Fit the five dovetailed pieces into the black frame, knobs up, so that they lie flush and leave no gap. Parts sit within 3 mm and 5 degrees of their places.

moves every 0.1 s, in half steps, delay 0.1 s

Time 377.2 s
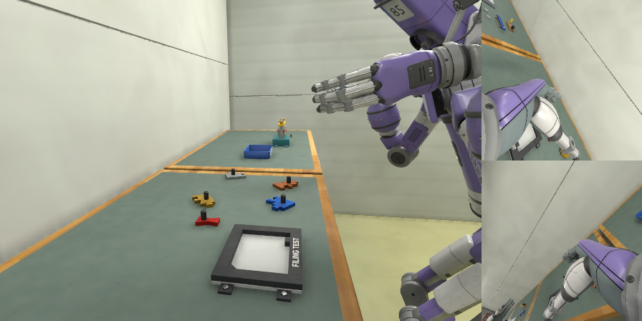C515 R594514508465505407407507536096t515488623i521606624m504606625r487607622e668577538 L543507374436515575572478566096t515512623i521394624m504394625r487393622e617566354

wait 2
Li501500500r500511501
Li502500500m501500500r500542494
Li502500500m502500500r502563467
Lr503551448
Lr503523456
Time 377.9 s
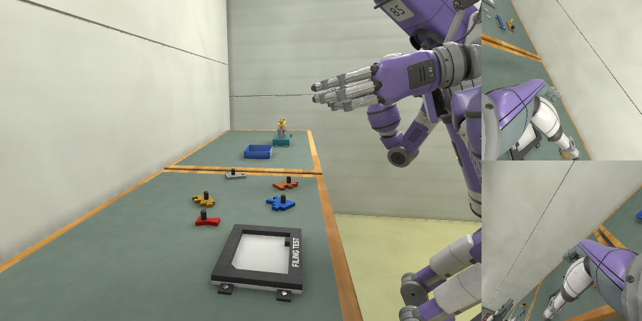C515 R594514508465505407407507536096t515488623i521606624m504606625r487607622e668577538 L543507374436515575572478566096t515512623i523395624m505394625r488437613e617566354

hold
Lr500500492
Lr500500496
hold
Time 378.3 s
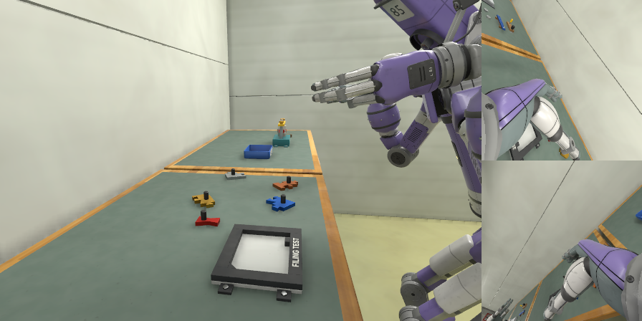C515 R594514508465505407407507536096t515488623i521606624m504606625r487607622e668577538 L543507374436515575572478566096t515512623i523394624m506394625r490460569e617566354

L498500505498502501500
L493500514498506501500
L488498523496510502500e484500503
L486498531493514503500e476500505
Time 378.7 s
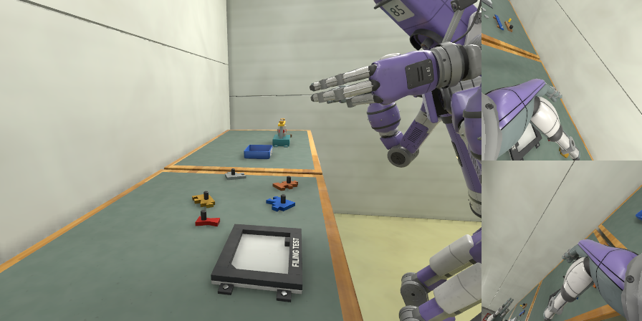C515 R594514508465505407407507536096t515488623i521606624m504606625r487607622e668577538 L542507375437515576573479565096t515512623i523394624m506394625r490460567e617565354

L483498541491518504500e471498504
L481498550489522505500e469496505
L480494562488526508500e464494508
L479494569484530509500e459492508
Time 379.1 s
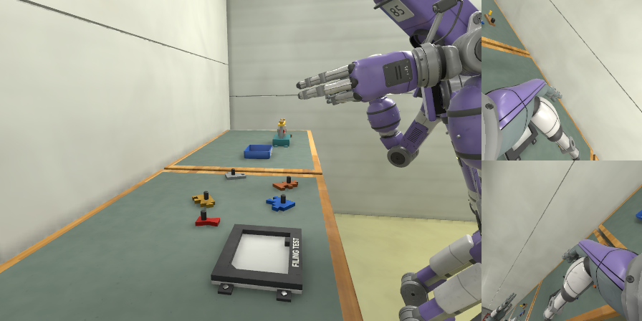C515 R594514507465505407407507536096t515488623i521606624m504606625r487607622e668577538 L539506384447519583581484556096t515512623i523394624m506394625r490460567e611565355

L480494577483532510500e455490507
L484492584482536513500e451488509
L486492590481538515500e450486510
L490494593477538517500e448482511
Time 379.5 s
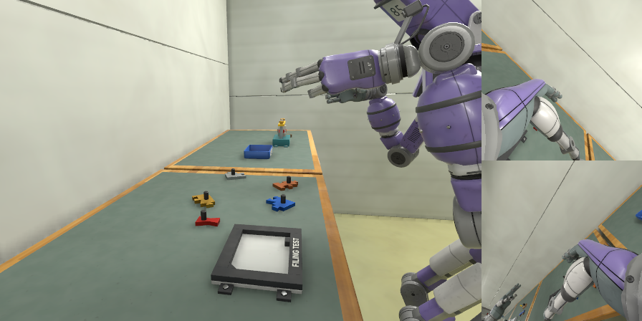C515 R594514507465505407407507536096t515488623i521606624m504606625r487607622e668577538 L536505400465526590593497537096t515512623i523394624m506394625r490460567e602563356

L494494597475540518500e446476512
L499496599473542519500e446472512
L506498599472542521500e448470511
L510504599470542525500e450466510
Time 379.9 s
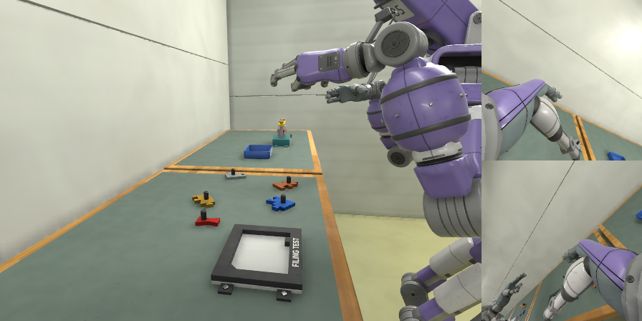C515 R594514507465505407407507536096t515488623i521606624m504606625r487607622e668577538 L535505420488539591599512508096t515512623i523394624m506394625r490460567e591558358

L513508595470542525500e451462509
L516514592470542525500e454458510
L516518583470540525500e458456508
L518524578468538526500e461454507
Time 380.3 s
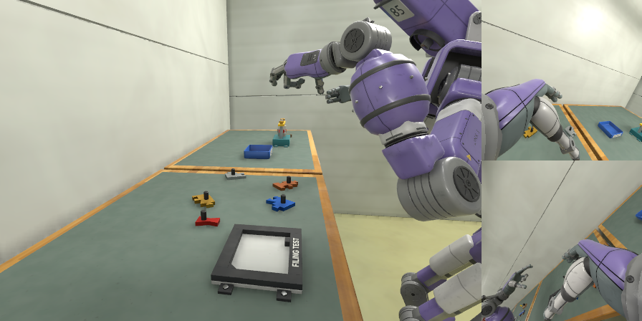C515 R594514508465505407407507536096t515488623i521606624m504606625r487607622e668577538 L538507439506558581593527474096t515512623i523394624m506394625r490460567e581550360

L517532567468536526500e467452504
L515538557468536526500e470452503
L511544548469534523500e475450498
L508546536471532522500e482450495
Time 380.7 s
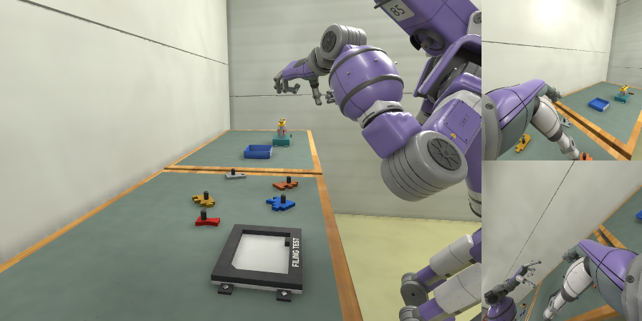C515 R594514508465505407407507536096t515488623i521606624m504606625r487607622e669577538 L542514453513577562576532444096t515512623i523394624m506394625r490460567e573540361

L502550523470528520500e488452492
L498554514472526520500e491452491
L495556504473524517500e495456489
L490556493474522516500e500458487
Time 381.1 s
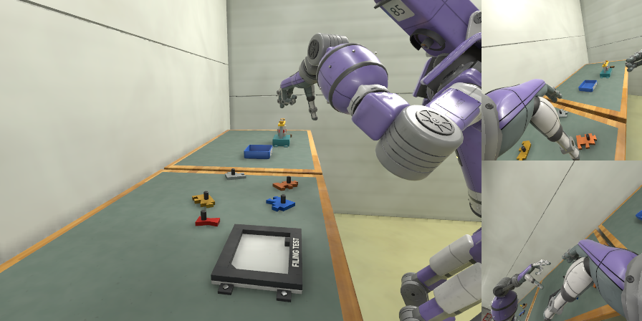C515 R594514508465505407407507536096t515488623i521606624m504606625r487607622e669577538 L542525458511590541557528423096t515512623i523394624m506394625r490460567e570530360

L487554486477518513500e504460485
L486554478478516510500e508464483
L485552472480514509500e511468482
L483550468482512508500e512472483
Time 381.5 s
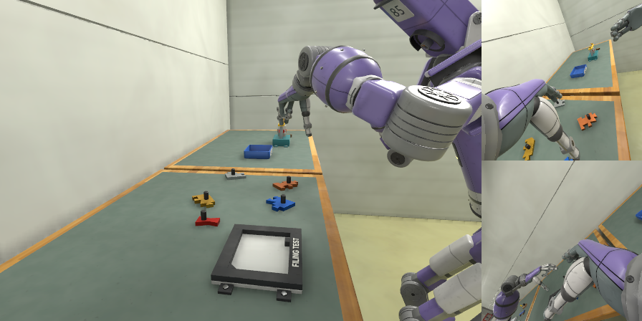C515 R594514508465505407407508536096t515488623i521606624m504606625r487607622e668578538 L540537455507597523543518412096t515512623i523394624m506394625r490460567e571522357

L483550464484510507500e513476485
L484546461485510507500e516480482
L487542462487508506500e515484484
L487540462489506505500e515484484
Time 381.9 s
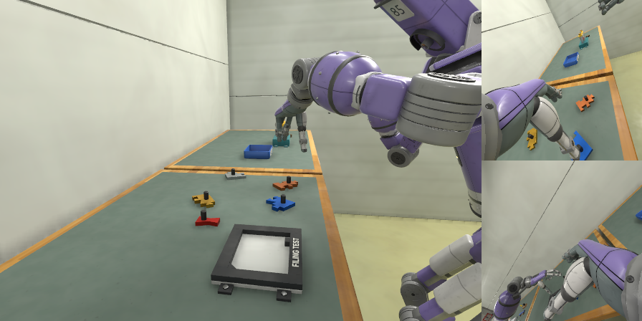C515 R594514508465505407407507536096t515488623i521606624m504606625r487607622e668577538 L536547447503599511535509407096t515512623i523394624m506394625r490460567e574517354

L488536464490506502500e515488484
L490532465492504502500e514490487
L492528468495504502500e514492487
L494526472495504502500e509494491
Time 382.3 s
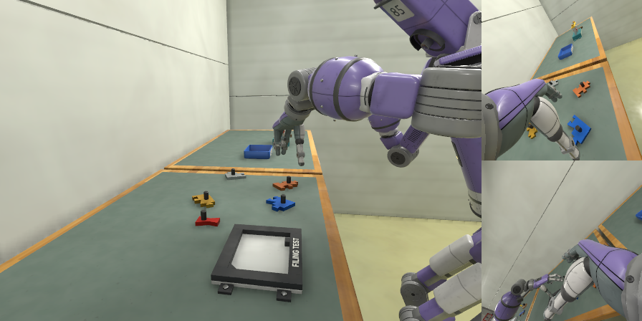C515 R594514508465505407407507536096t515488623i521606624m504606625r487607622e668577538 L534555439501600504531503405096t515512623i523394624m506394625r490460567e577514351

L494522477
L496516482496502502500
L498512486
L499508489
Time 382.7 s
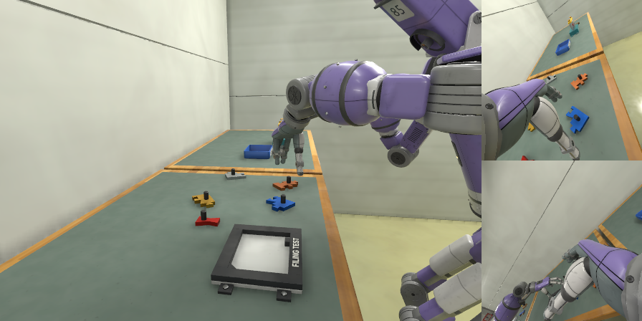C515 R594514508465505407407507536096t515488623i521606624m504606625r487607622e668577538 L533559434500600501529501404096t515512623i523394624m506394625r490460567e579513349

hold
hold
hold
R502496505 L499506507t500495501i500508501m500505500
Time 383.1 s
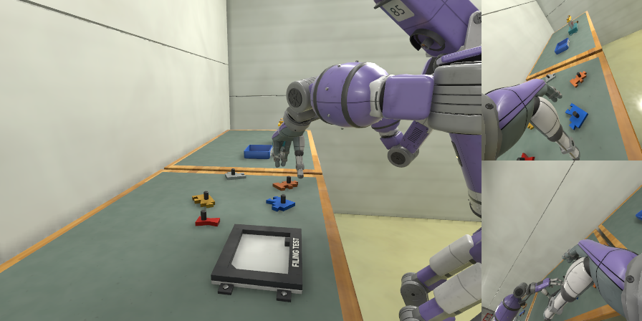C515 R594514508465505407407507536096t515488623i521606624m504606625r487607622e668577538 L533560432500600500529501404096t515512623i523394624m506394625r490460567e580513348

R508490512 L498512514t500490501i500514501m500511500
R513478525 L495524528499500498500t500488501i501514501m500512500
R519468537 L494536540t500487500i501511500m500512500
R525458550 L493552543t500488500i500511500m500512500
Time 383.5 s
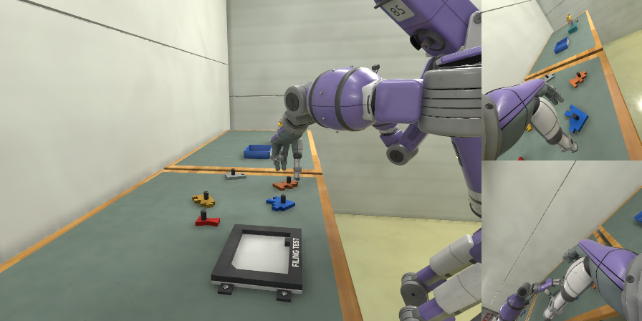C515 R596511511465505407407507536096t515488623i521606624m504606625r487607622e669576540 L532564436500600500529500404079t515501624i524409626m506405625r490460567e577514350

R530454557 L493560538t500487500i500511500m500512500e471512529
R530456550 L496556524t500487500i500511500m500512500
R524462542 L498546514t500488500i500512500m500512500
R515474528 L500534504t500490500i500511500m500512500
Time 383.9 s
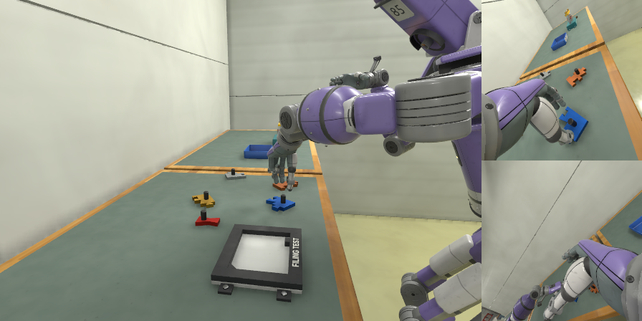C515 R602502522465505407407508536096t515488623i521606624m504606625r487607622e669569549 L531575443501600500529500404048t515485624i524423626m506420625r490460567e572517356

R510484517 L501520502t500491500i500506500m500505500
R504494509 L500510500t500498500i500503500m500505500
Lt500497500
Lt500498499i500502499m500503499r500500499
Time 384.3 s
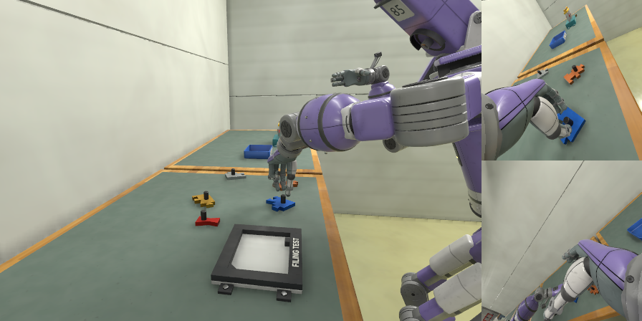C515 R604499525465505407407507536096t515488623i521606624m504606625r487607622e670565552 L531579444500600500529500404031t515477624i524431626m506430625r490460567e571518356

Lt501491498i499505498m500505498r500500498
L499500498t500497500i500502500m501503500r500499500
L497504499498500501500t500498501i500503501m501503501
L497510497t499499501m500503501r500500501
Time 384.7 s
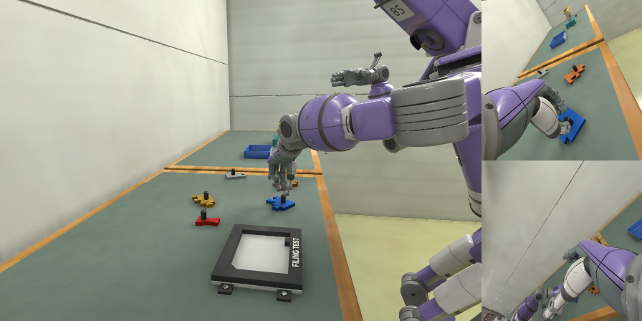C515 R604499525465505407407507536096t515488623i521606624m504606625r487607622e670566552 L531579444500600500529500404022t516472624i523435625m506434625r490460566e571518356

L497518499t500497500i500504500m500504500
L499524498i500502499m500502499
L500524500t500493498i500504499m500503499r500500498
L500520500t500501500i500501500m500500501r499500500
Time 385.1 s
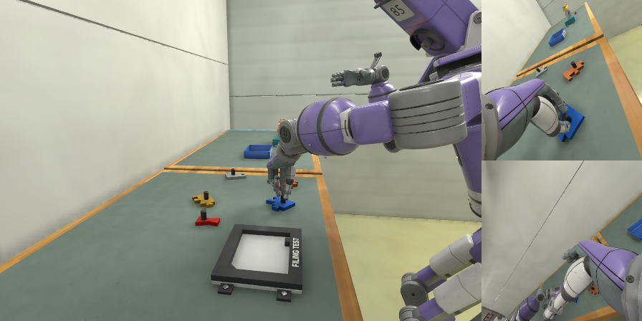C515 R604499525465505407407507536096t515488623i521606624m504606625r487607622e670566552 L530583443500600499529499404016t515469624i524438625m506438625r490460566e571519357

L500514500t500497499i500502500m500502500r500500499
L500508500t501493498i499504499m500504499r500500497
L500504500t501488497i499506498m499506497
Lt501491497r500500497
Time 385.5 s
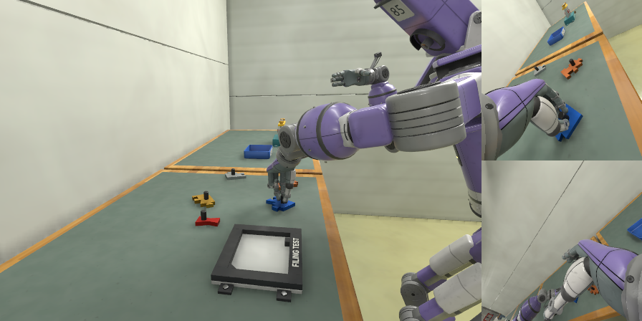C515 R604499525465505407407507536096t515488623i521606624m504606625r487607622e670566552 L530586443500600499529499404009t516465623i523440625m506441624r490460564e570520357

Lt499505502i500497501m500497501r500500503
Lt500502501i500499500m501499501
Lt500497499i500503499m500501500r500500501
Lt501489497i499506498m500506498r500500497
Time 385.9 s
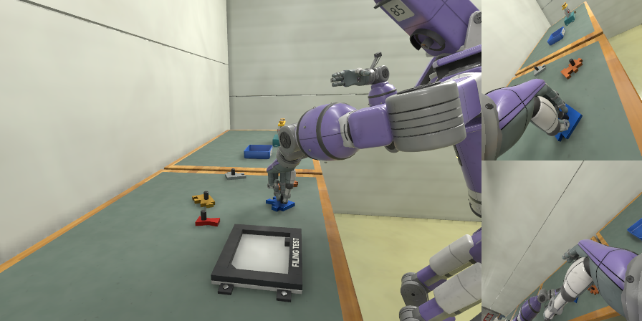C515 R604499525465505407407507536096t515488623i521606624m504606625r487607622e670566552 L530586443500600499529499404012t515466624i523439625m506440625r490460565e570520357

Lt501489497i499506499
Lt501490497i499505499m500505498r500500497
Lt501490497i499506498m500505498r500500497
L500498500
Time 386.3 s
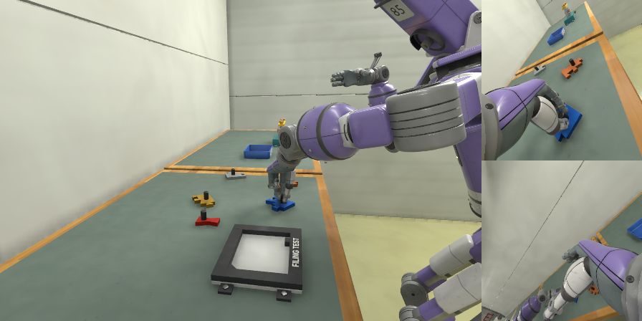C515 R604499525465505407407507536096t515488623i521606624m504606625r487607622e670566552 L530586443500600499529499404007t515464623i523441625m506442624r490460561e570520357

L500496500i499506498r500499497
L500490500r500499497
L500484500
L500480500
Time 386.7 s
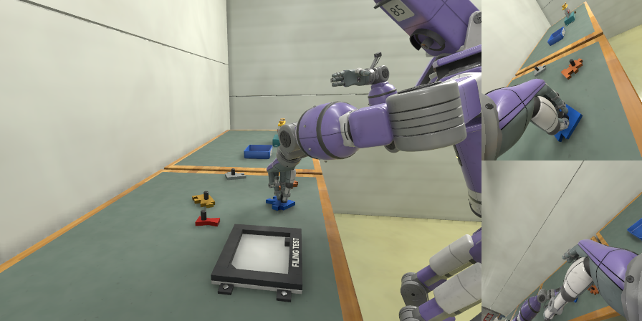C515 R604499525465505407407507536096t515488623i521606624m504606625r487607622e670566552 L530585443500600499529499404007t515464623i523441625m506442624r490459558e570520357

L500476500r500499499
L500476500
L500482500
L500490500r500499499
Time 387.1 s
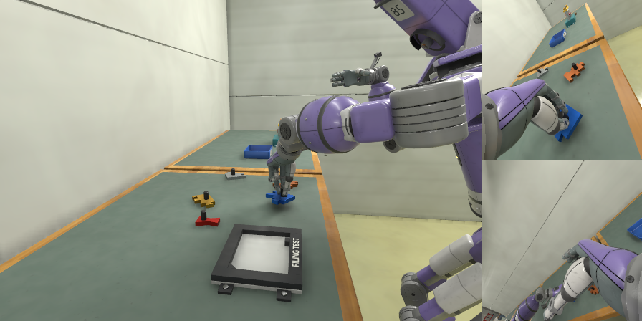C515 R604499525465505407407507536096t515488623i521606624m504606625r487607622e670566552 L530580443500600499529499404007t515464623i523441625m506442624r490458556e571519357

hold
hold
hold
L499490498
L498480492500504500500
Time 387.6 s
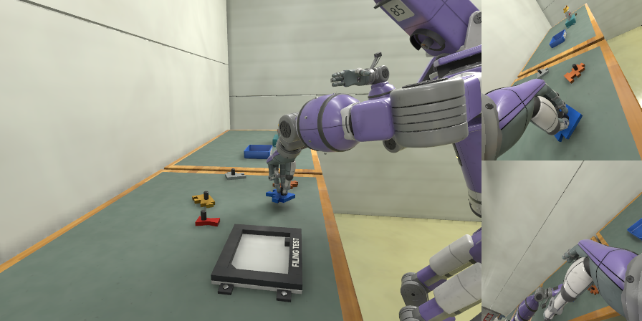C515 R604499525465505407407507536096t515488623i521606624m504606625r487607622e670566552 L530579443500600499529499404007t515464623i523441625m506442624r490457556e571519356

L494470472500510500500
L488466450500518500500
L483470424502528499500
L477476403502534499500
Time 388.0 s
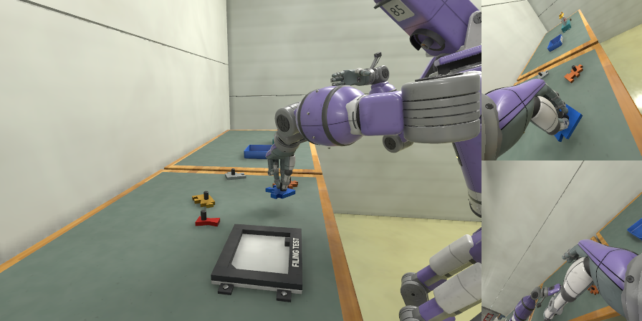C515 R604499525465505407407507536096t515488623i521606624m504606625r487607622e670566552 L528573436500600499520499402007t515464623i523441625m506442624r490457556e573517354

L476484390502538499500
L474488386500542500500
L476494390500542500500
L474498386500542500500
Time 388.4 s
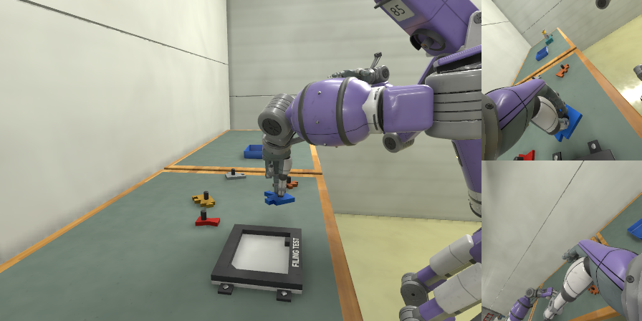C515 R604499525465505407407507536096t515488623i521606624m504606625r487607622e670566552 L524570414500600501492501400007t515464623i523441625m506442624r490457556e579515349

L475502388500540500500
L474504386498540501500
L475508388498540501500
L474512391498540501500e463506535
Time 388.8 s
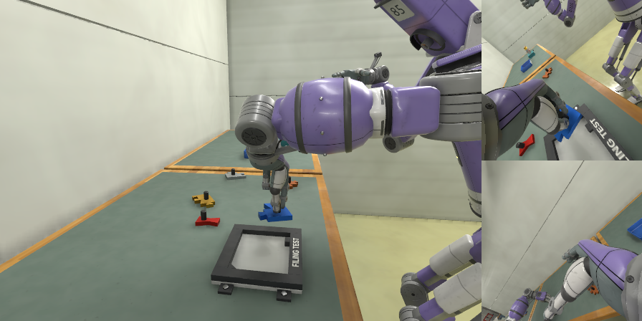C515 R604499525465505407407507536096t515488623i521606624m504606625r487607622e670566552 L519570390499600502465502406007t515464623i523441625m506442624r490457556e577516350

L477518401498538501500
L480522412498532501500
L487530433497524499500
L490532454496518500500
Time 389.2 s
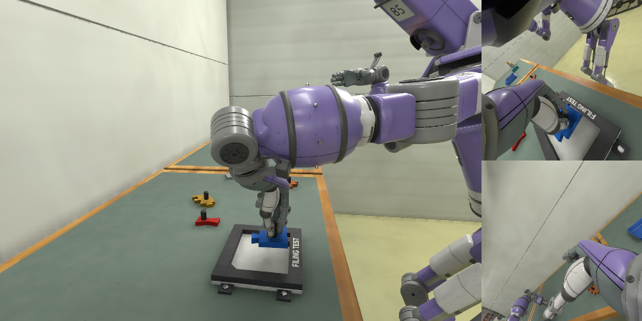C515 R604499525465505407407507536096t515488623i521606624m504606625r487607622e670566552 L514574371499600504443502418007t515464623i523441625m506442624r490457556e569518358

L495530476496510500500
L498522490
L499512498
L500504500
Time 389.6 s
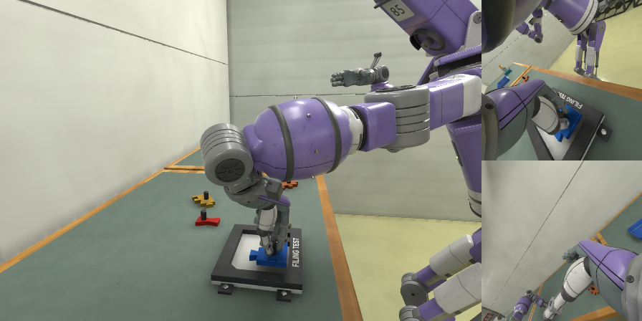C515 R604499525465505407407507536096t515488623i521606624m504606625r487607622e670566552 L514579366499600503438502422007t515464623i523441625m506442624r490457556e564521365

hold
hold
L498504501497502497500
L498508501496504495500
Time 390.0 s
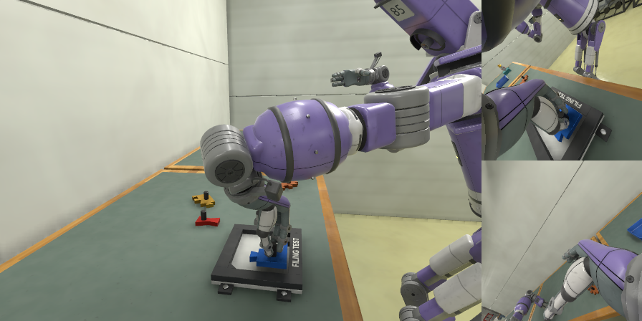C515 R604499525465505407407507536096t515488623i521606624m504606625r487607622e670566552 L514580366500600502438501422007t515464623i523441625m506442624r490457556e564521365

R500500500 L498510501
L500512500
L503510497
L503508497
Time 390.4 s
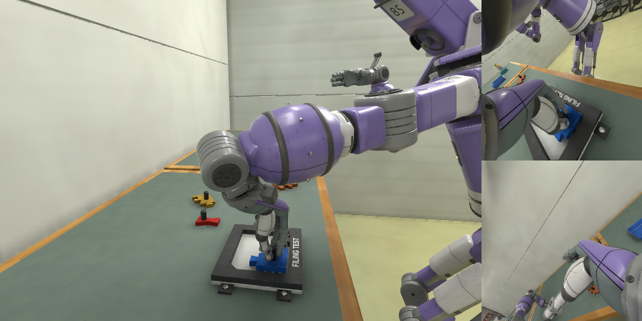C515 R604499525465505407407507536096t515488623i521606624m504606625r487607622e670566552 L514582366502600500437501423007t515464623i523441625m506442624r490457556e562522369

L502506495
hold
L501504497
L502504499
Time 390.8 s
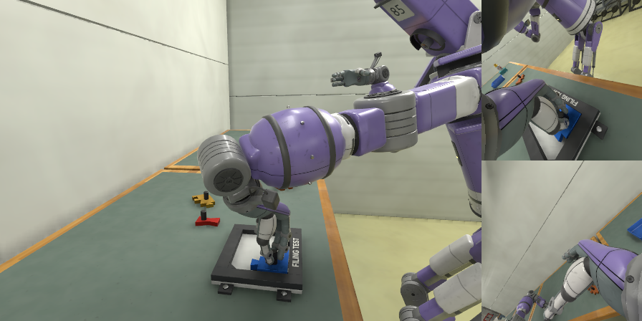C515 R604499525465505407407507536096t515488623i521606624m504606625r487607622e670566552 L514583365502600500437501423007t515464623i523441625m506442624r490457556e562523369

L500504500
L500504500
hold
hold
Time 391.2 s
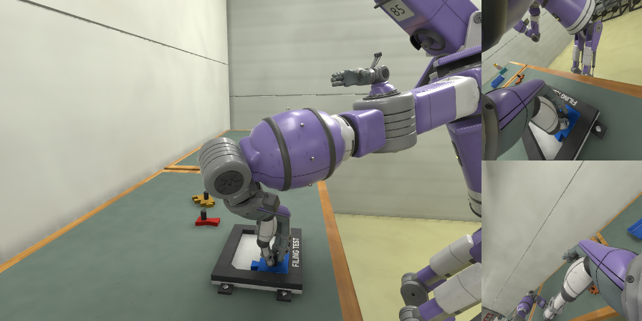C515 R604499525465505407407507536096t515488623i521606624m504606625r487607622e670566552 L514584365502600500437501423007t515464623i523441625m506442624r490457556e561523370

hold
Lt500495498i500503499m500502499
L500500500t500501500i500501500m500501500
Li500499500m500499500
Lt500501500i500498500m500498500
L500498500t500502500i500497500m500497500
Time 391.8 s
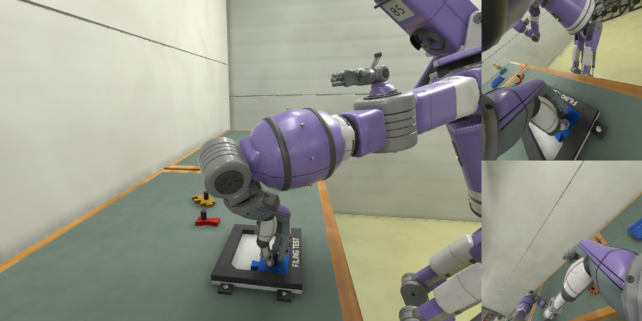C515 R604499525465505407407507536096t515488623i521606624m504606625r487607622e670566552 L514584365502600500437501423010t515466624i524440625m506441624r490457556e562523370

Lt500502500i500497500m500497500
L500494500t500507500i500494500m500493500r500501504
L500490500t500507501i500494501m500494501r500503506
L500478500m500495501r500502508
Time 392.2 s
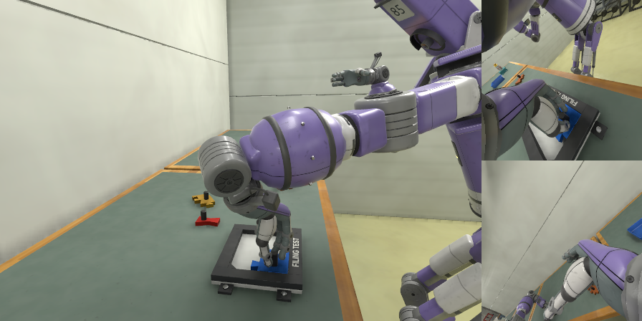C515 R604499525465505407407507536096t515488623i521606624m504606625r487607622e670566552 L514583365502600500437501423020t515470624i524435625m507435624r490458558e562523369

L500470500i500498500
L500470500r500500504
L500478500t500501500m500499500
L500490500
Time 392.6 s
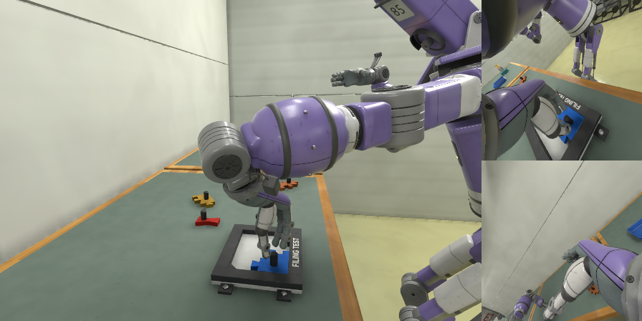C515 R604499525465505407407507536096t515488623i521606624m504606625r487607622e670566552 L514578365501600500437501423027t515474624i524432625m507432625r490460565e563521367

Lr500500501
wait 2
R500494500 L500494500
R502478499501500502500e524472509 L498478501501500502500e500494504
R504460498e543448511 L498460501e499478512
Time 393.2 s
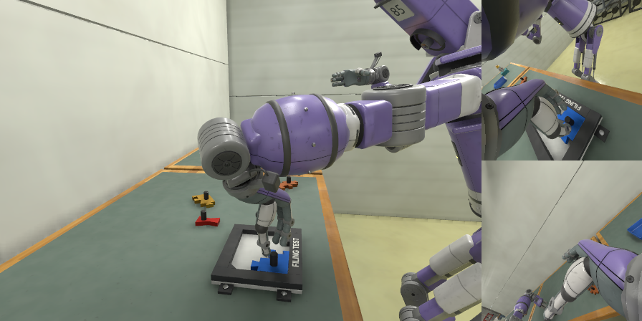C515 R604498525465505407407507536096t515488623i521606624m504606625r487607622e669565552 L514577365502600500437501423028t515475624i524432625m507432625r490460566e563520366

R504452498e545436508 L503452501e497460517
R500456500e538440502 L503456501e492450526
R496468502e535450499 L500470500e483452541
R495488504499500498500e530468499 L502488499499500498500e481470544
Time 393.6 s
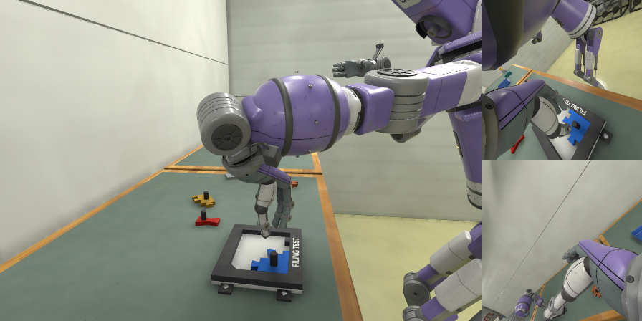C515 R604489525465505407407506536096t515488623i521606624m504606625r487607622e678553554 L514567365501600501437501423028t515475624i524432625m507432625r490460566e563513370

R497504503e518490501
L500502500
hold
hold
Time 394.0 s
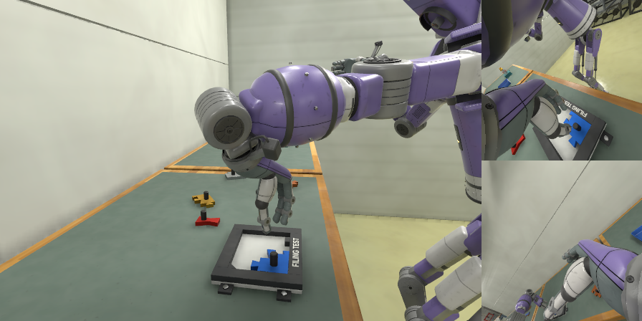C515 R604488525465505407407508535096t515488623i521606624m504606625r487607622e682549554 L514566365502600500437501423028t515475624i524432625m507432625r490460566e560509375

hold
B507498496
B520494488
B531490480
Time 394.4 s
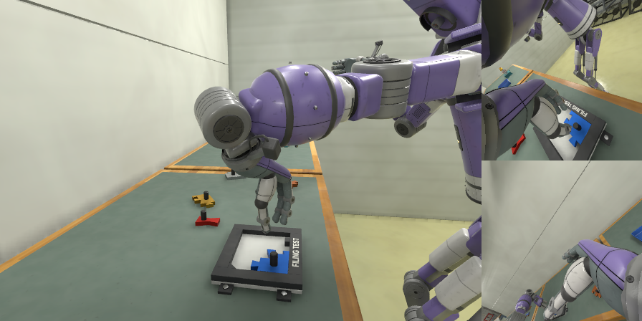C515 R604488525464505407407507536096t515488623i521606624m504606625r487607622e681549554 L514566366501600500436501423028t515475624i524432625m507432625r490460566e560509376

B532490480
B521494487
hold
hold
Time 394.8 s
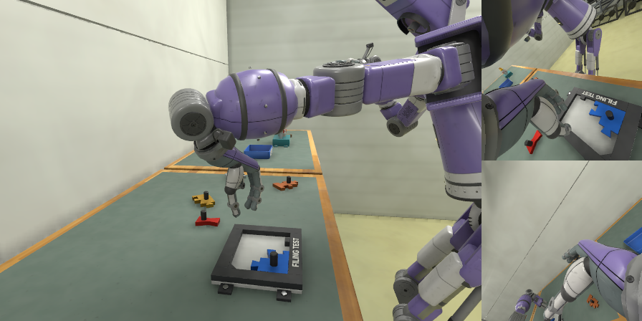C515 R598489539460505409409508540096t515488623i521606624m504606625r487607622e679549562 L500566384502600500433501426028t515475624i524432625m507432625r490460566e548509390

hold
hold
hold
hold
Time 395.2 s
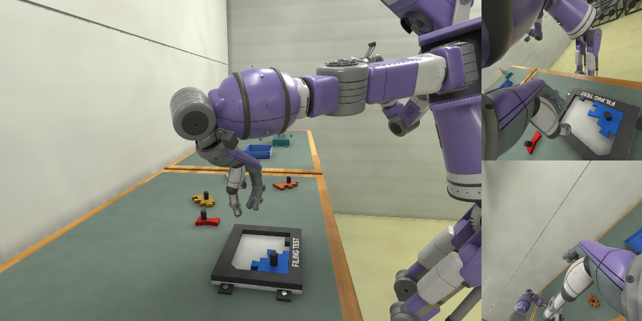C515 R600488537460505409409507540096t515488623i521606624m504606625r487607622e679549562 L502566382501600500433501426028t515475624i524432625m507432625r490460566e548509389

hold
hold
L499500503
L498502505495498498500
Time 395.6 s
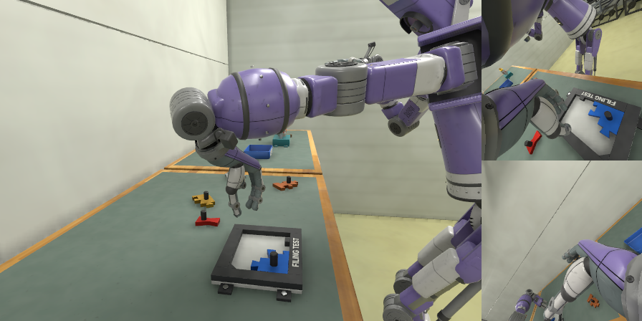C515 R600488537460505409409507540096t515488623i521606624m504606625r487607622e679549562 L502566382501600500433501426028t515475624i524432625m507432625r490460566e548509389

L494502507489494496500
L492504510485490496500e497500508
L490504518482488495500e498502505
L489506520478486495500
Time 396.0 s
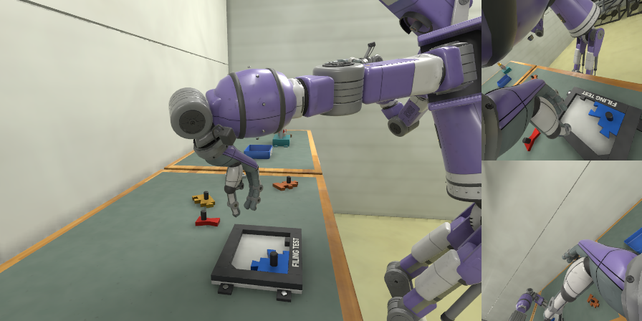C515 R600488537460505409409507540096t515488623i521606624m504606625r487607622e679549562 L500566383504600494436498423028t515475624i524432625m507432625r490460566e548509391

L486506526472482495500
L483506530468480497500
L481506535466476498500
L479506540465472501500
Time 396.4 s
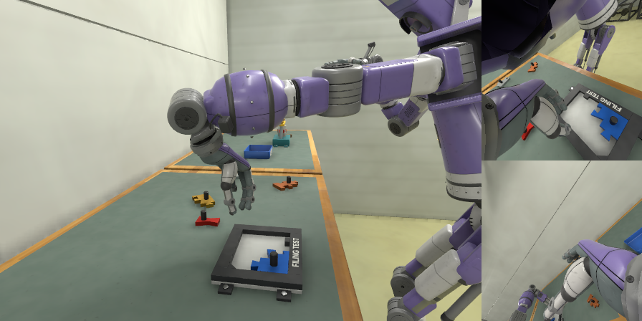C515 R599488537460505409409507540096t515488623i521606624m504606625r487607622e679549562 L498568388509597476445484418028t515475624i524432625m507432625r490460566e547510392

L476504548462470504500
L475504556461466507500
L474504563462464513500
L474504569464460517500
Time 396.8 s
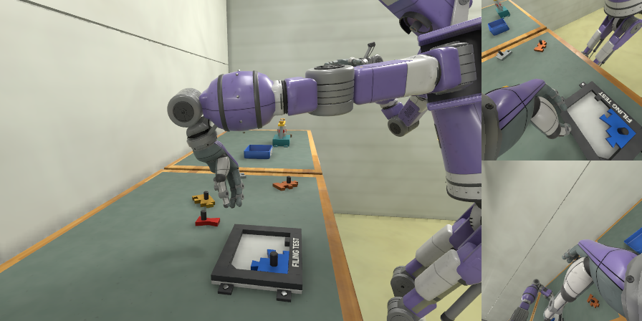C515 R600488537460505409409507540096t515488623i521606624m504606625r487607622e679549562 L494568396515587453464461415028t515475624i524432625m507432625r490460566e545510398

L475502575466458522500
L475502584470458527500
L474502591477456531500
L475502599483456534500
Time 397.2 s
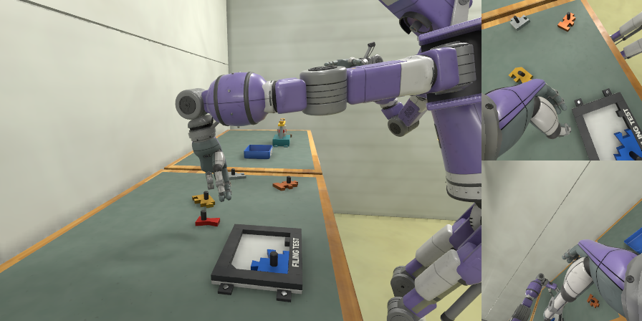C515 R599488537460505409409507540096t515488623i521606624m504606625r487607622e679549562 L488568411519576438495438422028t515475624i524432625m507432625r490460566e544510403

L479500604488456536500
L484498609493456538500
L488498613500456539500
L493496613509460538500e497496521
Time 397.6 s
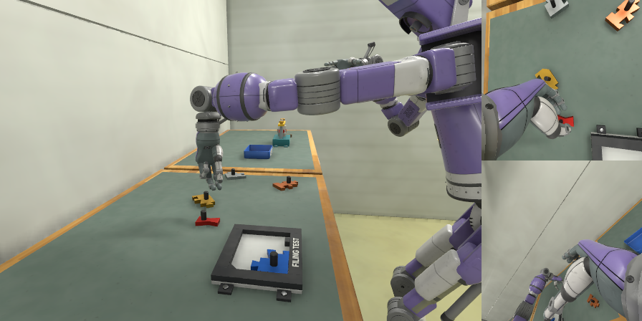C515 R599488537460505409409507540096t515488623i521606624m504606625r487607622e679549562 L484568433520575437535434434028t515475624i524432625m507432625r490460566e543511410

L495494619515462537500e498496525
L501490618520464535500e497494523
L507490616526466532500e498496521
L510488614529470529500e499498522
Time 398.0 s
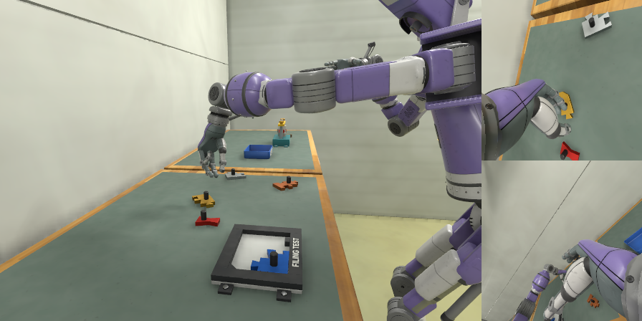C515 R599488537460505409409507540096t515488623i521606624m504606625r487607622e679549562 L482567457515584448567453443028t515475624i524432625m507432625r490460566e542510415

L514484608531474523500e499498522
L521486603531478519500e500500520
L523484593532480516500e499500518
L524484586531482514500e499496518
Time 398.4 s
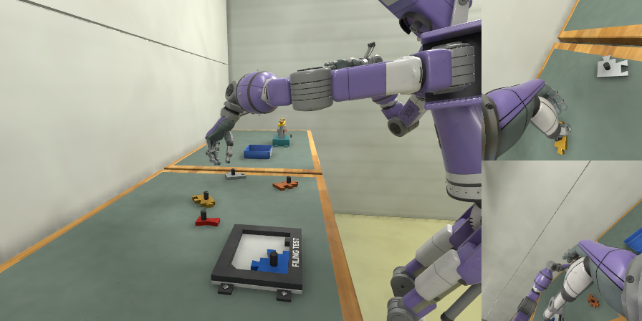C515 R599488537460505409409507540096t515488623i521606624m504606625r487607622e679549562 L485565481507595469584477451028t515475624i524432625m507432625r490460566e542509420

L523484575528486509500
L524486566525488506500
L522488554522492505500e501500511
L520490544518494505500e499496507
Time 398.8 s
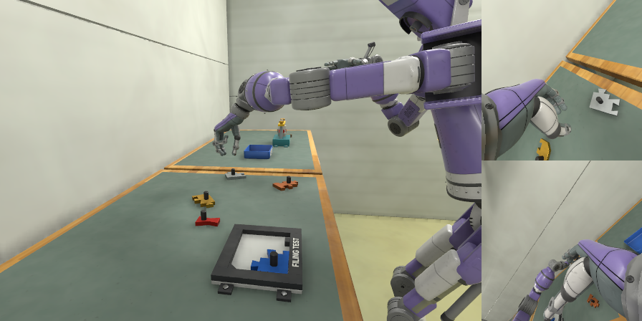C515 R600488537460505409409507540096t515488623i521606624m504606625r487607622e679549562 L489562498502599489590494457028t515475624i524432625m507432625r490460566e542510424

L514492531512496503500e500496504
L509498520509496500500
L503494512
hold
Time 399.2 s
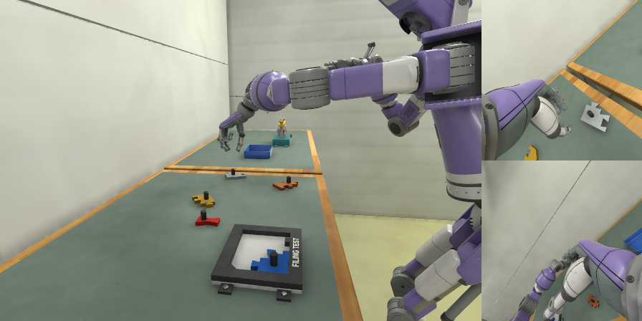C515 R600488537460505409409507540096t515488623i521606624m504606625r487607622e679549562 L492560505500600499592500460028t515475624i524432625m507432625r490460566e542509425

hold
hold
L500506504
L500512513
L499526527
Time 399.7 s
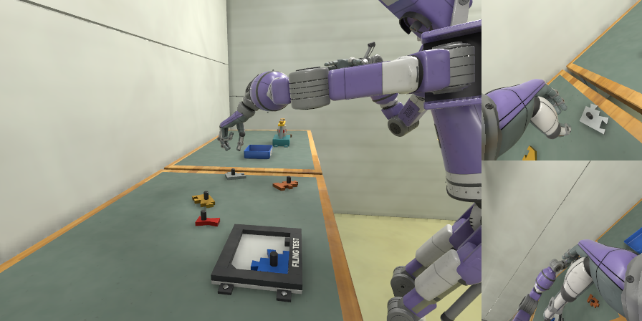C515 R600488537460505409409507540096t515488623i521606624m504606625r487607622e679549562 L493560506500600500592500461028t515475624i524432625m507432625r490460566e542509425

L498538538
L498552543
L497558537
L498556525
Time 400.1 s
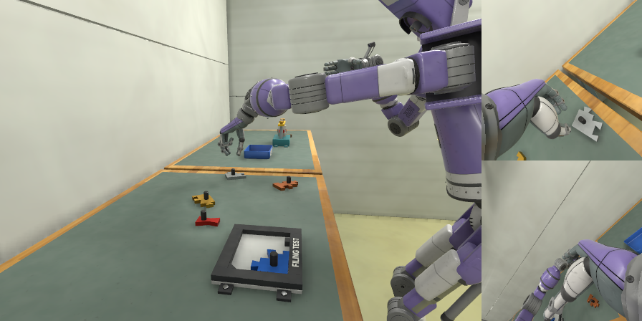C515 R599488537460505409409507540096t515488623i521606624m504606625r487607622e679549562 L492568513500600500592500461028t515475624i524432625m507432625r490460566e544513434

L499546512500500500500
L500532504
L501522502
L500510500
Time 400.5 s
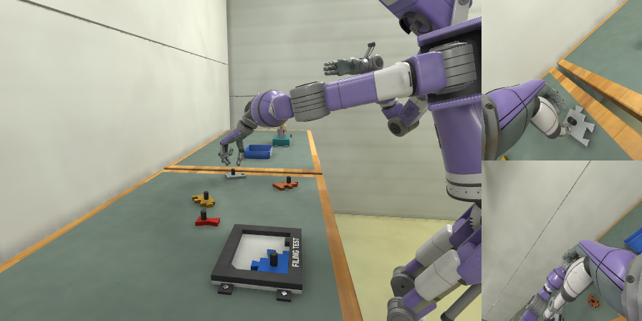C515 R599488537460505409409507540096t515488623i521606624m504606625r487607622e679549562 L492578517501600500592499461028t515475624i524432625m507432625r490460566e546518439

hold
hold
hold
L501508502t500495500i500504500m500505500
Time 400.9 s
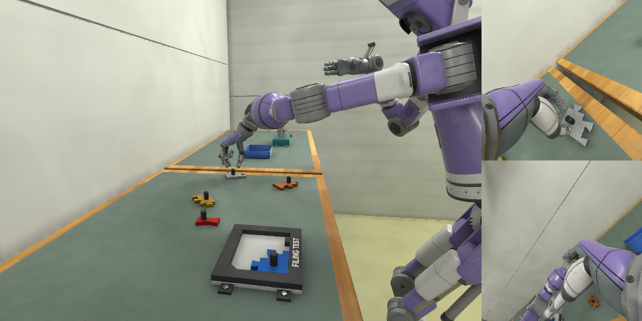C515 R599488537460505409409507540096t515488623i521606624m504606625r487607622e679549562 L492579517500600500592500460028t515475624i524432625m507432625r490460566e546519439

L499518503
L499526503t500495500i500504500m500505500
L501528502i500501500m500501500e505508506
L501522502t501492498i499503499m500503499r500500498e502504505
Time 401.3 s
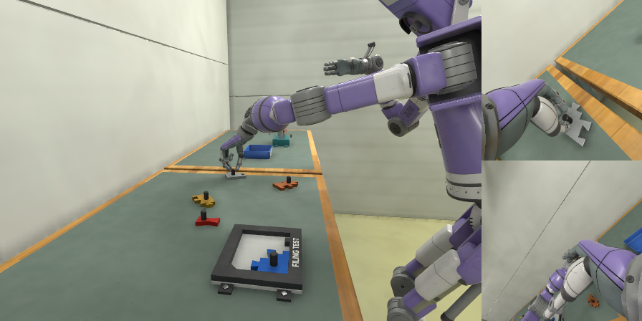C515 R599488537460505409409507540096t515488623i521606624m504606625r487607622e679549562 L492583517500600500592499461018t515470624i524436625m507437625r490460566e547520440

L500514500t500499500i500501500m500501500r499500500e501502502
Lt500494498i500503499m500504499r500500499e502502499
Lt501490497i500505499m499506498r500500497
Lt501488496i499506498m499506497
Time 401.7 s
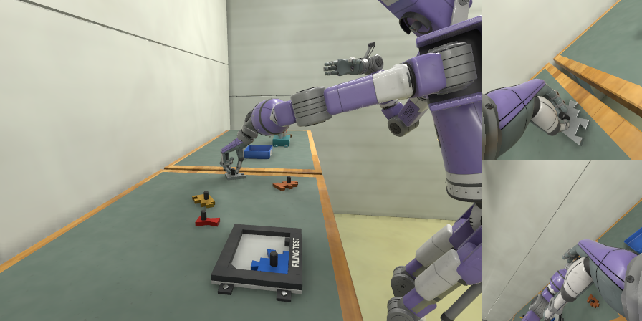C515 R600488537460505409409507540096t515488623i521606624m504606625r487607622e679549562 L492585517500600500592500460011t515465623i524439625m507440625r490460565e547521441

Lt499505501i500497501m500498501r500500502
Lt500499500i499500500m500499501r500500503
Lt501492498i499504499m500503500r500499500
Lt502485495i499507498m500507497r500500497
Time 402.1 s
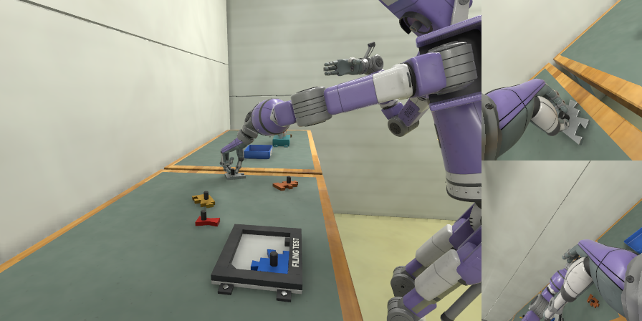C515 R599488537460505409409507540096t515488623i521606624m504606625r487607622e679549562 L492586517500600500592500460010t515465623i523438625m506440625r490460565e548521441

Lt501487495r500500497
Lt501487496i499508498m500506498r500500497
Lt500490497i499507498m500504499r500500497
L500498500t500493498i499506498m500503499
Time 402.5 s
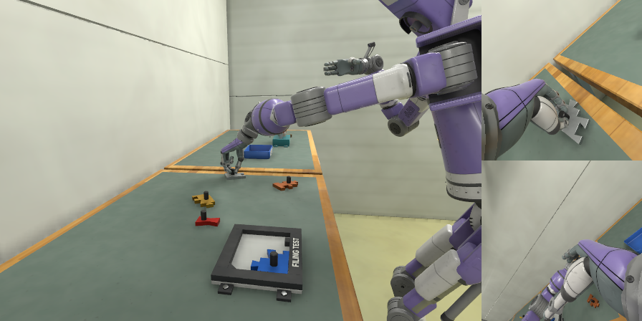C515 R599488537460505409409507540096t515488623i521606624m504606625r487607622e679549562 L492586517500600500592500460006t516462623i523439625m506443624r490459561e548521441

L500494500r500499497
L500488500
L500480500r500499497
L501474502t501490496m500504498r500499498
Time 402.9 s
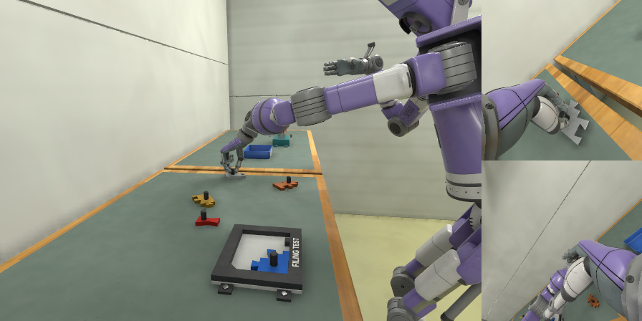C515 R599488537460505409409507540096t515488623i521606624m504606625r487607622e679549562 L492584517500600500592500461007t515463623i523439625m506443624r490458558e547521441

L501474502t501488496i499507498m500505498
L501476502t501486495r500499499
L500482500t501487495
L500488500t501486495i499509497m499507497
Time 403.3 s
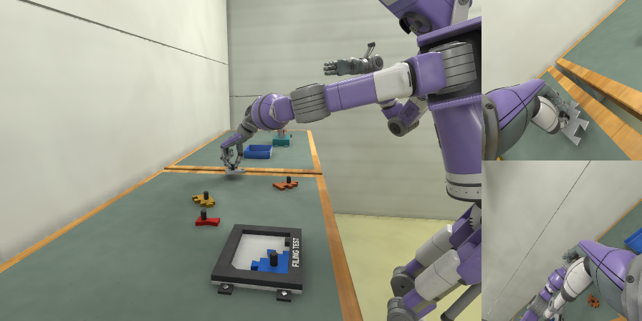C515 R599488537460505409409507540096t515488623i521606624m504606625r487607622e679549562 L492580517500600500592500461006t515462623i524439625m506443625r490457556e547519440

hold
hold
hold
L499488498i497510496m500504498
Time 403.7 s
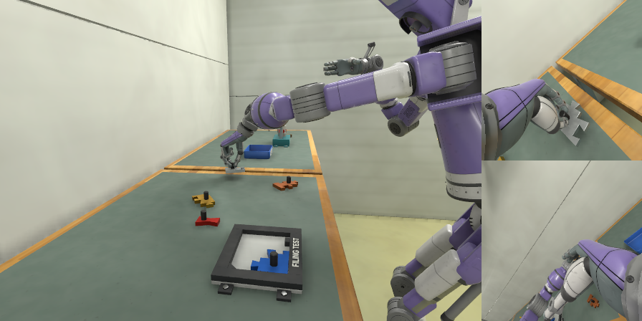C515 R599488537460505409409507540096t515488623i521606624m504606625r487607622e679549562 L492579517500600500592500461004t515461623i525439625m505445624r490457556e546518440

L500478496500502500500
L502462481500508500500
L504454465500514500500
L504452441502524499500i498512496m501502499
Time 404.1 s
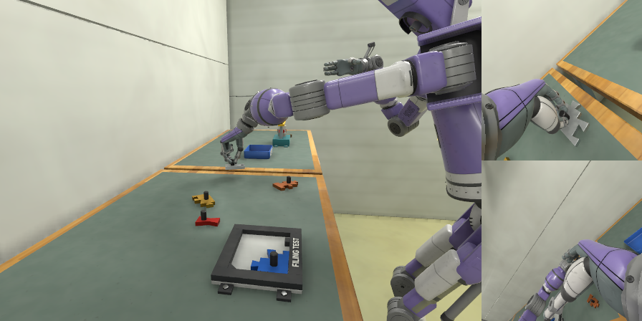C515 R599488537460505409409507540096t515488623i521606624m504606625r487607622e679549562 L492574515500600500590500457004t515461623i524439625m505446623r490457556e545517437

L506458422501534497500e486476397
L508470411501538497500e492480391
L510480407501540497500e501484392
L510490407501538497500
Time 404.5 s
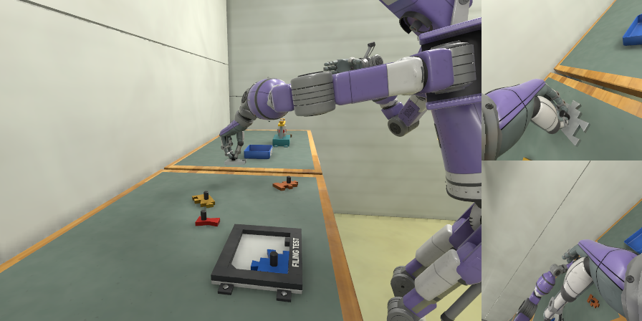C515 R599488537460505409409507540096t515488623i521606624m504606625r487607622e679549562 L494567499501600500578500437004t516461623i524439625m506446623r490457556e543512417

L509492408501538497500
L510496407501540497500
L510498405501540497500m500501500
L510498405501540497500
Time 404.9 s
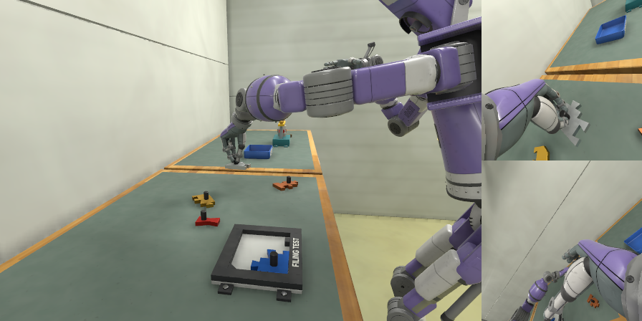C515 R599488537460505409409507540096t515488623i521606624m504606625r487607622e679549562 L496565480502600501557499418004t516461623i524439625m506446623r490457556e545511398

L509498408501540497500
L508498406501540497500
L508500406501540497500
L509500408501540497500
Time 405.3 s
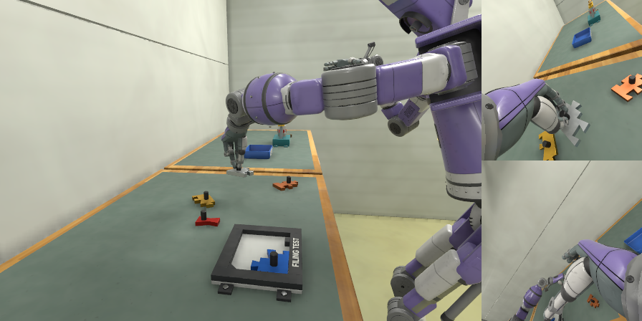C515 R599488537460505409409507540096t515488623i521606624m504606625r487607622e679549562 L498565460503600501532500405004t515461623i524439625m506446624r490457556e551511384

L509500408501540497500
L508498406501540497500
L510498405501540497500
L510498405502540499500e510492482
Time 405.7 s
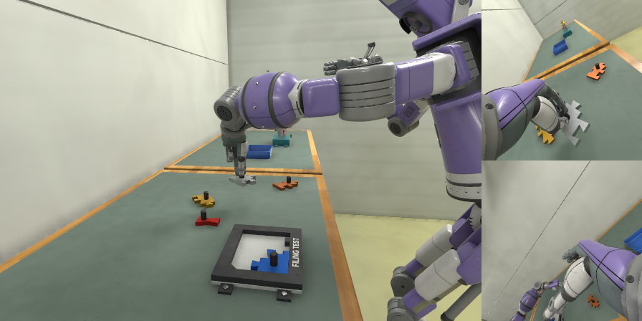C515 R599488537460505409409507540096t515488623i521606624m504606625r487607622e679549562 L500565441504600501504500400004t515461623i524439625m506446624r490457556e555511376

L509500408502540499500e506492489
L509500408501540497500e502492495
L509500408501540497500
L508500406502540499500
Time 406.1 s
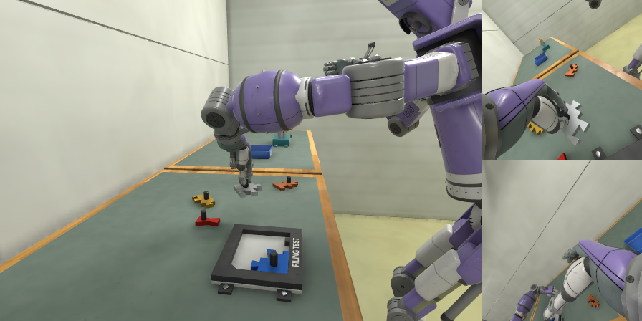C515 R599488537460505409409507540096t515488623i521606624m504606625r487607622e679549562 L502566422505600501476502403004t515461623i524439625m506446624r490457556e557509373

L509504408501538497500
L510510407501538497500
L508516411501538497500
L508526417499536498500
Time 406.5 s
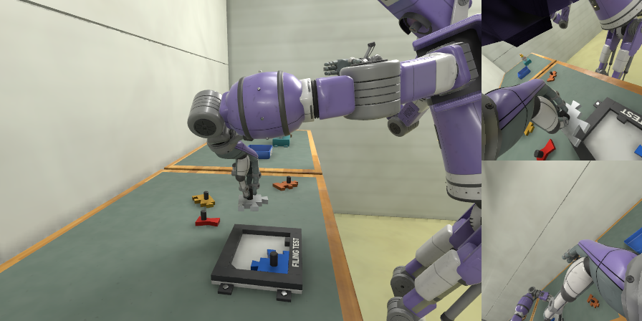C515 R599488537460505409409507540096t515488623i521606624m504606625r487607622e679549562 L504567403506600502451505413004t515461623i524439625m506446624r490457556e556510374

L506534431499532498500
L505542458497520499500
L503546479497510499500
L501538493
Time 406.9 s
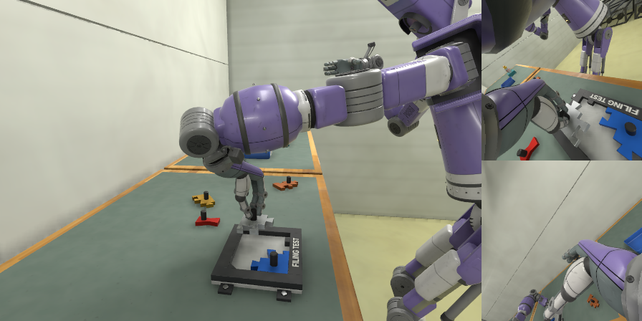C515 R599488537460505409409507540096t515488623i521606624m504606625r487607622e679549562 L505575391507600502436506424004t515461623i524439625m506446624r490457556e553513381

L499522498t502487495i497513495m500501500
L500508500
hold
hold
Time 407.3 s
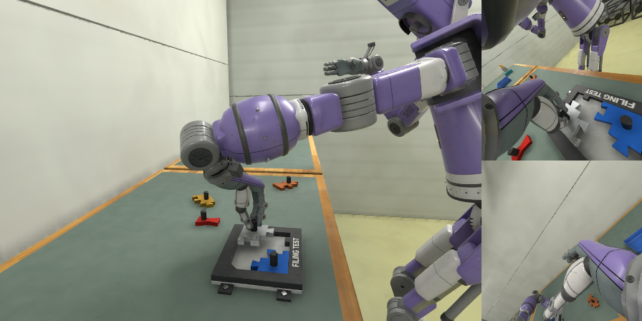C515 R599488537460505409409507540096t515488623i521606624m504606625r487607622e679549562 L505579391508600501435506424004t515461623i523439625m506446624r490457556e551516385

hold
L498504501500498500500
L498508501500496500500
L499510503
L499510503
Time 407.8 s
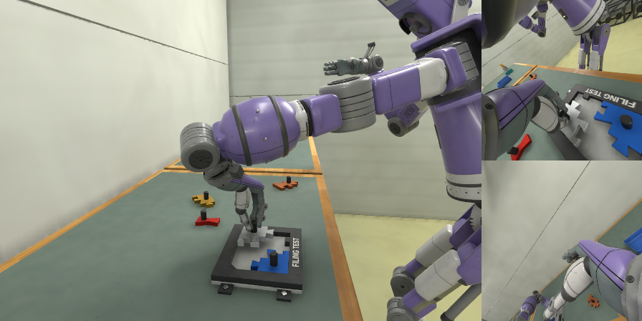C515 R599488537460505409409507540096t515488623i521606624m504606625r487607622e679549562 L505580391508600501436506423004t515461623i523439625m506446624r490457556e551517386

L499508503
L497506503
L497504503
L498502505m501500500
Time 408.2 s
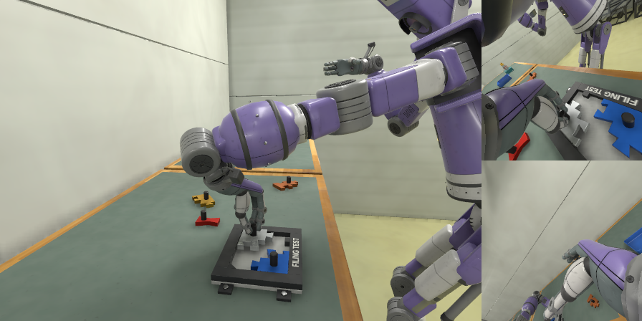C515 R599488537460505409409507540096t515488623i521606624m504606625r487607622e679549562 L505582391508600501437506423004t515461623i523439625m506446624r490457556e550518388

L499502503
L498502501e498500510
L500502500e498500510
L500502500e500500509
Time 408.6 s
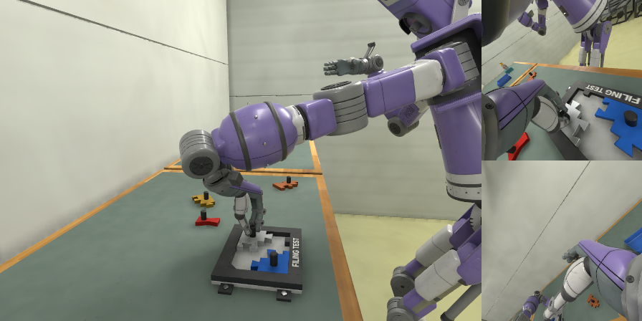C515 R599488537460505409409507540096t515488623i521606624m504606625r487607622e679549562 L504583392508600501437506423004t516461623i523439625m506446624r490457556e549519390

Le501500506
hold
Li498514495m500499501
hold
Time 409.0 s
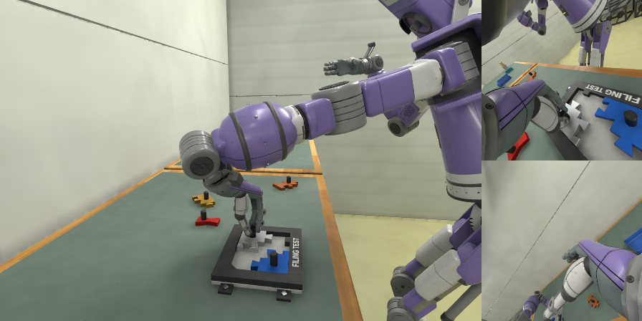C515 R600488537460505409409507540096t515488623i521606624m504606625r487607622e679549562 L504583392507600501437506423004t516461623i523439625m506446624r490457556e549519391

L500504500t501490497i498510497
L500502500t500497499i499503499
Lt500501500i499499500m500499500
Lt500501500i500499500
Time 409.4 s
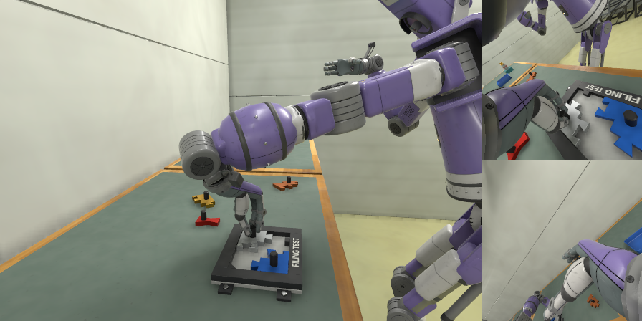C515 R600488537460505409409507540096t515488623i521606624m504606625r487607622e679549562 L504583392508600501437506423005t516462623i524438625m506446624r490457556e549519392

L500500500t500502500i500498500m500497500
Lt500502500i500498500m500497500
L500498500t500507500i500494500m500491501r500501502
L500490500t500509501i500494500m501487501r500501505
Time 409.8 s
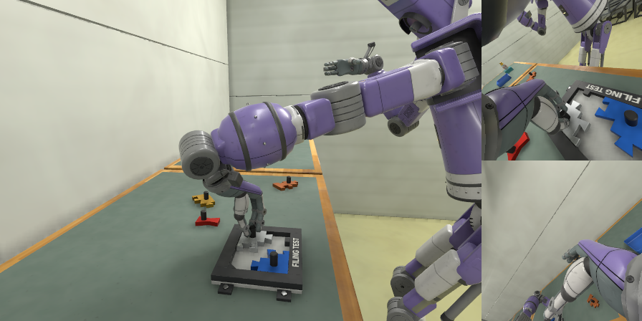C515 R599488537460505409409507540096t515488623i521606624m504606625r487607622e679549562 L504584392508600501437506423010t516464623i524436625m506443624r490457556e549519392

L498480501501498502500i500496500r500501505
L495460509501494502500t499505501i500501500m500495501r500501506
L490446522498488501500i500501500r500501505
L480450542498478501500i500501500r500501504
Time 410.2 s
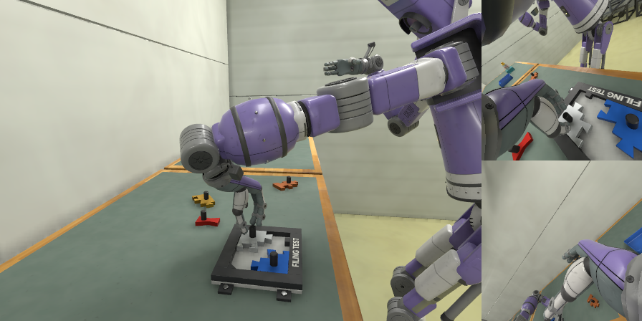C515 R599488537460505409409507540096t515488623i521606624m504606625r487607622e679549562 L504579392507600501438505422027t515473624i524431625m507431625r490459561e551516386

L470466560498466501500t500501500
L465482569499460503500
L465488569499460503500r500500501
L467494568499462503500
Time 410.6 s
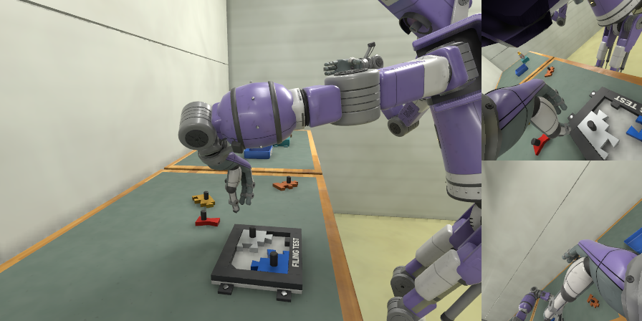C515 R599488537460505409409507540096t515488623i521606624m504606625r487607622e679549562 L498572403506600501456503410028t515474625i524432625m506431626r490460565e552513382

L467496568499462503500
L466498570499460503500e498492501
L465500569499460503500e496494506
L465500569499460503500
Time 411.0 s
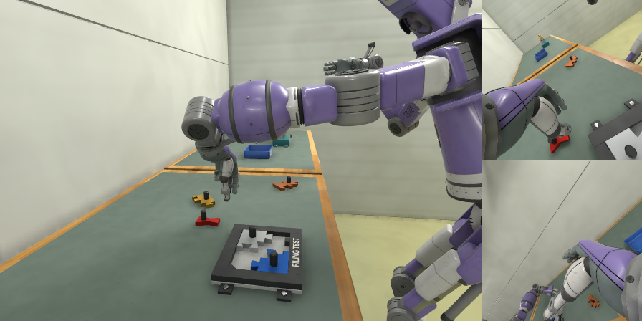C515 R599488537460505409409507540096t515488623i521606624m504606625r487607622e679549562 L491571418504600501482501402028t515475625i524432625m506431626r490460566e552513383

L466502570499460503500
L467502568499462503500
L466502566499462503500
L466504570499460503500
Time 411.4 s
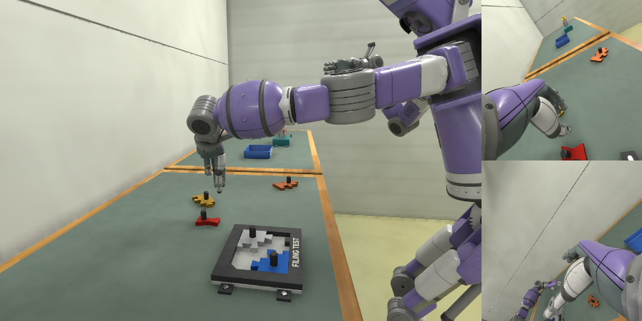C515 R599488537460505409409507540096t515488623i521606624m504606625r487607622e679549562 L484571431503600500510500400028t515475625i524432625m506431626r490460566e551513385

L465508569499460503500
L468512565500464504500
L470516560500466504500
L476522548499472503500
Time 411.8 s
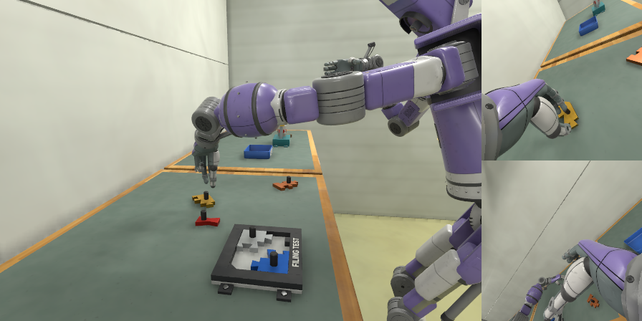C515 R599488537460505409409507540096t515488623i521606624m504606625r487607622e679549562 L477572446501600500537500407028t515475625i524432625m506431626r490460566e548514391

L481528540499478503500
L488528523501486502500
L495522509500492500500e498502510
L498512501
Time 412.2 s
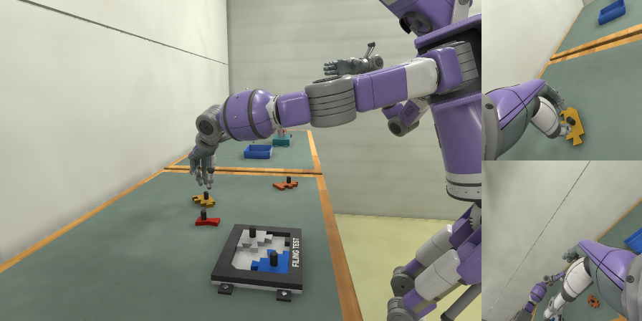C515 R599488537460505409409507540096t515488623i521606624m504606625r487607622e679549562 L473577454500600500552500414028t515475625i524432625m506431626r490460566e547516397

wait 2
L500500500
Lt500497500i500503500m500503500
L500506500t500494500i500505500m500505500
L500512500i500505500m500505500
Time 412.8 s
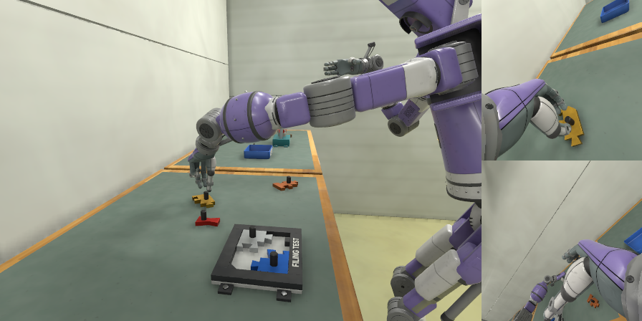C515 R599488537460505409409507540096t515488623i521606624m504606625r487607622e679549562 L473579454500600500553500415027t515474625i524432625m506432626r490460566e546516398

L500520500t500498499i500501499m500501499
L500524500t501492498i500504499m500504498r500500499
L500524500t500497500i500501500m500502500r500501500
L500520500t500492498i499504499m500504499r500500498
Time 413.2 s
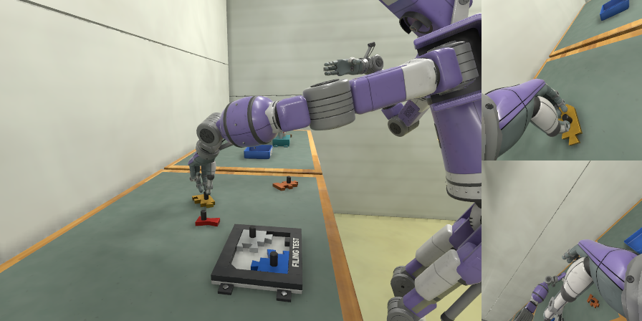C515 R599488537460505409409507540096t515488623i521606624m504606625r487607622e679549562 L473582454500600500553500415016t515468624i524437625m506437625r490460566e546518399

L500514500t501489496i499506498m500506498r500500497
L500508500t500503501i500500501m500499501r500500501
Lt500506502r500500502
L500504500t499507502i501498501
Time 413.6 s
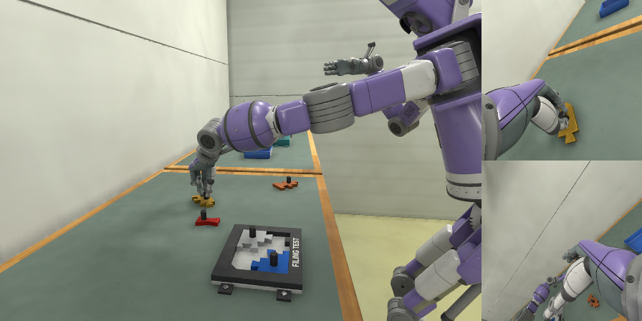C515 R600488537460505409409507540096t515488623i521606624m504606625r487607622e679549562 L473585454500600500553500415008t515463623i523439625m506440624r490460564e547519400

Lt500503500
Lt500494500i500506500m500505500
Lt500494500i500506500
Lt500495500i500506500m500506500
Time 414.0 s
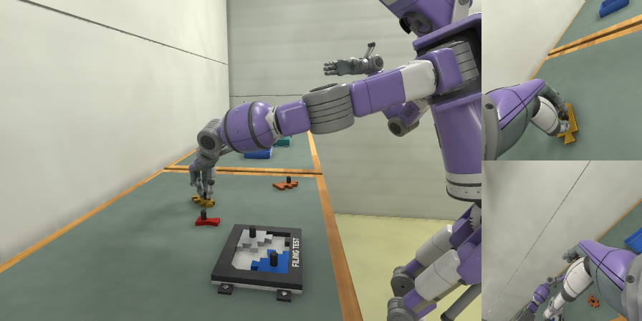C515 R599488537460505409409507540096t515488623i521606624m504606625r487607622e679549562 L473586454500600500553500415014t515468624i524439626m506439626r490460566e547519400

Lt500498499i499503499m500502499
Lt501491497i499505498m500504498r500500499
Lt501484494i498507497m500506496r500500497
Lt502481493i498509497m500508496
Lr500500497
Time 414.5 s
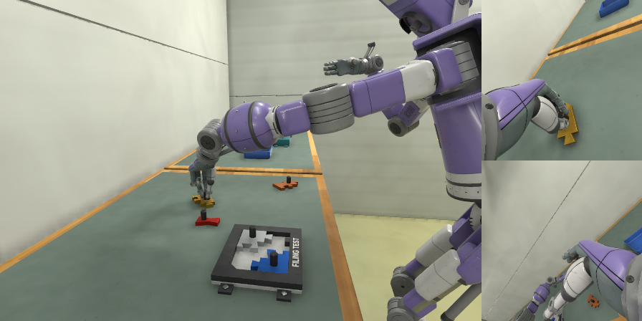C515 R599488537460505409409507540096t515488623i521606624m504606625r487607622e679549562 L473586454500600500553500415006t515464624i524443625m506442625r490460564e547519400

Lr500500497
Lm499508496
L500498500r500500497
L500494500
L500490500r500499497
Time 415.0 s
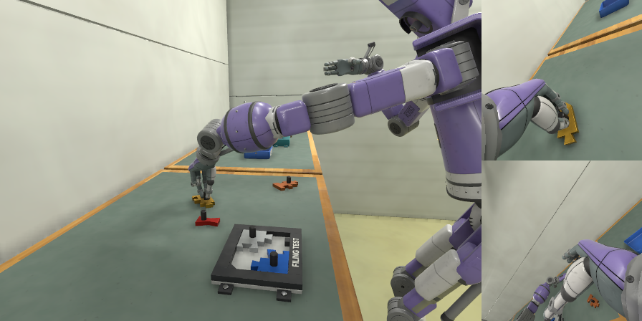C515 R599488537460505409409507540096t515488623i521606624m504606625r487607622e679549562 L473586454500600500553500415006t515464624i524443626m506442625r490460560e547520400

L500482500
L500478500
L501474502i498510496r500499498
L501474502
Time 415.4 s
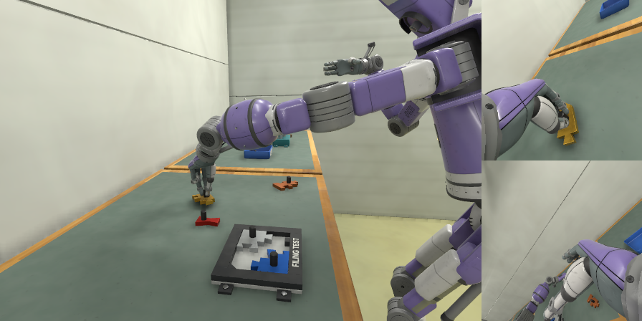C515 R599488537460505409409507540096t515488623i521606624m504606625r487607622e679549562 L473583454500600500553500415005t515463624i524443626m506442625r490459558e546518399

L500478500
L500486500
hold
L500496500501500502500
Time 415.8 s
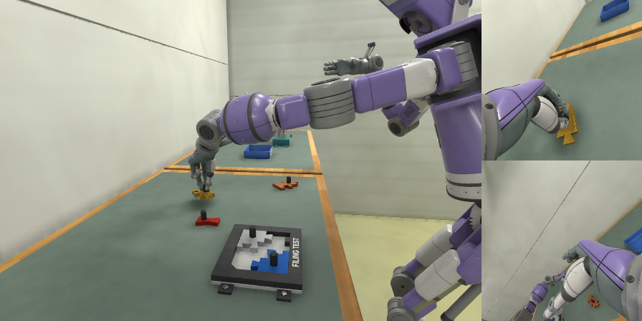C515 R599488537460505409409507540096t515488623i521606624m504606625r487607622e679549562 L473580454500600500553500415005t515463624i524443626m506442625r490458556e546517398

hold
hold
L500488500
L499478498500498500500
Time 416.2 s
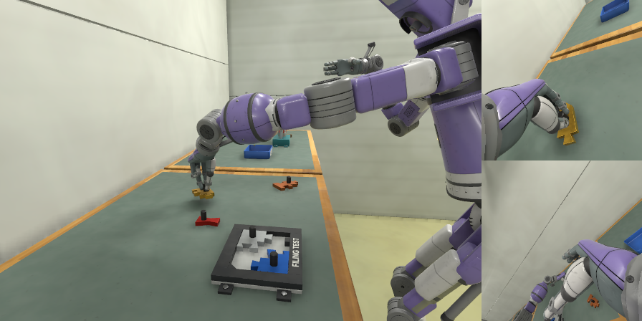C515 R599488537460505409409507540096t515488623i521606624m504606625r487607622e679549562 L473579454500600500553500415005t515463624i524443626m506442625r490458556e547517397

L502460490500492500500
L508454483500484500500
L511454471498474501500e513464448
L514464463497466499500e515464447
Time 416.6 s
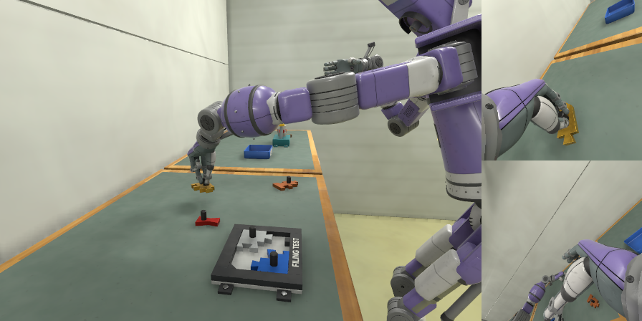C515 R599488537460505409409507540096t515488623i521606624m504606625r487607622e679549562 L473573452500600500557500418005t515463624i524443626m506442625r490458556e547513393

L514474458499462498500
L514484458500460500500
L514488458500460500500
L512492459498460501500
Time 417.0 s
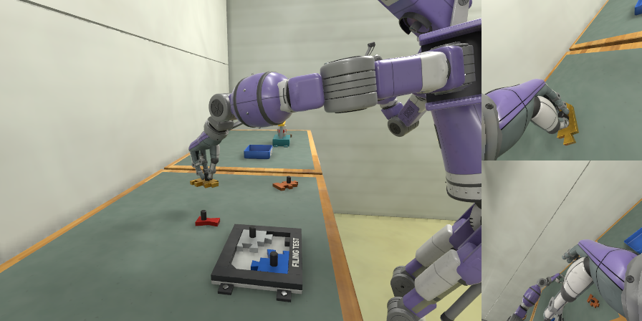C515 R599488537460505409409507540096t515488623i521606624m504606625r487607622e679549562 L476568444500600499576499436005t515463624i524443626m506442625r490458556e551508383

L514496458497462499500
L514498458497460499500
L514496458500460500500
L514498458498460501500
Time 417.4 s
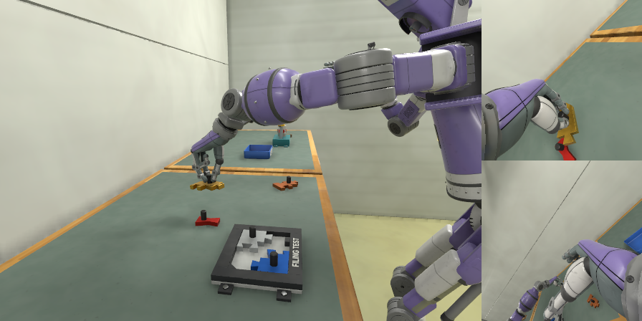C515 R599488537460505409409507540096t515488623i521606624m504606625r487607622e679549562 L479567436501600497591498459005t515463624i524443626m506442625r490458556e555506376

L514498458498460501500
L515498460498460501500
L514498458498460501500
L514498458498460501500
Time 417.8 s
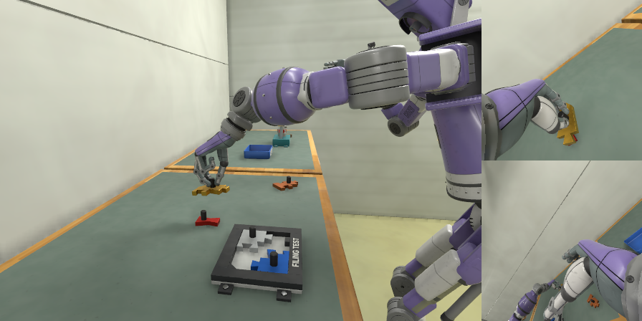C515 R599488537460505409409507540096t515488623i521606624m504606625r487607622e679549562 L482567427501600497599499487005t515463624i524443626m506442625r490458556e558505372

L514498458498460501500
L514498458498462501500
L514498458498462501500
L514498458498460501500
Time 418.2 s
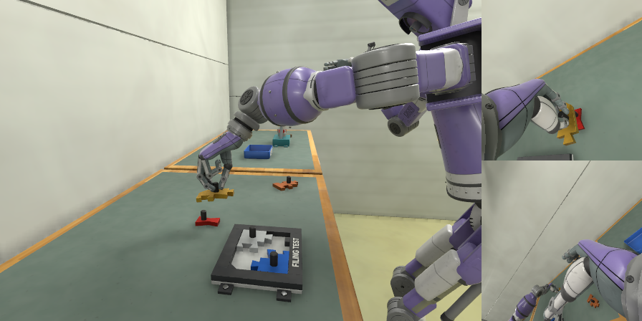C515 R599488537460505409409507540096t515488623i521606624m504606625r487607622e679549562 L485567418501600496599500515005t515463624i524443626m506442625r490458556e560505369

L514498458498460501500e503492497
L514498458498460501500
L512496459496462502500
L514500458496462500500
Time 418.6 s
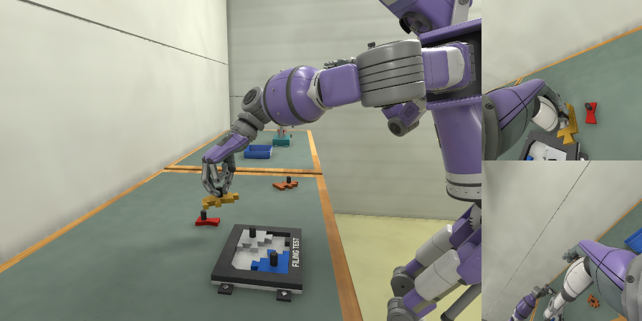C515 R599488537460505409409507540096t515488623i521606624m504606625r487607622e679549562 L487567409501600496591501542005t515463624i524443626m506442625r490458556e561504368

L514498458496460502500
L515498460498462501500
L515498460498462501500
L514498458496462502500
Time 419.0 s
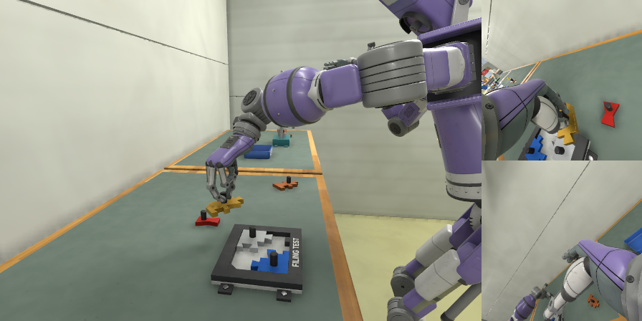C515 R599488537460505409409507540096t515488623i521606624m504606625r487607622e679549562 L490567401502600494575502566005t515463624i524443626m506442625r490458556e561505367

L514496458496460502500
L514496458496460502500
L514498458496460502500
L514500458497462503500
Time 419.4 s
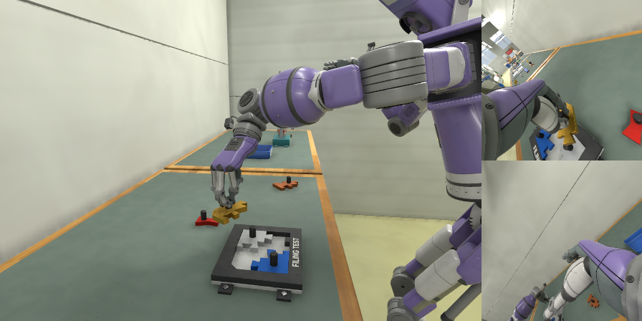C515 R599488537460505409409507540096t515488623i521606624m504606625r487607622e679549562 L493567392502600493554505584005t515463624i524443626m506442625r490458556e562505367

L514502458499462503500
L514502458498462501500
L514506458496462502500
L513510461497462503500
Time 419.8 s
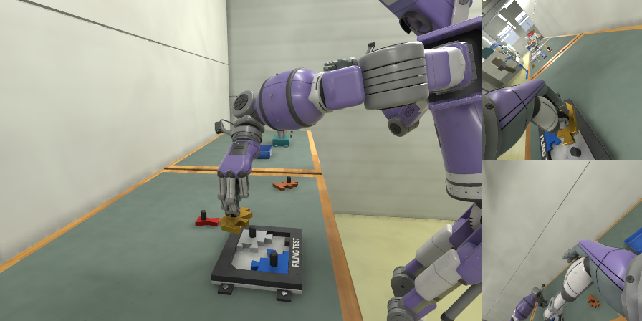C515 R599488537460505409409507540096t515488623i521606624m504606625r487607622e679549562 L496567383503600493529506596005t515463624i524443626m506442625r490458556e562505367

L512520464497464503500
L510528469496470502500
L508538479498480501500t503484494i497511496m500507497r500499500e490506511
L504542489
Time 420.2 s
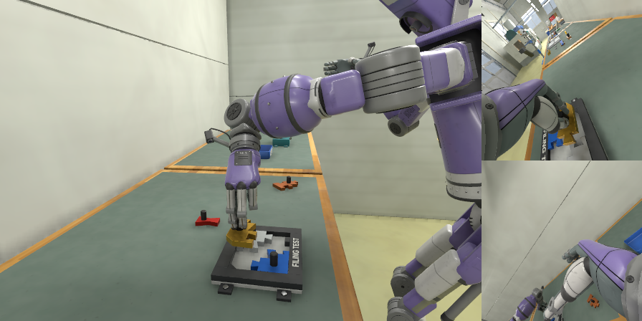C515 R599488537460505409409507540096t515488623i521606624m504606625r487607622e679549562 L499572376503600491503509600005t515463624i524443626m506442625r490458556e561507368

L501532497500498500500
L502522499
L499508503
hold
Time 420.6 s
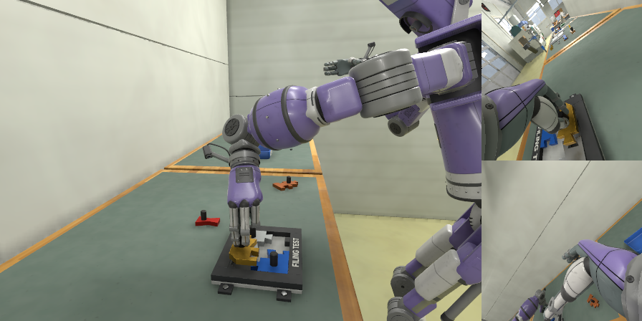C515 R599488537460505409409507540096t515488623i521606624m504606625r487607622e679549562 L499579374503600491499509600005t515463624i524443626m506442625r490457556e560508370

hold
hold
hold
L502498499497500499500
L503502501
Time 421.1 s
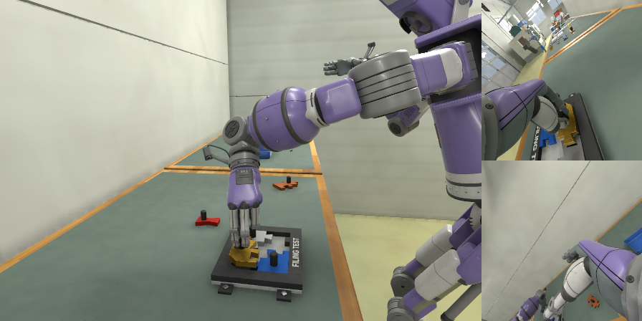C515 R599488537460505409409507540096t515488623i521606624m504606625r487607622e679549562 L499580374503600491500509600005t515463624i524443626m506442625r490457556e560508370

L503504501497500499500
hold
L500502500
L500502500
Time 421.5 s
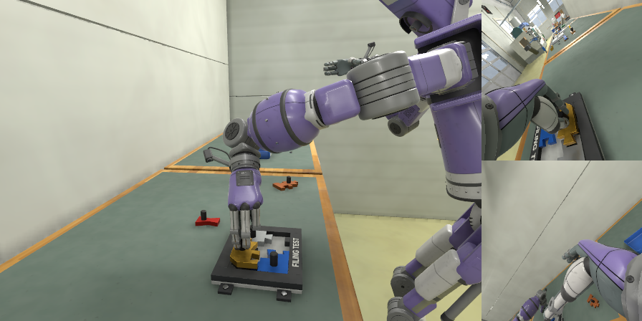C515 R599488537460505409409507540096t515488623i521606624m504606625r487607622e679549562 L500580374504599490500510599005t515463624i524443626m506442625r490457556e559509370

L500502500
L502502499
L501502502
L502502504
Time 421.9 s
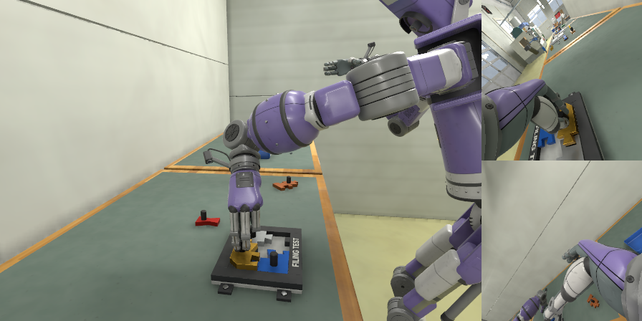C515 R599488537460505409409507540096t515488623i521606624m504606625r487607622e679549562 L500581374504599490500510599005t515463624i524443626m506442625r490457556e559509371

L499502503
L498502501
L497502499
L501502497
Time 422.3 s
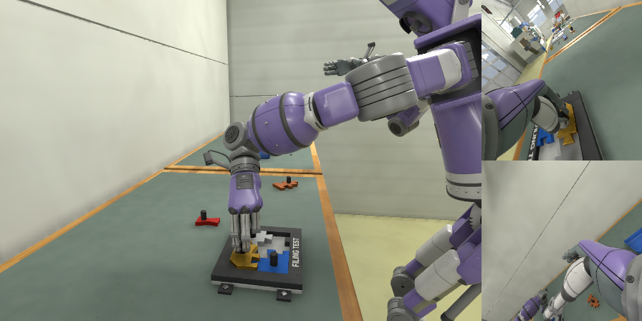C515 R599488537460505409409507540096t515488623i521606624m504606625r487607622e679549562 L500582375504599490500510599005t515463624i524443626m506442625r490457556e559510371

L502504499
L503506501
L499506503
L498506501
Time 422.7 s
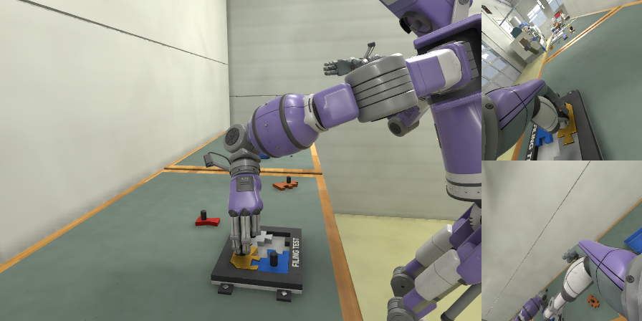C515 R599488537460505409409507540096t515488623i521606624m504606625r487607622e679549562 L500583374504599490500510599005t515463624i524443626m506442625r490457556e559510371

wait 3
Lt501492498i499506498m500504499
Lt501500500i500500501m500501500
Lt500501500i500499500m500499500
Lt500501500i500498500m500498500
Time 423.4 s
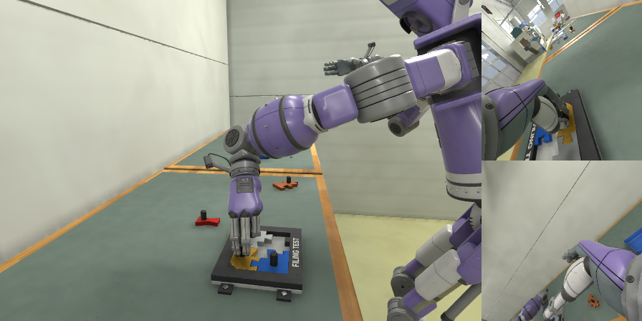C515 R600488537460505409409507540096t515488623i521606624m504606625r487607622e679549562 L500584375504599490500510599007t515464624i524442627m506442626r490457556e559510372

Lt500502499i500498499m500497499
L500498500t500502500i500497500m500497500
L500490500t500509500i499491500m500491500r500502504
L500478500i499491500r500501505
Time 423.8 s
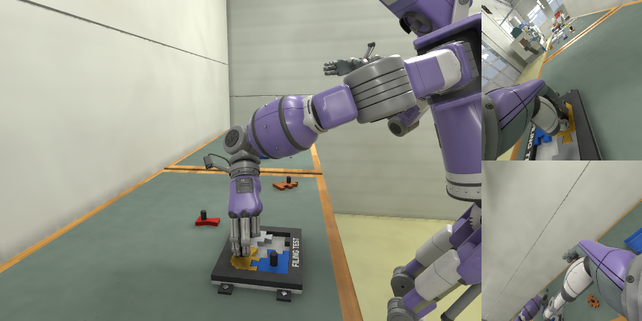C515 R599488537460505409409507540096t515488623i521606624m504606625r487607622e679549562 L499584375504599490500510599013t515467624i524439626m506438625r490457556e559510372

L502456504500504500500m500495499r500501505
L506436513500508500500r500501505
L513436534502520499500r500501505
L520450554503532497500r500501504
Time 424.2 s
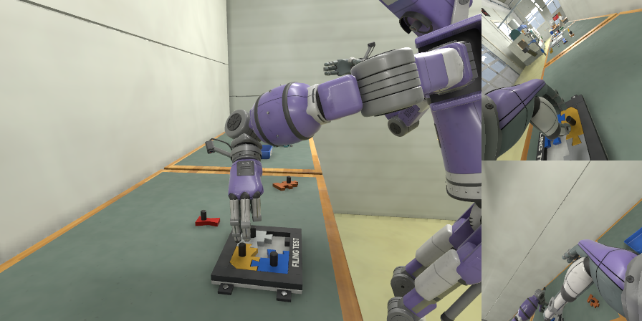C515 R599488537460505409409507540096t515488623i521606624m504606625r487607622e679549562 L500574376503599490504510599027t515474624i523431626m506432625r490459563e560508369

L523466564503538497500m500500501
L524480566503538497500i500501500
L526488567503538497500
L526494567503538497500
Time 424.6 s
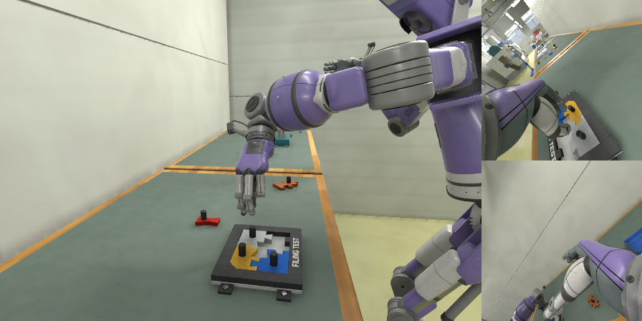C515 R599488537460505409409507540096t515488623i521606624m504606625r487607622e679549562 L505567390502600491530508595028t515474624i523432626m506431626r490460566e563505366

L525498565503538497500
L524500566505540496500
L525500568505540496500e495494504
L525500565503538497500
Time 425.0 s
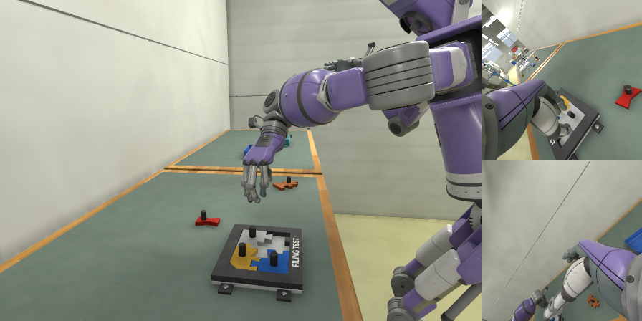C515 R599488537460505409409507540096t515488623i521606624m504606625r487607622e679549562 L510567403502600492556505583027t515474624i523432626m506431626r490460566e563505366

L524500566504538498500
L525502565503538497500
L525500565503538497500
L525500565504540498500
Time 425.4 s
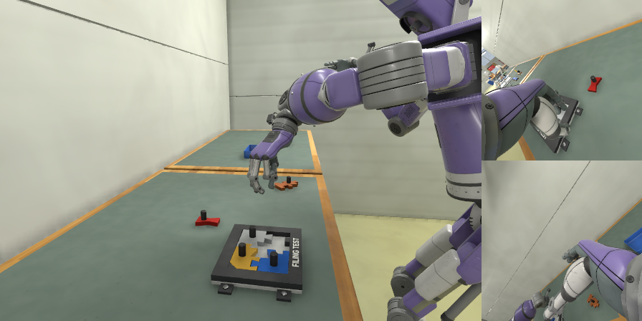C515 R599488537460505409409507540096t515488623i521606624m504606625r487607622e679549562 L515567417502600493576503565027t515474624i523432626m506431626r490460566e561505368

L526500567504540498500
L525500565504538498500
L524500566504538498500
L523500564504538498500e485498520
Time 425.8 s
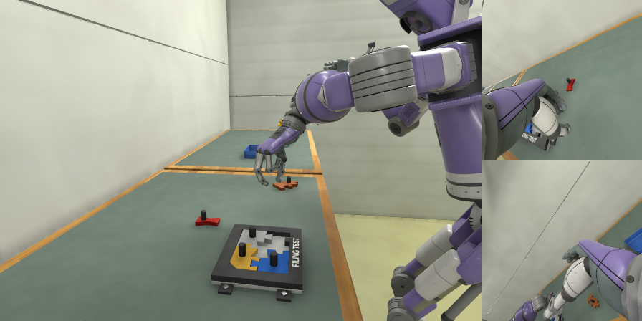C515 R600488537460505409409507540096t515488623i521606624m504606625r487607622e679549562 L521567431502600495591501541027t515474624i523432626m506431626r490460566e559506370

L524500566502538499500
L525500565502538499500
L525500565504538498500
L525500563504538498500
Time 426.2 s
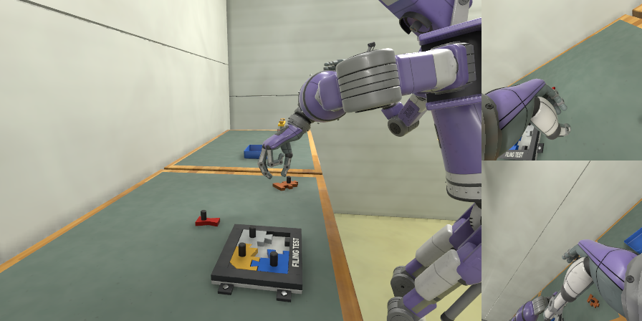C515 R599488537460505409409507540096t515488623i521606624m504606625r487607622e679549562 L526567445501600496599500514027t515474624i523432626m506431626r490460566e556507375

L525500565504540498500
L526500567502540499500
L525500565502538499500e483500530
L524500566502538499500e482496532
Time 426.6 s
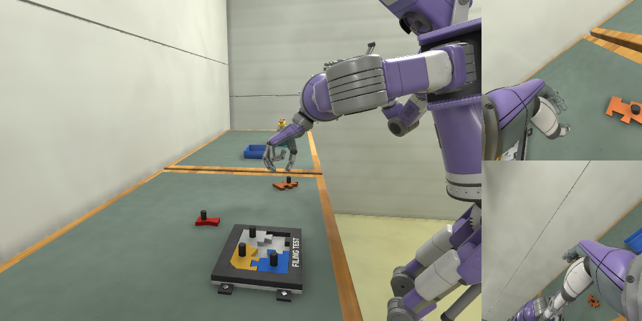C515 R600488537460505409409507540096t515488623i521606624m504606625r487607622e679549562 L531567459501600497599499486027t515474624i523432626m506431626r490460566e552508380

L524502566504540498500
L525504565504540498500
L525508565503538501500
L524512566503538501500
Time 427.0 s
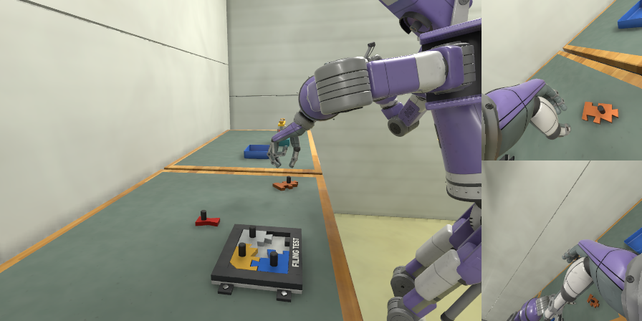C515 R599488537460505409409507540096t515488623i521606624m504606625r487607622e679549562 L536567472501600498591499459027t515474624i523432626m506431626r490460566e549509387

L525520563503538501500
L521526556502534499500
L518536544502528499500
L513542534503520501500e496516524
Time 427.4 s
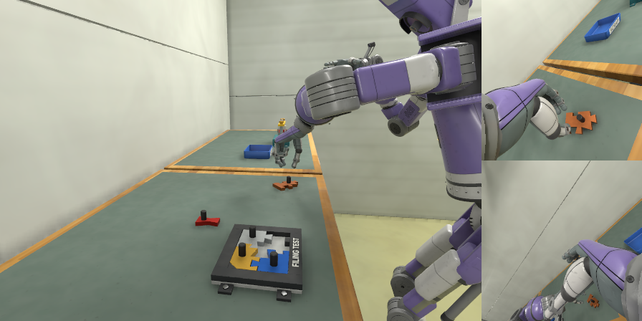C515 R599488537460505409409507540096t515488623i521606624m504606625r487607622e679549562 L540572485500600499578499437027t515474624i523432626m506431626r490460566e546512395

L508536518503510501500
L503524507502504499500
L500512500
L499504498500500500500
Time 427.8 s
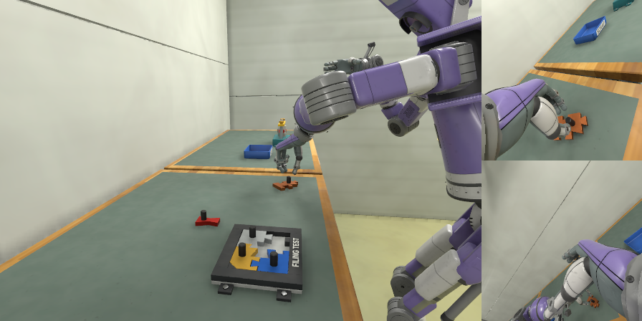C515 R599488537460505409409507540096t515488623i521606624m504606625r487607622e679549562 L542578489500600500573500431027t515474624i523432626m506431626r490460566e546515398

hold
L500500500
Lt500499501i500504500m500503500
L500506500t500496501i500506500m500506500
L500512500
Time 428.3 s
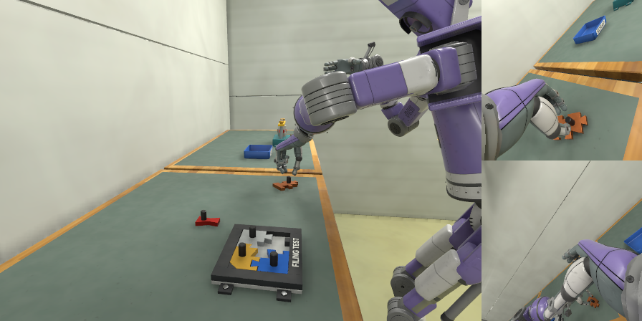C515 R599488537460505409409507540096t515488623i521606624m504606625r487607622e679549562 L542579489500600500573500432025t515474624i523434626m506433626r490460566e546515398

L500520500t501498499i500503499m500501499
L502526499t501493498i500504499m500503499r500500499
L502526499t500497500i501500500m500501500r500500501
L500520500i500499500
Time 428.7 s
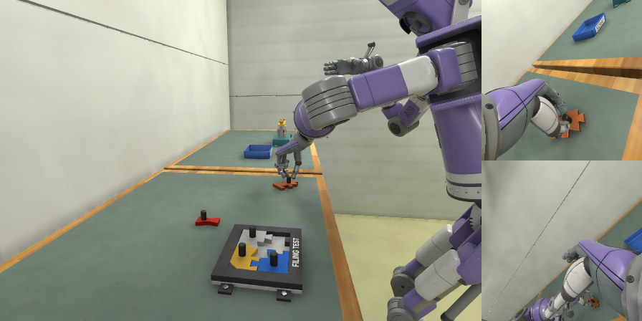C515 R599488537460505409409507540096t515488623i521606624m504606625r487607622e679549562 L542583488500600500573500432014t515468624i523439625m506438625r490460565e546517399

L498514501r500500501
L501508502
hold
hold
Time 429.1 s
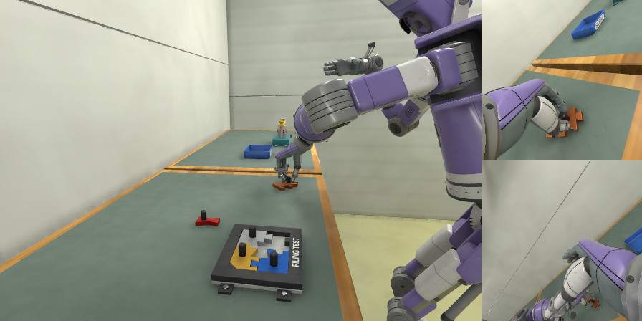C515 R599488537460505409409507540096t515488623i521606624m504606625r487607622e679549562 L542586489500600500573500432015t515468625i523438625m506438625r490460567e547519399

L500500500
Lt500494500i500504500m500505500
hold
Lt500494500i500504500m500505500
Lt500497499i500501500m500501500
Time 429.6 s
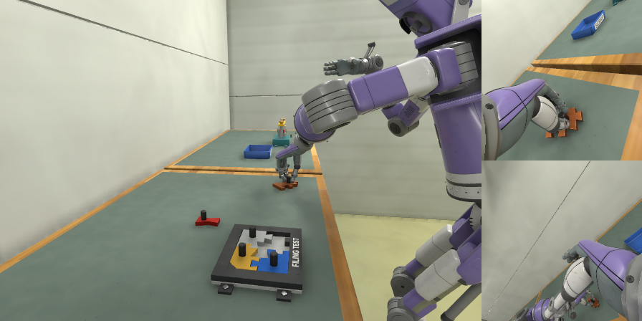C515 R600488537460505409409507540096t515488623i521606624m504606625r487607622e679549562 L542586489500600500573500432009t515465625i524441626m506441626r490460567e547519399

Lt501491497i500503499m500503498r500500499
Lt502484494i499506497m500506496r500500497
Lt502480493i498508497m500509496
Li498509497r500500497
Lr500500497
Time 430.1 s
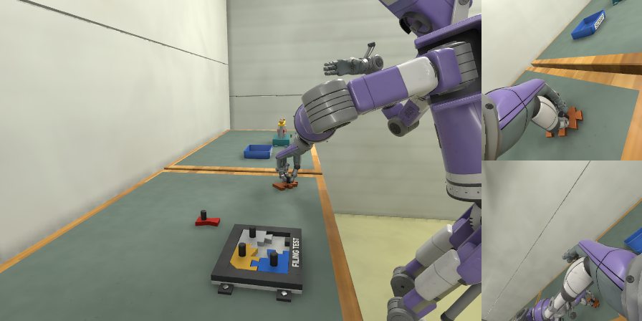C515 R599488537460505409409507540096t515488623i521606624m504606625r487607622e679549562 L542586489500600500573500432006t515463624i524441625m506442625r490460564e547519399

Lt501483493r500500497
L500498500r500500497
L500496500
L500490500r500499497
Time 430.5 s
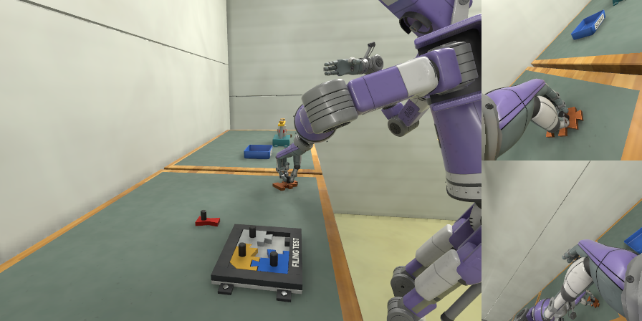C515 R599488537460505409409507540096t515488623i521606624m504606625r487607622e679549562 L542586489500600500573500432006t515463624i524441625m506443625r490460561e547519399

L500484500
L500478500
L498476501r500499498
L498474501
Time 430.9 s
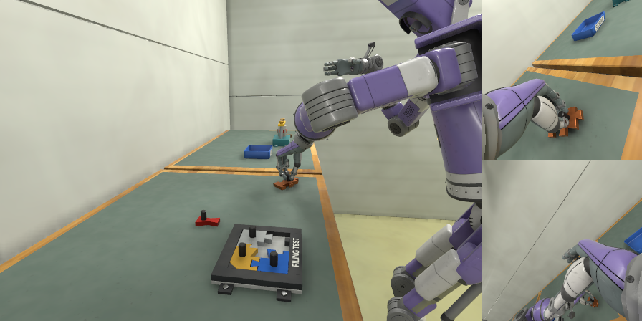C515 R599488537460505409409507540096t515488623i521606624m504606625r487607622e679549562 L542583489500600500573500432006t515462624i524441625m506442626r490459558e546518399

L500478500
L500484500
hold
hold
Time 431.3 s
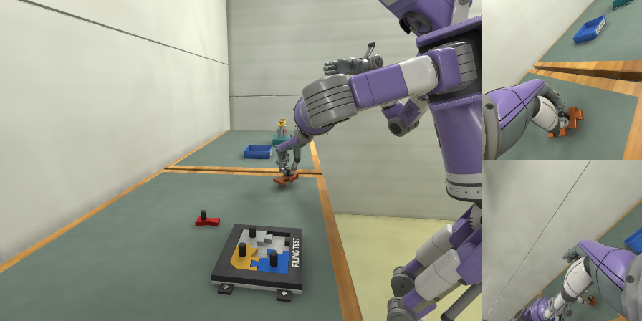C515 R599488537460505409409507540096t515488623i521606624m504606625r487607622e679549562 L542579489500600500573500432006t515462624i524441625m506442626r490458556e546516398

hold
L499488498
L500478496500502500500e498482495
L498462486500508500500e501470478
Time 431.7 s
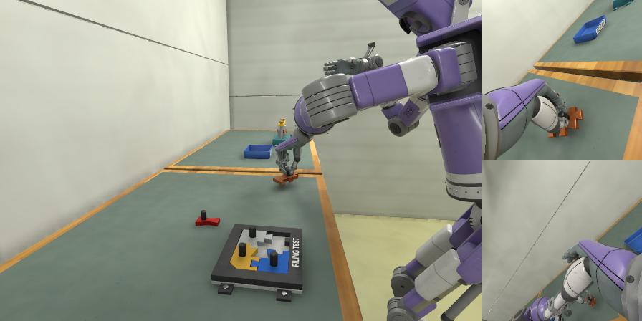C515 R599488537460505409409507540096t515488623i521606624m504606625r487607622e679549562 L542579489500600500573500432006t515462624i524441625m506442626r490458556e546516398

L495452474500516500500e509466456
L491450456503526501500e520462434
L487462442502534499500
L484474432502540499500t502484494i498510496m499509495r500499500
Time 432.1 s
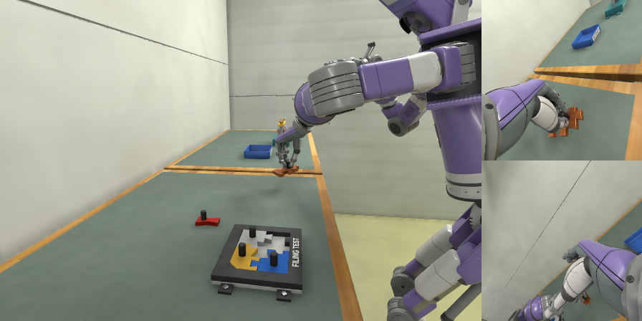C515 R599488537460505409409507540096t515488623i521606624m504606625r487607622e679549562 L541570484500600501565501424006t515462624i524441625m506442626r490458556e548509390

L485480434502540499500
L485490434502540499500
L485492434502540499500
L484496432503540501500
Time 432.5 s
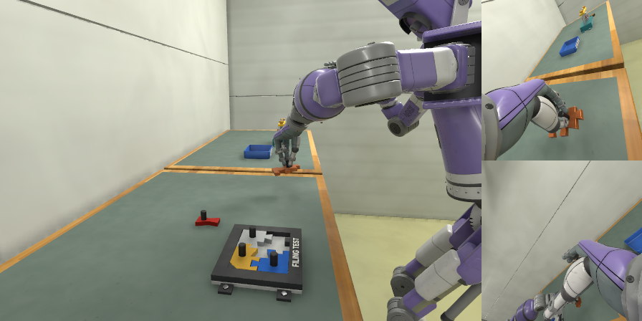C515 R599488537460505409409507540096t515488623i521606624m504606625r487607622e679549562 L538566470501600502541501409005t515462624i524441625m506443625r490457556e557504373

L484498432503540501500m500507496
L484498432503542501500
L485498434503542501500
L485498434501542502500
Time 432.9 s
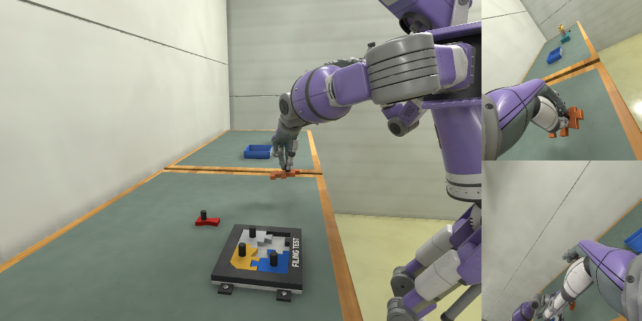C515 R599488537460505409409507540096t515488623i521606624m504606625r487607622e679549562 L535566456501600504514504401005t515462624i524441625m506443625r490457556e565503364

L484498432501542502500
L485498434503540501500
L486498436504540500500
L486498436503540501500
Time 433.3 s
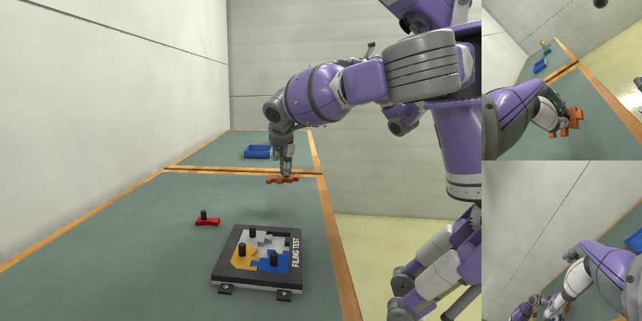C515 R599488537460505409409507540096t515488623i521606624m504606625r487607622e679549562 L531566442502600505485505401005t515462624i524441625m506443624r490457556e569503360

L484498432503542501500
L484498432503542503500
L486498436503540503500
L485498434501540502500
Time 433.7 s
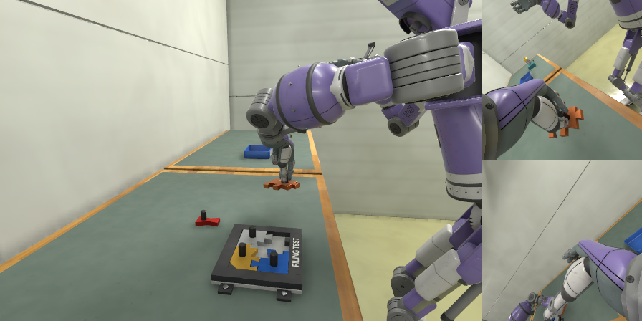C515 R599488537460505409409507540096t515488623i521606624m504606625r487607622e679549562 L528566428503600508458508410005t515462624i524441625m506443624r490457556e569503360

L485498434501540502500
L485500434502540504500
L484500432502540504500
L484500432502542504500e482494515
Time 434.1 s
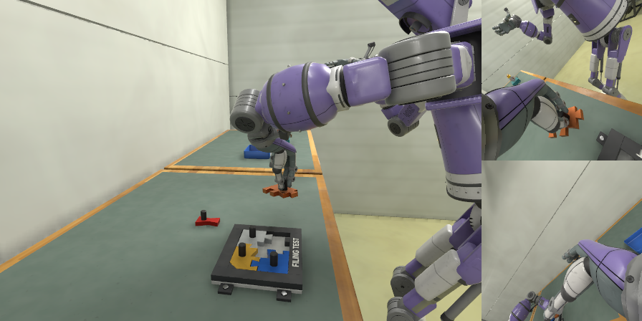C515 R599488537460505409409507540096t515488623i521606624m504606625r487607622e679549562 L526566415503600509434509425005t515462624i524441625m506443624r490457556e567503362

L483500435503540503500e482494517
L483500433502540504500e482500517
L485504434501540502500
L485508434502542504500
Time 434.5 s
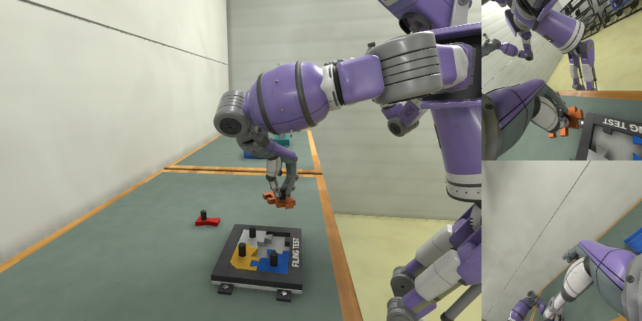C515 R599488537460505409409507540096t515488623i521606624m504606625r487607622e679549562 L522566401504599511416509447005t515462624i524441625m506443624r490457556e564503365

L486514436502540504500i498511496m500506498
L486524440502536504500
L487532449502530504500
L491544467501520502500
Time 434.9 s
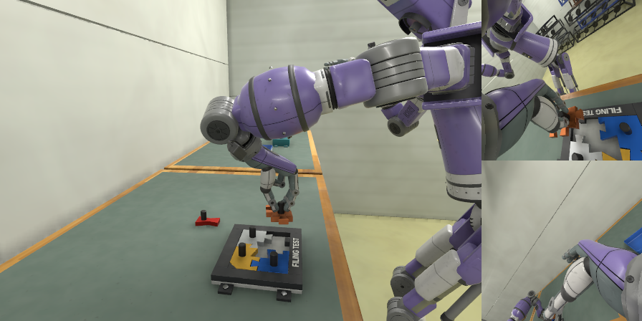C515 R599488537460505409409507540096t515488623i521606624m504606625r487607622e679549562 L520569387505599512404508472005t515462624i524441625m506443625r490457556e561504368

L497546484498510501500
L499536498498504501500
L500524500
hold
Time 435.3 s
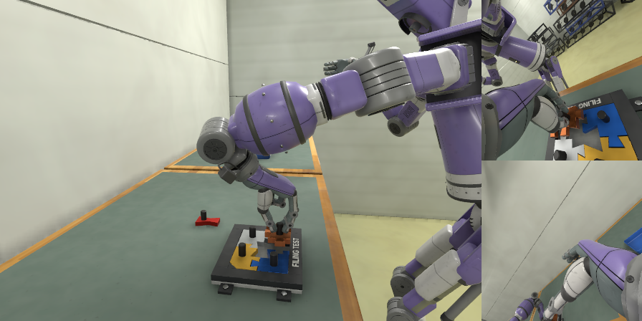C515 R599488537460505409409507540096t515488623i521606624m504606625r487607622e679549562 L518578383505599512402507482005t515462624i524441625m506443625r490457556e558508372

hold
hold
L500500500505500502500
L498502501510502502500
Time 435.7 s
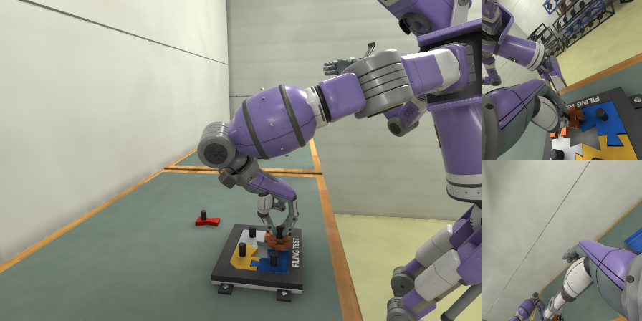C515 R599488537460505409409507540096t515488623i521606624m504606625r487607622e679549562 L518580383505599512402507482005t515462624i524441625m506443625r490457556e558508372

L500504500509502500500
L501502502t501485495m500507496
L500502500
L500502500
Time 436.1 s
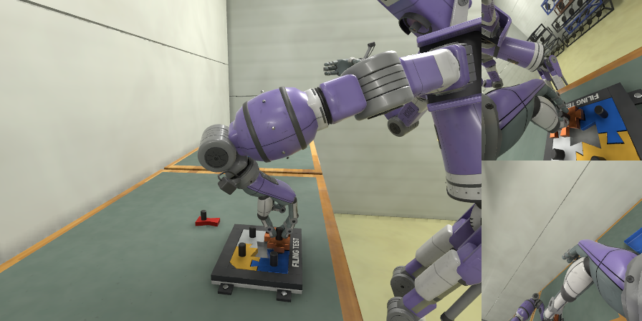C515 R599488537460505409409507540096t515488623i521606624m504606625r487607622e679549562 L518581383505599516402507483005t515462624i524441625m506443625r490457556e558509372

L502502499
L502502499
L501502502
L501504502
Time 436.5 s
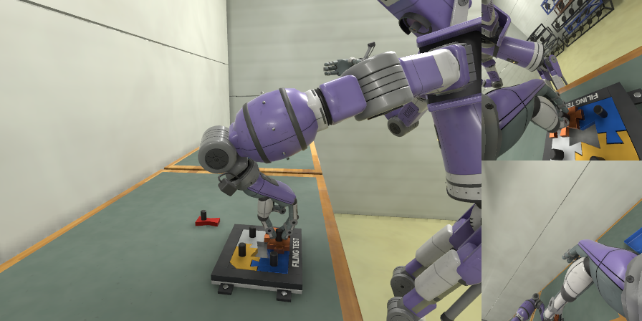C515 R599488537460505409409507540096t515488623i521606624m504606625r487607622e679549562 L518581383504599516402507483005t515463624i524441625m506444625r490457556e558509372

L499504503
L498504501
L498504501
L499504498
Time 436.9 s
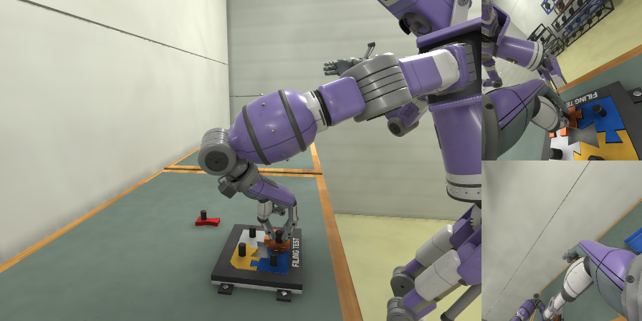C515 R599488537460505409409507540096t515488623i521606624m504606625r487607622e679549562 L518582383505599516402507483005t515463624i524441625m506444625r490457556e557510373

L502504499
L503504501
L501506502
L498508501
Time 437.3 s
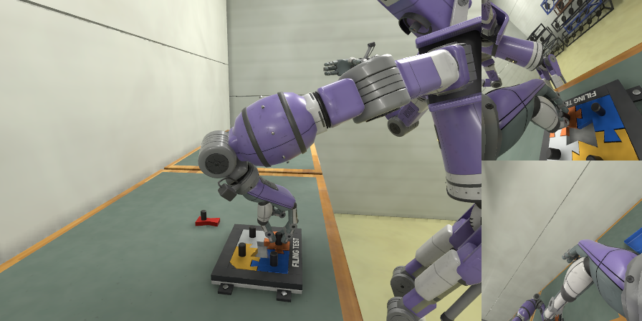C515 R599488537460505409409507540096t515488623i521606624m504606625r487607622e679549562 L518583383505599516402507483005t515463624i524441625m506444625r490457556e557510373

hold
hold
Li497511496m500505498
hold
L500506500t501488496i498509497m500504498
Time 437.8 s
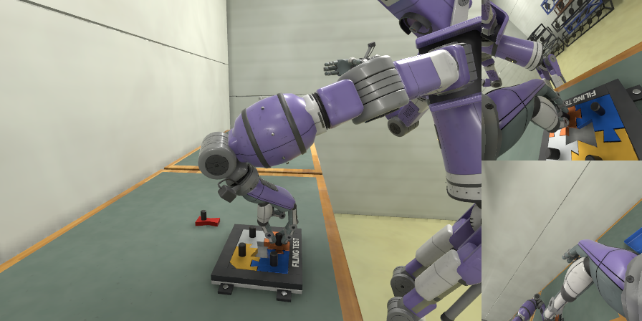C515 R600488537460505409409507540096t515488623i521606624m504606625r487607622e679549562 L518584383505599516402507483005t515463624i524441625m506444625r490457556e557511374

Lt501496499i500503499m500502499
L498504501t500501500i501500500m500499500
Lt500501500i500499500
L500502500t500502500i500498500m500498500
Lt500502500i499498500m500498500
L500498500t500507500i500495500m500494500r500501501
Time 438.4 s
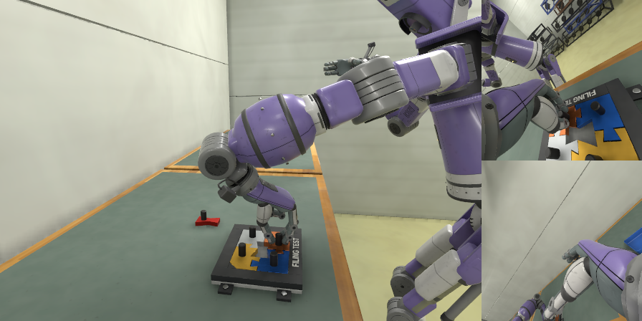C515 R600488537460505409409507540096t515488623i521606624m504606625r487607622e679549562 L518584383505599516402507483009t515465624i525438625m506442625r490457556e557511374

L500490500t500512500i500491500m500489500r500501505
L500480500i500494500m500492501r500501505
L496460502499494498500t500505500i499498500r500501505
L492444506499486498500r500501505
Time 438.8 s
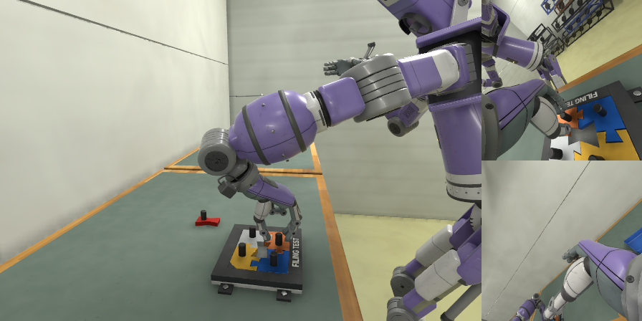C515 R599488537460505409409507540096t515488623i521606624m504606625r487607622e679549562 L518581383505599516402507483029t515476624i524431625m506432625r490458561e557510373

L488452512497476497500t500499500r500501504
L483470516496466495500r500501503
L478484519495462494500e489494518
L478490519498460495500
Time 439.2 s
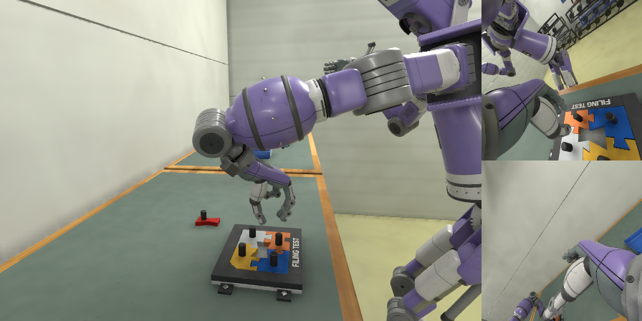C515 R600488537460505409409507540096t515488623i521606624m504606625r487607622e679549562 L515573386504599515407509464028t515475624i523432625m506432626r490460565e558508372

L478494519496460495500
L480500518496460495500
L478498519496460495500
L477500517497460497500
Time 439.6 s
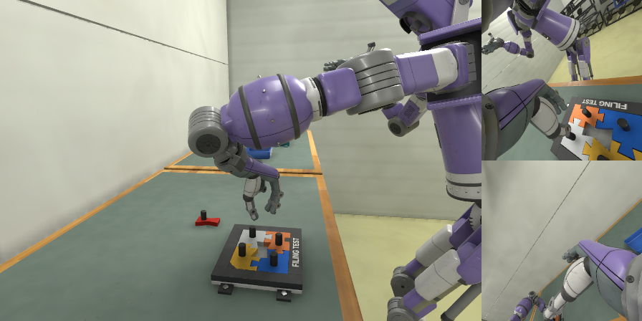C515 R600488537460505409409507540096t515488623i521606624m504606625r487607622e679549562 L511572390504599513422511439028t515475624i523432625m506432626r490460566e556507375

L479500516497462497500
L480500518498462496500
L480500518498460496500
L480500518497460497500
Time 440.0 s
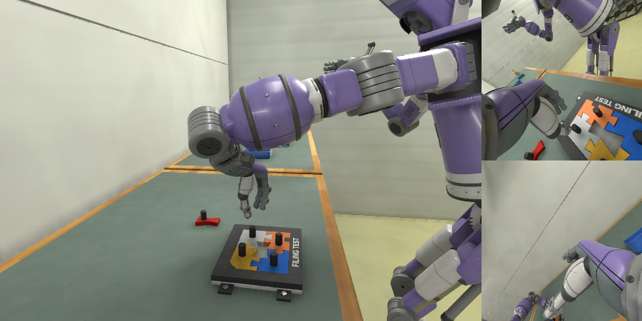C515 R600488537460505409409507540096t515488623i521606624m504606625r487607622e679549562 L506572394503599512442511419028t515475624i523432625m506432626r490460566e556508375

L478500519497460497500
L478500519497460497500
L480500518497460497500
L479500516497460497500
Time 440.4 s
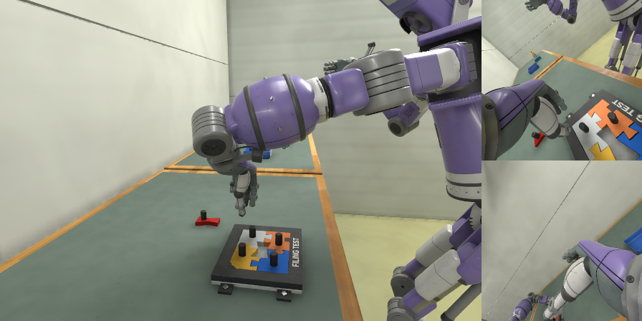C515 R599488537460505409409507540096t515488623i521606624m504606625r487607622e679549562 L502572397503600510468510406028t515475624i523432625m506432626r490460566e558508372

L478500519497460497500
L478500519497460497500
L478500519497460499500
L480500518497462499500
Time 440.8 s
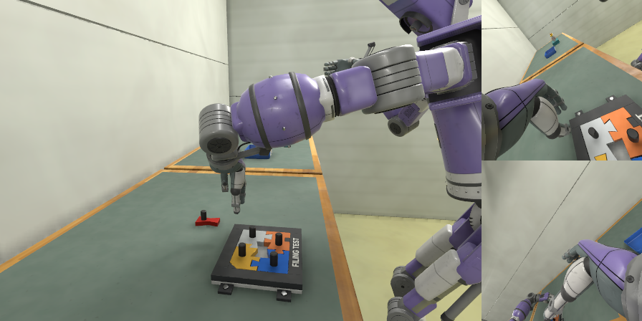C515 R599488537460505409409507540096t515488623i521606624m504606625r487607622e679549562 L497572401503600508497508400028t515475624i523432625m506432626r490460566e560507369

L480498518497460499500
L478498519497460499500
L477500517497460499500
L478500519497460499500e507488490
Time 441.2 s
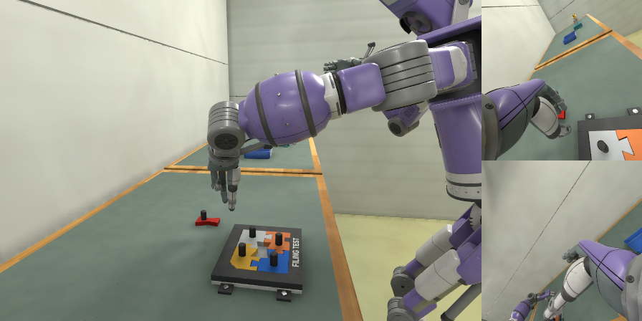C515 R600488537460505409409507540096t515488623i521606624m504606625r487607622e679549562 L492571405502600506525505403028t515475624i523432625m506432626r490460566e563505366

L480500518497460499500
L480498518497460499500
L480500518497460499500
L478500519497460499500
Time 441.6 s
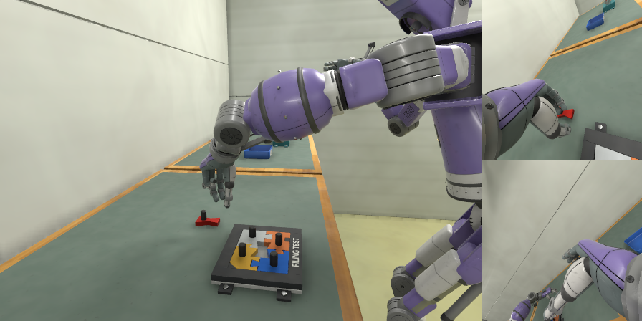C515 R600488537460505409409507540096t515488623i521606624m504606625r487607622e679549562 L488571408502600504551503414028t515475624i523432625m506432626r490460566e564504364

L478500519497460499500
L478500519497458499500
L478500519496458502500
L479500521496460502500
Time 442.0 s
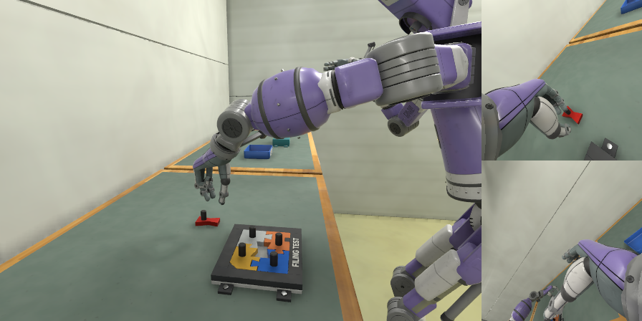C515 R599488537460505409409507540096t515488623i521606624m504606625r487607622e679549562 L483571412501600503574501432028t515475624i523432625m506432626r490460566e564503364

L479504521498460501500
L478506519497460499500
L479510516497460499500
L481514515498462501500
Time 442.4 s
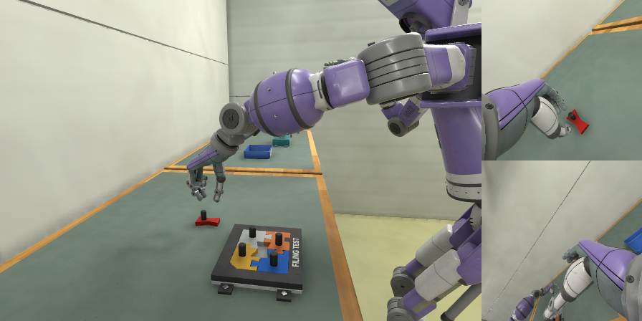C515 R600488537460505409409507540096t515488623i521606624m504606625r487607622e679549562 L479572416501600501590500456028t515475624i523432625m506432626r490460566e562503367

L484520514498468501500e480498524
L487524510498476501500
L492522506498486501500
L497522503500492500500
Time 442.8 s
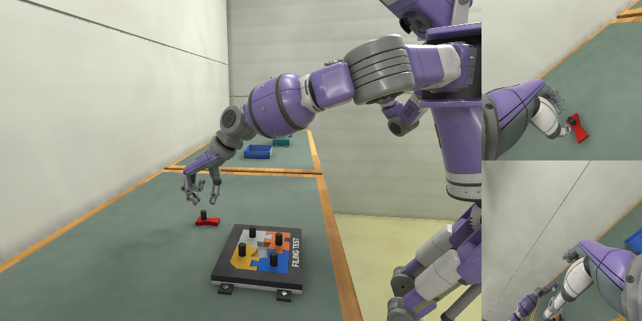C515 R600488537460505409409507540096t515488623i521606624m504606625r487607622e679549562 L476577419500600500597500475028t515475624i523432625m506432626r490460566e558503372

L498512501
hold
hold
hold
L500510500t500495500i500505500m500506500
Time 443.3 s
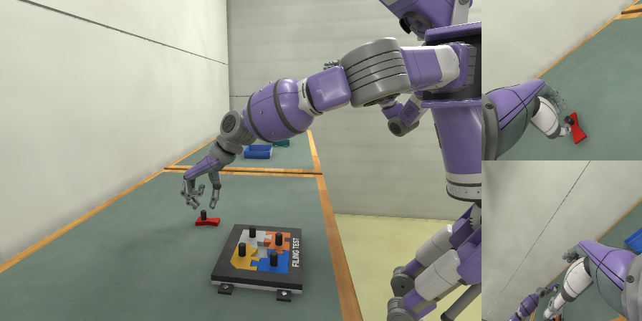C515 R599488537460505409409507540096t515488623i521606624m504606625r487607622e679549562 L475579419500600500597500477028t515475624i523432625m506432626r490460566e557504373

L500518500
L500526500t500495500i500505500
L500528500i500501499m500502499
L500524500t501493498i500503499m500504498r500500499
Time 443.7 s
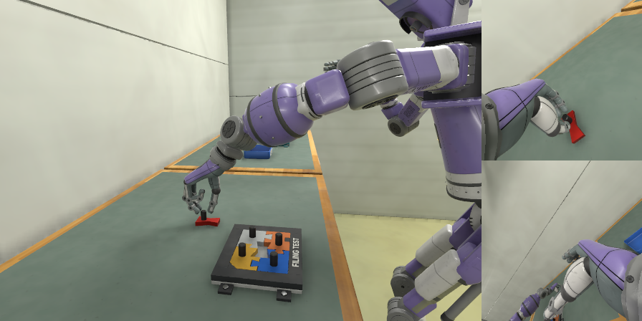C515 R599488537460505409409507540096t515488623i521606624m504606625r487607622e679549562 L475583419500600500597500477017t515470624i523437625m506438626r490460566e556505374

L500514500t500499500i500501500m500501500r500500501
L500506500t500495499i500503500m500502500r500500499
Lt501492498i499504499m500504499r500500497
L500500500t500502500i500499500m500499500r500500501
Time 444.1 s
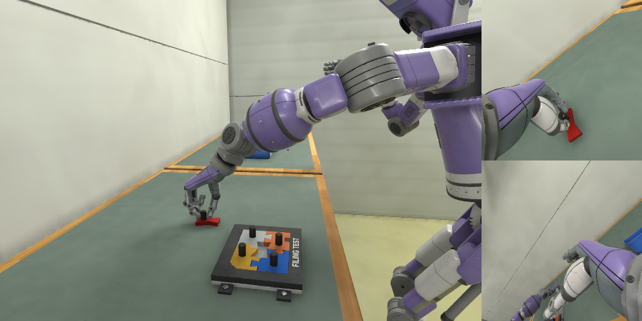C515 R599488537460505409409507540096t515488623i521606624m504606625r487607622e679549562 L475585419500600500597500477011t515466624i523439625m506440625r490460565e556506375

Lt500503501m500499501r500500502
Lt500498500i500501500m500501500r500500501
Lt501491498i500505499m500505498r500500497
Lt501487496i499507498m500507497
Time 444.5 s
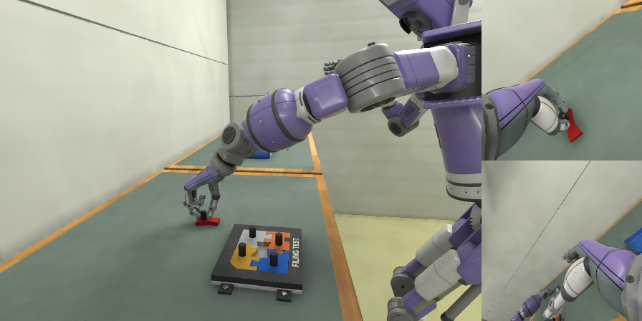C515 R599488537460505409409507540096t515488623i521606624m504606625r487607622e679549562 L475585419500600500597500477010t515465624i523439625m506440625r490460566e556506375

Lr500500497
Lt501489496i499506498r500500497
hold
L500496500r500500497
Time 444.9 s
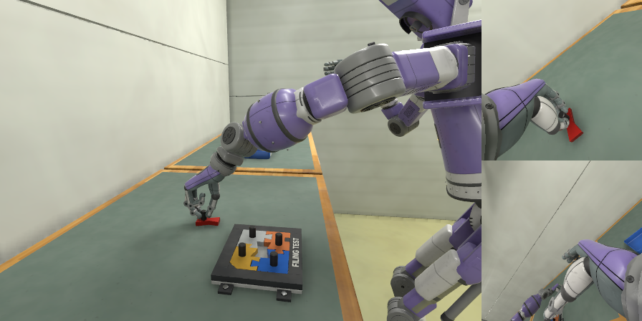C515 R599488537460505409409507540096t515488623i521606624m504606625r487607622e679549562 L475585419500600500597500477007t516463623i523440625m507442624r490460561e556506375

L500494500r500499497
L500488500
L500482500
L500478500r500499498
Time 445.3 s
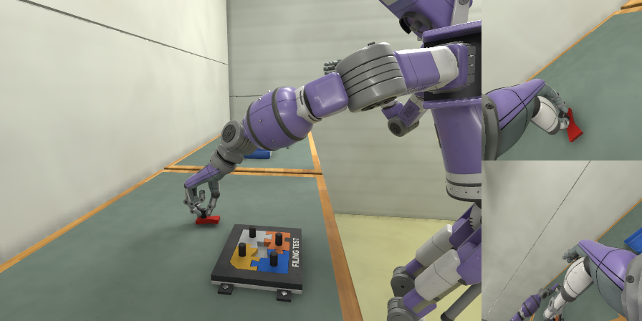C515 R599488537460505409409507540096t515488623i521606624m504606625r487607622e679549562 L475584419500600500597500477007t516463623i524440625m507442624r490459558e556506375

L500478500
L500480500
L500486500r500499499
L500492500
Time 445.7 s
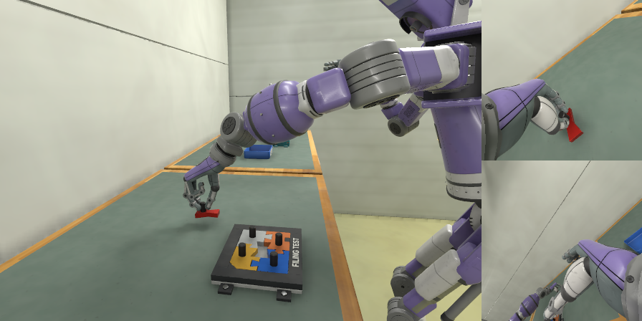C515 R599488537460505409409507540096t515488623i521606624m504606625r487607622e679549562 L475579419500600500597500477007t516463623i524440625m507442624r490458556e557504373

hold
hold
hold
L502492499
L503480497500498500500
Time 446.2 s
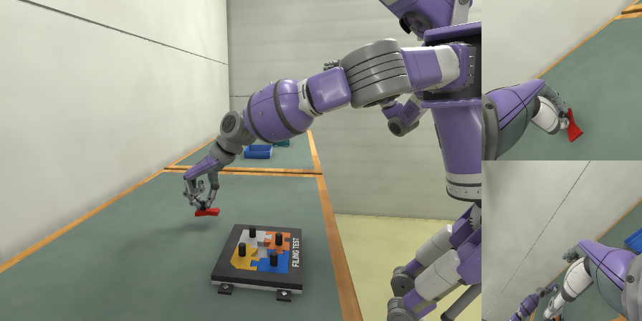C515 R599488537460505409409507540096t515488623i521606624m504606625r487607622e679549562 L475579419500600500597500477007t516463623i524440625m507442624r490457556e557504373

L507466490500490500500
L514460483500480500500
L522464472498472501500
L528472465498466501500
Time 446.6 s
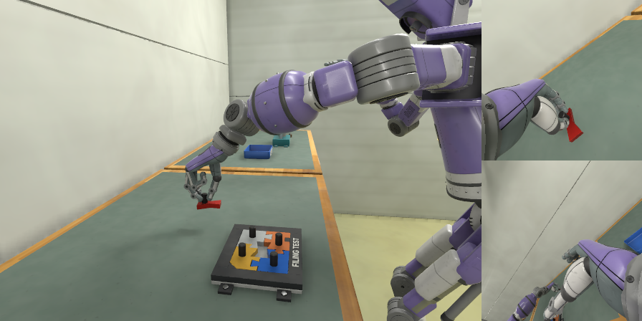C515 R599488537460505409409507540096t515488623i521606624m504606625r487607622e679549562 L478572416500600500599500487007t516463623i524440625m507442624r490457556e559503370

L529480463500464500500
L531488462500460500500
L530494460499460498500
L531496462497460499500
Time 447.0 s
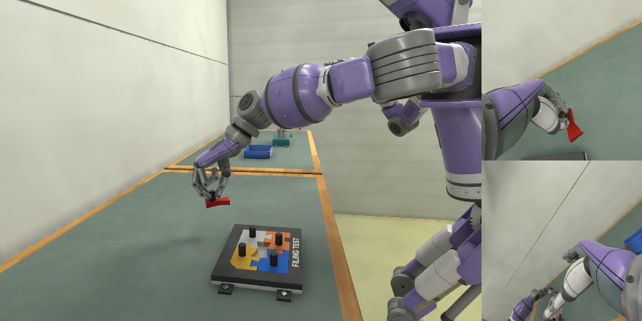C515 R599488537460505409409507540096t515488623i521606624m504606625r487607622e679549562 L484568408500600499599500513007t516463623i524440625m507442624r490457556e564502365

L531498462498462501500
L533500461498460501500
L532500459500462500500
L532500459500460500500
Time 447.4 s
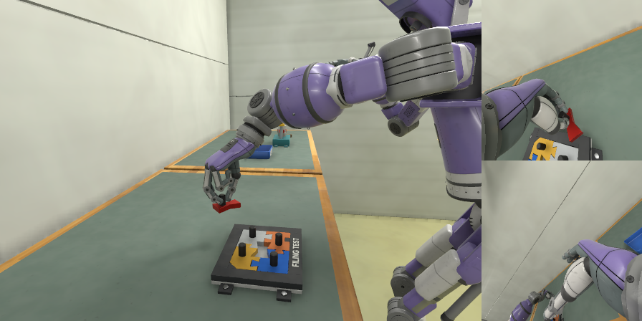C515 R600488537460505409409507540096t515488623i521606624m504606625r487607622e679549562 L490568400500600499591501541007t516463623i524440625m507442624r490457556e567502361

L531500462499460498500
L531500462499460498500
L531500462498462501500
L530502460498462501500
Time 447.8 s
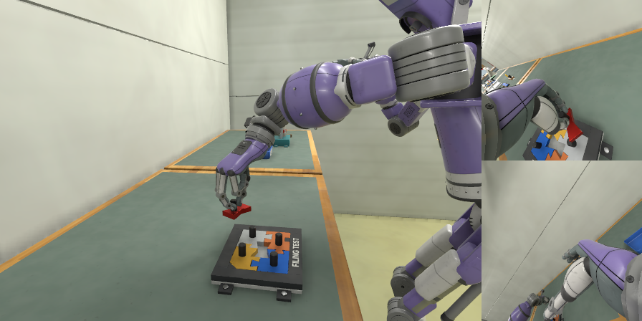C515 R599488537460505409409507540096t515488623i521606624m504606625r487607622e679549562 L497568392500600499576501565007t516463623i524440625m507442624r490457556e570502359

L530502460498460501500
L531504462500460500500
L531508462500462500500
L531512462499462498500
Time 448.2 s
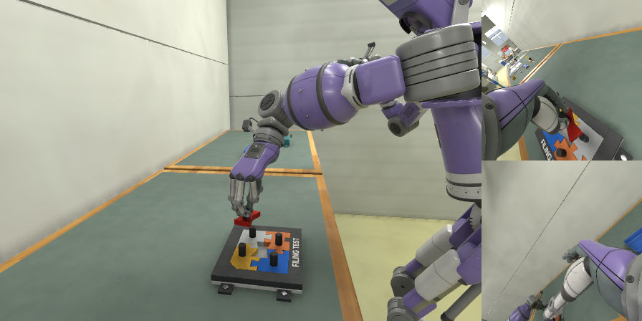C515 R599488537460505409409507540096t515488623i521606624m504606625r487607622e679549562 L503569384500600498555502584007t516463623i524440625m507442624r490457556e572502357

L528516465497464499500
L524524471498470501500
L515536480500482500500
L508542488500490500500
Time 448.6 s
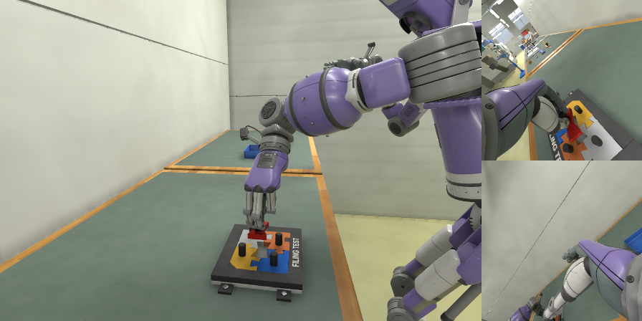C515 R599488537460505409409507540096t515488623i521606624m504606625r487607622e679549562 L509573377500600497534503594007t516463623i524440625m507442624r490457556e573502357

L503536497
L500522500
L501510502
hold
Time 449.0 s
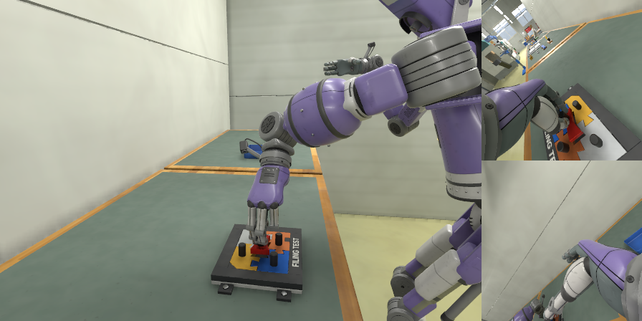C515 R599488537460505409409507540096t515488623i521606624m504606625r487607622e679549562 L509579376500600497531502595007t516463623i524440625m507442624r490457556e572503358

L500500500
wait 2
L498502501504500498500
L498506501t500490497i499507498m499504499
L500506500504500498500
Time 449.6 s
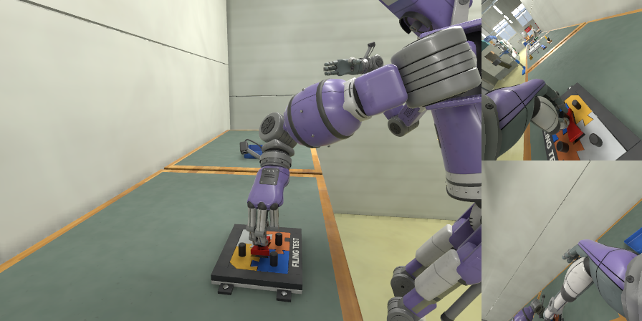C515 R599488537460505409409507540096t515488623i521606624m504606625r487607622e679549562 L509580376500600498531502595007t516463623i524440625m507442624r490457556e572503358

L502506499
L501504497
L501504497
L501504502
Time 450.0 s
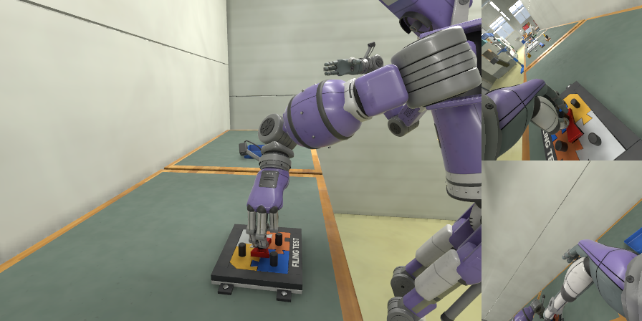C515 R600488537460505409409507540096t515488623i521606624m504606625r487607622e679549562 L510581376501600500531500595006t515463623i524441625m506443625r490457556e572503358

L502504504
L499506503
L496506502t501490497i498508498m500504499
L497506499
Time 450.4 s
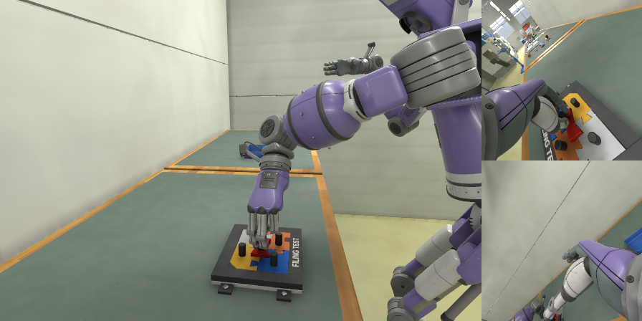C515 R599488537460505409409507540096t515488623i521606624m504606625r487607622e679549562 L510582376501600500531500595006t515463623i524441625m506442625r490457556e572503358

L501506497
L502508499498500501500t500490497i498510497m500506498
L503508503496500500500
L502510504494500501500
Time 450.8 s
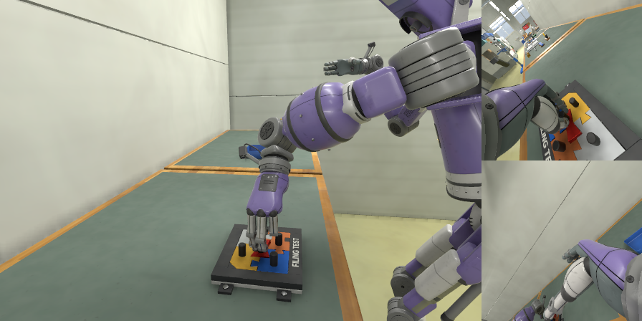C515 R600488537460505409409507540096t515488623i521606624m504606625r487607622e679549562 L509583376501600499531500595006t515463623i524441625m506443625r490457556e571504358

L500510504494500501500
L499510503t501488496m501504498
hold
L498506501500500500500
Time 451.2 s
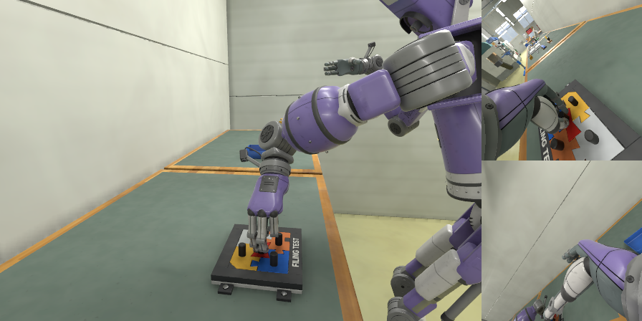C515 R600488537460505409409507540096t515488623i521606624m504606625r487607622e679549562 L510584377501600495531504595005t515463624i523442625m506444625r490457556e570504360

hold
Lt501491497i499506498m500503499
Lt500497499i500502499m500501499
Lt500501500i500499500m500499500
L498504501t500501500i500499500
Lt500502500i499498500m500498500
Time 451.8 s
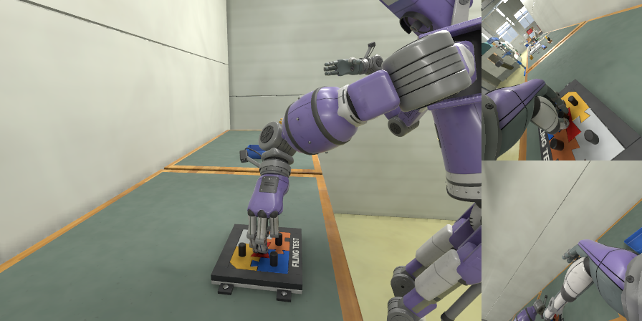C515 R600488537460505409409507540096t515488623i521606624m504606625r487607622e679549562 L510584377501600495531504595008t515464624i524441625m506442625r490457556e569504360

Lt500502500i500498500m500498500
L500498500t500506500i500494500m500494500r500501502
Lt500508500i500492500m500490500r500501505
L500496500i500494500r500501505
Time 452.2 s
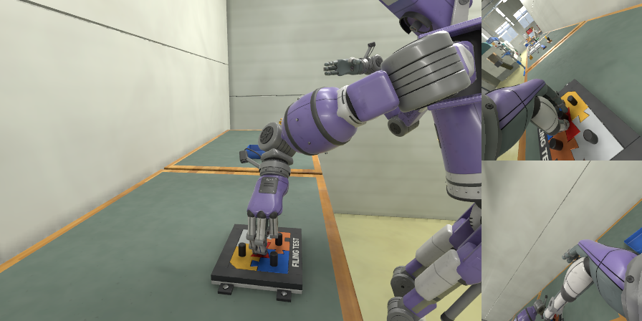C515 R600488537460505409409507540096t515488623i521606624m504606625r487607622e679549562 L509584377501600495531504595014t515467624i524438625m506439625r490458556e569504360

L500490500m500496500r500501506
L500478500r500501505
L500454500m500501500r500501504
L499430498499502503500t501501500
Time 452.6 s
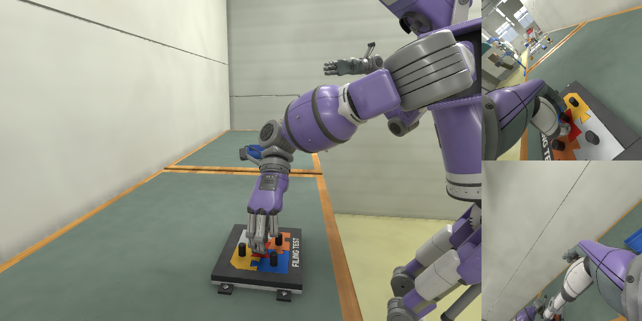C515 R599488537460505409409507540096t515488623i521606624m504606625r487607622e679549562 L509582377501600495531504595027t514474624i524432625m506431625r490459563e570504359

L492412488495510509500r500500501
L487408477491518515500r500500501
L484428470489524518500
L482452464485528520500
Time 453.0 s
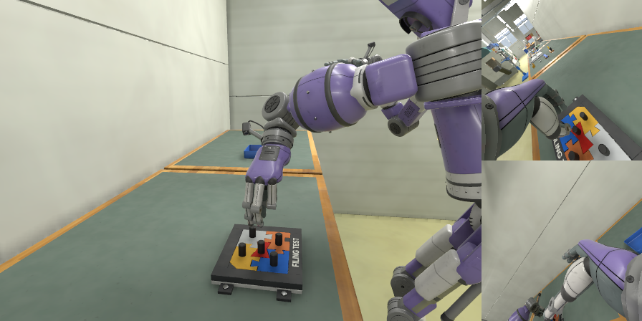C515 R599488537460505409409507540096t515488623i521606624m504606625r487607622e679549562 L508565374494600493537509592028t515475624i524432625m506432625r490460566e576501354

L482474464483528521500
L482484464483528521500
L482494464481528522500e537500481
L481500463481528520500
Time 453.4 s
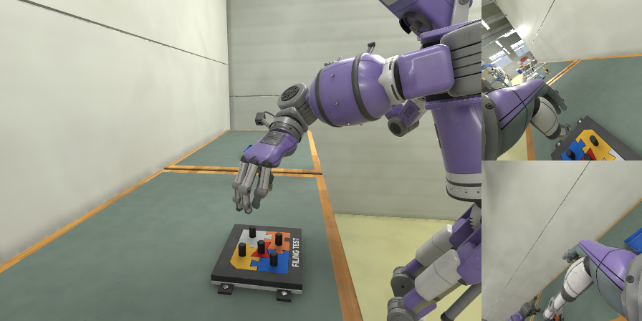C515 R599488537460505409409507540096t515488623i521606624m504606625r487607622e679549562 L503558367478596484552525582028t515475624i524432625m506432625r490460566e585499349

L479502463479528521500
L481502463478528519500
L482502464478526519500
L482502464478524519500
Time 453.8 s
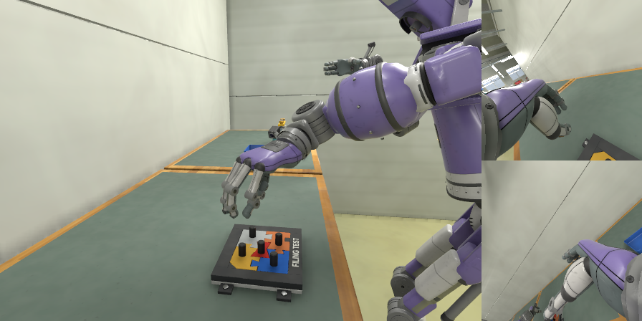C515 R599488537460505409409507540096t515488623i521606624m504606625r487607622e679549562 L499558359461589476562544565028t515475624i524432625m506432625r490460566e591499346

L483502468479522516500
L483502473480518514500
L489502481484512509500
L493502490492508506500
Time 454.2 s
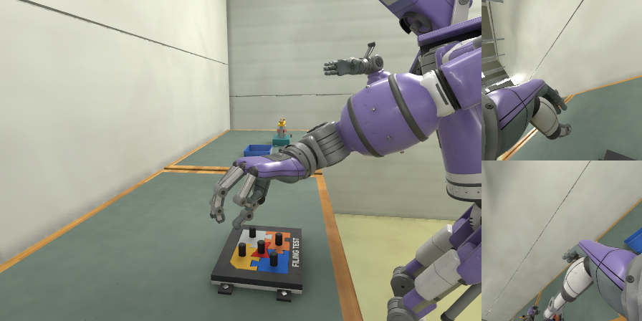C515 R600488537460505409409507540096t515488623i521606624m504606625r487607622e679549562 L495557352447580470565560546028t515475624i524432625m506432625r490460566e594498346

L498500495497504503500
hold
hold
hold
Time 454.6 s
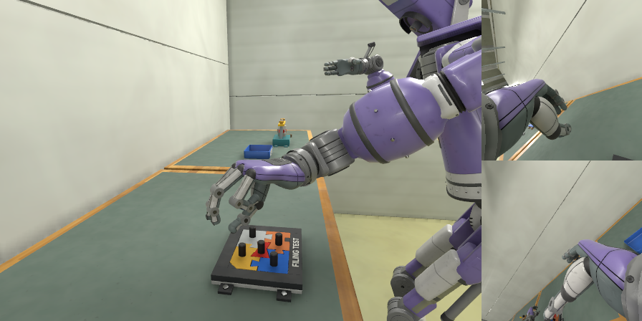C515 R600488537460505409409507540096t515488623i521606624m504606625r487607622e679549562 L494558350444577469565564541028t515475624i524432625m506432625r490460566e594498345

hold
hold
hold
hold
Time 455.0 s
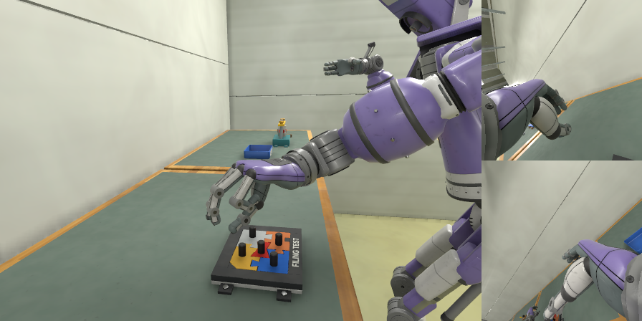C515 R599488537460505409409507540096t515488623i521606624m504606625r487607622e679549562 L494558350444577469565564542028t515475624i524432625m506432625r490460566e594498345

hold
hold
hold
hold
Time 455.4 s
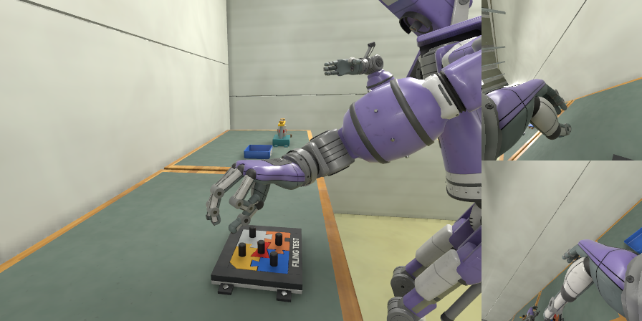C515 R599488537460505409409507540096t515488623i521606624m504606625r487607622e679549562 L494558350444577469565564542028t515475624i524432625m506432625r490460566e594498345

done
